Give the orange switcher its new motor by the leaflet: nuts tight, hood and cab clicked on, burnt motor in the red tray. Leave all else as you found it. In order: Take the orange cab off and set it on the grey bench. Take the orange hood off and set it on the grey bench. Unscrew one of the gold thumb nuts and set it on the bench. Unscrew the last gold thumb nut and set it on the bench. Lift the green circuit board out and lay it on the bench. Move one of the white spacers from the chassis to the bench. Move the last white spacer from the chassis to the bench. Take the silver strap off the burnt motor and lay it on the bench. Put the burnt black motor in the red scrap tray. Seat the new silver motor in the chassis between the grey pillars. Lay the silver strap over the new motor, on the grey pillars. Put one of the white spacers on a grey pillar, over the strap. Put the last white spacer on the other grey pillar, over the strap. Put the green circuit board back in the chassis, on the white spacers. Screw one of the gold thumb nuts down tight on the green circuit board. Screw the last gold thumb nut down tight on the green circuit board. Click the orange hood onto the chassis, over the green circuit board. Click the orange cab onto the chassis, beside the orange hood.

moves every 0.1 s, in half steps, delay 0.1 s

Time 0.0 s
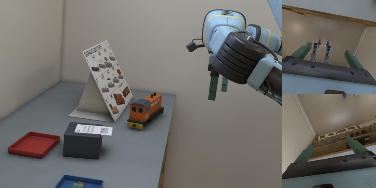C514 R594596674500600500481500402110e670553683 L563580569500600500519500598110e561538493

hold
E509500
E533499
E567498
E601497
E624496
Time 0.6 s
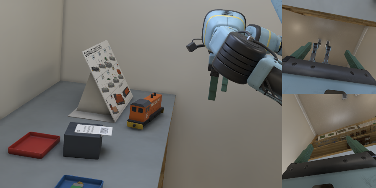C514 R594596674500600500481500402110e670553683 L563580569500600500519500598110e561538493

E632496
E625496
E602497
E567498
hold
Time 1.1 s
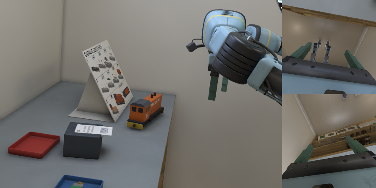C514 R594596674500600500481500402110e670553683 L563580569500600500519500598110e561538493

hold
hold
hold
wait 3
R500494500 L500494500
R500482500e502476498 L500482500e498502504
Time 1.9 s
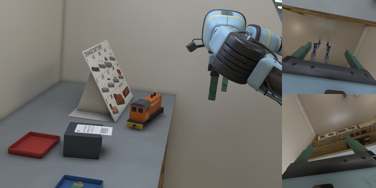C514 R594596674500600500481500402110e670553683 L563580569500600500519500598110e561538493

R500468500500500502500e506454497 L502466500500500502500e495494506
R500454500e507436495 L500454500e500478504
R502446500e505428492 L500448500e506468503
R500440500e505426490 L502442500500500500500e508464503
R500452500500500502500e505434492 L502450498e508464501
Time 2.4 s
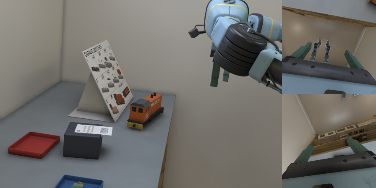C514 R594585674499600500481500402110e671540682 L563570569499600500519500598110e561533494

R500454500e507436493 L500454500502500502500e510460499
R502456500e505436492 L500456500e512460499
R502456500e505434492 L502456500e514460501
R502456500e505432490 L502456500e518458502
R500456498e503430488 L500456500e520456502
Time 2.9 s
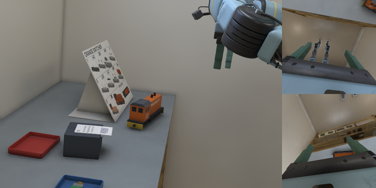C514 R595572674498600500481500402110e672522679 L564557569498600501519500598110e565522494

R500462498e501434488 L500462500e520460500
R500466500e501438490 L500466500e522464500
R500468500e499434488 L500468500e526464501
R498474500500500498500e496432483 L498476500e530466501
R498492500e489454487 L496494500498500496500e522486504
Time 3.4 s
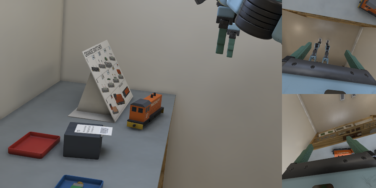C514 R595560673498600500481500402110e673503676 L564545569498600500519500598110e571511495

R498506502500500498500e490484495 L494508501
R498510502e494500499
R498498502500500500500e502506502 L500498502
Re502504502
R502494498
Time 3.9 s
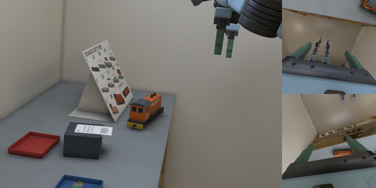C514 R594561674500600501481501402110e670498674 L563546569500600500519500598110e573510495

R506502499500498500500
R518520498500488500500
R533534495500478502500
R549546493500470502500
R555552491500466500500
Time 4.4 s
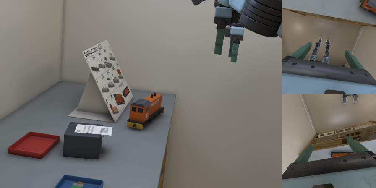C514 R598565673500600501490501401110e675502677 L563546569500600500519500598110e573510495

R545546492500470500500
R529532495500480500500
R514514497500490500500
hold
hold
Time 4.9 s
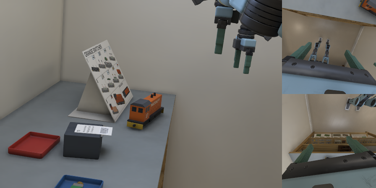C514 R608575671499600500512500401110e685520681 L563546569500600500519500598110e573510495

R500500500
hold
B502500501
B510500504
B524500509
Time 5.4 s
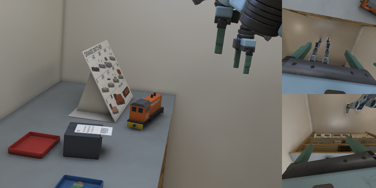C514 R607575671499600500512500401110e684519681 L563545569499600500519500598110e573510495

B539500515
B550501520
B556501522
B558501523
B556501522
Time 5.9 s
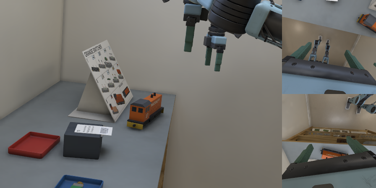C514 R574576671500600500519500402110e655519685 L536546566500600500513500599110e555510493

B549501520
B538500515
B524500510
B510500504
hold
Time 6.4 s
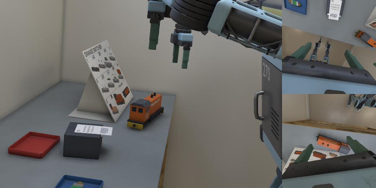C514 R545576669500600500524500403110e621519688 L513546562500600500507500600110e534510490

hold
hold
hold
hold
hold
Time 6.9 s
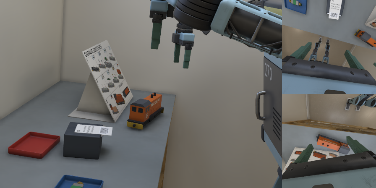C514 R546576669500600500524500403110e621519688 L515546562500600500507500600110e534510490

hold
hold
hold
E499500
E485502
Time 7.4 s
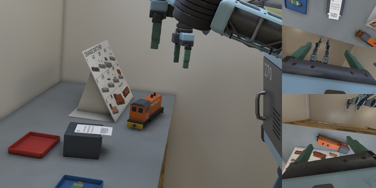C514 R546575669499600500524500403110e621519688 L515546562500600500507500600110e534510490

E459505
E426510
E394514
E369517
E354518
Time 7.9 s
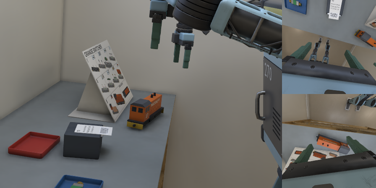C514 R546575669499600500524500403110e621519688 L515545562500600500507500600110e534510490

E350519
E357518
E375515
E404512
E438508
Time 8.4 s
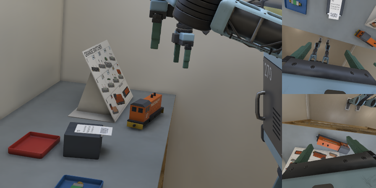C514 R546575669499600500524500403110e621519688 L515545562500600500507500600110e534510490

hold
hold
hold
hold
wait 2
R491492492500492500500
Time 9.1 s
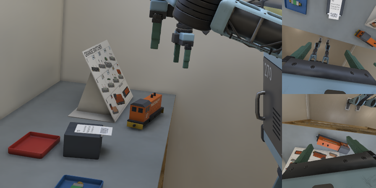C514 R546575669499600500524500403110e621519688 L515545562500600500507500600110e534510490

R478488482500482500464
R460508469500468500500
R446532458500458500500
R435548449498450499500
R429552443497444501500
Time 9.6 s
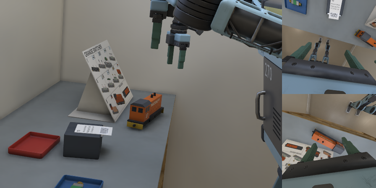C514 R538577663500600501545501411075e611506684 L515545562499600500507500600110e534510490

R428554442499442502500
R428556442499442502500
R428556442499442502500
R430552446499444502500
R446544458499458502500
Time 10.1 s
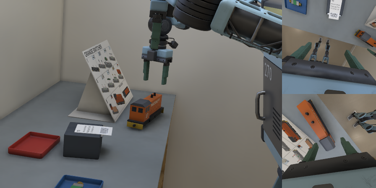C514 R519592648501600500584500446074e583503672 L515545562499600500507500600110e534510490

R466536475499472502500
R483522490499486502500
hold
hold
hold
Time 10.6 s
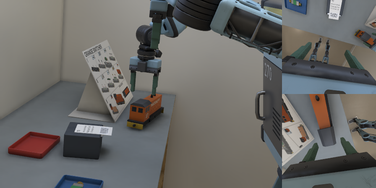C514 R511600641501600500594499467074e572507667 L515545562499600500507500600110e534510490

hold
hold
hold
R497516501
R496532502
R495538504500502500500
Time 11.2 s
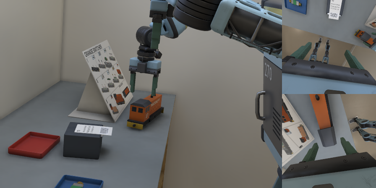C514 R510602641500600500594500467074e572507666 L515545562499600500507500600110e534510490

R493536503
R497544501
R500552500
R500556500
R500552500
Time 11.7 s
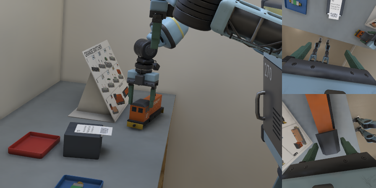C514 R509615642500600500594500466074e567513665 L515545562499600500507500600110e534510490

R500532500
hold
R500500500
R500500500501500503476
hold
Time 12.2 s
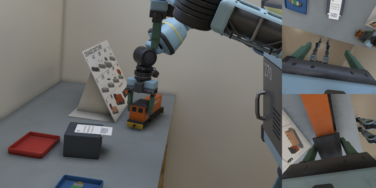C514 R509620642500600500594500466074e565517664 L515545562499600500507500600110e534510490

R500500500500502500500
hold
hold
hold
R500482500
R500468500
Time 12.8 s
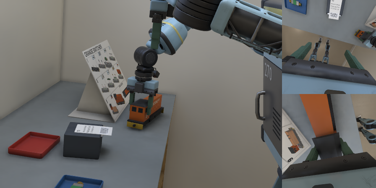C514 R509620642499600500594501466061e565517664 L515545562499600500507500600110e534510490

R500474500
R500488500
hold
hold
hold
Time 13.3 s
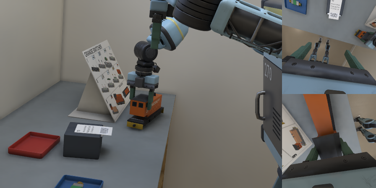C514 R509615642500600500594500465061e567514665 L515545562500600500507500600110e534510490

hold
R499482497
R497462493
R497438493
R499428497
R500436500
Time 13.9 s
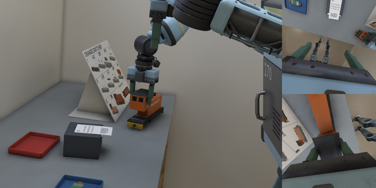C514 R509608641499600500594501465061e569511665 L515545562500600500507500600110e534510490

R501456498
R500478500
hold
hold
R500500500500498500500
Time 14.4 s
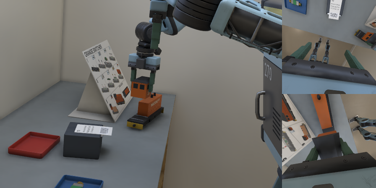C514 R509597640499600500594501465061e572506666 L515546562500600500507500600110e534510490

hold
hold
hold
R501498503
R502494513500502500500
R503486525
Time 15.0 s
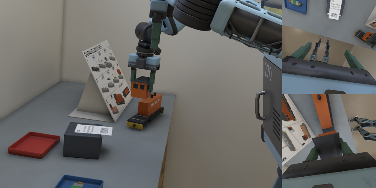C514 R509597641500600500594500466061e572506666 L515545562500600500507500600110e534510490

R507480539500504500500
R512474554500506500500
R518468567500506500500
R523462577500508500500
R531458587501508498500e557492530
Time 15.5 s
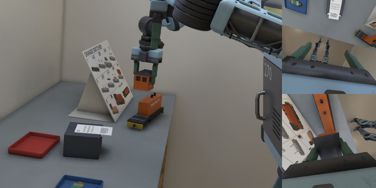C514 R511592651499600500593500463061e580505672 L515545562500600500507500600110e534510490

R539460590501510498500
R546462589500510500500
R553470586500510500500
R557476579503510499500e567516529
R558486570503510499500e566520526
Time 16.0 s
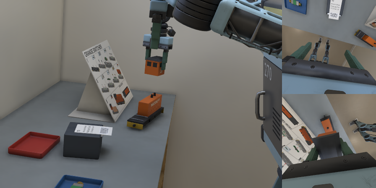C514 R521582674499600499589500455061e598507681 L515546562500600500507500600110e534510490

R557494561500508500500e564530525
R554502550501506498500e559538522
R550510540501506498500e552544518
R544520527
R535524516
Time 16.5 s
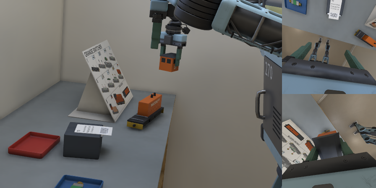C514 R539580692500600500585500447061e615516687 L515545562499600500507500600110e535509490

R526526507
R518524497500498500500e522566506
R511524490500494500500e514576499
R504532479500490500500e504580498
R494528471502490501500e496566495
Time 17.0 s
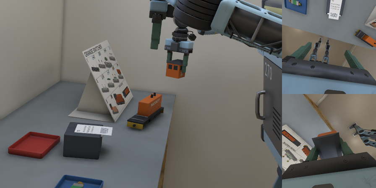C514 R545588693500600500586500449061e622533689 L515546562500600500507500600110e534510490

R488520469502490501500e488554493
R486516470500490500500e482546491
R485520467498490499500e476548490
R479510469500490500500e476542490
R481508470500490500500e476536490
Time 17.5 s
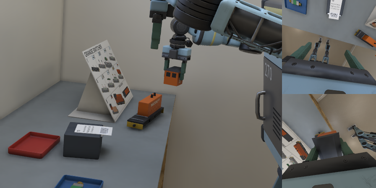C514 R543593686500600500590500456061e619549687 L515546562500600500507500600110e534510490

R483506473500492500500e477530491
R485502479500492500500e482522491
R488502481500494500500e484518492
R489498487499496502500
R494502491500498500500
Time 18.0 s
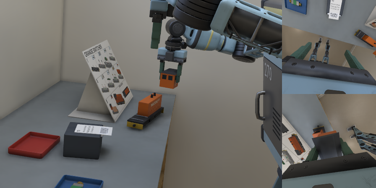C514 R538595679500600500593500464061e613556685 L515545562499600500507500600110e534509490

hold
hold
hold
R497506517e501490503
R491512537e500482504
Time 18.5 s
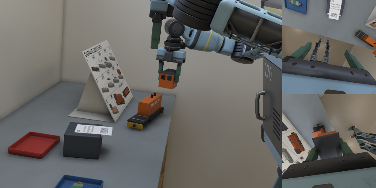C514 R537595677500600500594500465061e612557684 L515545562499600500507500600110e534510490

R484518561e492490502
R479526576
R477530587
R475530590
R476538589502498501500
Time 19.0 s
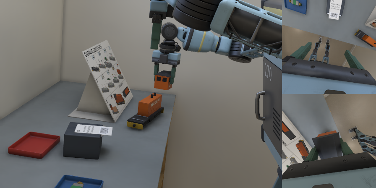C514 R533601694500600499594499465061e608557684 L515546562499600500507500600110e534510490

R478550578
R485568554
R492582528
R496578510
R499564502
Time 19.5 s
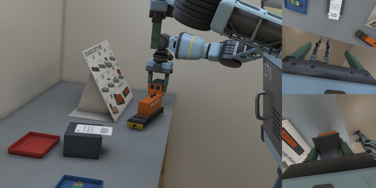C514 R528616711500600499594499466061e599562679 L515546562499600500507500600110e534510490

R500546500
R500536500
R500520500
hold
hold
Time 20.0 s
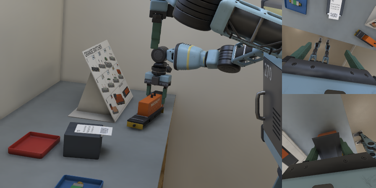C514 R528628711500600500594500466061e597566677 L515545562499600500507500600110e534510490

hold
R500500500500500500513
hold
hold
hold
R500496500
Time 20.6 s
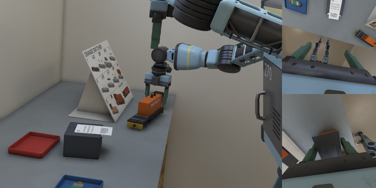C514 R528628711500600500594500466074e597566677 L515545562500600500507500600110e534510490

R500482500
R500462500
R500438500
R499422495
R496422476
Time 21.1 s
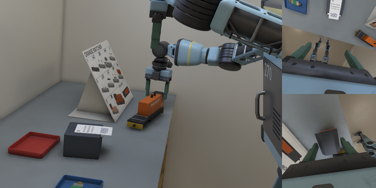C514 R528620711500600500594500466074e598564679 L515545562500600500507500600110e534510490

R491434453500500500482
R485462425
R480488403e497522489
R478500395498500499500
R478500395
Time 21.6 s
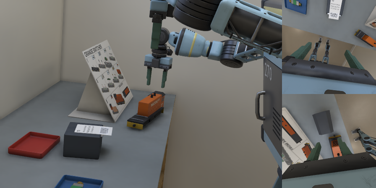C514 R526607699500600500594501466056e600562680 L515545562500600500507500600110e534510490

R479502396
R481500404e479518485
R486502428e483502494
R490504454
R495504478
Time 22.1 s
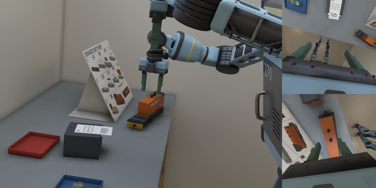C514 R520607670500600500594500466056e595567676 L515546562500600500507500600110e534510490

hold
hold
hold
hold
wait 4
R497512505
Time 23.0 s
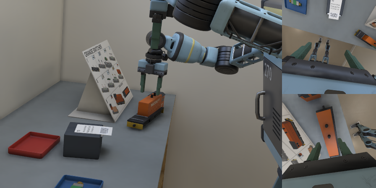C514 R519608668500600500594500466056e595568675 L515545562499600500507500600110e534510490

R495526509500502500500
R497540505
R499550502
R500558500
R500578500
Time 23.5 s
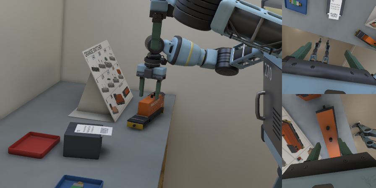C514 R518612669500600500594500465056e594569674 L515545562499600500507500600110e534510490

R500582500
R490506508499500502500
R496506507500500500500
hold
hold
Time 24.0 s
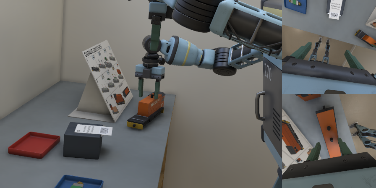C514 R518613669504600498594495465057e592569674 L514546562500600500507500600110e534510490

R498506503
R499504502
R502496501
R507488500502498504500
R512484496503498507500
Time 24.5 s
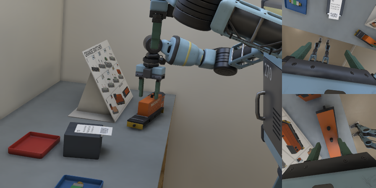C514 R518612669502600499594497465056e593569674 L515545562500600500507500600110e534510490

R513488494503500507500
hold
hold
hold
hold
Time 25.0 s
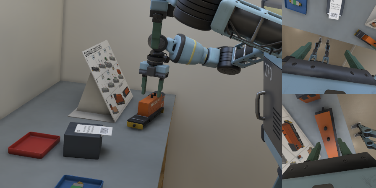C514 R520610669499600501594502465056e597568676 L515545562499600500507500600110e534510490

R501500498
hold
L500502500
hold
hold
R500494500
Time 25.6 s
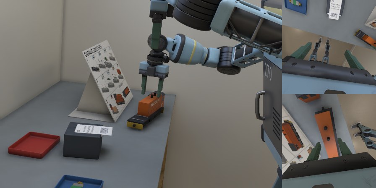C514 R520610668499600501594502466056e597568676 L515545562499600500507500600110e534510490

R501486498498500499500
hold
R502498501
hold
R500500500
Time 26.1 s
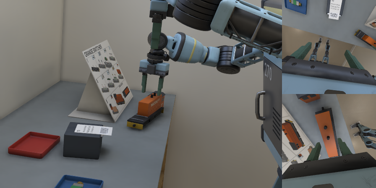C514 R520608668499600500594501466056e596567676 L515545562499600500507500600110e534510490

hold
hold
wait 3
R500530500
R501560498
R501572498499500497500
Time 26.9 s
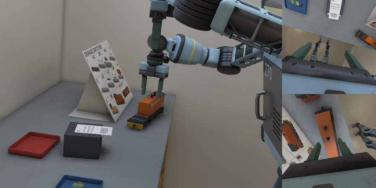C514 R520612668499600500594501466056e597568676 L515545562499600500507500600110e534510490

R500566500
R500540500
hold
hold
R500500500502500501475
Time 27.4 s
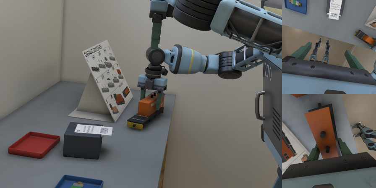C514 R520623668500600500594500466056e597572674 L515545562499600500507500600110e534510490

hold
hold
hold
hold
hold
R501482498
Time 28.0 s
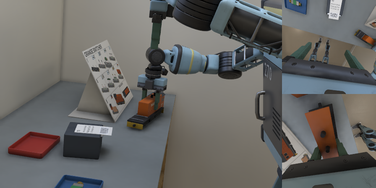C514 R520623668500600500594500466042e597572674 L515546562500600500507500600110e534510490

R501466498
R500470500
R502488501498500499500
R500498500
hold
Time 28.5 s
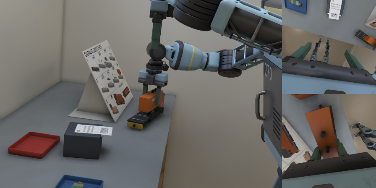C514 R521618668500600500594500466042e597571675 L515545562499600500507500600110e534510490

hold
hold
R500488500
R500476500
R500462500
R498454496
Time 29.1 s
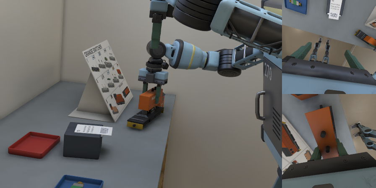C514 R520616668500600500594500466042e597570675 L515546562499600500507500600110e534510490

R481458474
R460468447e451496477
R444484426e435498468
R439494420e432504458
R439504416e430510450
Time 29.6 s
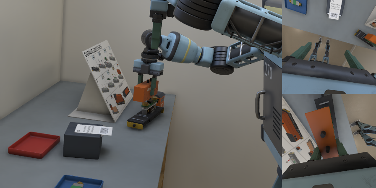C514 R513606658500600500594500465042e587568671 L515545562499600500507500600110e535509490

R437498415e431496451
R439500416e434490448
R437500415
R436500416
R438502418
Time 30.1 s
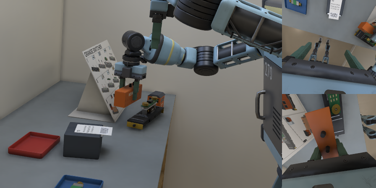C514 R496607635500600500594500466042e568568656 L515545562499600500507500600110e535509490

R440502421
R448506431
R464520452
R478534470
R491542488
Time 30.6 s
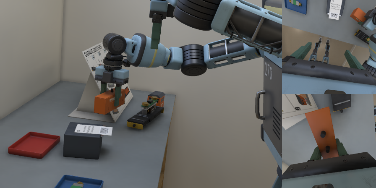C514 R482608617500600500594500466042e554565638 L515546562499600500507500600110e535509490

R498544496
R500546500
R500546500
R502548501
R500546500
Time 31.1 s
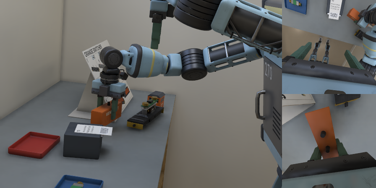C514 R480621614500600500594500466042e555569634 L515546562499600500507500600110e535510490

R500542500
R500534500
R500518500
R500506500
hold
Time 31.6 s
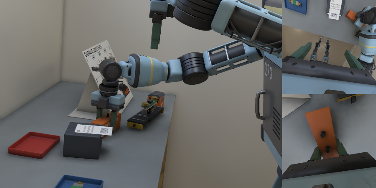C514 R480631614500600500594500466042e555572632 L515546562499600500507500600110e535510490

hold
R500500500500500500514
hold
hold
R500500500
R500490500
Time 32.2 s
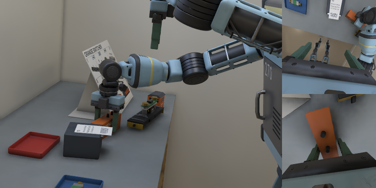C514 R480631615500600501594500466056e555572632 L515546562500600500507500600110e535510490

R500474500
R500448500
R500426500
R502418504500510500477
R510426511500530500500
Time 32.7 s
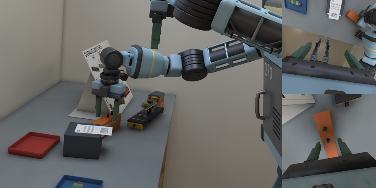C514 R480618614500600500594501465056e555569634 L515545562499600500507500600110e535510490

R519448523498556499500
R528478531498582499500
R533498539499600497500e528522531
R534500540499606497500
R534500540500608500500
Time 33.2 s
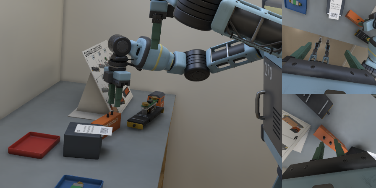C514 R486610621500600500558500419033e559570641 L515546562500600500507500600110e534510490

R535500538500608500500
R535500538498608499500
R534500540498608499500
R533500541499608497500
R536500541501610498500
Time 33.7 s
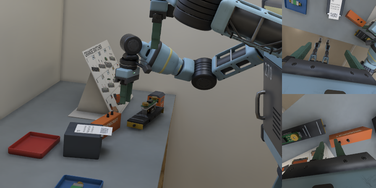C514 R496609632500600500453500412033e568578646 L515546562499600500507500600110e534510490

R535500538500608500500e532520517
R535502538500608500500e535508531
R534500540498608499500e535500535
R534500540498608499500e533500534
R534500540498606499500e534500533
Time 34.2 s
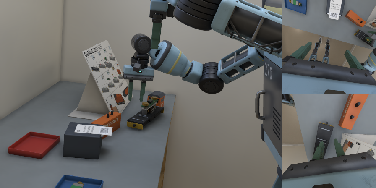C514 R506609643499600500400499494033e577583652 L515545562499600500507500600110e535509490

R535500538498606499500e533502530
R530498535500598500500e531500526
R527502528501582498500e528500519
R520504521500562500500e520502513
R512512515500540500500
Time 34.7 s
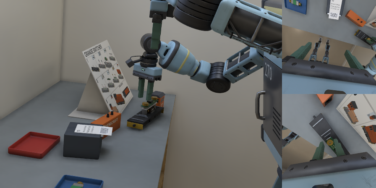C514 R513609652500600500427499569033e585583659 L515546562500600500507500600110e534510490

R507518507498522499500
hold
hold
R500500500
hold
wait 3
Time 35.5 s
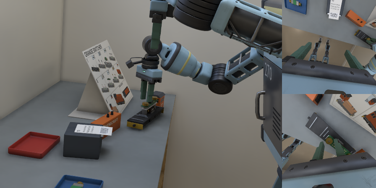C514 R515612654500600500443500582033e588584660 L515546562499600500507500600110e534510490

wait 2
R502516501
R502530501
R500524500
R499508502
hold
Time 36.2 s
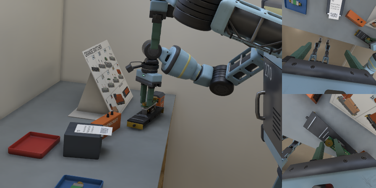C514 R515616654500600500442500582033e589585659 L515546562500600500507500600110e534510490

hold
R500500500501500498482
hold
hold
hold
hold
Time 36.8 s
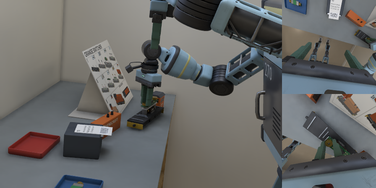C514 R515616654501600500442500582023e588585659 L515546562499600500507500600110e534510490

hold
R498498499501456503500e506476525
R498498499501412503500e510446553
R501500498500394500500e507444549
R503500499500394500500
R503500499501394498490
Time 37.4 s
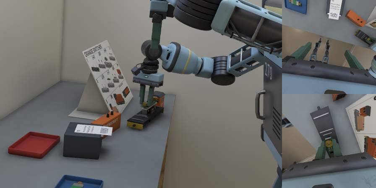C514 R515616654499600500406499534022e590577667 L515546562499600500507500600110e535510490

R503500499501392498500
R503500499501392498500
R504500498500392500500
R504500498501392498500
R504500498501392498500
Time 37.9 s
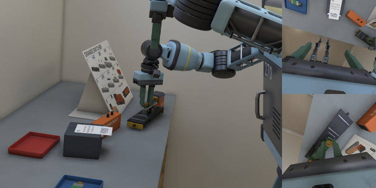C514 R515616654499600501421500439022e590571671 L515546562500600500507500600110e535510490

R503500499499392497500
R503500499501394498500
R504500498501394498500
R504500498500392500500
R504500500501394498500
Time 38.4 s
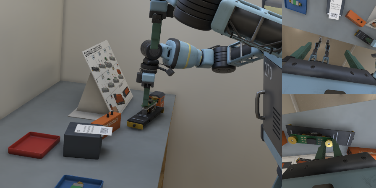C514 R515616654499600500509500400022e590567673 L515546562500600500507500600110e535510490

R504500500501394498500
R503500499501394498500
R503500499500394500500
R504500500500392500500
R504500500500392500500e499482509
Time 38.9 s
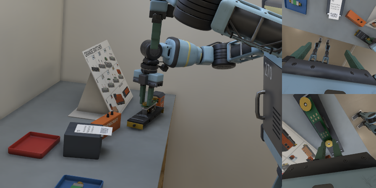C514 R515616654500600500588501453022e590564675 L515546562500600500507500600110e535510490

R503500499501392498500
R503500499501394498500
R503500499500392500500
R503500499500392500500
R503500499500394500500
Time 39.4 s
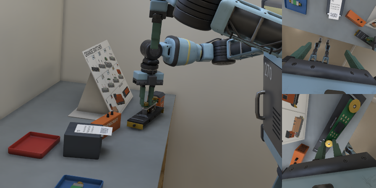C514 R515616654500600500587500550022e589560676 L515546562499600500507500600110e534510490

R503500499500394500500
R503500499500394500500
R503500499500402500500
R501500498498436499500
hold
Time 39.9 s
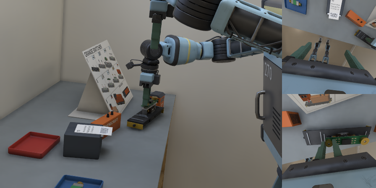C514 R515616654500600501518499598022e589558677 L515546562500600500507500600110e534510490

hold
R503500499499500502500
hold
hold
R503500499498544499510
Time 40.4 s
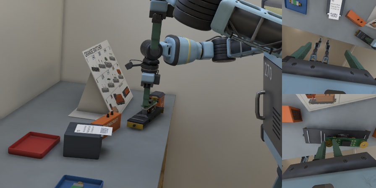C514 R515616654500600501508499600022e589558677 L515546562500600500507500600110e534510490

R501500498498590499500
R501500498500606500500
R498500499500606500500e499504497
R498500499500606500500
R500500500500608500500
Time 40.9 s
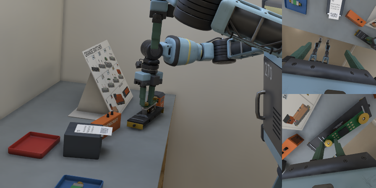C514 R515615654500600500578500562032e589560676 L515545562499600500507500600110e534510490

R503502499498606499500
R500500500498606499500
R499500502501606498500
R500500500501608498500
R500500500500608500500
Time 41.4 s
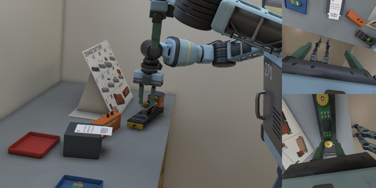C514 R515616654500600500598500478032e590562675 L515546562499600500507500600110e535510490

R500500500500606500500
R500500500500606500500e499506497
R500500500500606500500
R500500500500606500500
R500500500498606499500
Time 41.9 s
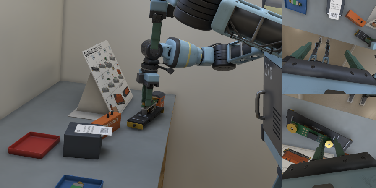C514 R515616654500600501524501403032e590565674 L515546562500600500507500600110e535510490

R500500500500606500500
R500500500500606500500
R498500499500606500500
R500500500498608499500
R500500500500608500500
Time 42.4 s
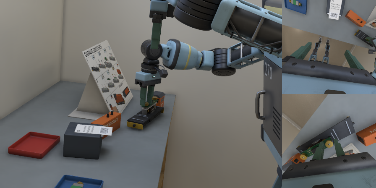C514 R515616654500600500432500427032e590570672 L515546562499600500507500600110e535510490

R500500500500606500500e500514493
R499500502500606500500
R500500500500608500500
R500500500500606500500
R500500500500604500500
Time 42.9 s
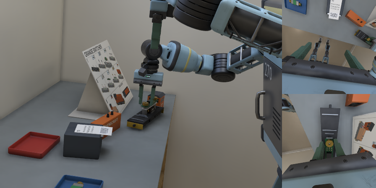C514 R515616654500600500402500518032e590575669 L515545562499600500507500600110e534510490

R500502500500606500500
R500500500500592500486
R500500500500518500500
R500500500500434500500e501478517
R501500498500394500500
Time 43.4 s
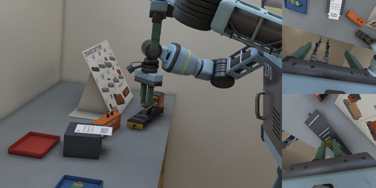C514 R515616654500600500426500567023e590580665 L515546562500600500507500600110e534510490

R501500498500388500500
R501500498500386500494
R503500499500388500500
R504500498500386500500
R504500498500388500500
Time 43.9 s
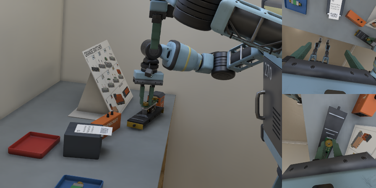C514 R515615654500600500405500470022e590573670 L515546562500600500507500600110e534510490

R504500498501388498500
R504500498501388498500
R503500499501388498500
R503500499501386498500
R503500499500386500500
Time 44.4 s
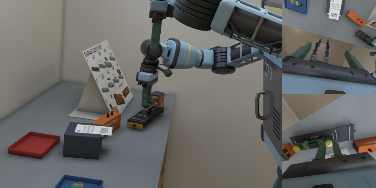C514 R515615654500600501478500402022e590568673 L515546562500600500507500600110e534510490

R503500499500388500500
R504500500500388500500
R504500500501388498500e499480509
R504500500501388498500
R504500500501388498500
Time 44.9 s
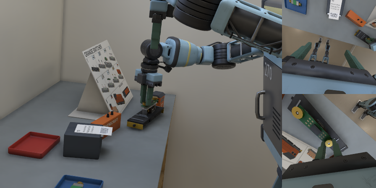C514 R515615654500600500574501433022e590564675 L515546562499600500507500600110e534510490

R504500500500388500500
R503500499500388500500
R502500501500388500500
R502500501500386500500
R502500501500386500500
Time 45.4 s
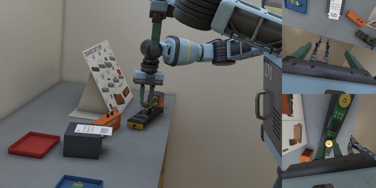C514 R515615654500600500598500519022e589561676 L515546562500600500507500600110e534510490

R502500501500388500500
R503500499500388500500
R503500499499386502500
R503500499499386502500
R503500499500396500500
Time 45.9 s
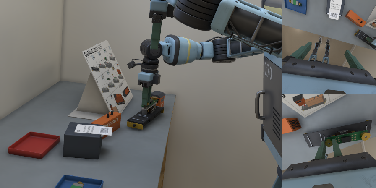C514 R515615654500600500522500598022e589559677 L515546562500600500507500600110e534510490

R501500498500434500500
hold
hold
hold
R501500498500546500510e501496503
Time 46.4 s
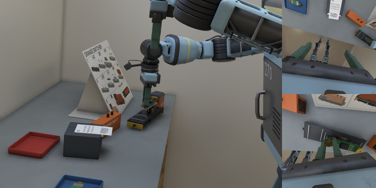C514 R515615654500600501483500598022e589558677 L515546562500600500507500600110e534510490

R501500498500592500500
R501500498500610500500
R501500498500610500500
R500500500500612500500
R500502500500612500500
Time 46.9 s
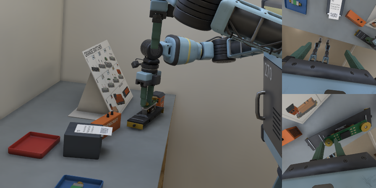C514 R515615654500600500563500578032e589559677 L515545562499600500507500600110e534510490

R500500500500612500500
R500500500500612500500
R499500502500612500500
R499500502498612499500
R500500500498610499500
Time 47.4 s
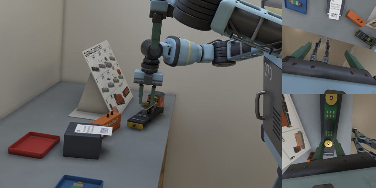C514 R515615654500600501600500494032e590562676 L515546562499600500507500600110e534510490

R500502500501610498500e499506497
R500502500501612498500
R500500500500610500500
R500500500500610500500
R500500500500610500500
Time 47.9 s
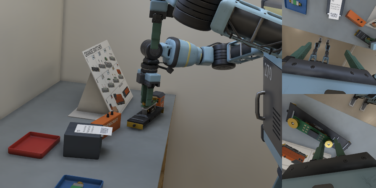C514 R515615654500600501536500407032e590564675 L515546562499600500507500600110e534510490

R500500500500612500500
R500500500500610500500
R500500500500612500500
R500500500500612500500
R500502500498612499500
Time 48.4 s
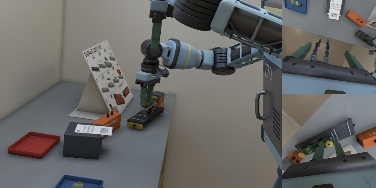C514 R515615654500600501437501422032e590569672 L515546562499600500507500600110e534510490

R500500500500610500500e501512491
R500500500500612500500
R499500502500610500500
R502504501500612500500
R500500500500612500500
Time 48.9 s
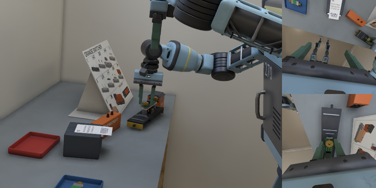C514 R515616654500600500401500515032e590574669 L515546562500600500507500600110e534510490

R498498499500610500500
R500500500500596500486
R500500500500518500500e502500501
R500500500500434500500
R501500498500394500500
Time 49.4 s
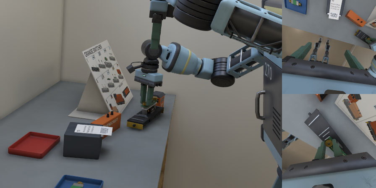C514 R515616654500600500425500566023e590578666 L515546562500600500507500600110e534510490

R501500498500388500500
R501500498500388500494
R502500497500386500500
R502500497500386500500
R504500498500388500500
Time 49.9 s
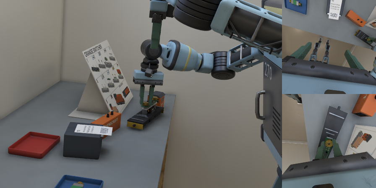C514 R515615654500600500405500469022e590573670 L515546562500600500507500600110e534510490

R504500498500388500500
R504500498500386500500
R504500498501388498500
R503500499501388498500e498478511
R503500499499386497500
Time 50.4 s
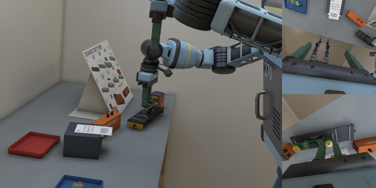C514 R515615654499600501478501402022e590568673 L515546562500600500507500600110e534510490

R503500499499386497500
R504500500498388499500
R504500500500388500500
R504500500500388500500
R504500500500388500500
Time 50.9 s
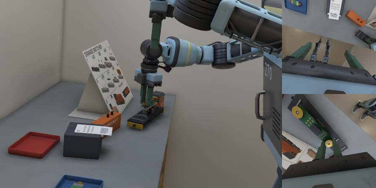C514 R515615654499600500574501433022e590564675 L515546562500600500507500600110e534510490

R504500500500388500500
R503500502501388498500
R503500502501388498500
R503500502500388500500
R502500501500388500500
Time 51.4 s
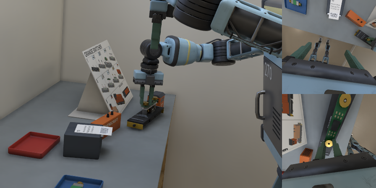C514 R515615654500600500595500530022e589561676 L515546562500600500507500600110e534510490

R502500501500386500500
R503500499499388502500
R503500499499388502500e502484508
R503500499500388500500
R503500499500396500500
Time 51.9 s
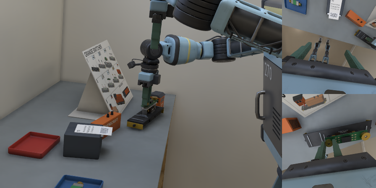C514 R515615654500600501522499597022e589558677 L515546562500600500507500600110e534510490

R501500498500434500500
R501500498500474500500
hold
hold
R501500498500548500510
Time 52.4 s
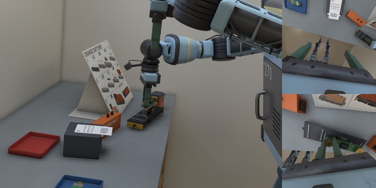C514 R515615654500600501482499598022e589557677 L515546562499600500507500600110e534510490

R501500498498594499500
R501500498500610500500
R500500500500612500500
R500500500500612500500
R500500500500610500500
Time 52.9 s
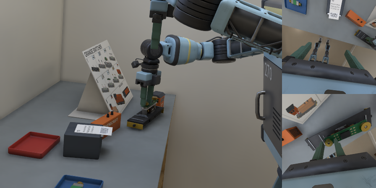C514 R515615654500600500563500578032e589559677 L515546562499600500507500600110e534510490

R500500500500610500500
R500500500500612500500e499504497
R500500500500612500500
R499500502500610500500
R500502500499612497500
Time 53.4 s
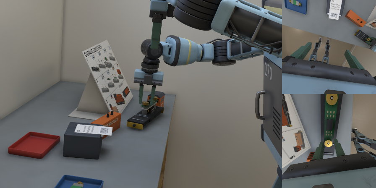C514 R515615654499600501599501485032e590561676 L515545562499600500507500600110e534509490

R500500500498612499500
R500500500500610500500
R500500500500610500500
R500500500500610500500
R500500500500610500500e500508496
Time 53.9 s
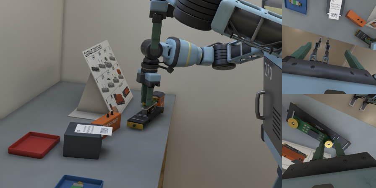C514 R515615654500600500537500407032e590565674 L515546562499600500507500600110e534510490

R500500500500612500500
R500500500498612499500
R500502500498612499500
R499500502500612500500
R500500500500612500500
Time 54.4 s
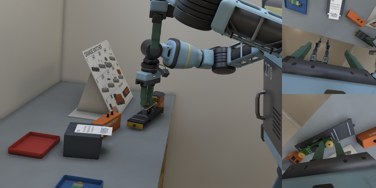C514 R515615654500600500438500422032e590568673 L515546562500600500507500600110e535510490

R500500500500610500500
R500500500500610500500
R500500500500610500500e499516490
R500500500500612500500
R500500500500612500500
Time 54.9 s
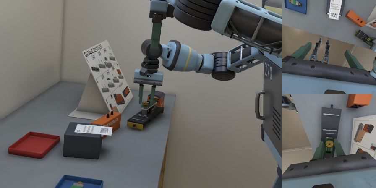C514 R515615654500600501401500514032e590573670 L515546562500600500507500600110e534510490

R500500500500612500500
R500500500498596499486
R500500500500518500500
R500500500502434501500e502480515
R501500498500396500500
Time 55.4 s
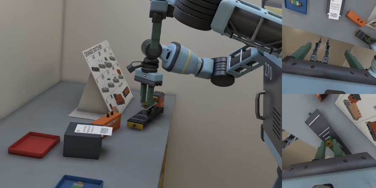C514 R515615654500600500430500572024e590578666 L515546562499600500507500600110e534510490

R501500498500388500500
R501500498500388500494
R502500497500388500500
R504500498501386498500
R504500498501386498500
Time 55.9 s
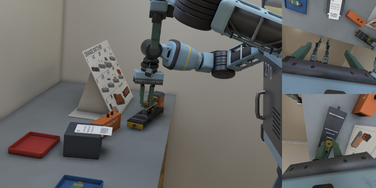C514 R515615654499600500405500469022e590572670 L515546562500600500507500600110e535510490

R504500498501388498500
R504500498501388498500
R504500498501388498500
R504500498501388498500
R503500499499388497500
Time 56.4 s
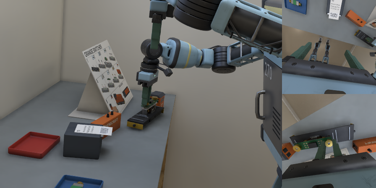C514 R515615654499600501479501402022e590567673 L515546562500600500507500600110e535510490

R503500499499388497500
R504500500500386500500
R504500500500386500500e501480510
R504500500500388500500
R504500500501388498500
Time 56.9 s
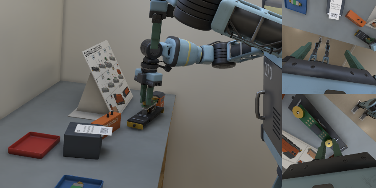C514 R515615654499600500567501426022e590563675 L515546562500600500507500600110e535510490

R504500500501388498500
R504500500500388500500
R504500500500388500500
R502500501500388500500
R502500501500388500500
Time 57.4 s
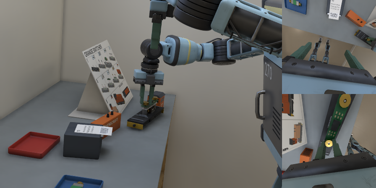C514 R515615654500600500595500530022e589560676 L515546562500600500507500600110e535510490

R502500501500386500500
R503500499500388500500
R503500499500388500500
R503500499499386502500
R503500499499396502500
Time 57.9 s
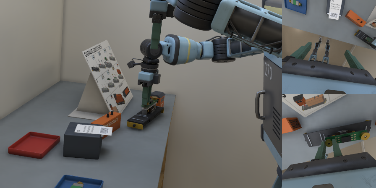C514 R515615654500600501522499598022e589558677 L515546562500600500507500600110e535510490

R501500498500434500500
R501500498500476500500
hold
hold
R501500498500546500510e499496502
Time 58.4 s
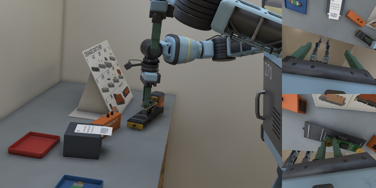C514 R515615654500600501482499598022e589557677 L515546562500600500507500600110e535510490

R501500498498592499500
R501500498500612500500
R500500500500612500500
R500500500500610500500
R500500500500612500500
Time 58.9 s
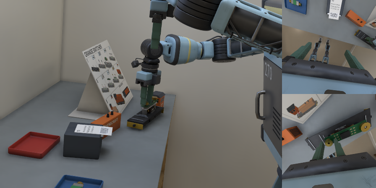C514 R515615654500600500554500584032e589558677 L515545562499600500507500600110e534510490

R500500500500612500500
R500500500498612499500
R500502500499612497500
R499500502501612498500
R500500500500610500500e501504498
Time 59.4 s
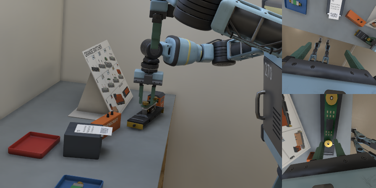C514 R515615654500600500600500495032e589561676 L515546562499600500507500600110e534510490

R501500498500612500500
R500500500500610500500
R500502500500612500500
R499500502500612500500
R500498500500612500500
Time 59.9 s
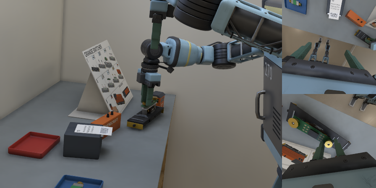C514 R515615654500600501537501407032e590564675 L515546562500600500507500600110e535510490

R500500500498612499500
R500500500498612499500
R502500501500612500500
R500500500500610500500e500512496
R500502500500610500500
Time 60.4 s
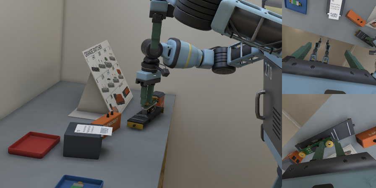C514 R515615654500600500446500416032e590568673 L515546562500600500507500600110e535510490

R500500500500610500500
R500498500500610500500
R500500500498612499500
R500502500500612500500
R500502500500612500500
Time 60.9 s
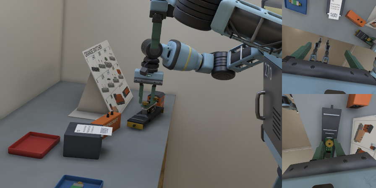C514 R515615654500600500401500514032e590573670 L515545562499600500507500600110e534510490

R500500500500612500500e498518485
R499500502500596500486
R499500502500520500500
R501502498500442500500
R501500498500404500500
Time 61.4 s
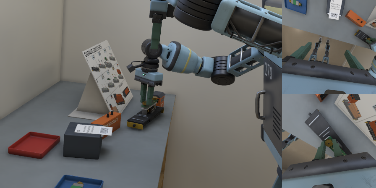C514 R515615654500600500426500567024e590577667 L515546562500600500507500600110e535510490

R501500498500396500500
R502500497500396500494
R502500497500396500500
R502500497501394498500
R502500497501394498500
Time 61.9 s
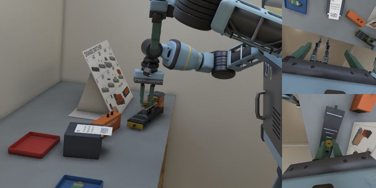C514 R515615654499600500401499488022e590572670 L515546562500600500507500600110e534510490

R502500497501394498500e499478513
R504500498501394498500
R504500498499396497500
R504500498499396497500
R504500498500396500500
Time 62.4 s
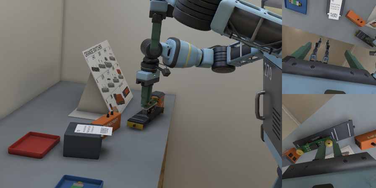C514 R515615654500600501462500407022e590567673 L515546562500600500507500600110e534510490

R505500499500396500500
R504500500499396497500
R503502499499396497500
R504500500500396500500
R504500500500396500500
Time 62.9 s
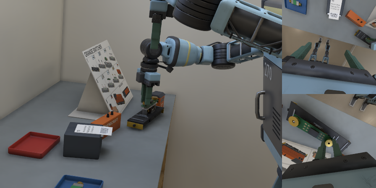C514 R515615654500600500555501416022e589564674 L515546562500600500507500600110e534510490

R504500500501396498500
R503500502501396498500
R503500502500394500500
R503500502500396500500
R503500502501396498500e499484506
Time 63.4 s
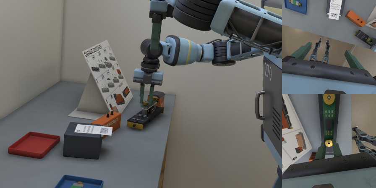C514 R515615654499600500600501498022e589561676 L515546562500600500507500600110e534510490

R503500502501396498500
R502500501500396500500
R502500501500404500500
R502498501500440500500
R500494500500478500500
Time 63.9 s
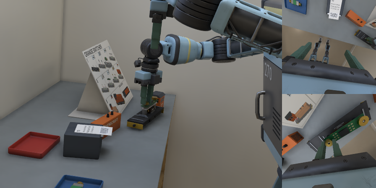C514 R515614654500600500563500578022e589558677 L515546562499600500507500600110e534510490

hold
hold
hold
R500494500
R499486497500502500500
R499480486500512500500
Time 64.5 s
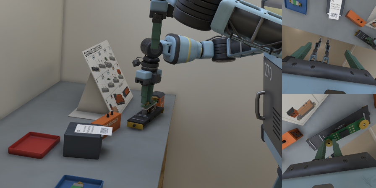C514 R515613654500600500559500580022e589558677 L515546562499600500507500600110e534510490

R495482469500526500500
R491502443500546500500
R488524420498564499500
R485538409498572499500
R484538408500576500500
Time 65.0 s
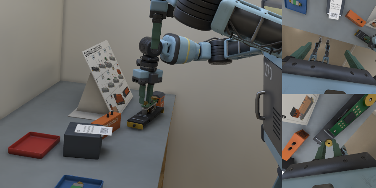C514 R514612645500600500579500562022e584561673 L515546562499600500507500600110e534510490

R487538406500578500500
R488536408500576500500
R487534414498570499500
R488534427498560499500
R491536445500546500500
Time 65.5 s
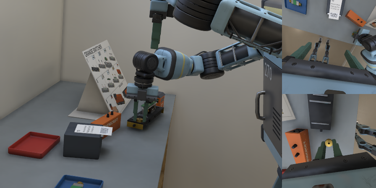C514 R510623618500600500600500490022e575573659 L515546562499600500507500600110e534510490

R494536464500530500500
R497538482500516500500
R498534492
R499520497500502500500
hold
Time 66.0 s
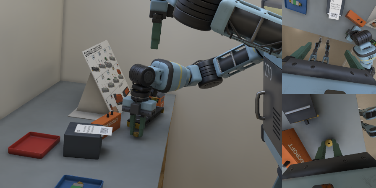C514 R508633609500600500594500466022e572579651 L515546562499600500507500600110e534510490

hold
hold
R500500500500500500510
hold
hold
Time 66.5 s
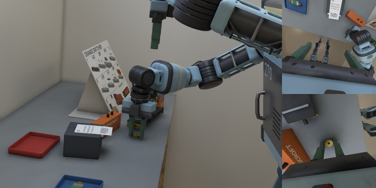C514 R508633609500600500594500465032e572580651 L515546562500600500507500600110e534510490

hold
R500494500
R500484500
R499460502e494480510
R500432500
R502418508500510500500
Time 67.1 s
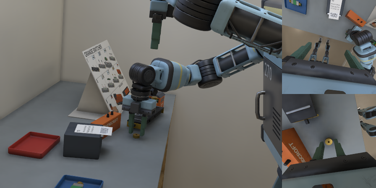C514 R508629609500600500594500465032e572578652 L515546562500600500507500600110e534510490

R506424520500530500500
R507444535500554500500
R510474548499578497500
R516496559499594497500e527490536
R515500563501600498500e532486540
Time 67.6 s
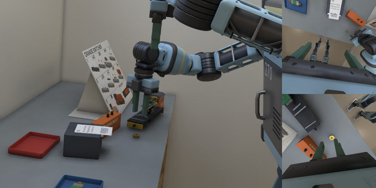C514 R510613615500600500573500432032e573573657 L515546562500600500507500600110e534510490

R514498565500602500500
R515500563498602499500
R515500563498604499500
R514500562501604498500
R514500565501602498500
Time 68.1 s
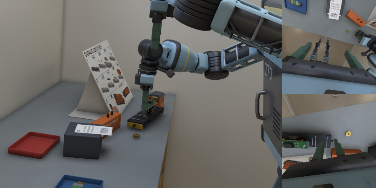C514 R514612633500600499486499401032e583573666 L515546562499600500507500600110e534510490

R514500565500604500500
R516498566500604500500e533486527
R515500563501604498500e530478528
R514498565501604498500e527486521
R515500563498604499500
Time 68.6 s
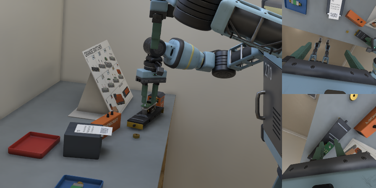C514 R518612650500600500411500455032e591571672 L515545562499600500507500600110e534510490

R515500563500604500500
R514498565500604500500
R514498565500602500500
R514500562500598500500
R512500554501588498500
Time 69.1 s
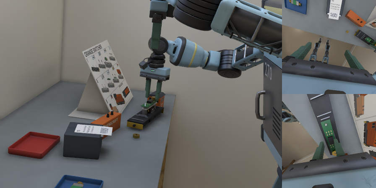C514 R522612668500600500413500549032e598571675 L515546562499600500507500600110e534510490

R510500546501576498500
R507498535500558500500
R506500525500540500500
R505500515500522500500e504494505
hold
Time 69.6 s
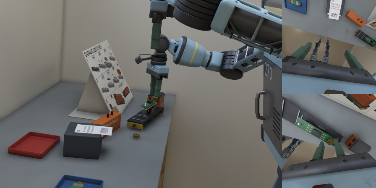C514 R525612679500600500460500591032e600572675 L515546562500600500507500600110e534510490

hold
hold
hold
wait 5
R500516500
R502530501
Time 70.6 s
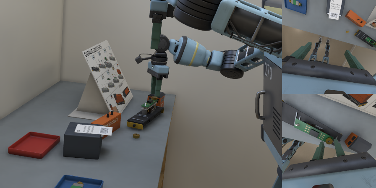C514 R525612680500600500462500593032e601571675 L515546562500600500507500600110e534510490

R502524501
R500508500503502499500
hold
R500498500500500500500
hold
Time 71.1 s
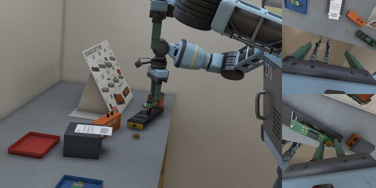C514 R525616680500600501463499593032e601573675 L515546562499600500507500600110e534510490

R500500500500500500482
hold
R500500500
hold
hold
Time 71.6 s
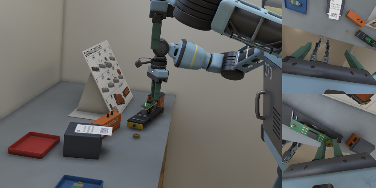C514 R525616680500600501463499593024e601573675 L515546562500600500507500600110e534510490

hold
R500500500500454500500
R500500500500408500500
R500500500500392500500
R501500498500392500500
R501500498500392500500
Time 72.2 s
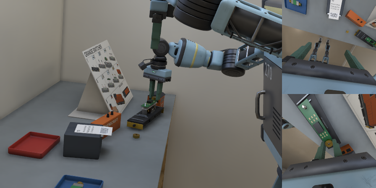C514 R525616680500600500415500553024e602570676 L515546562499600500507500600110e534510490

R501500498500392500500
R501500498500392500500
R501500498500390500500
R501500498500390500500
R501500498500392500500
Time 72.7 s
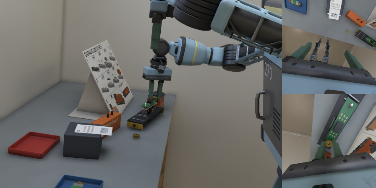C514 R525616680500600500411500455024e602565679 L515546562500600500507500600110e534510490

R502500497500392500500
R504500498500390500500
R503500499500390500500
R503500499500392500500
R503500499500390500500
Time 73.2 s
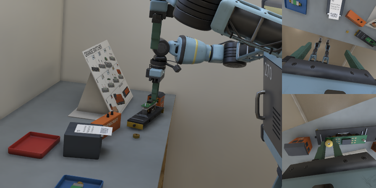C514 R525616680500600500491500400024e602562680 L515546562500600500507500600110e534510490

R503500499500390500500
R503500499501392498500
R503500499501392498500
R503500499500392500500
R503500499500390500500
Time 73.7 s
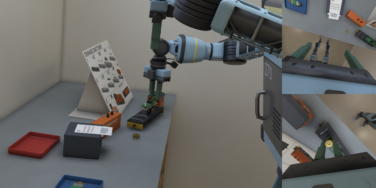C514 R525616680500600500580500440024e602560681 L515546562500600500507500600110e534510490

R503500499502390501500e501484505
R502500501502392501500
R502500501500392500500
R502500501500392500500
R502500501502392501500
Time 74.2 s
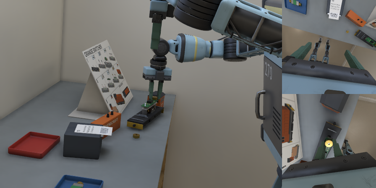C514 R525616680500600500596500527024e602557682 L515546562500600500507500600110e535509490

R502500501501390503500
R500500500499390502500
R500500500500398500500
R501500498500436500500
hold
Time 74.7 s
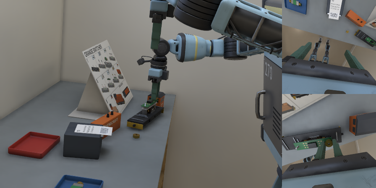C514 R525616680500600500523500597024e602555683 L515546562500600500507500600110e535510490

hold
hold
R501500498500546500510
R501500498500592500508
R500500500500608500500
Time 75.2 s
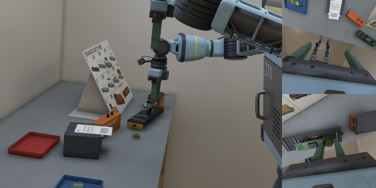C514 R525616680500600500541500591033e602555683 L515546562499600500507500600110e535509490

R499500502500610500500
R499500502500610500500
R500500500498608499500
R500500500498610499500e498502499
R500500500500608500500
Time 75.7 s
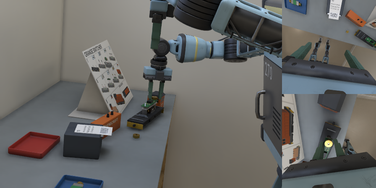C514 R525616680500600500599500512032e602557682 L515546562499600500507500600110e535509490

R500500500500608500500
R500500500500610500500
R500500500499610497500
R500500500498610499500
R500500500500608500500
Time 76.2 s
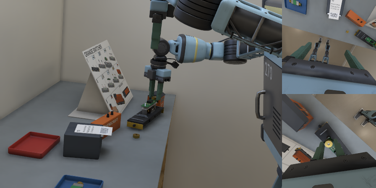C514 R525615680500600500570500428032e602559681 L515546562499600500507500600110e535509490

R500500500500608500500
R500500500500610500500
R500500500500608500500
R500500500500608500500e498506499
R500500500498608499500
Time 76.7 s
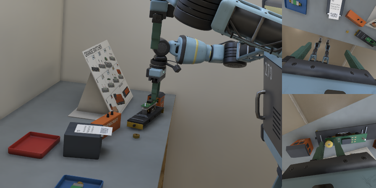C514 R525616680500600500465500406032e602562680 L515546562499600500507500600110e535509490

R500500500498610499500
R499500502500610500500
R500502500500608500500
R500500500500608500500
R500500500500610500500
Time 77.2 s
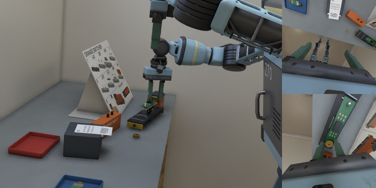C514 R525616680500600500404500471032e602565679 L515545562499600500507500600110e534510490

R500500500500608500500
R500500500500608500500e500512493
R500500500500608500500
R500500500500610500500
R500500500500594500486
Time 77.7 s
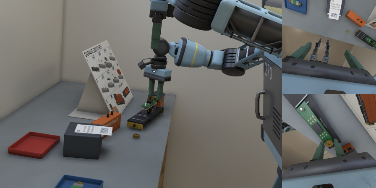C514 R525615680500600500433500574032e602569677 L515545562499600500507500600110e535509490

R500500500500516500500
R500500500500436500500
R500500500500396500500
R500500500500388500500
R501500498500388500493
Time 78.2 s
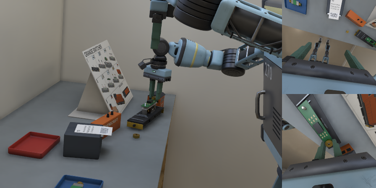C514 R525616680500600500422500563024e602570677 L515546562499600500507500600110e534510490

R501500498500388500504
R501500498500388500500
R501500498500388500500
R501500498500388500500
R503500499500388500500
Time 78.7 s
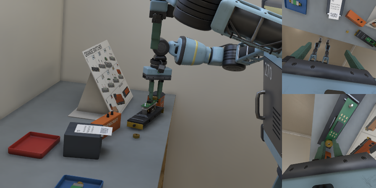C514 R525615680500600500407500464024e602565679 L515546562500600500507500600110e534510490

R503500499500388500500
R503500499500388500500
R503500499500390500500
R503500499501388498500
R503500499501388498500e500482507
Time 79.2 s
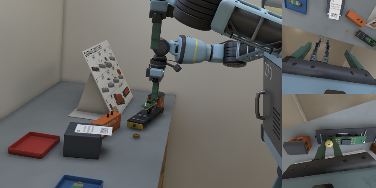C514 R525615680500600500494500400024e602562680 L515546562500600500507500600110e534510490

R503500499500388500500
R503500499500390500500
R503500499502388501500
R503500499502390501500
R503500499500390500500
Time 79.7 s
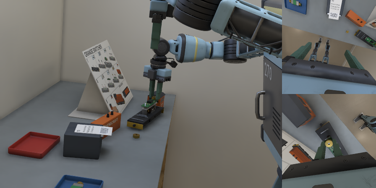C514 R525615680500600500584500445024e602558682 L515546562500600500507500600110e534510490

R503500499501388498500
R502500501500388500500
R503500499500388500500
R503500499502388501500
R503500499502388501500
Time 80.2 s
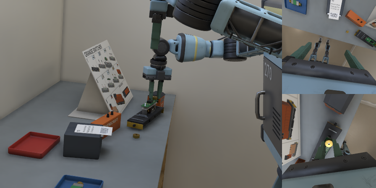C514 R525615680500600500589500545024e602557682 L515546562500600500507500600110e534510490

R501500498500388500500
R501500498500390500500
R501500498500398500500
R501500498500434500500
hold
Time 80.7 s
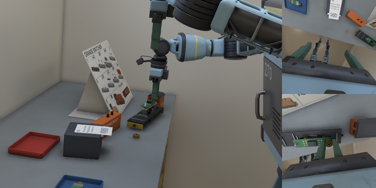C514 R525615680499600500519500598024e602555683 L515546562500600500507500600110e534510490

hold
hold
R501500498501546498510
R501500498499592497508
R501500498498612499500
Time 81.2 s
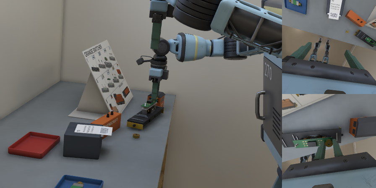C514 R525615680500600501531499595031e602555683 L515546562500600500507500600110e534510490

R500500500500612500500e503502499
R499500502500612500500
R499500502500610500500
R500502500500610500500
R500500500500612500500
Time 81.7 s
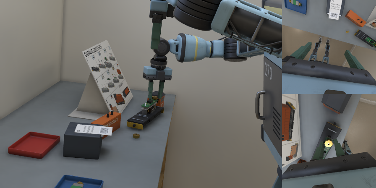C514 R525615680500600500595500531032e602557682 L515546562499600500507500600110e534510490

R500500500500612500500
R500500500498610499500
R501502498498610499500
R500500500501610498500e498502499
R500500500501610498500
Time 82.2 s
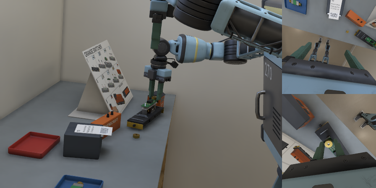C514 R525615680500600500567500426032e602559682 L515546562500600500507500600110e534510490

R499500502500612500500
R500500500500612500500
R500500500498612499500
R500500500499610502500
R500502500500612500500
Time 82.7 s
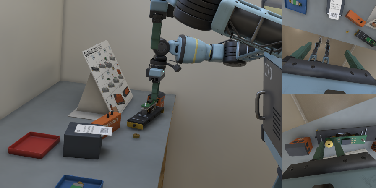C514 R525615680500600500470500405032e602561681 L515546562499600500507500600110e534510490

R500500500500612500500
R500500500500612500500
R500500500498610499500
R500502500498610499500
R500500500500610500500e500510496
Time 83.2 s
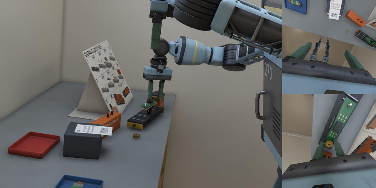C514 R525615680500600500402500479032e602565679 L515546562499600500507500600110e534510490

R500500500500610500500
R500500500500612500500
R500500500500612500500
R500500500500612500500
R500500500500596500486
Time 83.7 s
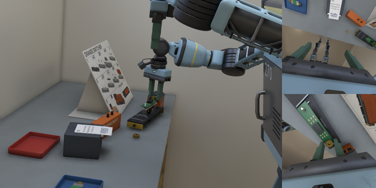C514 R525615680500600500432500573032e602569677 L515546562500600500507500600110e534510490

R500500500500520500500
R500500500500436500500
R500500500500396500500
R500500500500388500494e503474514
R501500498502386501500
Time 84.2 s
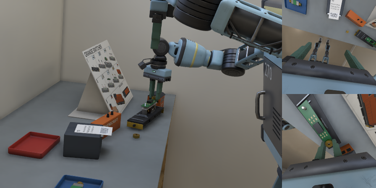C514 R525616680500600500416500555023e602570677 L515546562499600500507500600110e534510490

R503500499502388501500
R501500498500390500500
R501500498501390498500
R501500498500388500500
R503500499500388500500
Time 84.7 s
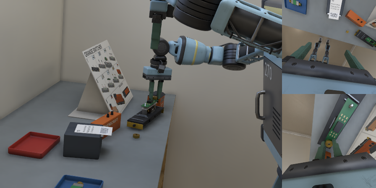C514 R525615680500600500411500455023e602564679 L515546562500600500507500600110e534510490

R503500499500388500500
R503500499500388500500
R503500499500390500500
R501500498500390500500
R501500498501390498500
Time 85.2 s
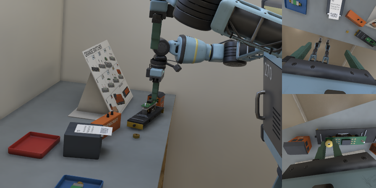C514 R525615680500600500495500400022e602561681 L515546562500600500507500600110e534510490

R503500499500388500500
R503500499500388500500
R503500499502388501500
R503500499502388501500
R503500499500388500500
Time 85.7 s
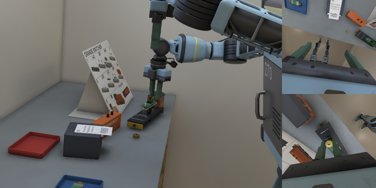C514 R525615680500600500584500445022e602559682 L515546562500600500507500600110e534510490

R500500500500390500500
R500500500500388500500
R501500498502388501500
R503500499502390501500
R503500499500388500500e501486505
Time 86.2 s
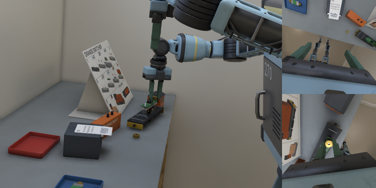C514 R525615680500600501589500545023e602557682 L515546562500600500507500600110e534510490

R503500499500390500500
R501500498500388500500
R501500498500396500500
R501500498500434500500
hold
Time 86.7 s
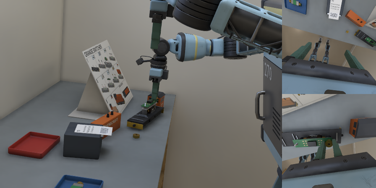C514 R525615680500600500519500598022e602555683 L515546562499600500507500600110e534510490

hold
hold
R501500498500546500510
R501500498500594500500
R501500498500612500500
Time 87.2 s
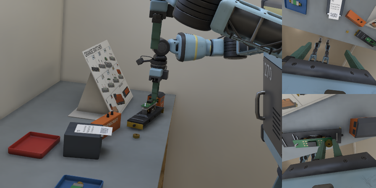C514 R525615680500600500530500595029e602555683 L515546562499600500507500600110e534510490

R500500500500612500500
R500502500498612499500
R500500500500610500500
R500500500500612500500
R500500500500612500500
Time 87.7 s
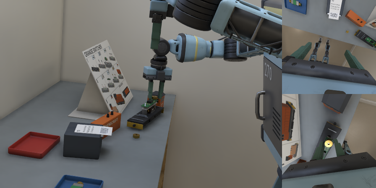C514 R525615680500600500595500532032e602557682 L515546562500600500507500600110e534510490

R500500500498612499500e498502499
R500500500498612499500
R499500502500612500500
R500500500501610498500
R500500500498610499500
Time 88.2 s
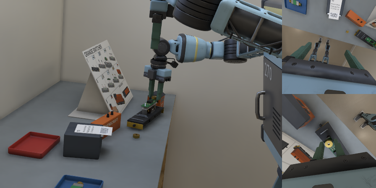C514 R525615680500600500567501426032e602558682 L515546562499600500507500600110e534510490

R500500500500612500500
R502500501500612500500
R500500500500610500500
R500500500500610500500
R500500500498612499500
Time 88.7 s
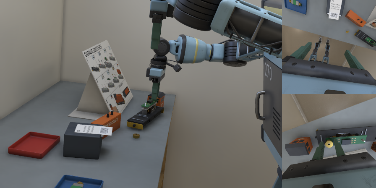C514 R525615680500600501470501405032e602561681 L515546562499600500507500600110e534510490

R500500500498612499500
R499500502500610500500e499506497
R500500500500610500500
R500500500500610500500
R501502498500612500500
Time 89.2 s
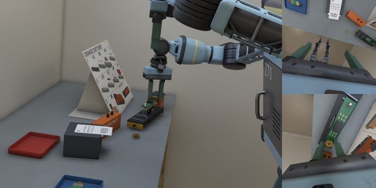C514 R525615680500600500402500478032e602564680 L515546562499600500507500600110e534510490

R500500500500612500500
R500500500500612500500
R499500502500610500500
R500500500500612500500
R500500500500596500485
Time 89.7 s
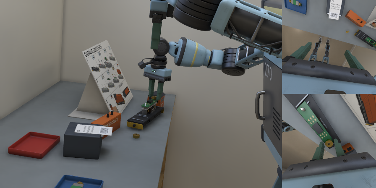C514 R525615680500600500432500573032e602569677 L515546562499600500507500600110e534510490

R500500500500518500500e500498500
R500500500500434500500
R500500500500396500500
R501500498500388500500
R501500498500388500494
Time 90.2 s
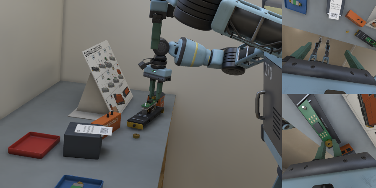C514 R525615680500600500416500554023e602568677 L515546562500600500507500600110e534510490

R501500498500390500500
R501500498500388500500
R501500498500388500500
R501500498500388500500
R501500498500388500500
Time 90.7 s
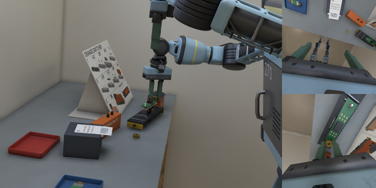C514 R525615680500600500411500454022e602564679 L515546562500600500507500600110e534510490

R504500498500388500500
R504500498500388500500
R503500499500390500500
R503500499500390500500
R503500499500388500500
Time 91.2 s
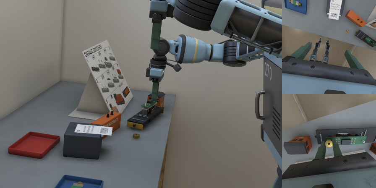C514 R525615680500600500495500400022e602561681 L515546562500600500507500600110e534510490

R503500499500388500500
R503500499500388500500
R503500499500390500500
R503500499500388500500e501484505
R502500501500388500500
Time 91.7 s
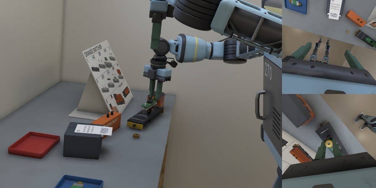C514 R525615680500600500577501437022e602559682 L515546562500600500507500600110e534510490

R502500501500388500500
R502500501500388500500
R502500501502388501500
R502500501502390501500
R502500501502390501500
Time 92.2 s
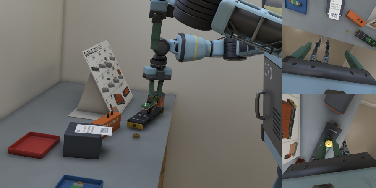C514 R525615680500600500589500545022e602556682 L515546562500600500507500600110e535510490

R502500501500388500500
R500500500500388500500
R500500500500396500500
R501500498500436500500
R501500498500476500500
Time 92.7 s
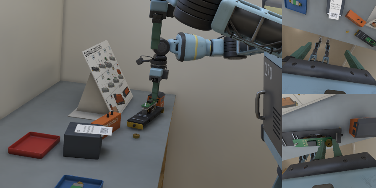C514 R525615680500600500513499599022e602555683 L515546562499600500507500600110e535510490

hold
hold
R501500498500548500510
R501500498500594500500
R500498500500610500500
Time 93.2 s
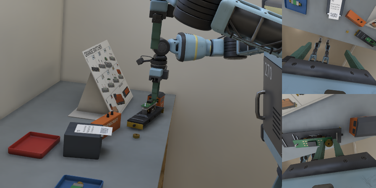C514 R525615680500600501532499595032e602555683 L515546562500600500507500600110e535510490

R499500502500610500500
R499500502500610500500e500500500
R500500500500612500500
R500498500500610500500
R500500500500610500500
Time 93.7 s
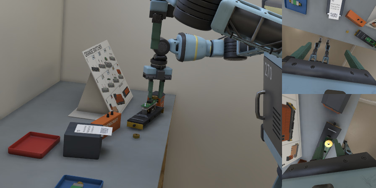C514 R525615680500600500598500521032e602556682 L515546562500600500507500600110e534510490

R500500500500612500500
R500502500498612499500
R500500500498612499500
R500500500500610500500
R500500500500612500500
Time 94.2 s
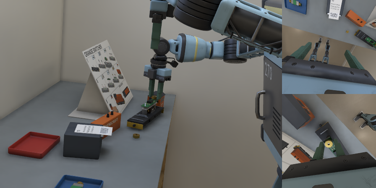C514 R525615680500600500567500426032e602558682 L515546562499600500507500600110e534510490

R500500500500612500500
R500500500500612500500
R500500500498612499500e498504499
R500500500498612499500
R500500500500610500500
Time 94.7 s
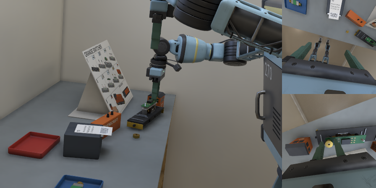C514 R525615680500600500480500402032e602561681 L515546562499600500507500600110e534510490

R500500500500612500500
R500500500500610500500
R500500500500612500500
R500500500500612500500
R500502500498612499500
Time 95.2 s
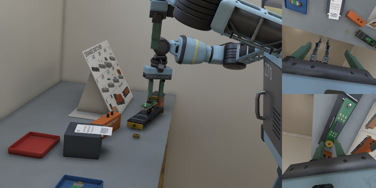C514 R525615680500600501402500478032e602564680 L515546562499600500507500600110e534510490

R499500502500612500500
R500500500500612500500
R500500500500610500500e500512493
R500500500500610500500
R500500500500594500486
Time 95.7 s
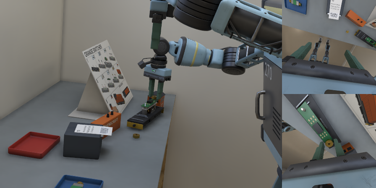C514 R525615680500600500432500574032e602568677 L515545562499600500507500600110e534510490

R500502500500520500500
R500500500500436500500
R500500500500398500500
R501500498500392500494
R501500498500390500500
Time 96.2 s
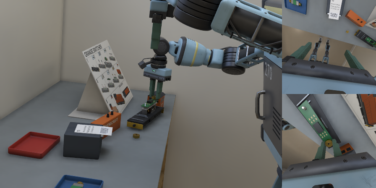C514 R525615680500600500417500555023e602568677 L515546562500600500507500600110e534510490

R501500498500390500500
R501500498500390500500
R501500498500390500500
R501500498500392500500
R502500497500392500500
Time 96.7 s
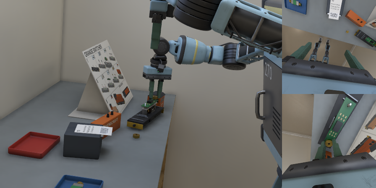C514 R525615680500600500410500457022e602564679 L515546562500600500507500600110e535510490

R502500497500390500500
R501500498500390500500
R503500499500390500500
R503500499500392500500
R503500499500392500500e500484507
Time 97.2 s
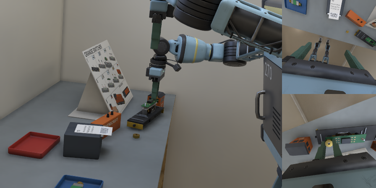C514 R525615680499600500489500401022e602561681 L515546562500600500507500600110e535510490

R503500499501392498500
R503500499501392498500
R503500499500390500500
R503500499500390500500
R503500499500390500500
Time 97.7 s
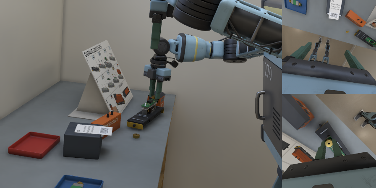C514 R525615680499600500579501439022e602558682 L515546562499600500507500600110e534510490

R502500501500392500500
R502500501500392500500
R502500501502392501500
R502500501502400501500
R502496501500436500500
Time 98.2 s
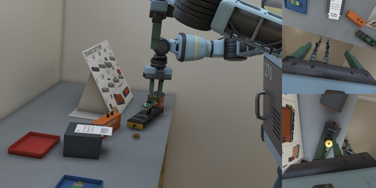C514 R525615680499600500594500535022e602556682 L515546562500600500507500600110e534510490

R500494500
hold
R500498500500500500500
hold
hold
R500492500
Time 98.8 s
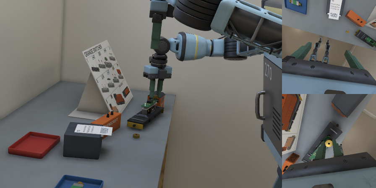C514 R525614680500600500585500552022e602556683 L515546562499600500507500600110e534510490

R500486496500502500500
R500480477500510500500
R500480451501522498500
R499492422501536498500
R498506400500544500500
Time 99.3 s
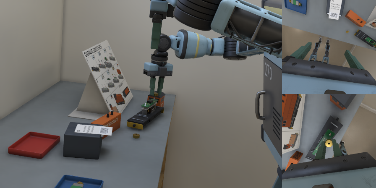C514 R525610672500600501591500542022e602555683 L515545562499600500507500600110e534510490

R499512394500548500500e477526484
R500512392498550499500
R499512391498550499500
R499514391498548499500
R499514394500548500500
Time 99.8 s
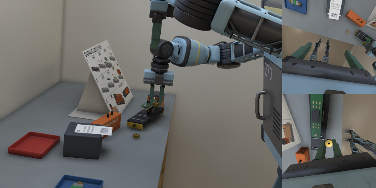C514 R524613644500600500600500498022e595563677 L515546562499600500507500600110e534510490

R498514403500546500500
R499522425498536499500
R500532451498522499500
R501542475500512500500
R501546491
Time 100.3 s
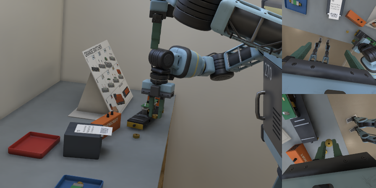C514 R524620623500600500594500467022e587574667 L515546562499600500507500600110e534510490

R498548499
R500548500
R500544500
R500536500
R500522500
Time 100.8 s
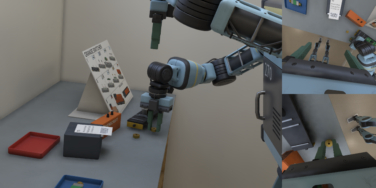C514 R524632623500600501594500466022e588578665 L515546562499600500507500600110e534510490

hold
hold
hold
R500502500500502500510
hold
R500500500500500500500
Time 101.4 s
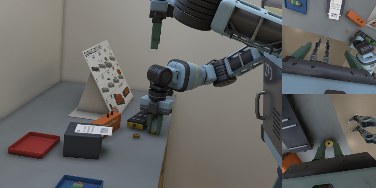C514 R524634623500600501594500465032e589579665 L515546562500600500507500600110e534510490

hold
R500492500
R500482500
R500460500
R500434500
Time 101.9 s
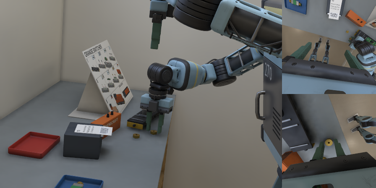C514 R524632623500600501594500465032e588579665 L515546562500600500507500600110e534510490

R498418511
R497418531
R494440560500500500495
R492474586
R490496601
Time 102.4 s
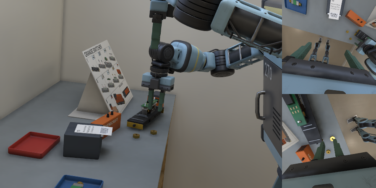C514 R523613629500600501594501465028e588571670 L515545562499600500507500600110e534510490

R489500606
R490500604
R491500602
R491500588
R495498562
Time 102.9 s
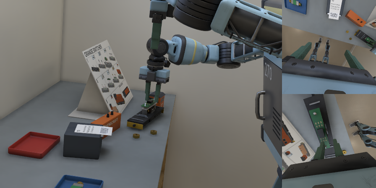C514 R521612658500600500594500465027e595563678 L515546562499600500507500600110e534510490

R497498536
R498500515
hold
hold
hold
hold
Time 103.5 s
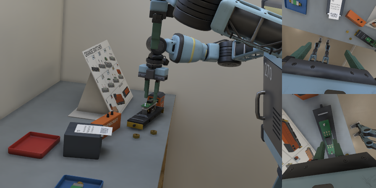C514 R520612667500600500594500465027e596561679 L515546562499600500507500600110e534510490

hold
hold
R500516500
R499530502
R500524500
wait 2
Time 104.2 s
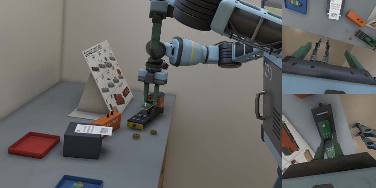C514 R520617667500600500594500465027e596563678 L515546562500600500507500600110e534510490

R499500502500500500484
R499500502
hold
hold
hold
hold
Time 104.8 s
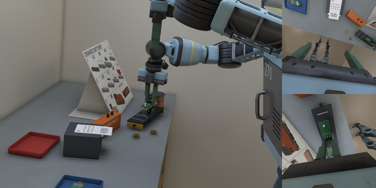C514 R520617667500600500594500465017e596563678 L515546562500600500507500600110e534510490

hold
R500500500500500500494
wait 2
R500484500
R499468495
R487464471
R476474443
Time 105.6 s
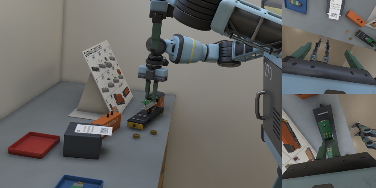C514 R519612666500600500594500465017e596562678 L515545562499600500507500600110e534510490

R465490420
R460502408
R459508402
R457506401
R459506402
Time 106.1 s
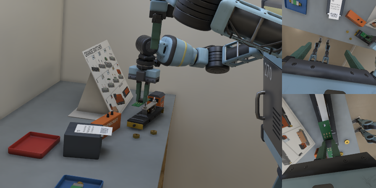C514 R511611645500600500594500465017e583567669 L515546562500600500507500600110e534510490

R457506401
R457508401
R458508404
R463512412
R469516427
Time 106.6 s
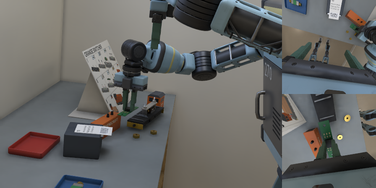C514 R498613616500600501594500465017e567572652 L515546562499600500507500600110e534510490

R480528452
R489538477
R496546491
R499546497
R500548500
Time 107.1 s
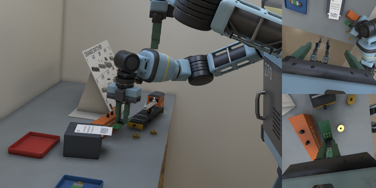C514 R494622607500600501594500465017e562575642 L515546562499600500507500600110e534510490

R500548500
R500542500
R502536501
R502522501
hold
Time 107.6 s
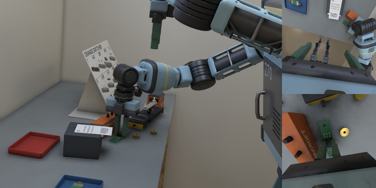C514 R494633607500600501594500466017e564579640 L515546562499600500507500600110e534510490

hold
R501500498498500499511
hold
R500500500
hold
R500498500
R500488500
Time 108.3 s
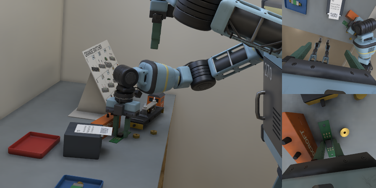C514 R494634607500600500594500466028e564579640 L515546562500600500507500600110e534510490

R499472502e495484509
R497444501
R501420503
R509418520
R515428540500500500497
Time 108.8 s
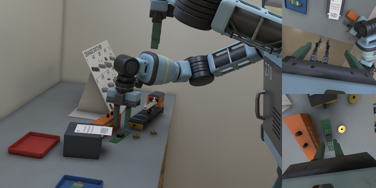C514 R494622608500600500594500466028e563574643 L515546562500600500507500600110e535510490

R527456568
R537484588
R543500599
R543502599
R541500598
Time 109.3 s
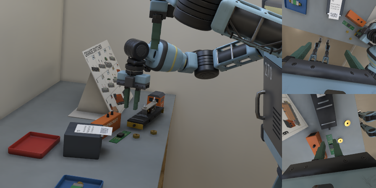C514 R502612626500600500594500465025e572571658 L515546562500600500507500600110e534510490

R541500598
R540500599
R541502598
R542500601
R541500598
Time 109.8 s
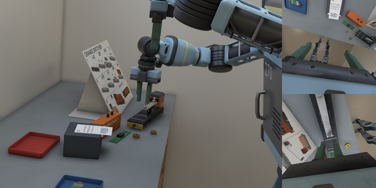C514 R513612653500600500594500465025e588566673 L515546562499600500507500600110e535510490

R539500594
R536500587
R529500567
R520500545
R510500522
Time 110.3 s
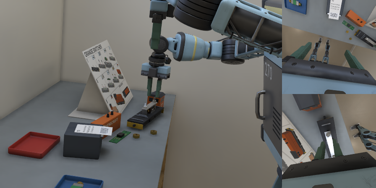C514 R524612677500600499594500465025e601559681 L515546562499600500507500600110e535510490

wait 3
R500500500
hold
hold
R500526500503500499500
R502548501
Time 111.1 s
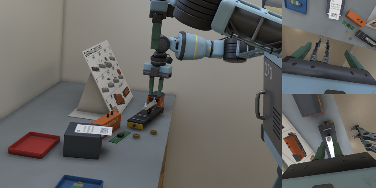C514 R525612680500600499594500465025e602558682 L515546562499600500507500600110e535510490

R502540501
hold
R500500500
R501500498500500500484
hold
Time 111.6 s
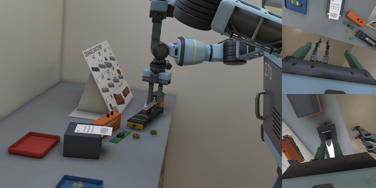C514 R525619680500600501594500465025e602560681 L515545562499600500507500600110e535509490

hold
hold
hold
hold
R500476500
R500454496
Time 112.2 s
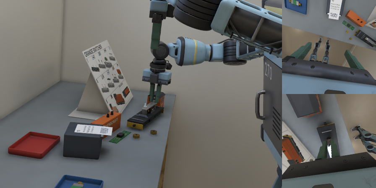C514 R525619680500600501594500465013e602560681 L515546562500600500507500600110e535510490

R494452468
R486470435
R479490412e469514486
R477502399
R478506398
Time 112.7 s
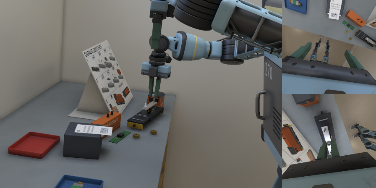C514 R522610668500600501594500465013e598560680 L515546562500600500507500600110e534510490

R477506399
R478506398
R477508397
R477508397
R477508399
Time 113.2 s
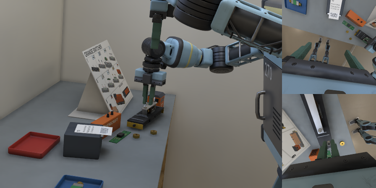C514 R516612640500600501594500465013e586568670 L515545562499600500507500600110e534510490

R480512410
R484518427
R490530452
R494540475
R498546492
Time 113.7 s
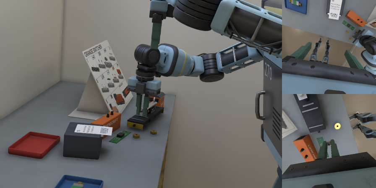C514 R511617618501600501594500465013e575575658 L515546562499600500507500600110e534510490

R501546498
R502546501
R500546500499500502500
R500542500
R500536500
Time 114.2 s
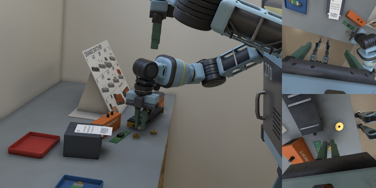C514 R511628617500600501594500466013e577579656 L515546562499600500507500600110e534510490

R500522500
hold
hold
hold
R500500500501500498512
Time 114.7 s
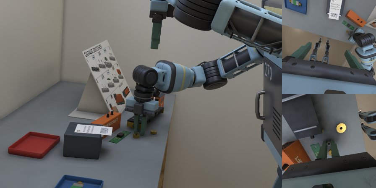C514 R511634617500600501594500466013e578581655 L515546562499600500507500600110e534510490

hold
hold
hold
R500494500
R500484500
R500466507
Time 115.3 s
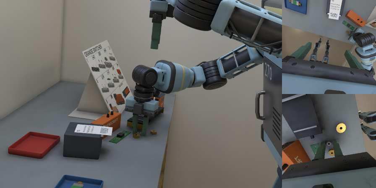C514 R511634617500600501594500466025e578580655 L515546562500600500507500600110e534510490

R501444517
R505436541
R508448571
R511460593
R510462598
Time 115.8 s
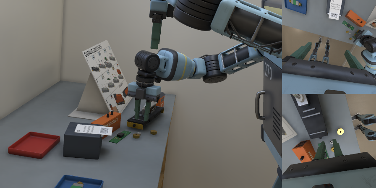C514 R512621626500600501594500465025e579574662 L515546562499600500507500600110e534510490

R513462594
R511466589
R510476576
R505492553
R502504527
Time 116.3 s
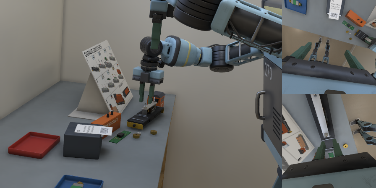C514 R515612651500600501594500465025e588566673 L515546562499600500507500600110e534510490

R501504510
hold
hold
hold
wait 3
R500526500499500502500
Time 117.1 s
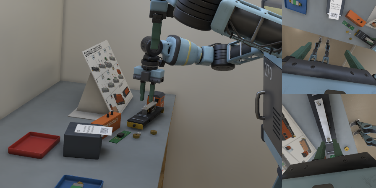C514 R515612654501600501594500465025e589565674 L515546562499600500507500600110e534510490

R498550499
R498540499
hold
hold
R502500501499500502484
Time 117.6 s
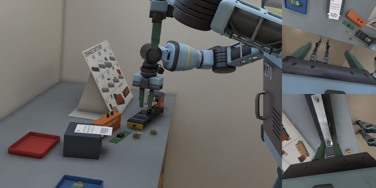C514 R515619654500600500594500466025e590568673 L515546562499600500507500600110e534510490

hold
hold
hold
hold
hold
R500474500
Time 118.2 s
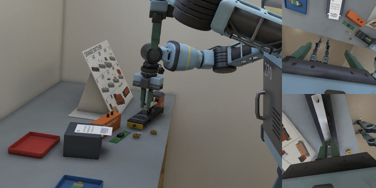C514 R515619654499600500594501466013e591567673 L515546562500600500507500600110e534510490

R503454495
R518460467
R535482435
R544502417
R543518414
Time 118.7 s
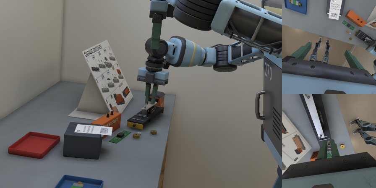C514 R520612645499600500594501465013e591566674 L515546562500600500507500600110e534510490

R535532432499500497500
R524540454
R512546477
R504550490
R501550498
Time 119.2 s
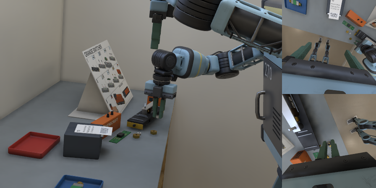C514 R527622631500600500594500465013e593572672 L515546562500600500507500600110e534510490

R500548500
R500546500
R498538499
R500524500
hold
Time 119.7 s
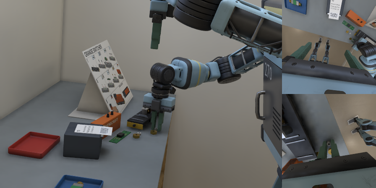C514 R527634631500600500594500466013e594576669 L515546562499600500507500600110e534510490

hold
hold
R499500502500500500512
hold
hold
hold
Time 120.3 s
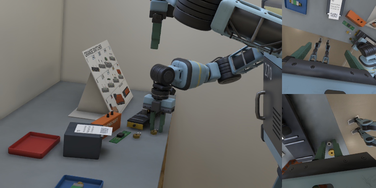C514 R527634631500600500594500466025e594577669 L515546562499600500507500600110e534510490

R500492500
R500482500
R500464500
R501440498
R500420504
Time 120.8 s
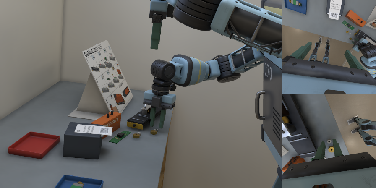C514 R527628631500600500594500466025e594575670 L515546562500600500507500600110e534510490

R498412511
R494428534500500500506
R487462567
R482488590
R480498598
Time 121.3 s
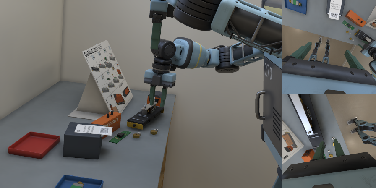C514 R525612642499600500594501466031e593567675 L515546562500600500507500600110e534510490

R482500595
R482500590
R486502573
R489504552
R492504528
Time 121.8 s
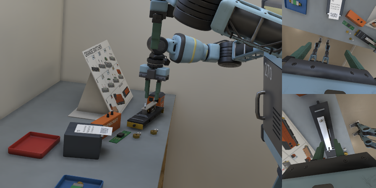C514 R521612665500600499594500466031e597562679 L515546562499600500507500600110e534510490

R498502511
hold
R500500500
hold
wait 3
R501516498
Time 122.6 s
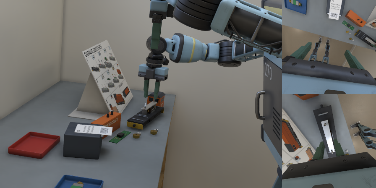C514 R520612667500600500594500465031e596562679 L515546562499600500507500600110e534510490

R500532500500502500500
R498540499
R498536499
R500522500
hold
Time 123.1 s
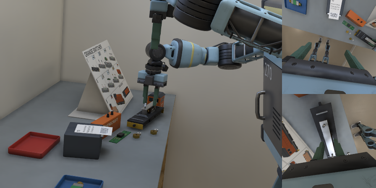C514 R520620667500600500594500465031e597564677 L515546562500600500507500600110e534510490

hold
R500500500500500500485
hold
hold
hold
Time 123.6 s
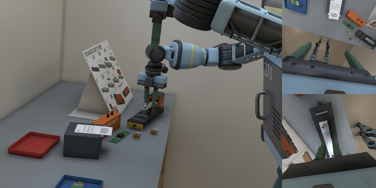C514 R520620667500600500594500465021e597565677 L515546562499600500507500600110e534510490

hold
R500500500500500500494
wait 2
R500472500e499484506
R501446494
R500450465
R499474425
R498494400
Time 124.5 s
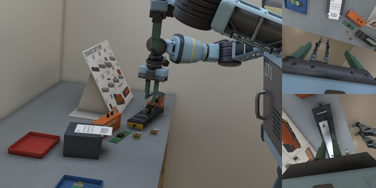C514 R520612664499600500594501465021e596562678 L515545562499600500507500600110e534510490

R497506390
R499512387
R497510386
R497512386498498499500
R499512387
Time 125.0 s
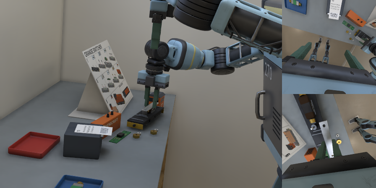C514 R519613635499600500594501465021e587570670 L515546562500600500507500600110e534510490

R499512387
R497512390e449510453
R496518406e455504458
R499524429
R501536456
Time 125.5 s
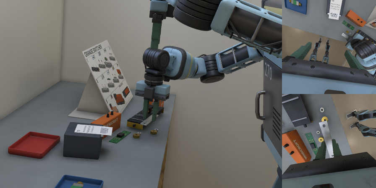C514 R518616608500600500594500466021e574575657 L515546562500600500507500600110e534510490

R501546479
R500550496
R500550500
R500546500
R500540500
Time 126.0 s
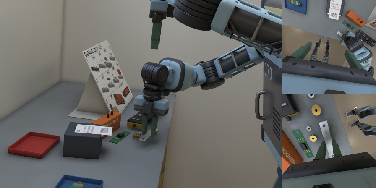C514 R518628600500600500594500466021e575581652 L515546562499600500507500600110e534510490

R500524500
hold
hold
hold
R500500500500500500510
hold
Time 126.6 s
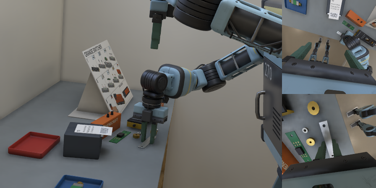C514 R518634600500600500594500466021e576582651 L515546562499600500507500600110e534510490

hold
hold
R500496500
R500488500
R501468503
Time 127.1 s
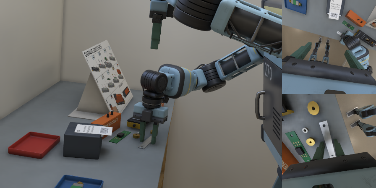C514 R518634599500600500594500466031e576582651 L515546562500600500507500600110e534510490

R500442507
R500438531501500498511
R501452567
R502466593
R503474603
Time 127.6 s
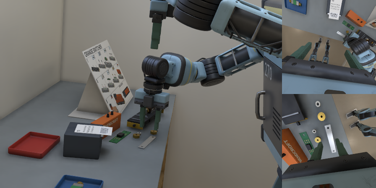C514 R518623604500600500594500466042e576577657 L515545562499600500507500600110e534510490

R503476603
R501476599
R501476602
R503476603
R501476602
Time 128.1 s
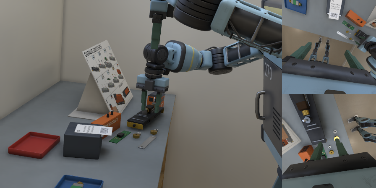C514 R519615631500600500594500466042e586568671 L515546562500600500507500600110e534510490

R502476600
R502478597
R501484594
R500498573
R500518542
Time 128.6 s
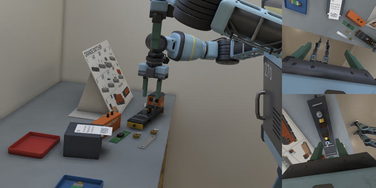C514 R520609661501600500594499465042e595559679 L515546562499600500507500600110e534510490

R501524517
R500514504502500501500
hold
hold
hold
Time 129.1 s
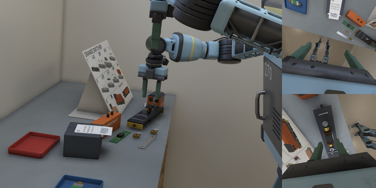C514 R520612667500600500594500465042e596559679 L515546562499600500507500600110e534510490

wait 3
R501522498
R503546499
R502556501
R500550500
R500530500499502502500
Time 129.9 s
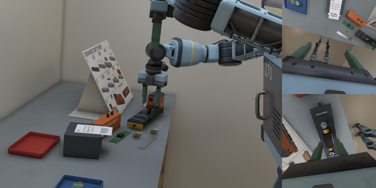C514 R520620667500600500594500466042e596562679 L515546562500600500507500600110e534510490

hold
R500498500500500500500
hold
R498500499500500500478
hold
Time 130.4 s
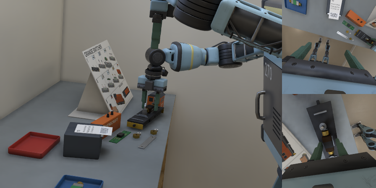C514 R520624667500600500594500465042e596563678 L515545562499600500507500600110e534510490

hold
hold
hold
hold
R502470501500500500490
R501440498
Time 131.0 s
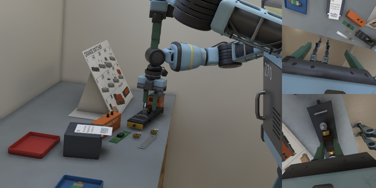C514 R520623667500600500594500465027e596563678 L515546562500600500507500600110e534510490

R497418489500508500500
R492418479500516500500e485476502
R484432465500526500500e473486495
R480450455499534497500e466498486
R482466456499532497500
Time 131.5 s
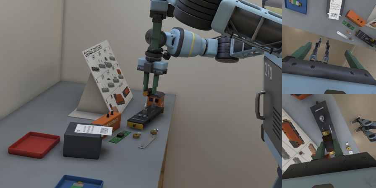C514 R518604661500600500587500451027e594558679 L515546562500600500507500600110e535509490

R484470465500526500500
R494486480500514500500
R499496495
hold
hold
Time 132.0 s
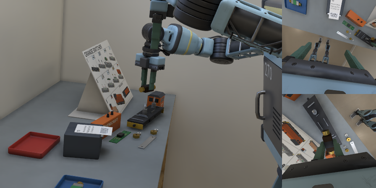C514 R515600655500600500579500438027e588559676 L515546562500600500507500600110e534510490

hold
R500498500 B500501506
B501502517
B502502529
B503503540
R498500499500502500500 B503504550
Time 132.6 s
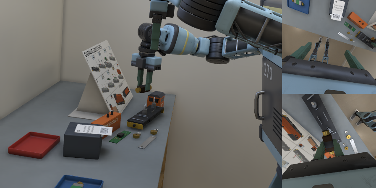C514 R510599649500600500582500442027e582559674 L514545557499600500502500600110e537510486

B504505559
B504506567
B504506571
B505507575
B505507578
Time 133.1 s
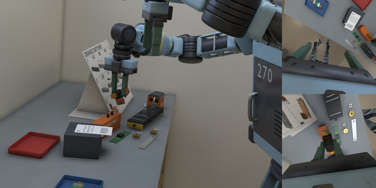C514 R486600618500600500592500461027e551559659 L511546529500600500480500598110e550510465

B505507577
B505506574
B504506570
B504505565
B504505558
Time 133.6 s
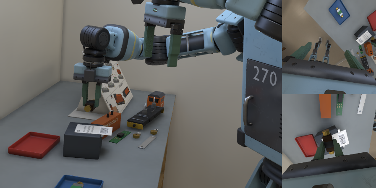C514 R468600573500600500599499489027e518559630 L517546495500600500453500588110e572510444

B503504549
B502503538
B502502528
B501502516
hold
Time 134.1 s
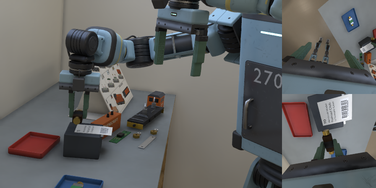C514 R463599545500600500600500506027e503559609 L525546476500600500438500579110e588510435

hold
hold
hold
hold
hold
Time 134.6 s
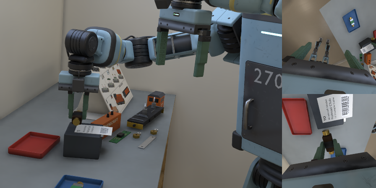C514 R463599543500600500600500507027e503559608 L525546475500600499438500578110e588510435

hold
hold
R486502508500502500500
R468506520500506500500
R446512530500508500500
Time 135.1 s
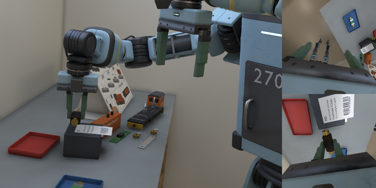C514 R462600544500600500600500506027e502559608 L526546475500600499438500578110e589510435

R430516539501510502500
R423518545501512502500
R418518549501514502500
R416518547501514502500
R420520546501512502500
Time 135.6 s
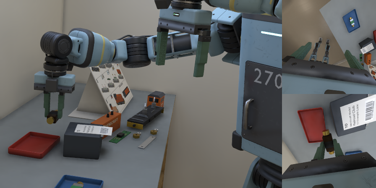C514 R442605556500600500600500495027e501558605 L525546475500600499438500578110e589510435

R436530537501510502500
R452538528501508502500
R471540517
R487532506
R498520501
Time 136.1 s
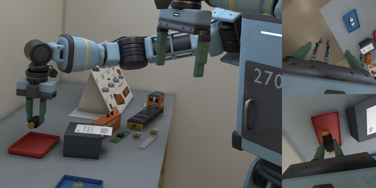C514 R429614564500600500599500488027e499557597 L525546475500600499438500578110e589510435

hold
hold
hold
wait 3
R501516504
R502534506
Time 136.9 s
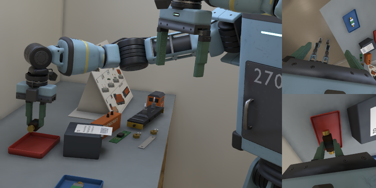C514 R428615564500600500599500488027e499558596 L525546475500600499438500578110e589510435

R502548508
R500554508
R502548506
R502534501
R500518500
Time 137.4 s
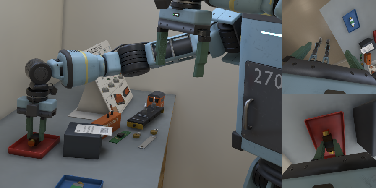C514 R429628566500600500599500488027e500563594 L525546475500600499438500578110e589510435

hold
hold
hold
R500500500
R500506500
R500510500
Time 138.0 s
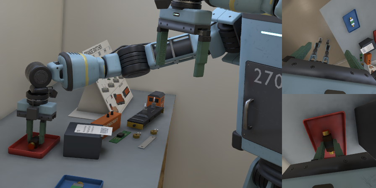C514 R429630566500600500599500488027e500563593 L525546475500600499438500578110e589510435

R500510500
R500500500
hold
hold
hold
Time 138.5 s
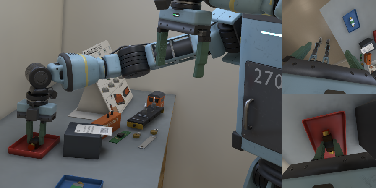C514 R429631566500600500599500488027e500564593 L525546475500600499438500578110e588510435

hold
hold
R500500500500500500515
hold
hold
hold
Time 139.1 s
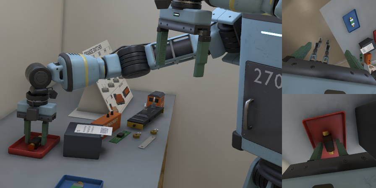C514 R429631566500600500599500488042e500564593 L525546475500600499438500578110e589510435

R500494500
R500480500
R500458500
R500428500
R500406500
R500398500
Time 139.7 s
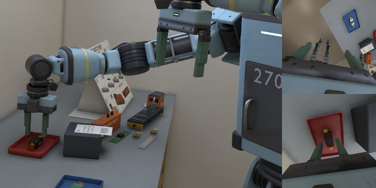C514 R429624566500600500599500488042e500561596 L525546475500600499438500578110e589510435

R505404490
R521424463
R538456435
R549492417
R553516410
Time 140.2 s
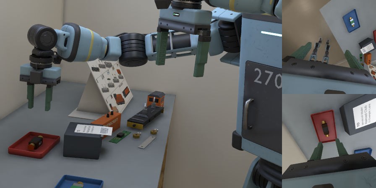C514 R433600558499600500599501488042e498555598 L525546475500600499438500578110e589510435

R553524408
R553524408499500498500e502520462
R553526408e500518458
R553524408
R553524410
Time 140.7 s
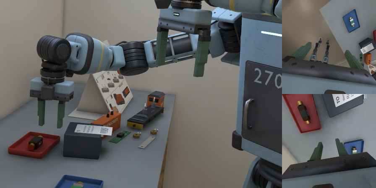C514 R447605533500600500599500488042e499561589 L525545475500600499438500578110e589510435

R553522410
R553526408500502500500
R554526407
R553524410
R550526413
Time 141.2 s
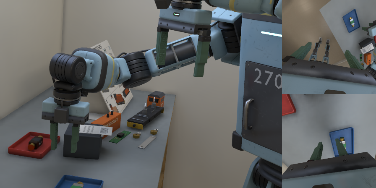C514 R462612508500600500599500487042e501568574 L525546475500600499438500578110e588510435

R544530423499500498500
R535536440
R519540465
R508536485
R501520498
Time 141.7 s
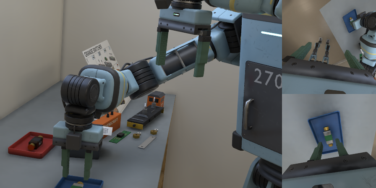C514 R472621490501600501599499487042e506571559 L526546474500600499438500578110e588510435

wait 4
R500500500
hold
hold
R500508506500498500500
R497520511499498502500
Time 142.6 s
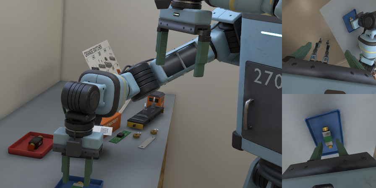C514 R472624490501600500599500487042e507572559 L525546475500600499438500578110e588510435

R498532509
R499538502
R499526498
R500508500
hold
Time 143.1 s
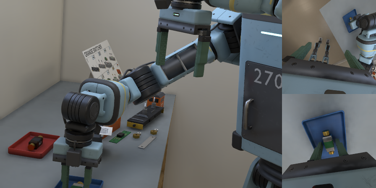C514 R472631491500600500599500488042e508575560 L525546475500600499438500578110e588510435

hold
R500500500500500500478
hold
hold
hold
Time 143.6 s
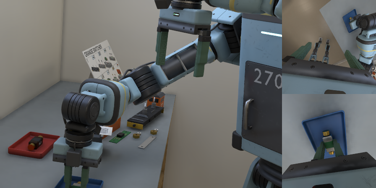C514 R472631491499600500599501488028e508575560 L525546475500600499438500578110e588510435

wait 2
R500476500500498500490
R501450502
R498428513500496500500
R497422532502492499500
R492432560500486500500e476476561
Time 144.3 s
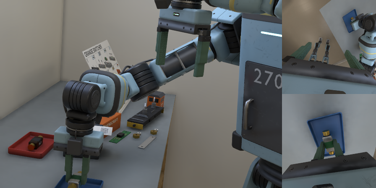C514 R472622492499600500599501490027e506572562 L525545475500600499438500578110e589510435

R491448584499480498500
R491456598501478498500
R490456596502478499500
R491456592500478500500
R491462586500478500500e494468581
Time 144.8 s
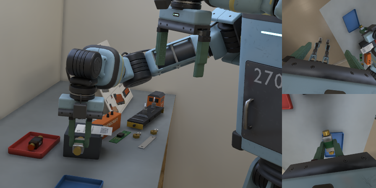C514 R469606514499600500600501507027e501567583 L525546475500600499438500578110e589510435

R492470567502484499500e492462567
R496478545502490499500e496470543
R498490523501494498500
hold
R500502500500500500500
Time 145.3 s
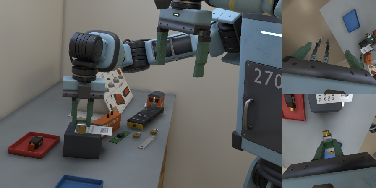C514 R468599529500600500598500520027e500560598 L525545475500600499438500578110e589509435

hold
R500498500
B500499494
B499499483
B498498470
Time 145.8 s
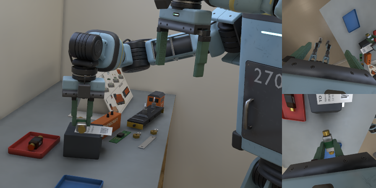C514 R468600529500600500598500520027e500560598 L525546475500600499438500578110e588510435

B497497459
B496496449
B496495441
B496495434
B495495429
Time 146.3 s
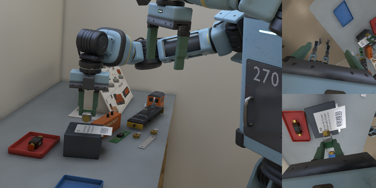C514 R470600557500600500600500503027e513560619 L517546494500600499452500588110e573510444

B494494424
B494494423
B495494422
B495495425
B495495429
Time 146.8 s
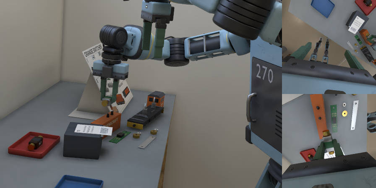C514 R483600602500600500597500475027e542560649 L511545528500600499478501598110e550510464

B496495436
B496496444
B497497452
B498497463
B498498474
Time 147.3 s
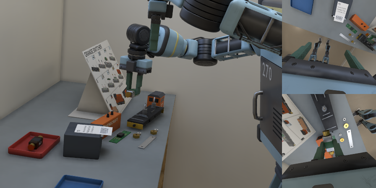C514 R503600634500600500588500453027e572560666 L513546556500600499502501600110e537510485

B499499486
hold
hold
hold
hold
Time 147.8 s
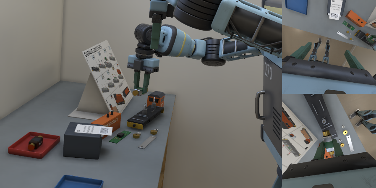C514 R508600640500600500586500449027e578560669 L514546561499600500507500600110e534510489

hold
R509502520500496500500
R518506539500492500500
R528510564500488500500
R535516580500484500500
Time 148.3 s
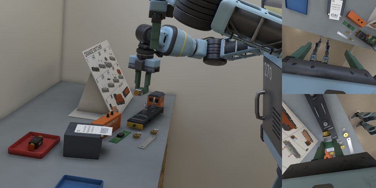C514 R510600644500600500587500451027e581560671 L514546561500600500507500600110e534510489

R538524587500484500500
R535532580500486500500
R525544558500488500500
R516552536500492500500
R507548519
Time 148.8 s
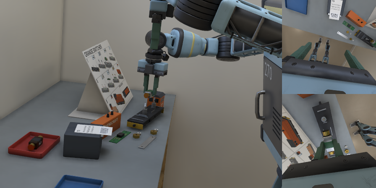C514 R519608665500600500593500464027e595557679 L515546561499600500507500600110e534510489

R504540509
R502524501
hold
hold
hold
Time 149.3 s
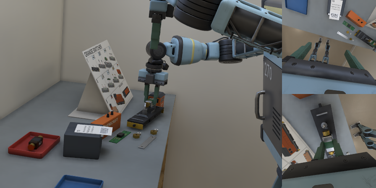C514 R520617667500600500594500465027e597559679 L514546561499600500507500600110e534510489

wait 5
R498506499
R497512498500498500500
R498518499
R500518500
R500518500
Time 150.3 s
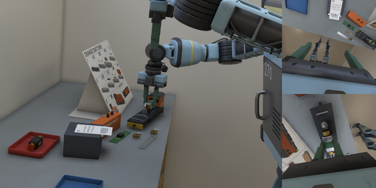C514 R520620667500600500594500466027e596560679 L514546561500600500507500600110e534510489

R500514500
R500514500
R500514500
hold
hold
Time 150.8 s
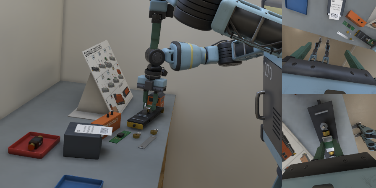C514 R520624667500600500594500466027e596561678 L514546561499600500507500600110e534510489

hold
R500504500500500500515
hold
hold
hold
R500488500
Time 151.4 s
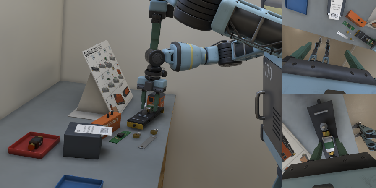C514 R520624667500600500594500466042e596562678 L514546561500600500507500600110e534510489

R500470500
R501450491
R501436472
R499446445500500500489
R498474416
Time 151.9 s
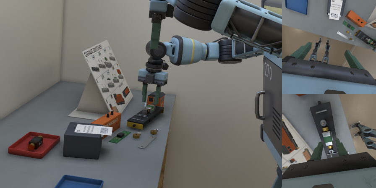C514 R520615664500600500594500466042e596559679 L514546561499600500507500600110e534510489

R499496396
R499502391
R497500390e458522469
R497500390
R498500393
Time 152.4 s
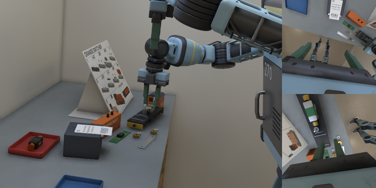C514 R519612638499600500594501466031e588564673 L514546561500600500507500600110e534510489

R499500391
R498500393
R497502397
R498514412
R498534438
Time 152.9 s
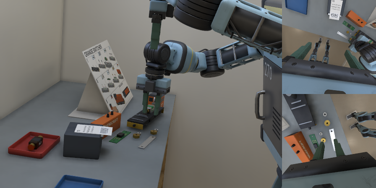C514 R518612611499600500594501466031e575571660 L514546561500600500507500600110e534510489

R500554465
R501562487498500499500
R501558498
R500550500
R500536500
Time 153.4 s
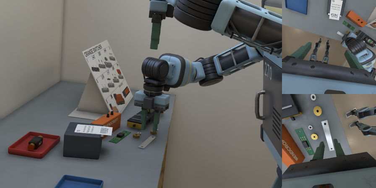C514 R518625600500600500594500466031e573578653 L514546561500600500507500600110e534510489

hold
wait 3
R500500500
hold
hold
R500520500
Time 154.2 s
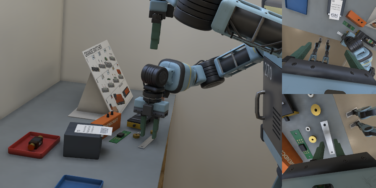C514 R518629600500600500594500466031e574579653 L514546561499600500507500600110e534510489

R499536497
R499528497
R500510500
hold
hold
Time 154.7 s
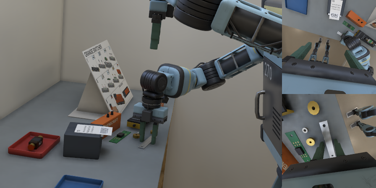C514 R518635600500600500594500466031e575581652 L514546561500600500507500600110e534510489

R500500500500500500485
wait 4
R500500500500500500494
hold
hold
R500494500
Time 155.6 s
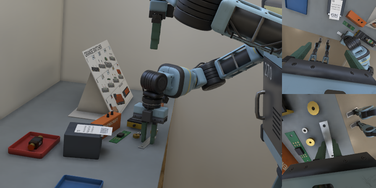C514 R518635600500600500594500466021e575581652 L514546561500600500507500600110e534510489

R499486502
R499470516
R500456538
R502454569
R503458591
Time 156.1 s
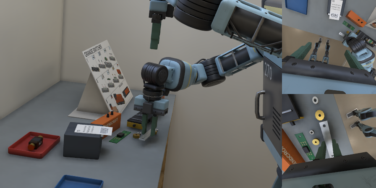C514 R518627605500600500594500466021e576578655 L514546561499600500507500600110e534509489

R503462603
R503462605
R503464603
R503462603
R501462604502502501500
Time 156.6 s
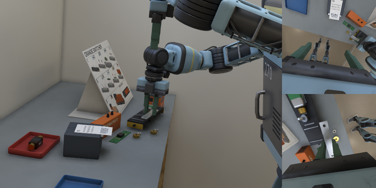C514 R519617633500600499594500466021e585568670 L514546561500600500507500600110e534510489

R501462604
R501462604
R503464603
R501484585
R502506565
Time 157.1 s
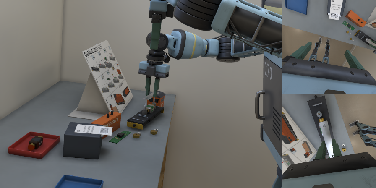C514 R520607661500600500594500465021e594557679 L514546561499600500507500600110e534510489

R502526534
R500534512
R498524499
R499510497
hold
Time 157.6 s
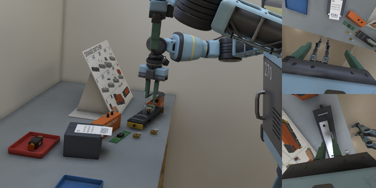C514 R520613667500600500594500465021e596557680 L514546561500600500507500600110e534510489

hold
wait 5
R499502502
R497506501501498498500
R497512501
R500514500
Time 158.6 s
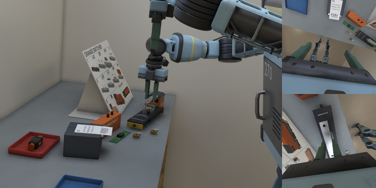C514 R520614667500600500594500466021e596558679 L514546561499600500507500600110e534509489

R500510500
R500504500
hold
hold
R500512500e499496502
R500524500
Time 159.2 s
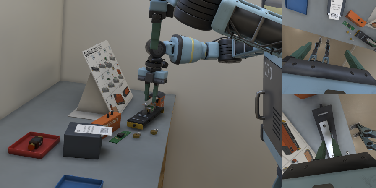C514 R520616667501600501594500466021e596559679 L514546561499600500507500600110e534509489

R500526500
R500520500
R500512500
hold
hold
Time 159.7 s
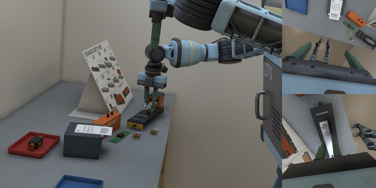C514 R520620667500600500594500466021e596559679 L515545561499600500507500600110e534509489

hold
R499502502
R498500503
hold
hold
R499502502
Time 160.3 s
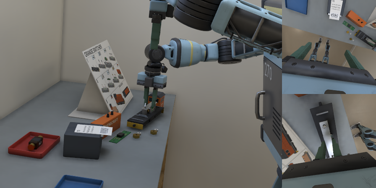C514 R520620667501600500594499466021e595559679 L514546561499600500507500600110e534510489

hold
R499504502
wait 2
R500502500
R499500497
hold
R499502497
R500502500
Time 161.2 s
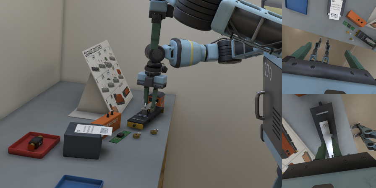C514 R520620667500600501594500466021e595559679 L514546561500600500507500600110e534510489

hold
R499504502
hold
hold
R501502503
R502500504
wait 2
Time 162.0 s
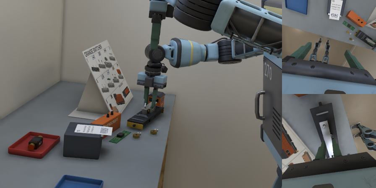C514 R520620667500600500594500466021e596559679 L514546561500600500507500600110e534510489

R500502500
R500504500
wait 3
R497502501
R496502500
hold
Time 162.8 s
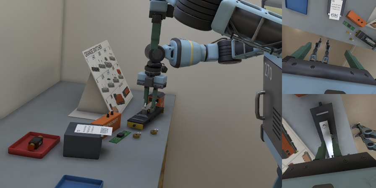C514 R520620667501600500594500466021e595559679 L515546561500600500507500600110e534510489

R496502500499500502500
R497502501
R497504501
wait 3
R500502500
R503502499
hold
hold
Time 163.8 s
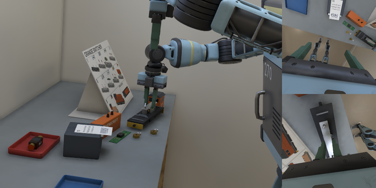C514 R520620667500600500594500466021e596559679 L514546561500600500507500600110e534510489

hold
R500504500
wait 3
R499502502
R498500503
hold
R498502503
hold
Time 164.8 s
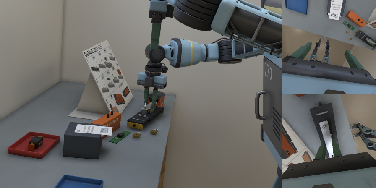C514 R520620667500600500594500466021e596559679 L514546561499600500507500600110e534510489

R501504503
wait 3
R500500500
R500496500
R500494500
hold
hold
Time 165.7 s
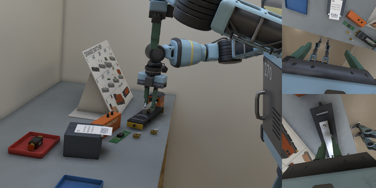C514 R520620667500600500594500466021e596559679 L514546561500600500507500600110e534510489

hold
R500504500
R500506500
hold
hold
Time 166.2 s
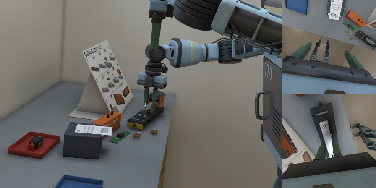C514 R520620667500600500594500466021e596559679 L514546561499600500507500600110e534510489

hold
R500502500500500500510
hold
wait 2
R501494498
R501486498
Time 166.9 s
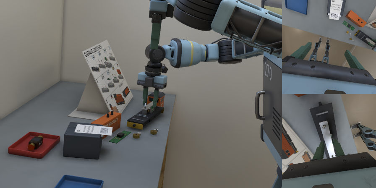C514 R520621667500600500594500466031e596559679 L514546561499600500507500600110e534510489

R497472493
R495456481
R492458455500500500494
R487478426
R483496405
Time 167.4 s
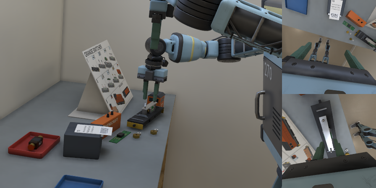C514 R519612662500600500594500466026e594558679 L515545561499600500507500600110e534509489

R482502400
R483500402
R484500401
R483502402
R482504404
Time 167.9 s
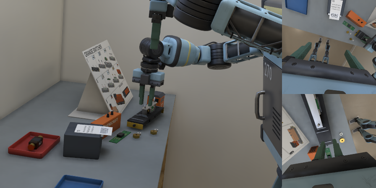C514 R515612639500600500594500466025e583565670 L514546561500600500507500600110e534510489

R487514419
R491532443498502499500
R494548468
R498558487
R499556497
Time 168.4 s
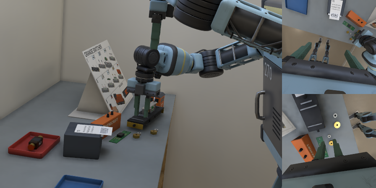C514 R511617618501600500594500465025e575571660 L514546561499600500507500600110e534510489

R500546500
R501530498
hold
R500502500
hold
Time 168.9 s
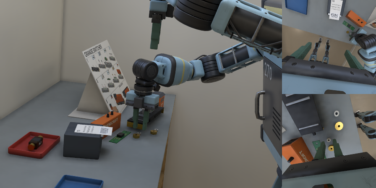C514 R511628617501600500594499465025e576575658 L514546561499600500507500600110e534510489

hold
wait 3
R499522502
R501540503
R502530501
R500508500502498501500
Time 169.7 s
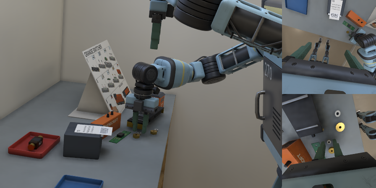C514 R511632617501600500594499465025e576576658 L514546561499600500507500600110e534510489

R500500500
R500500500500500500500
R500500500500500500484
hold
hold
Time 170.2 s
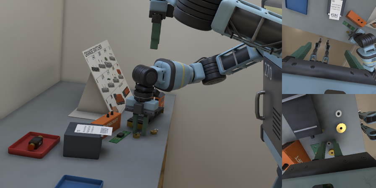C514 R511634617500600500594500466017e577577657 L514546561499600500507500600110e534510489

hold
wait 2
R500494500
R500484500
R500456500e494478510
R501432503
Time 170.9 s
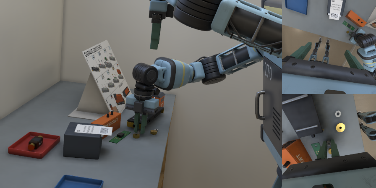C514 R511631617500600501594500466013e576576658 L514546561500600500507500600110e534510489

R504422521
R510432541
R514450572
R521474595
R524484606
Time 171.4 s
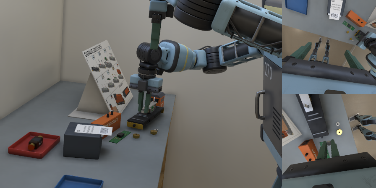C514 R513614629500600500594500466013e579568665 L514546561500600500507500600110e535509489

R522484605
R522484605
R523484608
R523482608
R523484608
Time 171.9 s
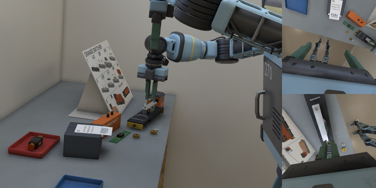C514 R519610655500600500594500466013e593559678 L514546561500600500507500600110e535509489

R521488600
R519496587
R511514554
R504530524
R500524507
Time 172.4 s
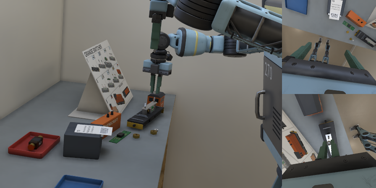C514 R525610680500600500594500466013e601553683 L515546561499600500507500600110e535509489

hold
hold
hold
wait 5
R501502498
R504506498
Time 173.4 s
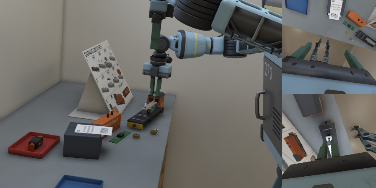C514 R525612680500600500594500466013e601553683 L514546561499600500507500600110e535509489

R503512499
R502514501
R500508500
hold
hold
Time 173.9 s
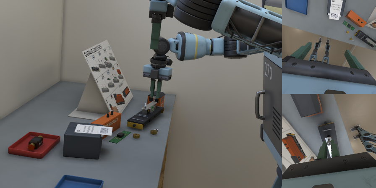C514 R525614680500600500594500466013e602554682 L514546561500600500507500600110e535509489

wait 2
R500502500
R500504500
R500510500
R500516500
R500520500
R500518500
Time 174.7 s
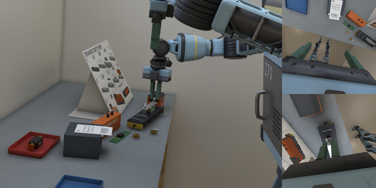C514 R525616680500600500594500466013e602555682 L514546561499600500507500600110e535509489

R500512500
hold
hold
R500502500500500500512
hold
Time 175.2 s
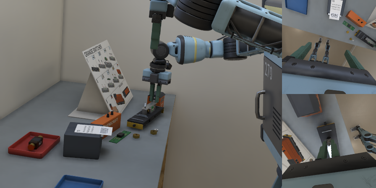C514 R525619680500600500594500466013e601556682 L515546561499600500507500600110e535509489

R500500500
hold
R500492500
R500484500
R500472488
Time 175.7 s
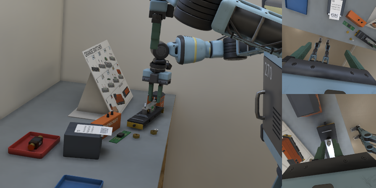C514 R525618680500600500594500466025e602556682 L514546561500600500507500600110e535509489

R501464463
R502468436
R505484409e492500498
R505496393
R505500388
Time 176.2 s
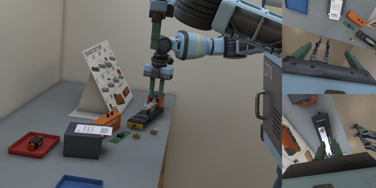C514 R525611667500600500594500466025e601554682 L515546561499600500507500600110e535509489

R505500388
R504500390
R504510399
R504528425498502499500
R503548453
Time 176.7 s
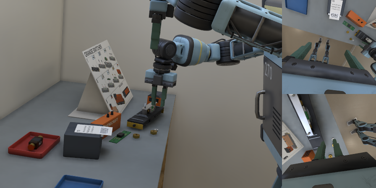C514 R526612640500600501594500466025e593562676 L514546561500600500507500600110e535509489

R501560479
R500560496
R500554500
R501536498
R500516500
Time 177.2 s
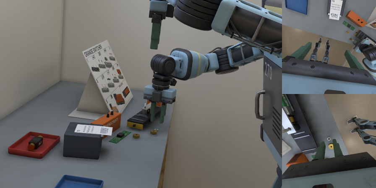C514 R527626631501600500594500465025e592569672 L514546561499600500507500600110e535509489

hold
hold
hold
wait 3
R500522500
R500540500499500502500
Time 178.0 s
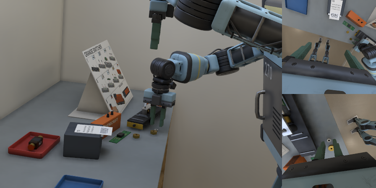C514 R527628631500600500594500465025e592569672 L514546561499600500507500600110e535509489

R503532499
hold
R500500500
R500500500502500501484
hold
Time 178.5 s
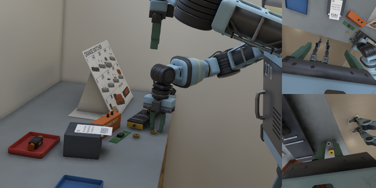C514 R527634631499600500594500465025e593571672 L514545561499600500507500600110e535509489

hold
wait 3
R500494500
R500484500
R500462500
R497440505
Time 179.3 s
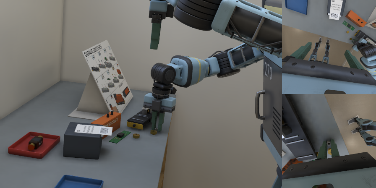C514 R527633631499600500594501465013e593571672 L514546561500600500507500600110e535509489

R488430523
R477432545
R467440564
R461450575
R462458577
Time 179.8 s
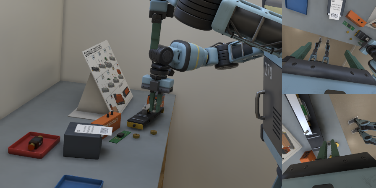C514 R523616640499600500594501465013e592563675 L514546561499600500507500600110e535509489

R466468566
R478496543
R490522517
R498522503
hold
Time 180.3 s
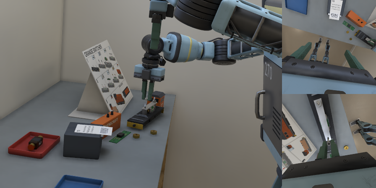C514 R516611654500600500594500465013e590560676 L514546561499600500507500600110e535509489

R500500500
hold
hold
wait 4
R499502502
R496506502499500497500
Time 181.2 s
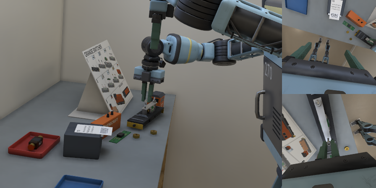C514 R515612654499600500594501465013e590561676 L514546561499600500507500600110e535509489

R497510501
R499512502
R500508500
hold
hold
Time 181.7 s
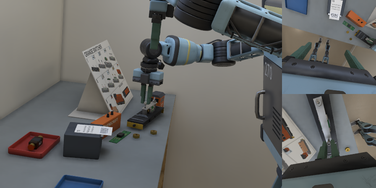C514 R515615654500600500594499465013e589562675 L514546561499600500507500600110e535509489

hold
R500510500
R500520500
R500524500
R500518500
R502510501
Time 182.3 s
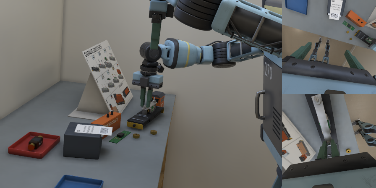C514 R515618654501600500594499465013e589563674 L514546561500600500507500600110e535509489

hold
hold
R500502500
R500502500500500500512
hold
hold
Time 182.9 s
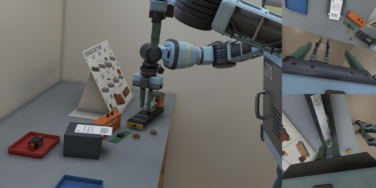C514 R515619654500600500594500465017e590563674 L514546561499600500507500600110e535509489

hold
R500496500
R500488500
R498476496
R492466483
R484464462500500500503
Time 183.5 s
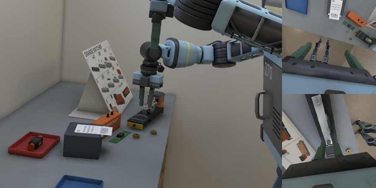C514 R515617654500600500594500465025e589562675 L514546561499600500507500600110e535509489

R472488436
R463516416e447520460
R461530408
R459530407
R459530407
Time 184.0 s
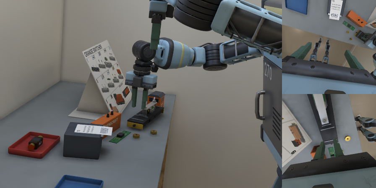C514 R507616636501600500594499465028e578566666 L514546561500600500507500600110e534510489

R459530407
R460530409
R463528419
R474528439
R485526467
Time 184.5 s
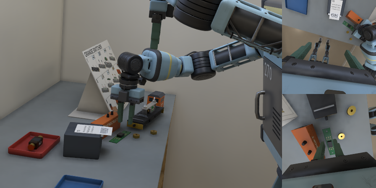C514 R497623614501600500594499465028e564572648 L514546561499600500507500600110e534510489

R494516487
R499506497500498500500
hold
hold
hold
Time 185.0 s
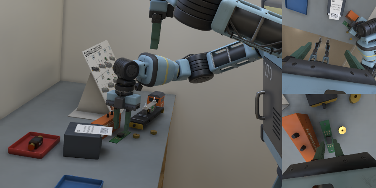C514 R494627607501600500594500466028e562573644 L514546561499600500507500600110e534510489

hold
hold
R500524500
R501542498499502502500
R501534498
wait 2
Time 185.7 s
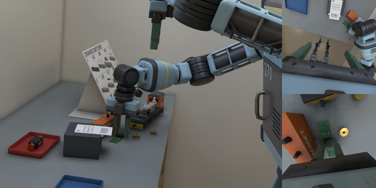C514 R494633607500600500594500465028e563575643 L514546561500600500507500600110e534510489

R500500500500500500484
hold
hold
hold
hold
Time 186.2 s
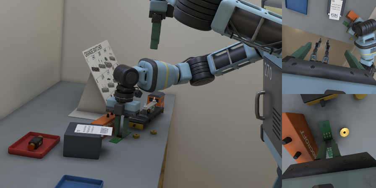C514 R494633607500600500594500465017e563575643 L514546561500600500507500600110e534510489

R500500500500500500494
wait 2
R500494500
R500484500
R500458500
R502434504
R507422519
R517428541
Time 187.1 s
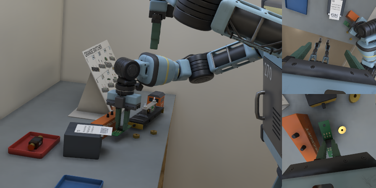C514 R494625608499600500594500465017e562573645 L514546561499600500507500600110e534510489

R530450570
R539472590
R544486600
R543486602e559474569
R541484601
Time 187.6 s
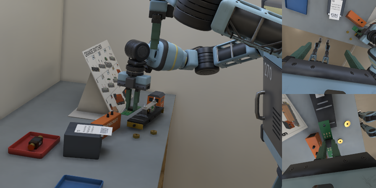C514 R503613627500600500594500465017e572567660 L514546561500600500507500600110e534510489

R544484600
R545486603
R543484602
R540488595
R536496583
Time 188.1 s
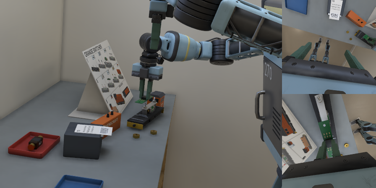C514 R515608655500600499594500465017e589559676 L514546561500600500507500600110e534510489

R522514556
R509530524
R503524507
R500508500
hold
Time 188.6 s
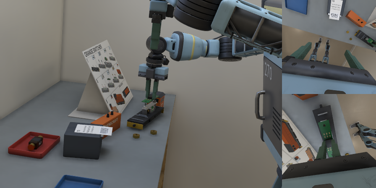C514 R520612667500600499594500465017e596557680 L514546561500600500507500600110e534510489

hold
R500500500
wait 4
R500502500
R500506500503498499500
R500510500
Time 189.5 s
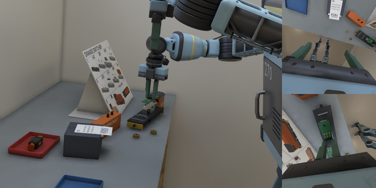C514 R520612667500600500594500465017e596557680 L514546561499600500507500600110e534510489

R500512500500500500500
hold
hold
hold
R500504500
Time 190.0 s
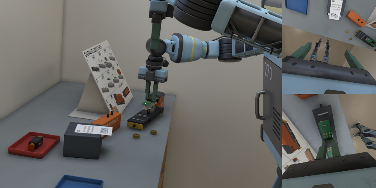C514 R520614667500600500594500465017e596558680 L514546561499600500507500600110e534510489

R500510500
R500512500
R500512500
hold
hold
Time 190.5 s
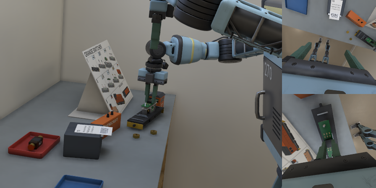C514 R520616667500600500594500465017e596558679 L514546561499600500507500600110e534510489

hold
R500502500500500500511
hold
hold
hold
R500492500
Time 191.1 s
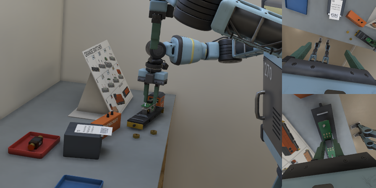C514 R520617667500600500594500465028e596558679 L514546561500600500507500600110e534510489

R500480500
R501472484500500500505
R503470457
R507480427
R509498405
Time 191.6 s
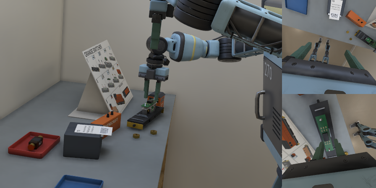C514 R520611661500600500594500465033e596557679 L514546561499600500507500600110e534510489

R512512392
R512516390
R511518391e466528472
R509520398
R508530423
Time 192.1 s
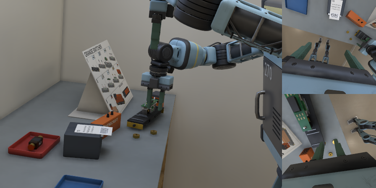C514 R523614632500600501594500465033e589564674 L514546561500600500507500600110e534510489

R506548452
R502556478
R501552491
R500534500
R502518501
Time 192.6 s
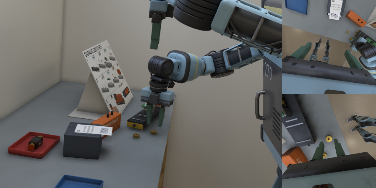C514 R524626623500600501594500465033e586571668 L514546561499600500507500600110e534510489

R500504500
hold
hold
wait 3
R500522500498500499500
R500540500
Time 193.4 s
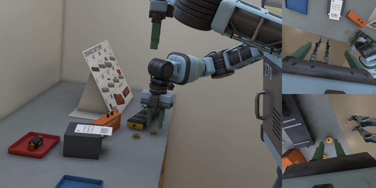C514 R524628623500600500594500466033e587572668 L514546561499600500507500600110e534510489

R502532501
hold
hold
R500500500500500500482
hold
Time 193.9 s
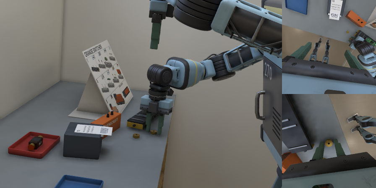C514 R524633623500600500594500466033e587574667 L514545561499600500507500600110e534510489

hold
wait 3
R500494500500500500490
R500484500
R499454502
R499430506
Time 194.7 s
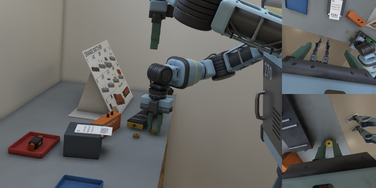C514 R524632623500600500594500466022e587574667 L514546561500600500507500600110e534510489

R500432535
R501448571
R501460597
R500470606
R500474610
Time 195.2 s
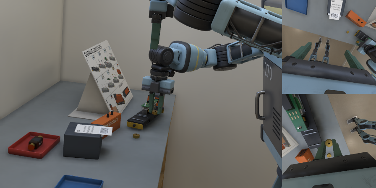C514 R524616636500600499594500466022e591564675 L514546561500600500507500600110e534510489

R499476608
R500474610
R500476610502500501500
R499478605
R501486594
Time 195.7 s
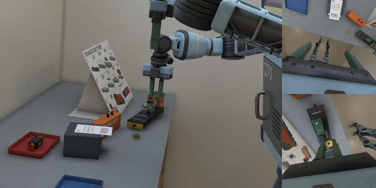C514 R524609666500600499594500466022e600555682 L514546561499600500507500600110e534510489

R501508559
R500528526
R500524507
R499508502
R500500500
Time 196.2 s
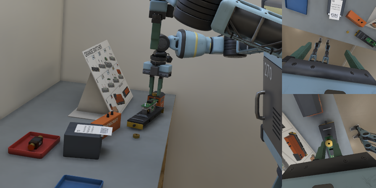C514 R525611680500600500594500466022e602553683 L514546561500600500507500600110e534510489

hold
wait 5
R503504499
R503506499
R502508501
R500510500
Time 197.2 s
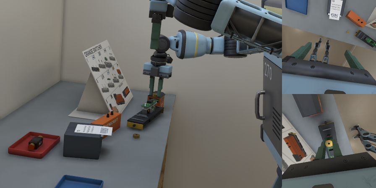C514 R525612680500600500594500466022e602553683 L514546561500600500507500600110e534510489

R500508500
hold
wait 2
R500500500
R500502500
R500504500
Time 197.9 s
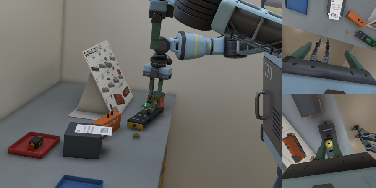C514 R525614680500600500594500466022e602554683 L514546561500600500507500600110e534510489

R500506500
hold
hold
R500502500500458500500
R500502500500418500500
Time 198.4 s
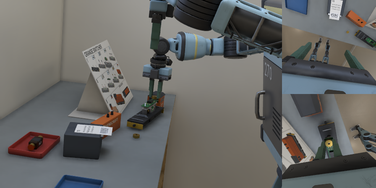C514 R525614680500600500595500469022e602554682 L514546561499600500507500600110e534510489

R500502500500398500490
R500502500502410501490
R500500500502482501500e501492503
R501500498500562500500
R500500500498600499500
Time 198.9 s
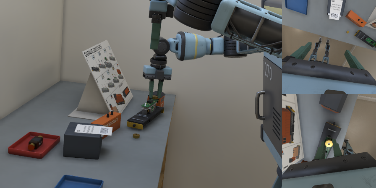C514 R525615680500600500598500517023e602553683 L514546561500600500507500600110e534510489

R500500500498606499500
R500500500500606500500
R500500500501606498500
R500500500499606497500
R500500500500606500500
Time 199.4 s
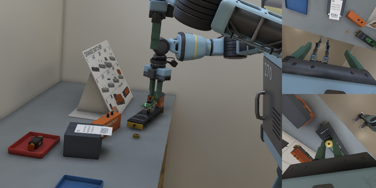C514 R525615680500600500569500427023e602555682 L514546561499600500507500600110e534510489

R500500500500606500500
R500500500498606499500e500500500
R500500500498604499500
R500500500500606500500
R500500500500608500500
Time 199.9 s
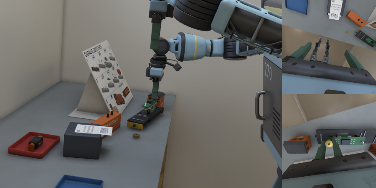C514 R525615680500600500487500401023e602556682 L514546561500600500507500600110e534510489

R500500500500606500500
R500500500500606500500
R500500500498606499500
R500500500498606499500
R500500500501606498500
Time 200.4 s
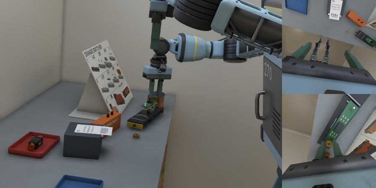C514 R525615680500600500409500458023e602558681 L514546561499600500507500600110e534510489

R500500500501606498500e498502499
R500500500500606500500
R500500500500606500500
R500500500500606500500
R500500500500606500500
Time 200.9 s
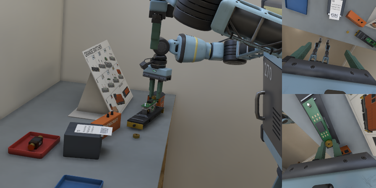C514 R525615680500600500421500561023e602559681 L514546561500600500507500600110e534510489

R500500500500598500500
R500500500500562500500
hold
hold
hold
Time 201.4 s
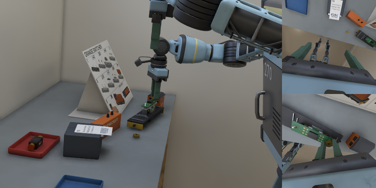C514 R525615680500600500466500594023e602562680 L514546561499600500507500600110e534510489

R500500500500454500510
R500502500500408500509
R500500500500392500500
R500500500500390500500
R500500500500390500500e500484504
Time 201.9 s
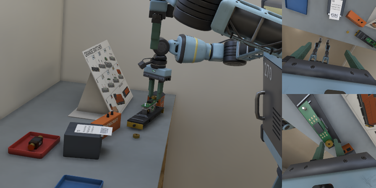C514 R525615680500600500417500555032e602560680 L514546561500600500507500600110e534510489

R500500500500390500500
R500498500500390500500
R501502498500390500500
R500500500499388502500
R500500500500390500500
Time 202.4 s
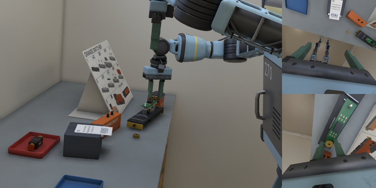C514 R525615680500600500410500456032e602558681 L514546561500600500507500600110e534510489

R500500500500390500500
R500500500500390500500
R500500500500390500500
R500500500500388500500
R500500500500390500500
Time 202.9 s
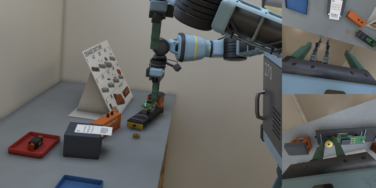C514 R525615680500600500493500400032e602556682 L514546561500600500507500600110e535509489

R500500500499390502500
R500500500499388502500
R500500500500390500500e500488504
R500500500502390501500
R500500500502388501500
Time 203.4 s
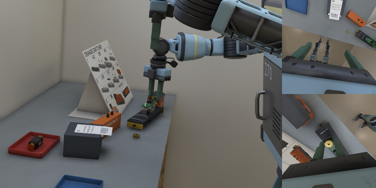C514 R525615680500600500576500434032e602554682 L514546561499600500507500600110e534510489

R500498500499390502500
R500500500500392500500
R500500500500390500500
R500500500500390500500
R500500500499390502500
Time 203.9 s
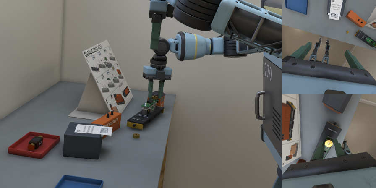C514 R525615680500600500591500542032e601553683 L514546561499600500507500600110e534510489

R500500500499388502500
R500500500500388500500
R500500500500404500486
R500502500500482500500
R500500500500564500500
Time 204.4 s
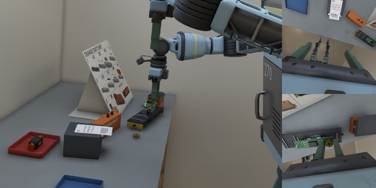C514 R525615680501600500524500597028e601553683 L514546561499600500507500600110e534510489

R500500500500604500500e500498500
R500500500500612500500
R500500500501612498494
R500500500501612498500
R500500500500612500500
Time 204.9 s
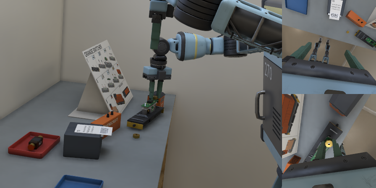C514 R525615680500600500593500537022e602553683 L514546561500600500507500600110e534510489

R500500500500612500500
R500500500499612497500
R500500500498612499500
R500500500500612500500e500500500
R500500500501610498500
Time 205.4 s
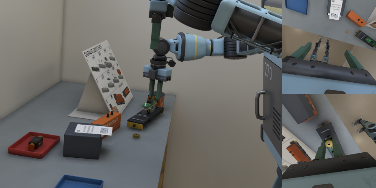C514 R525615680500600500578500438022e602555682 L514546561500600500507500600110e534510489

R500500500498610499500
R500500500498612499500
R500500500500612500500
R501500498500612500500
R501500498498610499500
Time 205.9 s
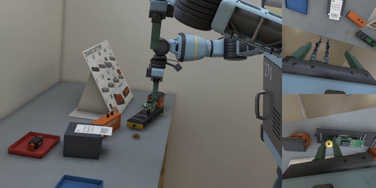C514 R525615680500600500486500401022e602556682 L514546561500600500507500600110e534510489

R500500500498610499500e498502499
R500500500498612499500
R500500500498610499500
R500500500498610499500
R501500498500612500500
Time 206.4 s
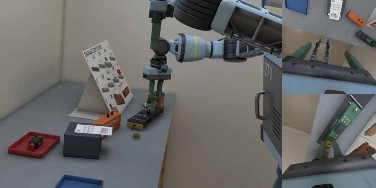C514 R525615680500600500407500462022e602557681 L514546561500600500507500600110e534510489

R500500500501612498500
R500500500498612499500
R500500500500612500500e501504498
R500500500501612498500
R500500500500610500500
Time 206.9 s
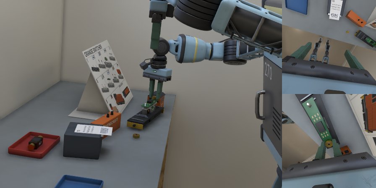C514 R525615680500600500421500561022e602560681 L515545561499600500507500600110e534509489

R500500500500604500500
R500500500500566500500
hold
hold
R500500500500500500500
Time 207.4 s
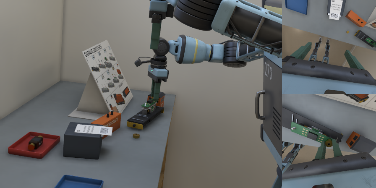C514 R525615680500600500469500595022e602562680 L514546561499600500507500600110e535509489

R500500500500492500510
R500500500500454500500
R500500500500412500500
R500500500500392500500
R500500500500388500500
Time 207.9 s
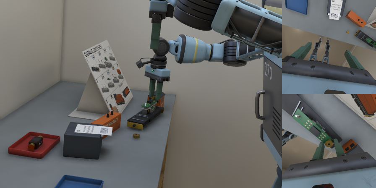C514 R525615680500600500432500573032e602561680 L514546561500600500507500600110e535509489

R500500500500390500500
R500500500500390500500e499486506
R500500500500388500500
R500500500500388500500
R498498499499388502500
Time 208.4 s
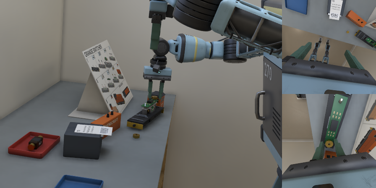C514 R525615680500600501403500478032e602558681 L514546561500600500507500600110e534510489

R500500500500390500500
R502500501500390500500
R500500500500388500500
R500500500500388500500
R500500500500388500500
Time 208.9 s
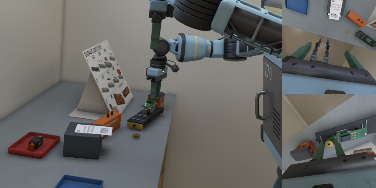C514 R525615680500600500470500405032e602556682 L514546561499600500507500600110e534510489

R500498500500388500500
R500500500500390500500
R500500500500390500500
R500500500499388502500e501488503
R500500500499388502500
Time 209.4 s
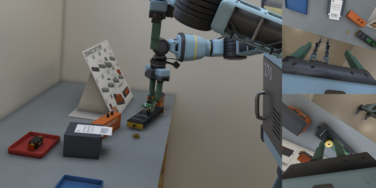C514 R525615680500600500567500426032e602555682 L514546561500600500507500600110e534510489

R500500500500388500500
R501502498500388500500
R500500500500390500500
R500498500501388503500
R500500500499390502500
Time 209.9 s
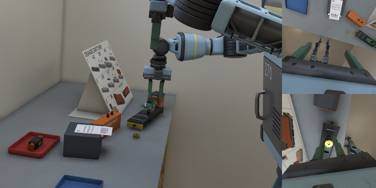C514 R525615680501600500598499521032e601554683 L514546561500600500507500600110e534510489

R500500500500390500500
R500500500500390500500
R500498500499388502500
R500500500499402502486
R500500500502480501500
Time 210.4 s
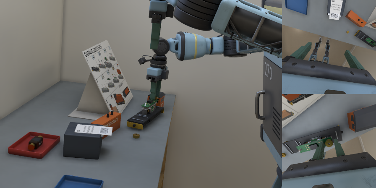C514 R525615680500600500541500591032e601553683 L514546561500600500507500600110e534509489

R500500500501564498500e499496502
R500500500500604500500
R500500500500612500500
R500500500500612500500
R500500500500612500500
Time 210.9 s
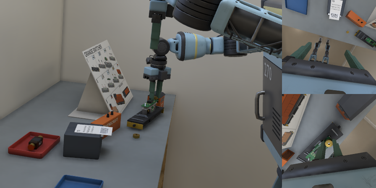C514 R525615680500600500584500555023e602552683 L514545561499600500507500600110e534510489

R500500500500610500493
R500500500498610499504
R500500500498612499500
R500500500501612498500
R502500501501610498500
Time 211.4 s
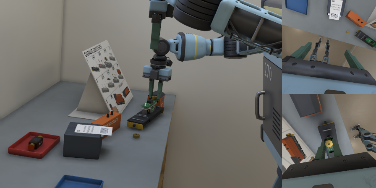C514 R525615680500600500590500456023e602554683 L514546561499600500507500600110e534510489

R502500501498612499500e500498500
R502500501498612499500
R502500501501612498500
R500500500501612498500
R501500498500612500500
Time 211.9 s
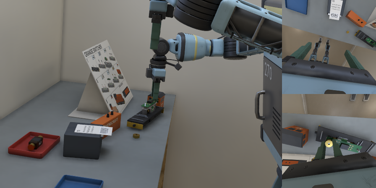C514 R525615680500600500507500400023e602555682 L514546561500600500507500600110e534510489

R501500498500612500500
R501500498498610499500
R500500500498610499500
R500500500500612500500
R500500500500612500500e500502500
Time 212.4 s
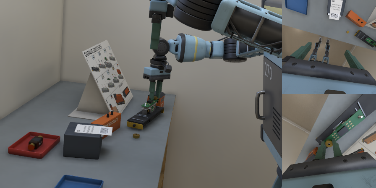C514 R525615680500600500417500444023e602557681 L514546561500600500507500600110e534510489

R500500500500612500500
R500500500500610500500
R500500500500610500500
R500500500498612499500
R500500500498612499500
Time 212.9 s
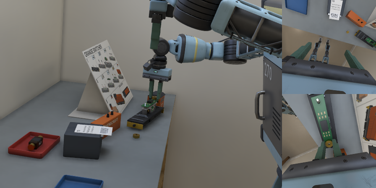C514 R525615680500600500406500534023e602559681 L514546561500600500507500600110e534510489

R500500500501610498500
R502500501501604498500e499504497
R502500501500566500500
R500500500500524500500
hold
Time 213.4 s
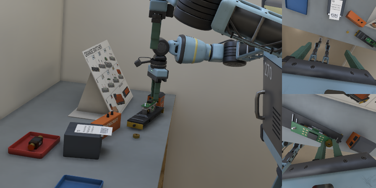C514 R525615680500600500470500595023e602561680 L514545561499600500507500600110e535509489

hold
R500500500500454500510
R502500501500406500500
R500500500500388500500
R500500500500388500500
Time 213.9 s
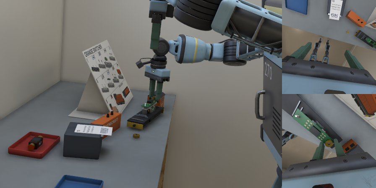C514 R525615680500600500432500573033e602560680 L514546561500600500507500600110e535509489

R500500500500388500500
R500498500499390502500
R500498500500388500500
R500500500500390500500
R500500500500388500500
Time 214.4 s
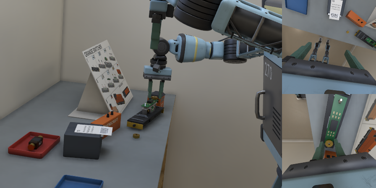C514 R525615680500600500402500478033e602558681 L514546561499600500507500600110e535509489

R500500500500388500500
R500500500500390500500e500486504
R500500500500390500500
R500498500499388502500
R501500498500388500500
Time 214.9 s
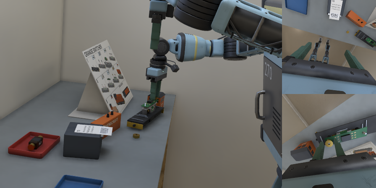C514 R525615680500600500470500405033e602556682 L514546561500600500507500600110e534510489

R500500500500388500500
R500500500500390500500
R500500500500388500500
R500500500500388500500
R500500500499390502500
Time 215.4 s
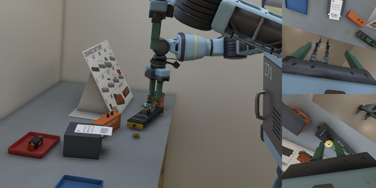C514 R525615680500600500567500426033e602555682 L514546561499600500507500600110e534509489

R500500500499388502500
R500500500502388501500
R500500500502388501500
R500498500500388500500
R500498500500388500500
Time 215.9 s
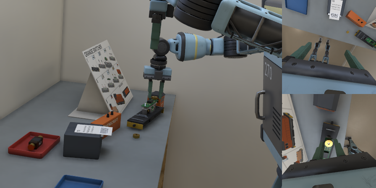C514 R525615680500600500598500522033e602554683 L514546561500600500507500600110e534509489

R500500500500390500500e498490503
R500500500499390502500
R500500500499390502500
R500498500500404500485
R500500500500480500500
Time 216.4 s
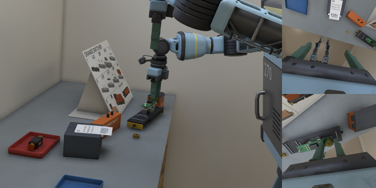C514 R525615680500600500532500595033e602552683 L514545561499600500507500600110e534510489

R500502500500564500500
R500502500500604500500
R500502500500612500500
R500502500500612500494
R500502500499612497500
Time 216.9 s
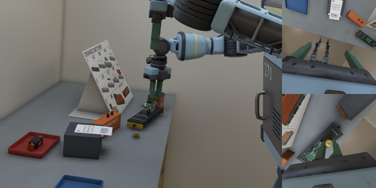C514 R525615680500600500583500556023e602553683 L514546561500600500507500600110e534510489

R500502500499612497500
R500502500500610500500e500498500
R500502500500610500500
R502502501501612498500
R502502501499612497500
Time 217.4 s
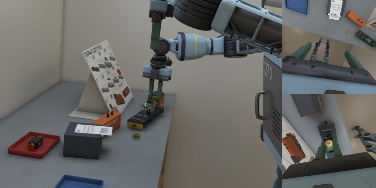C514 R525615680500600500590500456022e602553683 L514546561499600500507500600110e534509489

R502502501498612499500
R502502501500612500500
R502502501501612498500
R503502499499612497500
R503502499498612499500
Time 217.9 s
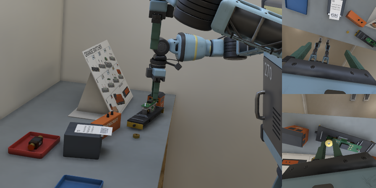C514 R525615680500600500507500400022e602555682 L514546561500600500507500600110e534510489

R503502499498612499500e500500500
R503502499498610499500
R503502499498612499500
R501502498498612499500
R501502498498610499500
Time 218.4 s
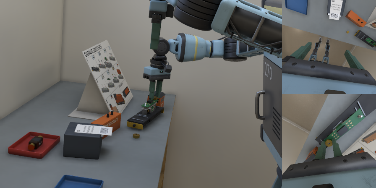C514 R525615680500600500417500444022e602557682 L514546561500600500507500600110e534509489

R501502498498610499500
R501502498499610497500
R501502498499610497500
R501502498500612500500e501504498
R501502498500612500500
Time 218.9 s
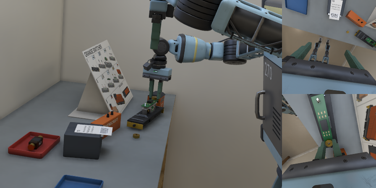C514 R525615680500600500410500543022e602559681 L514546561500600500507500600110e534510489

R498502499500612500500
R498502499500604500500
R498502499500566500500
hold
hold
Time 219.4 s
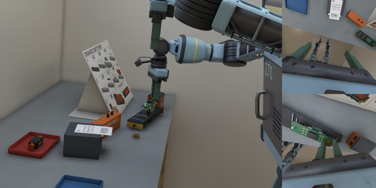C514 R525615680500600500469500595022e602561680 L515546561499600500507500600110e535509489

hold
R498502499500454500510
R498502499500406500500
R498502499500388500500
R498502499500386500500
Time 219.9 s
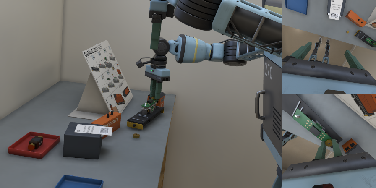C514 R525615680500600500441500580022e602561680 L515546561499600500507500600110e535509489

R500500500500386500500
R500498500499388502500e500484507
R500498500499388502500
R500500500500388500500
R500498500500388500500
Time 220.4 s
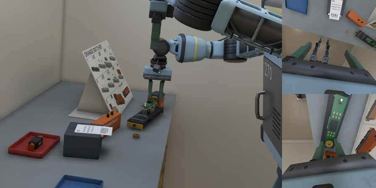C514 R525615680500600500403500478032e602558681 L514546561500600500507500600110e534510489

R500500500500388500500
R500500500500390500500
R500500500500390500500
R499500502500388500500
R499500502499388502500
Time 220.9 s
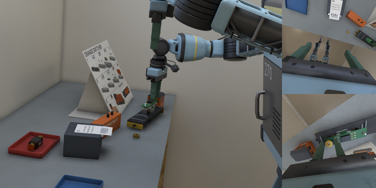C514 R525615680500600500460500408032e602556682 L514546561499600500507500600110e534510489

R500500500499390502500
R501500498500388500500
R501500498500388500500
R500500500500390500500e501490503
R500502500502388501500
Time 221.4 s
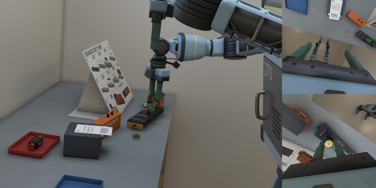C514 R525615680500600500560500420032e602555682 L514546561499600500507500600110e534510489

R500500500501388503500
R500500500499390502500
R499500502500388500500
R500502500500388500500
R500500500500388500500
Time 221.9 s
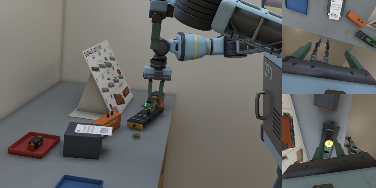C514 R525615680500600500598500522032e602553683 L514546561499600500507500600110e534510489

R500498500500390500500
R500500500500390500500
R500502500499388502500
R500500500499404502484
R502500501500480500500e501492503
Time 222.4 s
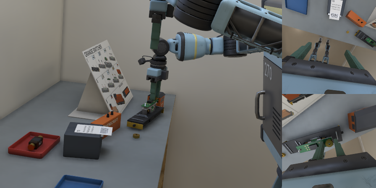C514 R525615680500600500540500592032e601553683 L514546561499600500507500600110e534510489

R500500500500560500500
R498500499500598500500
R500500500500606500500
R500500500501606498500
R500500500501606498500
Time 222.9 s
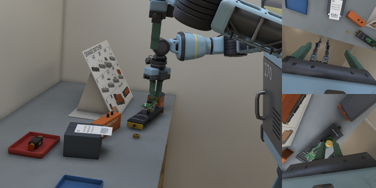C514 R525615680500600500581500559024e602552683 L514546561499600500507500600110e534510489

R500500500500606500500
R500500500500606500490
R500500500500606500500
R500500500498606499500
R500500500498604499500e498498499
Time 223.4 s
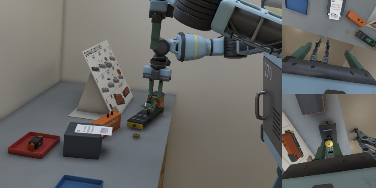C514 R525615680500600500593500465024e602554683 L514546561499600500507500600110e534510489

R500500500501604498500
R500500500499606497500
R500500500498606499500
R500500500500606500500
R501500498500606500500
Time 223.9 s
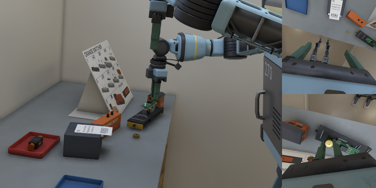C514 R525615680500600500522500402024e602555682 L514546561500600500507500600110e535510489

R501500498498606499500
R501500498498606499500
R500500500498606499500
R500500500500604500500e500500500
R500498500500604500500
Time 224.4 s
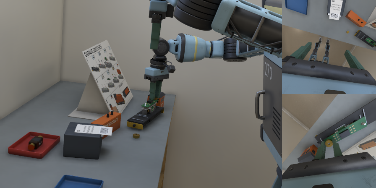C514 R525615680500600500430500428024e602557682 L514546561499600500507500600110e535509489

R500498500500606500500
R501498498498606499500
R500498500498606499500
R500498500500606500500
R500498500501606498500
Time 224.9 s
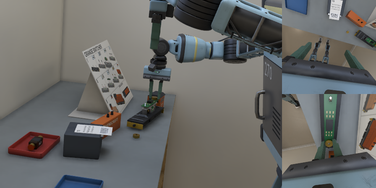C514 R525615680500600500402500519024e602558681 L514546561500600500507500600110e535509489

R500498500501606498500
R500498500500600500500e500504500
R500500500500562500500
R500500500500500500500
hold
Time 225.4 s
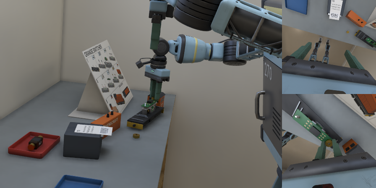C514 R525615680500600500441500581022e602560681 L514546561500600500507500600110e534510489

hold
R500500500500498500504
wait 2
R500500500500516500500
R500500500500544500500
R500500500500548500500
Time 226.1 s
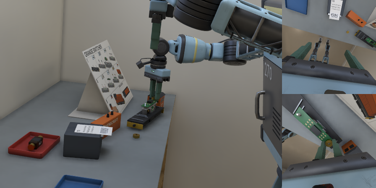C514 R525615680500600500438500579023e602560681 L514546561500600500507500600110e534510489

R500500500500526500500
hold
hold
R500500500500502500510
hold
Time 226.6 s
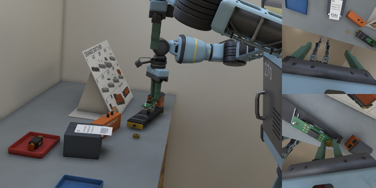C514 R525615680500600500456500590023e602561680 L514546561500600500507500600110e534510489

hold
hold
R500498500
R500488500
R499478497500496500500
R497470489500482500500
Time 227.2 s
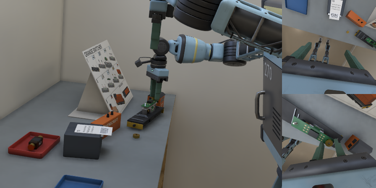C514 R525614680500600500456500590033e602561680 L514546561500600500507500600110e534510489

R495470478500464500500
R491484461500440500500
R489500449500420500500
R486506439500408500500
R485508437500402500500
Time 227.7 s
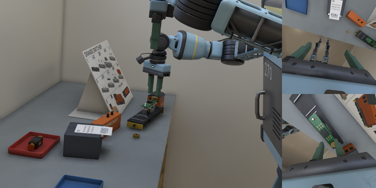C514 R523609672500600500423500563033e600560680 L514546561500600500507500600110e534510489

R485508437500400500500
R485506437500398500500
R485506437499400502500
R486508435499400502500e472504485
R486508435500398500500e468502483
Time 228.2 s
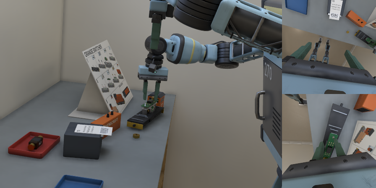C514 R519611655500600500403500475033e593563676 L514546561500600500507500600110e534510489

R485506437500400500500
R485508437500400500500
R485506437500398500500
R486506435500398500500
R485506437499400502500
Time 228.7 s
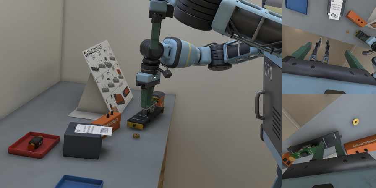C514 R515613637500600501465501406033e584565670 L514546561500600500507500600110e535509489

R485506437499400502500
R485508437500400500500
R485508437500402500500
R486508439500402500500
R489508446500414500500e468494476
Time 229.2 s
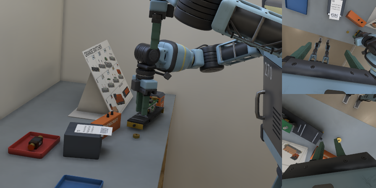C514 R511615622500600500547500412033e574566663 L514546561499600500507500600110e535509489

R490516456499428502500
R492532467499446502500
R495546478500466500500
R497548489500484500500
R500540496
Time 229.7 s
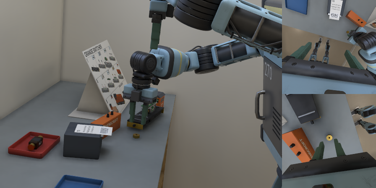C514 R508622609500600500593500463033e568568657 L514546561499600500507500600110e534509489

R500522500
hold
hold
hold
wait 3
R502510501500498500500
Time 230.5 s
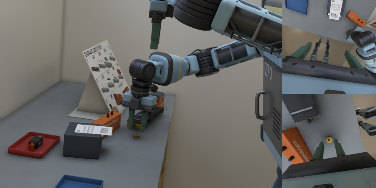C514 R508628609500600500593500464033e569570655 L514546561499600500507500600110e534509489

R503520502498498499500
R502526501
R499526502
R500518500
hold
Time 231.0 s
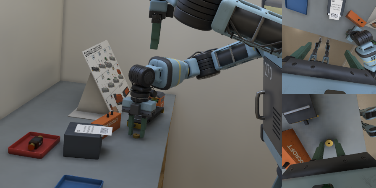C514 R508633609501600500594499465033e570571655 L514546561500600500507500600110e534510489

hold
R500500500500500500482
hold
hold
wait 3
R500494500500500500490
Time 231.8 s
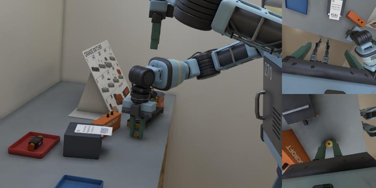C514 R508633609500600500594499465022e570572655 L514546561499600500507500600110e534510489

R501486503
R502468515
R505452534
R509448562
R514454584
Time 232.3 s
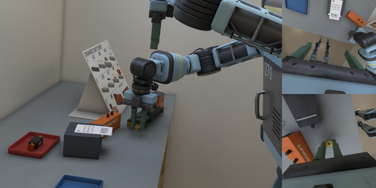C514 R509627612500600500594500465022e571569658 L514546561500600500507500600110e534509489

R515456594
R515454598
R514454596
R515456594e540458541
R513462590502500501500
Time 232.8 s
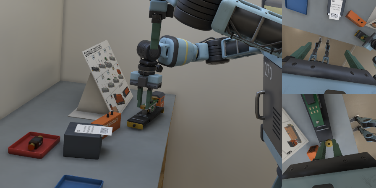C514 R513614637500600499594499465022e582560672 L514546561500600500507500600110e534510489

R511470582
R510500553
R504522524
R501522506
hold
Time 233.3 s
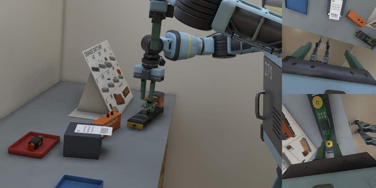C514 R515611654500600500594500465022e589554678 L514546561500600500507500600110e535510489

hold
hold
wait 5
R497504501
R497506501
R497510501
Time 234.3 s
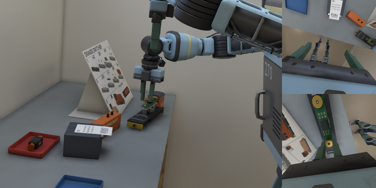C514 R515612654500600500594500465022e589555677 L514546561499600500507500600110e535509489

R500512500
R500508500
hold
hold
hold
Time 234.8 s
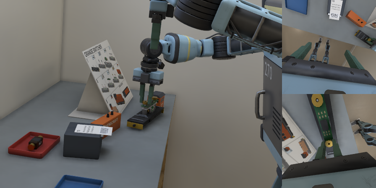C514 R515614654500600500594500465022e589555677 L514546561500600500507500600110e535509489

R500504500
R500508500
hold
hold
hold
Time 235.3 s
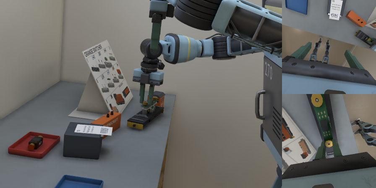C514 R515615654500600500594500465022e589556677 L515545561499600500507500600110e535509489

R500504500500462500500
R500504500500424500500
R500504500500410500500
R500502500500406500490
R500502500500406500500
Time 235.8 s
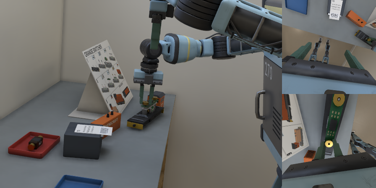C514 R515615654500600500599500516024e588555677 L514546561500600500507500600110e535509489

R500502500499420502500
R500502500500490500500
R500502500500564500500e501498503
R500502500500598500500
R500500500501606498500
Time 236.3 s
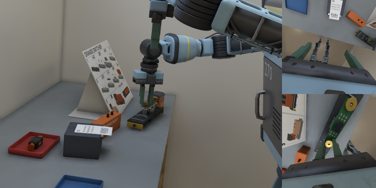C514 R515615654500600499597500524022e588555677 L514546561500600500507500600110e534509489

R500500500501606498500
R500500500501606498500
R500500500501606498500
R500500500501606498500
R500502500499606497500e501502498
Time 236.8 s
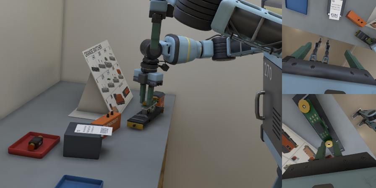C514 R515615654500600500580500440022e589557677 L514545561499600500507500600110e534510489

R500502500499606497500
R500502500499606497500
R500500500499606497500
R500500500500606500500
R500500500500606500500
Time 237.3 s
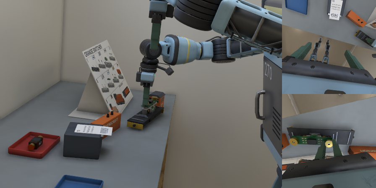C514 R515615654501600500483500401022e589558676 L514546561500600500507500600110e534510489

R500500500500606500500
R500502500500606500500e503504499
R500502500500606500500
R500502500498606499500
R500500500498606499500
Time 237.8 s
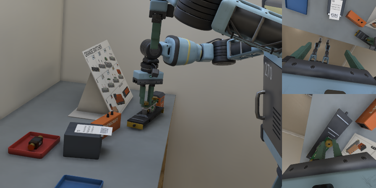C514 R515615654500600500413500451022e589561675 L515545561499600500507500600110e535509489

R500500500501606498500
R500500500501606498500
R500500500501606498500
R500500500499606497500e499508497
R500500500498598499500
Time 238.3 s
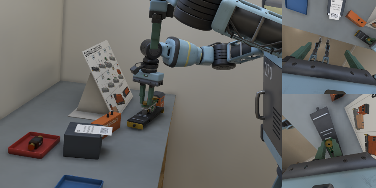C514 R515615654500600500417500555022e590564674 L514546561499600500507500600110e534509489

R500500500500562500500
R500500500500524500500
hold
hold
R500500500500454500510
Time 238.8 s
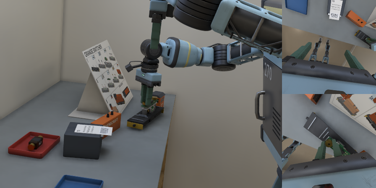C514 R515615654500600500443500582022e590565674 L514545561499600500507500600110e534510489

R500500500500408500500
R500500500500390500500
R500500500500390500500
R500500500500388500500e499482506
R500500500499388502500
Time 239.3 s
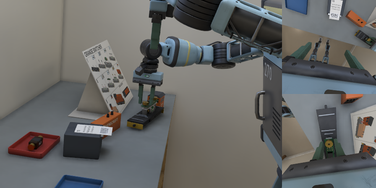C514 R515615654501600500401501511032e589563674 L514546561500600500507500600110e534510489

R500500500499390502500
R500502500500390500500
R499500502500388500500
R500500500499388502500
R500500500499390502500
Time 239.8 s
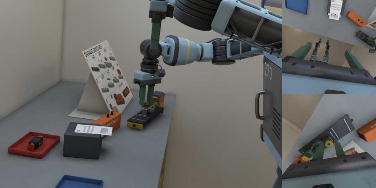C514 R515615654500600500440500420032e589560676 L514546561500600500507500600110e534510489

R500498500500390500500
R500500500502390501500e498486503
R500500500501390503500
R500500500499390502500
R503502499500390500500
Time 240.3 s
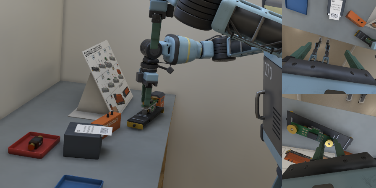C514 R515615654500600500538500407032e589557676 L514545561499600500507500600110e535509489

R500498500500388500500
R500498500500390500500
R500500500500390500500
R500500500499390502500
R500500500499390502500e500488504
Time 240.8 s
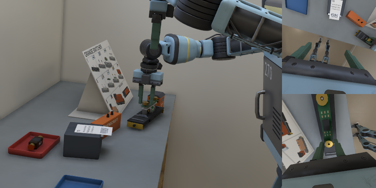C514 R515615654501600500599499486032e588556677 L514546561500600500507500600110e535509489

R500500500501390503500
R500500500501388503500
R500498500499390502500
R500500500500390500500
R500500500500390500500
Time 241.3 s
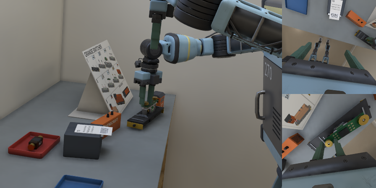C514 R515615654500600500563500578032e588554678 L514545561499600500507500600110e534509489

R500500500500388500500
R500500500499406502486
R500500500499482502500e501492503
R500500500500564500500
R500500500501604498500
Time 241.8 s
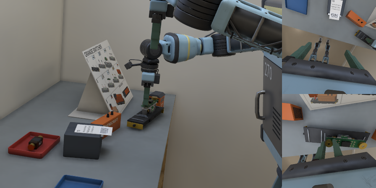C514 R515615654500600500511500599023e588553678 L514546561499600500507500600110e534510489

R500500500501612498500
R500500500501610498494
R500500500500610500500
R499500502501610498500
R499500502501612498500
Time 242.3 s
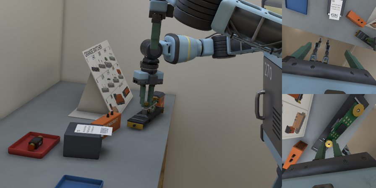C514 R515615654500600500591500542022e589555677 L514546561500600500507500600110e534510489

R500500500501612498500e500500500
R502500501499612497500
R502500501499612497500
R502500501499612497500
R502500501501612498500
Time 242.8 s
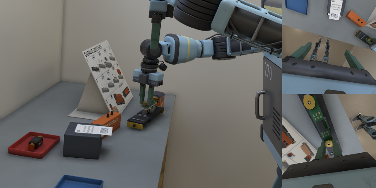C514 R515615654500600500581500442022e589556677 L514546561500600500507500600110e534510489

R502500501499612497500
R502500501499610497500
R502500501499612497500
R502500501499610497500e501502498
R502500501501610498500
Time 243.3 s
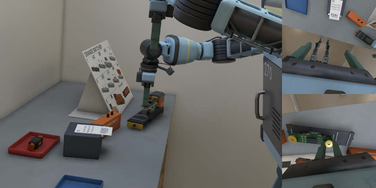C514 R515615654500600500490500400022e589559676 L514546561500600500507500600110e534510489

R502500501500610500500
R500500500498612499500
R500500500499612497500
R500500500501610498500
R500500500500610500500e501506498
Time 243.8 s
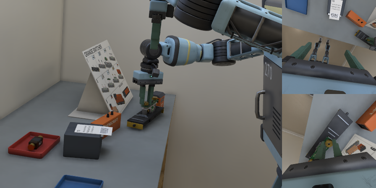C514 R515615654500600500409500458022e589561675 L514546561500600500507500600110e535509489

R500500500500610500500
R500500500501612498500
R500500500499612497500
R500500500498612499500
R500500500500604500500e499508497
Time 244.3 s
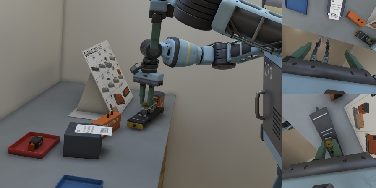C514 R515615654500600500418500557022e589564674 L514546561499600500507500600110e535509489

R500500500500566500500
hold
hold
hold
R500500500500454500510
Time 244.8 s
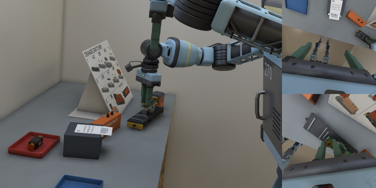C514 R515615654500600500446500584022e590565674 L514545561499600500507500600110e534510489

R500500500500408500500
R500500500500390500500
R500500500500388500500
R500500500500388500500
R500500500499390502500
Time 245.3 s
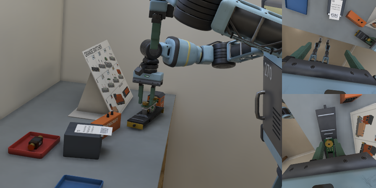C514 R515615654500600500401500514032e589563674 L514546561500600500507500600110e534510489

R500500500499390502500e499484506
R500500500500390500500
R500498500500388500500
R500500500500388500500
R500500500499388502500
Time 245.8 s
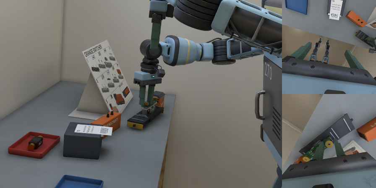C514 R515615654501600500438500422032e589560676 L514546561500600500507500600110e534509489

R500500500499388502500
R500500500500388500500
R500498500502390501500e498486503
R500500500499390502500
R500500500499388502500
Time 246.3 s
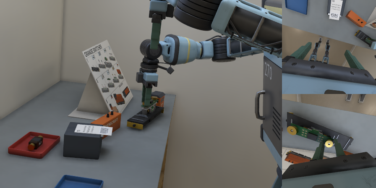C514 R515615654500600500526500403032e589558676 L514546561499600500507500600110e535509489

R500500500500388500500
R500498500502390501500
R500500500499390502500
R500500500499390502500
R500500500500388500500e498488503
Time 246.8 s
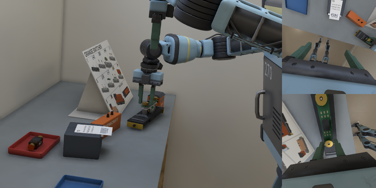C514 R515615654500600499599500484032e589556677 L514546561500600500507500600110e535509489

R500500500502388501500
R500500500499388502500
R500500500499388502500
R500500500499388502500
R500500500500390500500
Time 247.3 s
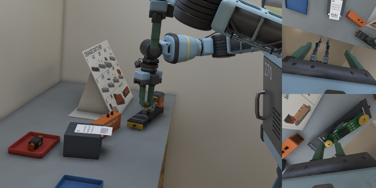C514 R515615654500600500570500571032e588554677 L514546561499600500507500600110e534509489

R500500500502390501500
R498500499499404502486
R500498500499482502500
R500500500500564500500e500496500
R500500500501604498500
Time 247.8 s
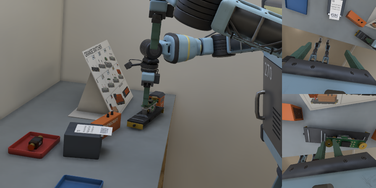C514 R515615654500600500503500600024e588553678 L514546561500600500507500600110e534510489

R500500500501612498500
R500500500500610500494
R500500500500612500500
R500500500499612497500
R500500500499612497500
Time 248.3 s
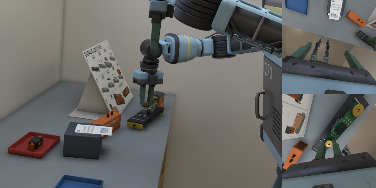C514 R515615654500600500586500551022e589554677 L514546561500600500507500600110e535509489

R500500500501612498500e500502500
R500500500501612498500
R500500500501612498500
R500500500499610497500
R500500500498610499500
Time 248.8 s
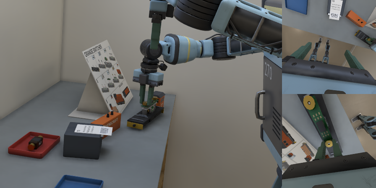C514 R515615654500600500581500442022e589556677 L514546561499600500507500600110e534509489

R500500500500612500500
R500500500499612497500e500502500
R500500500499612497500
R500500500500612500500
R500500500500612500500
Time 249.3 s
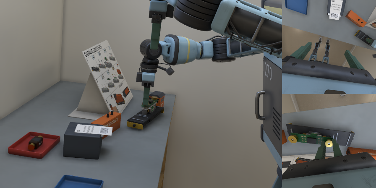C514 R515615654500600500491500400022e589558676 L514546561500600500507500600110e534510489

R500500500500612500500
R500500500501612498500
R500500500499612497500
R500500500498612499500
R500500500500610500500e501504498
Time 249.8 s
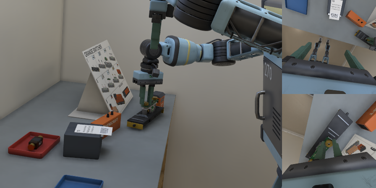C514 R515615654500600500409500458022e589561675 L514546561499600500507500600110e534510489

R500500500501612498500
R500500500501612498500
R500500500500610500500
R500500500500610500500
R500500500498604499500
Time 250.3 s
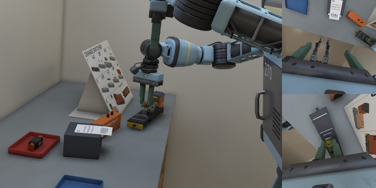C514 R515615654500600500418500557022e590564674 L514546561500600500507500600110e534510489

R500500500498566499500
R500500500500524500500
Re499494502
hold
hold
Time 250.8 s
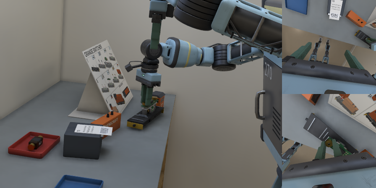C514 R515615654500600500447500585022e590565674 L514545561499600500507500600110e534509489

R500500500500454500510
R500500500500406500500
R500500500500388500500
R500500500500388500500
R499500502500388500500
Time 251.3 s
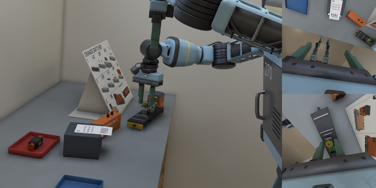C514 R515615654500600500406500535032e589564674 L514546561500600500507500600110e535509489

R499500502499390502500e500484507
R500500500499390502500
R501500498501388503500
R500500500502390501500
R502500501500388500500
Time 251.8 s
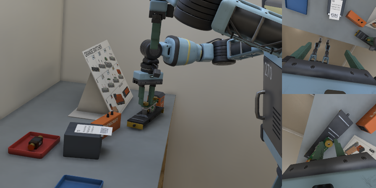C514 R515615654500600500416500445032e589560675 L514546561500600500507500600110e535509489

R500498500500388500500
R500498500500390500500
R500500500500388500500e497486505
R500500500499390502500
R500500500499390502500
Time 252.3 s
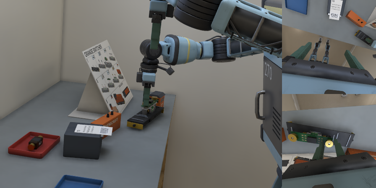C514 R515615655500600500516500401032e589558676 L514546561500600500507500600110e534510489

R500500500499388502500
R500500500500388500500
R500500500502388501500
R500500500501388503500
R500500500499388502500
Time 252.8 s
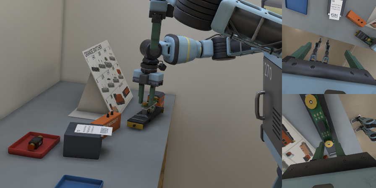C514 R515615654500600500589500454032e589556677 L514546561499600500507500600110e534510489

R500500500500390500500e496488502
R500500500500390500500
R500500500499390502500
R500500500499388502500
R500500500502388501500
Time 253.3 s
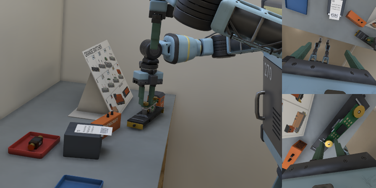C514 R515615654500600500584500554032e588554677 L514546561500600500507500600110e534510489

R500500500502388501500
R499500497499388502500
R500500500499404502486
R500500500500480500500e500492500
R500500500500564500500
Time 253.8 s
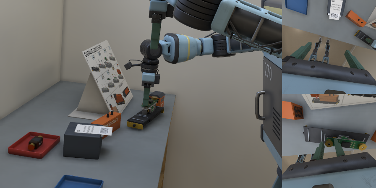C514 R515615654500600500498500600032e588553678 L514546561500600500507500600110e534510489

R500500500500604500500
R503504499499612497500
R500500500499612497500
R499498502501612498500
R499498502500610500500
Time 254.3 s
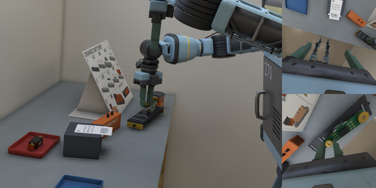C514 R515616654500600500574500567024e588554677 L514546561500600500507500600110e535509489

R499498502500612500492e500500500
R499498502501612498500
R501498503501612498500
R501500503501610498500
R501500503501610498500
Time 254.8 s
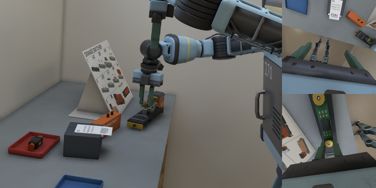C514 R515616654500600500592500460024e589556677 L514546561499600500507500600110e535509489

R502500501499612497500
R502500501499614497500
R502500501499612497500e500502500
R502500501499610497500
R502500501499610497500
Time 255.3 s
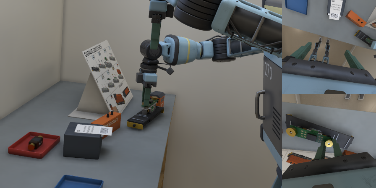C514 R515616654500600500511500401024e589558676 L514546561500600500507500600110e535509489

R502500501498612499500
R503500499500612500500
R503500499500612500500
R501500498498612499500
R501500498499610497500e499504497
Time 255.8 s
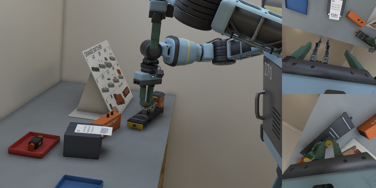C514 R515616654500600500420500441024e589560676 L514546561500600500507500600110e535509489

R501500498499610497500
R501500498500610500500
R500500500500612500500
R500500500498610499500
R500500500498612499500
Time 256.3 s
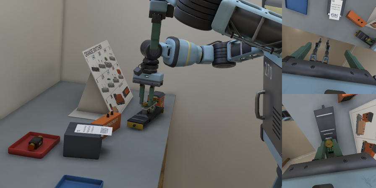C514 R515616654500600500405500530024e590563675 L514546561500600500507500600110e535509489

R498500499501604498500
R498500499501566498500e497502498
hold
hold
hold
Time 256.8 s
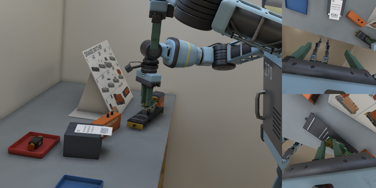C514 R515616654500600500447500585024e590565674 L515546561500600500507500600110e535510489

R498500499499454502510
R498498499499408502508
R500500500500388500500
R500500500500388500500
R500500500500390500500
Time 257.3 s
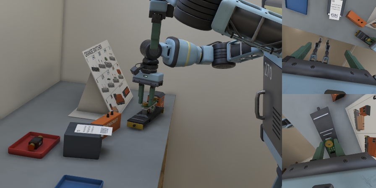C514 R515616654500600500410500544032e589563674 L514546561499600500507500600110e535509489

R499498502499390502500
R502500501499390502500
R500500500500388500500e499484506
R500500500500388500500
R500500500500388500500
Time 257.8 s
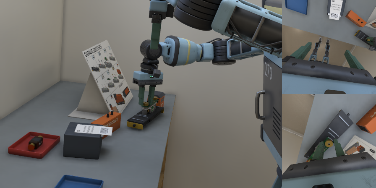C514 R515616654500600500422500437032e589560675 L514546561500600500507500600110e534510489

R500500500500388500500
R500500500499390502500
R500500500499388502500
R500500500499388502500
R500498500500388500500
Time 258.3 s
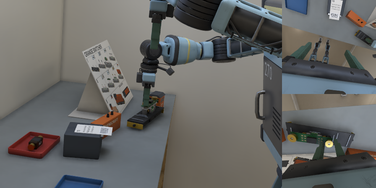C514 R515616654500600500505500400032e589558676 L514546561499600500507500600110e534509489

R500500500502390501500e498486503
R501500498501388503500
R500498500499388502500
R502500501500388500500
R500500500500390500500
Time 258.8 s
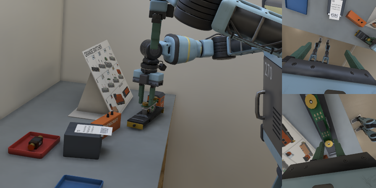C514 R515615654500600500593500464032e589556677 L514546561499600500507500600110e535509489

R500500500500390500500
R500500500499388502500
R500500500499388502500
R500500500501390503500
R498500499501390503500e498488503
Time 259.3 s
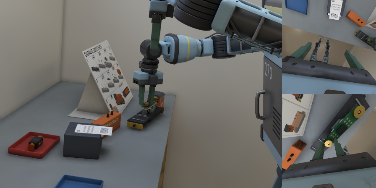C514 R515615654501600500584500554032e588555677 L514546561500600500507500600110e535509489

R500500500499388502500
R500498500500388500500
R500500500500404500485
R500500500500480500500
R500500500500560500500
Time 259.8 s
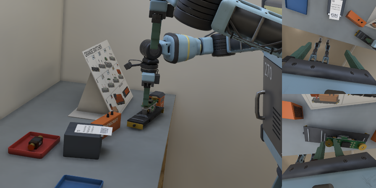C514 R515615654500600500498500600024e588553678 L514546561499600500507500600110e534509489

R500500500500598500500
R500500500500606500500
R500500500501606498500e500500500
R500500500501606498490
R500500500501606498500
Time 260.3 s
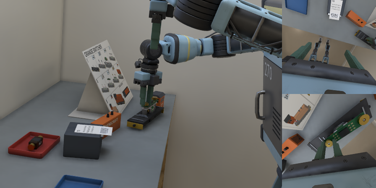C514 R515615654500600500571500571024e588554677 L514546561500600500507500600110e534510489

R500500500501604498500
R500500500499606497500
R500500500498606499500
R500500500501606498500
R500500500501604498500e498502499
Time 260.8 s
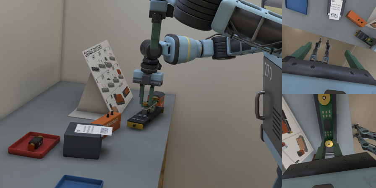C514 R515615654500600500595500470023e589556677 L514546561499600500507500600110e534510489

R500498500498604499500
R500498500498606499500
R500498500498606499500
R500498500498606499500
R500498500498606499500
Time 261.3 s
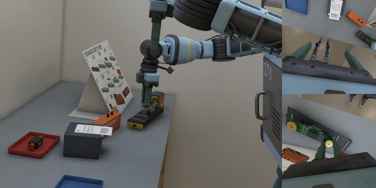C514 R515615654500600500536500407023e589557677 L514546561499600500507500600110e534510489

R500498500499606497500
R500498500499604497500e501502498
R500498500500606500500
R500498500500606500500
R500498500500606500500
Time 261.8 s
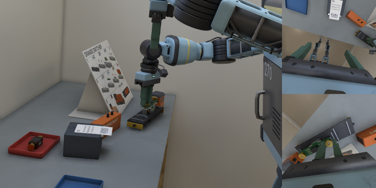C514 R515616654500600500442500418023e589559676 L514545561499600500507500600110e534509489

R500498500501606498500
R500498500501606498500
R500498500501606498500e501504498
R500498500500600500500
R500498500500576500500
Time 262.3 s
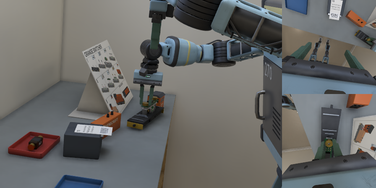C514 R515616654500600500401500513023e589562675 L514546561499600500507500600110e534509489

R500498500500550500500
R500500500500484500500
hold
hold
hold
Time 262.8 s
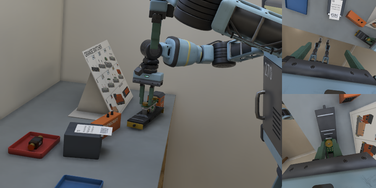C514 R515616654500600500404500526023e590562675 L514546561499600500507500600110e534509489

hold
R500500500500530500500
R500500500500554500500
R500500500500542500500
hold
hold
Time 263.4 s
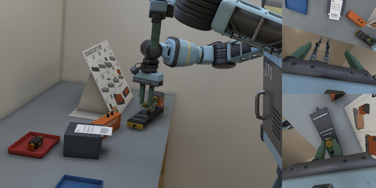C514 R515616654500600500413500549024e590563674 L514546561500600500507500600110e534510489

R500500500500502500510
R500500500500502500509
hold
hold
R500498500
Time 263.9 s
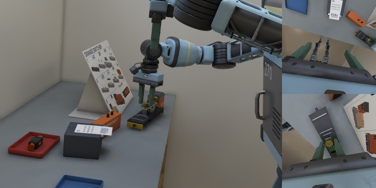C514 R515616654500600500413500550033e590563674 L514546561500600500507500600110e534510489

R500490500
R498478499500498500523
R494470494500484500500
R488468488500468500500
R480480476500444500500
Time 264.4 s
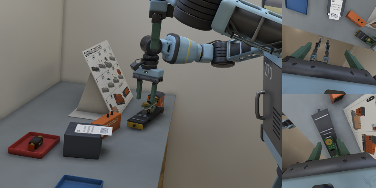C514 R514611653500600500410500543055e589562675 L514546561499600500507500600110e534510489

R471494468500424500500
R466502460500410500500e460496478
R464502459500404500500e460494478
R464500459500402500500e459496475
R464502459500402500500e460498473
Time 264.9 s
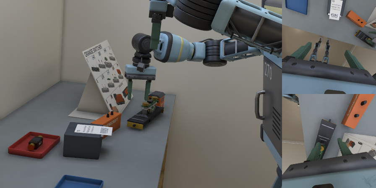C514 R506609644500600500405500468056e580561670 L514546561500600500507500600110e535509489

R463500461501402503500e461494471
R464502459499400502500e462494470
R464500459500400500500e462492467
R464502459500402500500e462492467
R462500458501402503500e463490465
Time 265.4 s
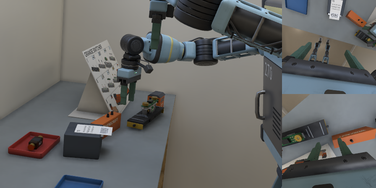C514 R496610633501600500469500405056e569560661 L514546561500600500507500600110e534510489

R464502459499400502500e464490464
R464500459499400502500e465488462
R464502459500402500500e465490462
R464502459501406503500e466488460
R466504463501410503500
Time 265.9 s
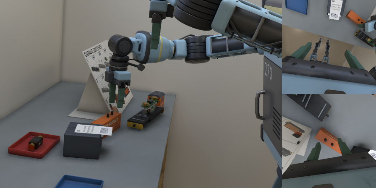C514 R486610622501600500558499418056e558557651 L514546561500600500507500600110e534509489

R471502470501422503500
R480514476500438500500
R486524484500460500500
R492528490500480500500
R498520496500492500500
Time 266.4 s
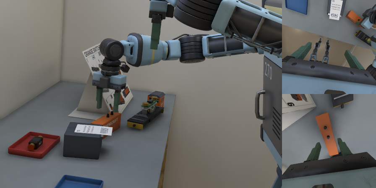C514 R480614615500600500593500463056e552556642 L514546561500600500507500600110e535509489

hold
hold
R500502500
hold
hold
hold
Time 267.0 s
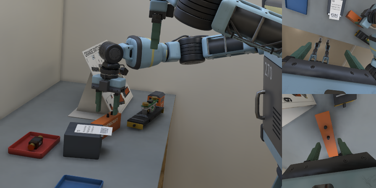C514 R480615615500600500594500465056e552557640 L514546561499600500507500600110e535509489

R502512501
R503526499501498503500
R503542499
R500550500
R500556500
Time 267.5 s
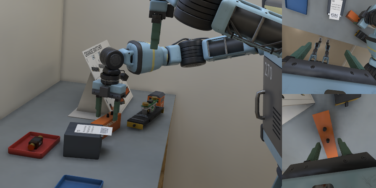C514 R480622615499600500594501465056e553559640 L514546561500600500507500600110e535509489

R500552500
R500532500
hold
hold
R500500500500500500475
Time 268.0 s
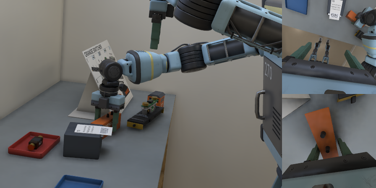C514 R480631615499600500594501465056e553563637 L514545561499600500507500600110e535509489

hold
hold
hold
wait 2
R500494500
R500484500
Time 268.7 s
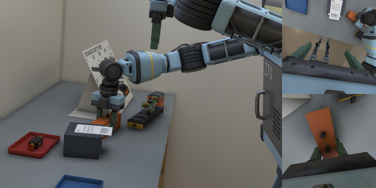C514 R480631615499600500594501465042e553563637 L514546561500600500507500600110e535509489

R500456500
R500430500
R500408500e494458522
R504404505e496454526
R524428534e516470550
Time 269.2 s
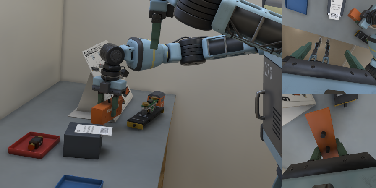C514 R480614615499600500594501465042e553558641 L514545561499600500507500600110e535509489

R547462562
R561484580
R564492587
R565498585
R565498585
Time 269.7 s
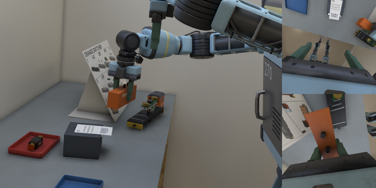C514 R494606633499600500594501465042e564554660 L515546561499600500507500600110e534509489

R564498587
R564498587
R564498587
R563498584
R555506574e562476536
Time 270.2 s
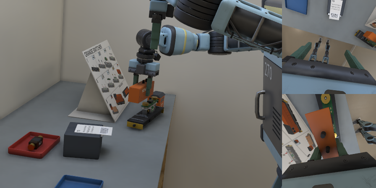C514 R510606654499600500594501465042e584551676 L514546561500600500507500600110e534510489

R546520559
R527540536
R510556514
R501554503
R500542500
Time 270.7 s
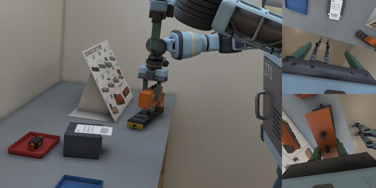C514 R520614667499600500594500465042e595549682 L515546561500600500507500600110e534510489

R500524500
hold
hold
hold
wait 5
R501500506
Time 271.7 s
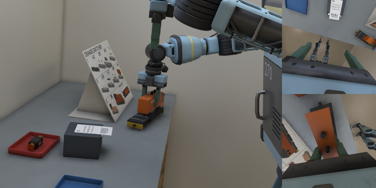C514 R520619667499600500594501465042e595551681 L514546561500600500507500600110e534509489

R505502510501502498500
R505504508
R501506503
R500510500
R500512500
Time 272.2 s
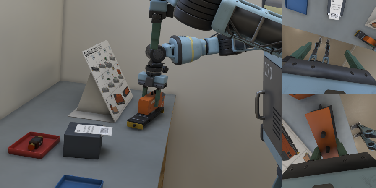C514 R520621669500600500593500464042e595551681 L514546561499600500507500600110e534509489

R500514500
R500516500
hold
hold
hold
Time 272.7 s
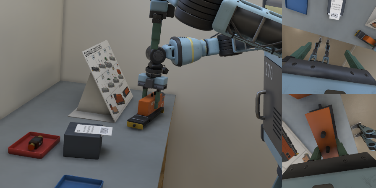C514 R520622669500600501593501465042e595552681 L515546561499600500507500600110e535509489

hold
hold
R503508499498498499500
R504504498498496499500
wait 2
R501508498
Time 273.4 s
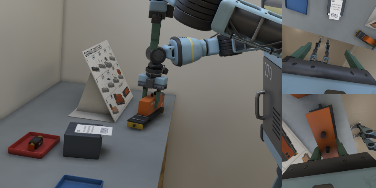C514 R520622669499600500594500466042e595552681 L514546561500600500507500600110e534510489

R500512500
R500512500502500497500
hold
hold
R497506501504502498500
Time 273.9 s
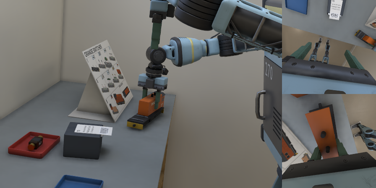C514 R520622669499600499594500466042e595552681 L515546561499600500507500600110e535509489

R494502501504504498500
hold
R494502501
R497504501
R500508500
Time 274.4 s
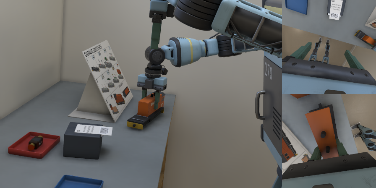C514 R520623669501600500594499465042e594553680 L515545561499600500507500600110e534509489

R500508500500500500500
hold
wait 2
R499512502
R499516502
R499518502
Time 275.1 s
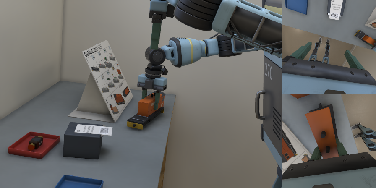C514 R520623669500600501594500465042e594553680 L515545561499600500507500600110e535509489

R499520502
R500522500
hold
hold
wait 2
R499508502
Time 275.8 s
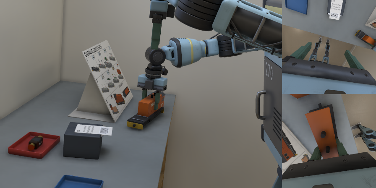C514 R520623669500600501594500465042e594553680 L515546561500600500507500600110e534510489

R500498500500500500500
R500496500
hold
hold
hold
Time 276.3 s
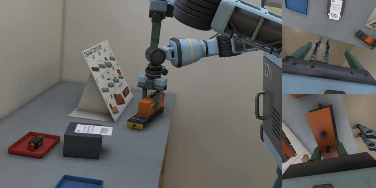C514 R520623669500600501594500465042e595553681 L514545561499600500507500600110e534509489

hold
R500500500
hold
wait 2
R500500500500500500514
hold
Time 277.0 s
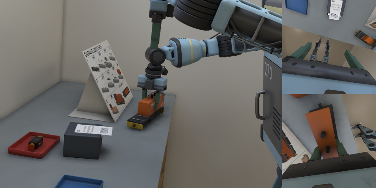C514 R520623669500600501594500465042e595553681 L514545561499600500507500600110e535509489

hold
hold
hold
R500486500
R500464500
R500440500
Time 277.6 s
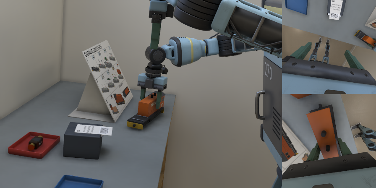C514 R520622669500600501594500465056e595552681 L514546561500600500507500600110e534509489

R501426503501500498518
R505434526
R510458556
R515486582
R517504598497500501500
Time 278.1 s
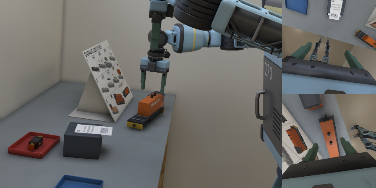C514 R521606674500600501594500465074e597547683 L514546561499600500507500600110e535509489

R519514603
R517514602
R517514598
R518516593
R512522568
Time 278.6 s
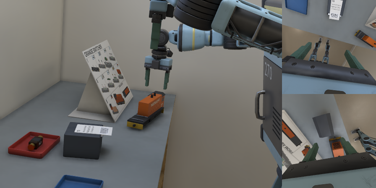C514 R527609704500600500594499465074e601545684 L514546561499600500507500600110e534509489

R506530536
R502524513
hold
hold
hold
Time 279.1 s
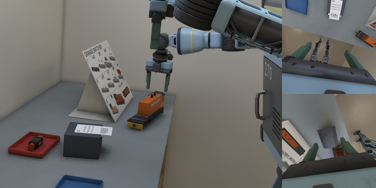C514 R528614711500600500594500465074e599547683 L514546561499600500507500600110e534509489

hold
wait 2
R503510507500498500500
R505522510
R503538507
R500552500e491512495
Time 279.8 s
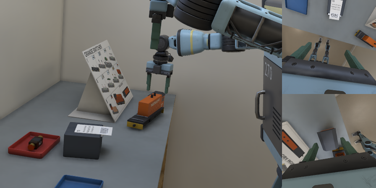C514 R529617713500600500594500466074e599548683 L514546561499600500507500600110e535509489

R499556497
R500552500
R500530500
R500510500
hold
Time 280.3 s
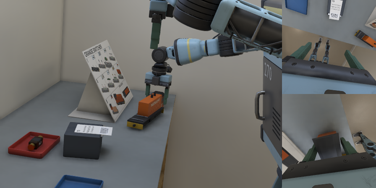C514 R529628712500600500594500466074e596552681 L514545561499600500507500600110e534510489

R500500500500500500476
hold
hold
hold
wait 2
R500494500
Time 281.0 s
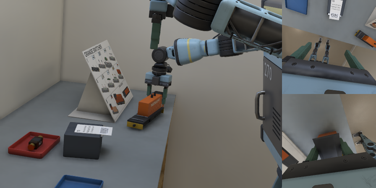C514 R529628712500600500594500466061e596552681 L514546561500600500507500600110e534510489

R500484500
R500456500
R500428500
R500404500
R499396494
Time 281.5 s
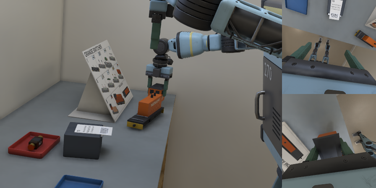C514 R529617713500600500594500466061e598549683 L514545561499600500507500600110e534510489

R492416467
R484448434
R477476408
R473492394
R472502386
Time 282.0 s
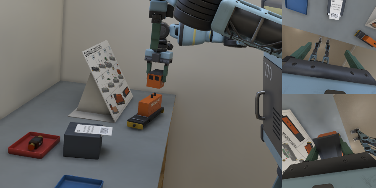C514 R526601700500600500594500466061e601543685 L514546561500600500507500600110e534510489

R472500389e475506491
R472500389
R472500389
R472500389
R473500392
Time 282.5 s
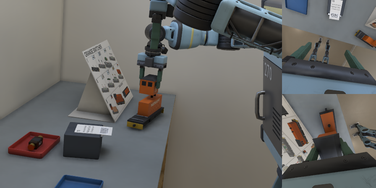C514 R517601667500600500594500466061e594546682 L514546561499600500507500600110e534510489

R473500392
R474504397
R479518416
R486536442e471516478
R493554470
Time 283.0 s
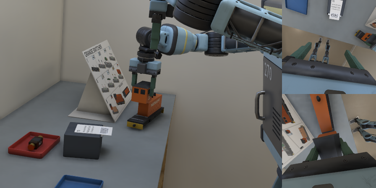C514 R510604641500600500594500466061e581552674 L514546561499600500507500600110e534510489

R496562491
R502556501
R502540501499500502500
R500522500
hold
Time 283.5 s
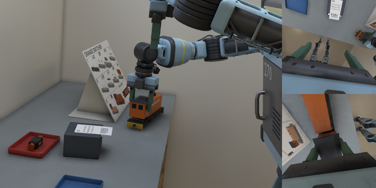C514 R510616639500600500594500466061e580557671 L514546561499600500507500600110e534510489

hold
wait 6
R504500517500502500500
R507502528
R505502522
R502502508501500498500
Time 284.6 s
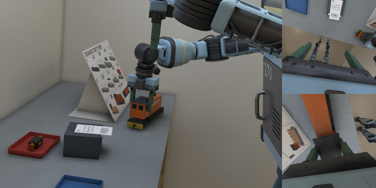C514 R510617641500600500594500465061e581557673 L514546561500600500507500600110e534510489

R500504500
R500508500
R500510500
R500510500
R500506500
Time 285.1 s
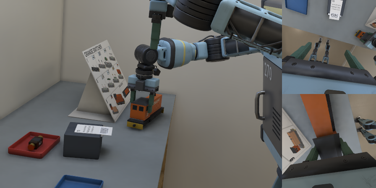C514 R511619643501600500594500465061e581558672 L514546561500600500507500600110e534510489

hold
hold
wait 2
R500510500
R500516500
R500518500
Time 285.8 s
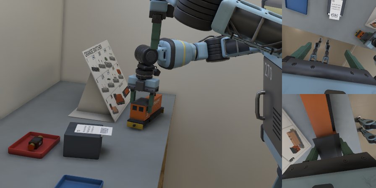C514 R511619642500600500594500465061e581558672 L515546561499600500507500600110e534510489

R500520500
R500522500
R500524500
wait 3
R500526500
R500528500
R500530500
hold
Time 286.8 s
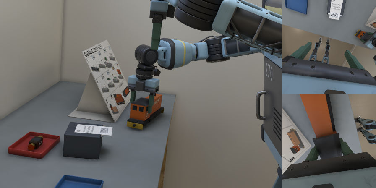C514 R511619642500600500594500465061e581558672 L515546561500600500507500600110e534510489

hold
R503516502
R504506505
R504504505
hold
R503506502
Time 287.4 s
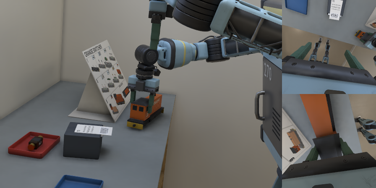C514 R511619643500600500594500465061e582558673 L514546561500600500507500600110e534510489

R502506501
hold
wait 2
R502512501
R502516501
R502520501
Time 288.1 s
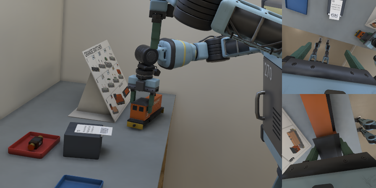C514 R511619643500600500594500466061e582558672 L515545561499600500507500600110e534509489

R502522501
R503524502
R503526502
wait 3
R502528501
R502530501
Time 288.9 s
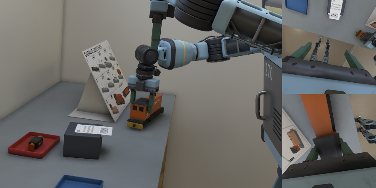C514 R511619643500600500594500465061e581558672 L515546561500600500507500600110e534510489

R502532501
hold
hold
R504518505
R506506506
R506504506
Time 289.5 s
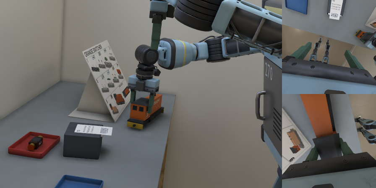C514 R511619643500600500594500465061e582558672 L515546561500600500507500600110e534510489

hold
R502506504
R501506503
hold
hold
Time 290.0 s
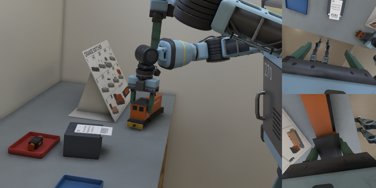C514 R511619643500600500594500466061e582558673 L515545561499600500507500600110e534509489

hold
R502512504
R502516504
R502520504
R502524504
hold
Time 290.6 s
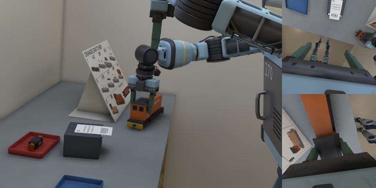C514 R511619643500600500594500465061e582558672 L515545561499600500507500600110e534509489

R502526504
hold
hold
hold
R502530504
R502532504
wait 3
R504518505
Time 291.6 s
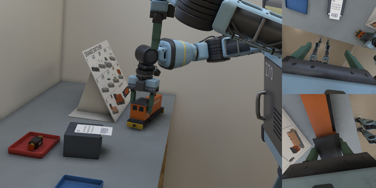C514 R511619643500600500594500465061e581558672 L515546561499600500507500600110e534510489

R505506508
R505504508501502498500
R503504507
R501506506
R501506503
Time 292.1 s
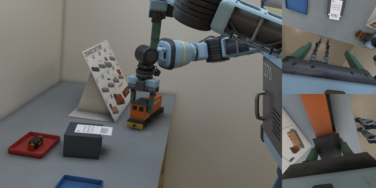C514 R511619643500600500594500465061e582558673 L514545561499600500507500600110e534510489

hold
hold
hold
R502512504
R502516504
R502520504
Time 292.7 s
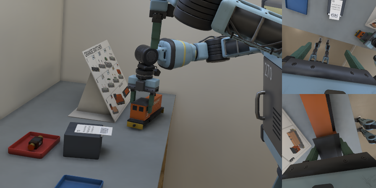C514 R511619643500600500594500465061e582558672 L515545561499600500507500600110e534509489

R502524504
hold
R502526504
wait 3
R502530504
R502532504
hold
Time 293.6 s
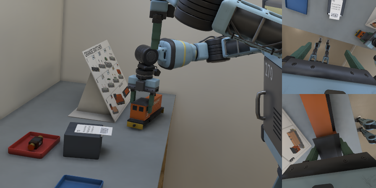C514 R511619643500600500594500465061e581558672 L515546561499600500507500600110e534510489

hold
hold
R502514504
R501496503e502490504
R502494501
hold
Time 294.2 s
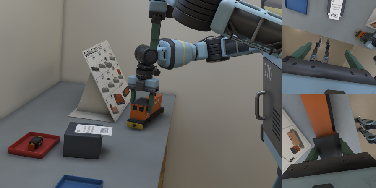C514 R511619643500600500594500465061e581558673 L514546561500600500507500600110e534510489

R503506502500500500500
R502512501
hold
R501506503
hold
hold
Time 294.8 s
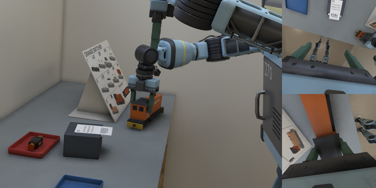C514 R511619643500600500594500465061e582557673 L515545561499600500507500600110e535509489

R501512503
R501516503
R501520503
R501522503
R501524503
R501526503
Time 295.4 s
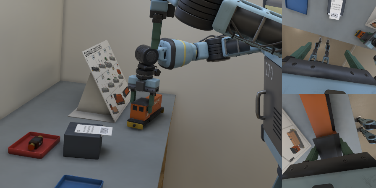C514 R511619643500600500594500465061e581558672 L515545561499600500507500600110e535509489

hold
hold
hold
R501528503
R501530503
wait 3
R500518504
R498506508
R498504508
hold
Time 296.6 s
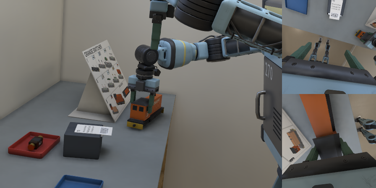C514 R511619643500600500594500465061e581558672 L515546561500600500507500600110e534510489

R500506504
R501506503
hold
hold
hold
R502510504
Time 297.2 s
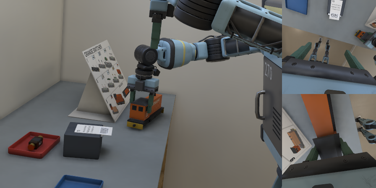C514 R510619643500600500594500465061e581558672 L515545561499600500507500600110e535509489

R502516504
R502520504
R502522504
R503524502
R503526502
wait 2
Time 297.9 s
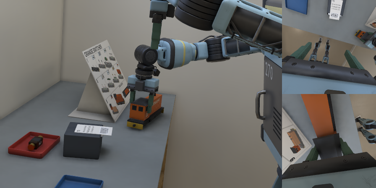C514 R510619643500600500594500465061e581558672 L515546561499600500507500600110e535509489

hold
R502528504
R502530504
R503532502
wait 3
R503520507
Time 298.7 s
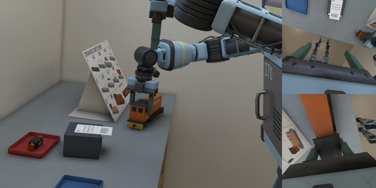C514 R510621642500600500594500465061e581558672 L515546561499600500507500600110e534510489

hold
R503518507
R502508504
R500498500
R500496500
hold
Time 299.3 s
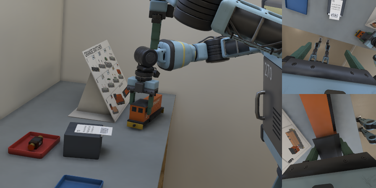C514 R510621642500600500594500465061e581558672 L514546561500600500507500600110e534510489

hold
hold
hold
R500500500500500500500
hold
hold
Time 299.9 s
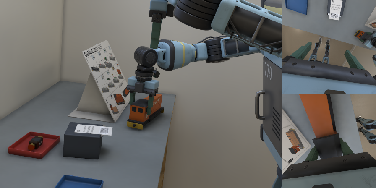C514 R510621642500600500594500465061e581558672 L514545561499600500507500600110e535509489

hold
hold
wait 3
R500500500500500500513
hold
hold
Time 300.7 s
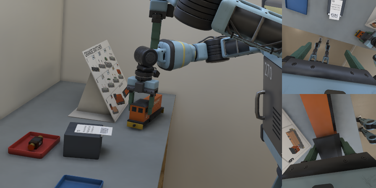C514 R510620642500600500594501465073e581558672 L514545561499600500507500600110e535509489

hold
hold
R500488500
R500468500
R499442502
R502422501
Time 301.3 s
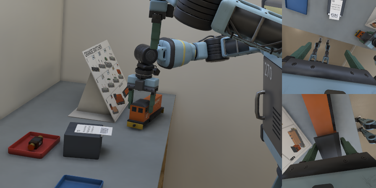C514 R510619642500600500594500465074e581557672 L514546561499600500507500600110e534509489

R506406499
R515398498
R540410496501500498500
R570436494
R577460493
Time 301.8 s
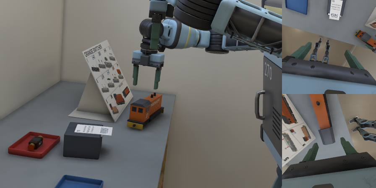C514 R514593642500600501594501465074e583549676 L514546561500600500507500600110e535509489

R563474494
R536486494
R514496497
hold
R500502500
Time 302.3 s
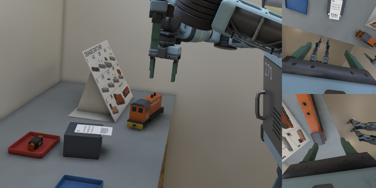C514 R528586640500600501594501465074e591545681 L515546561500600500507500600110e534510489

hold
hold
hold
hold
hold
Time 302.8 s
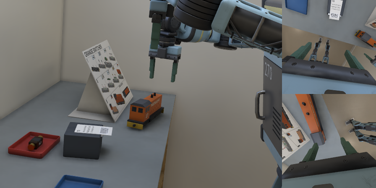C514 R528586640500600501594500465074e591545681 L514546561499600500507500600110e534509489

hold
hold
hold
hold
hold
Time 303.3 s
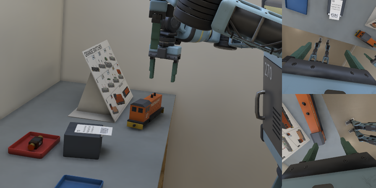C514 R528586640500600501594500465074e591545681 L514546561499600500507500600110e534509489

done
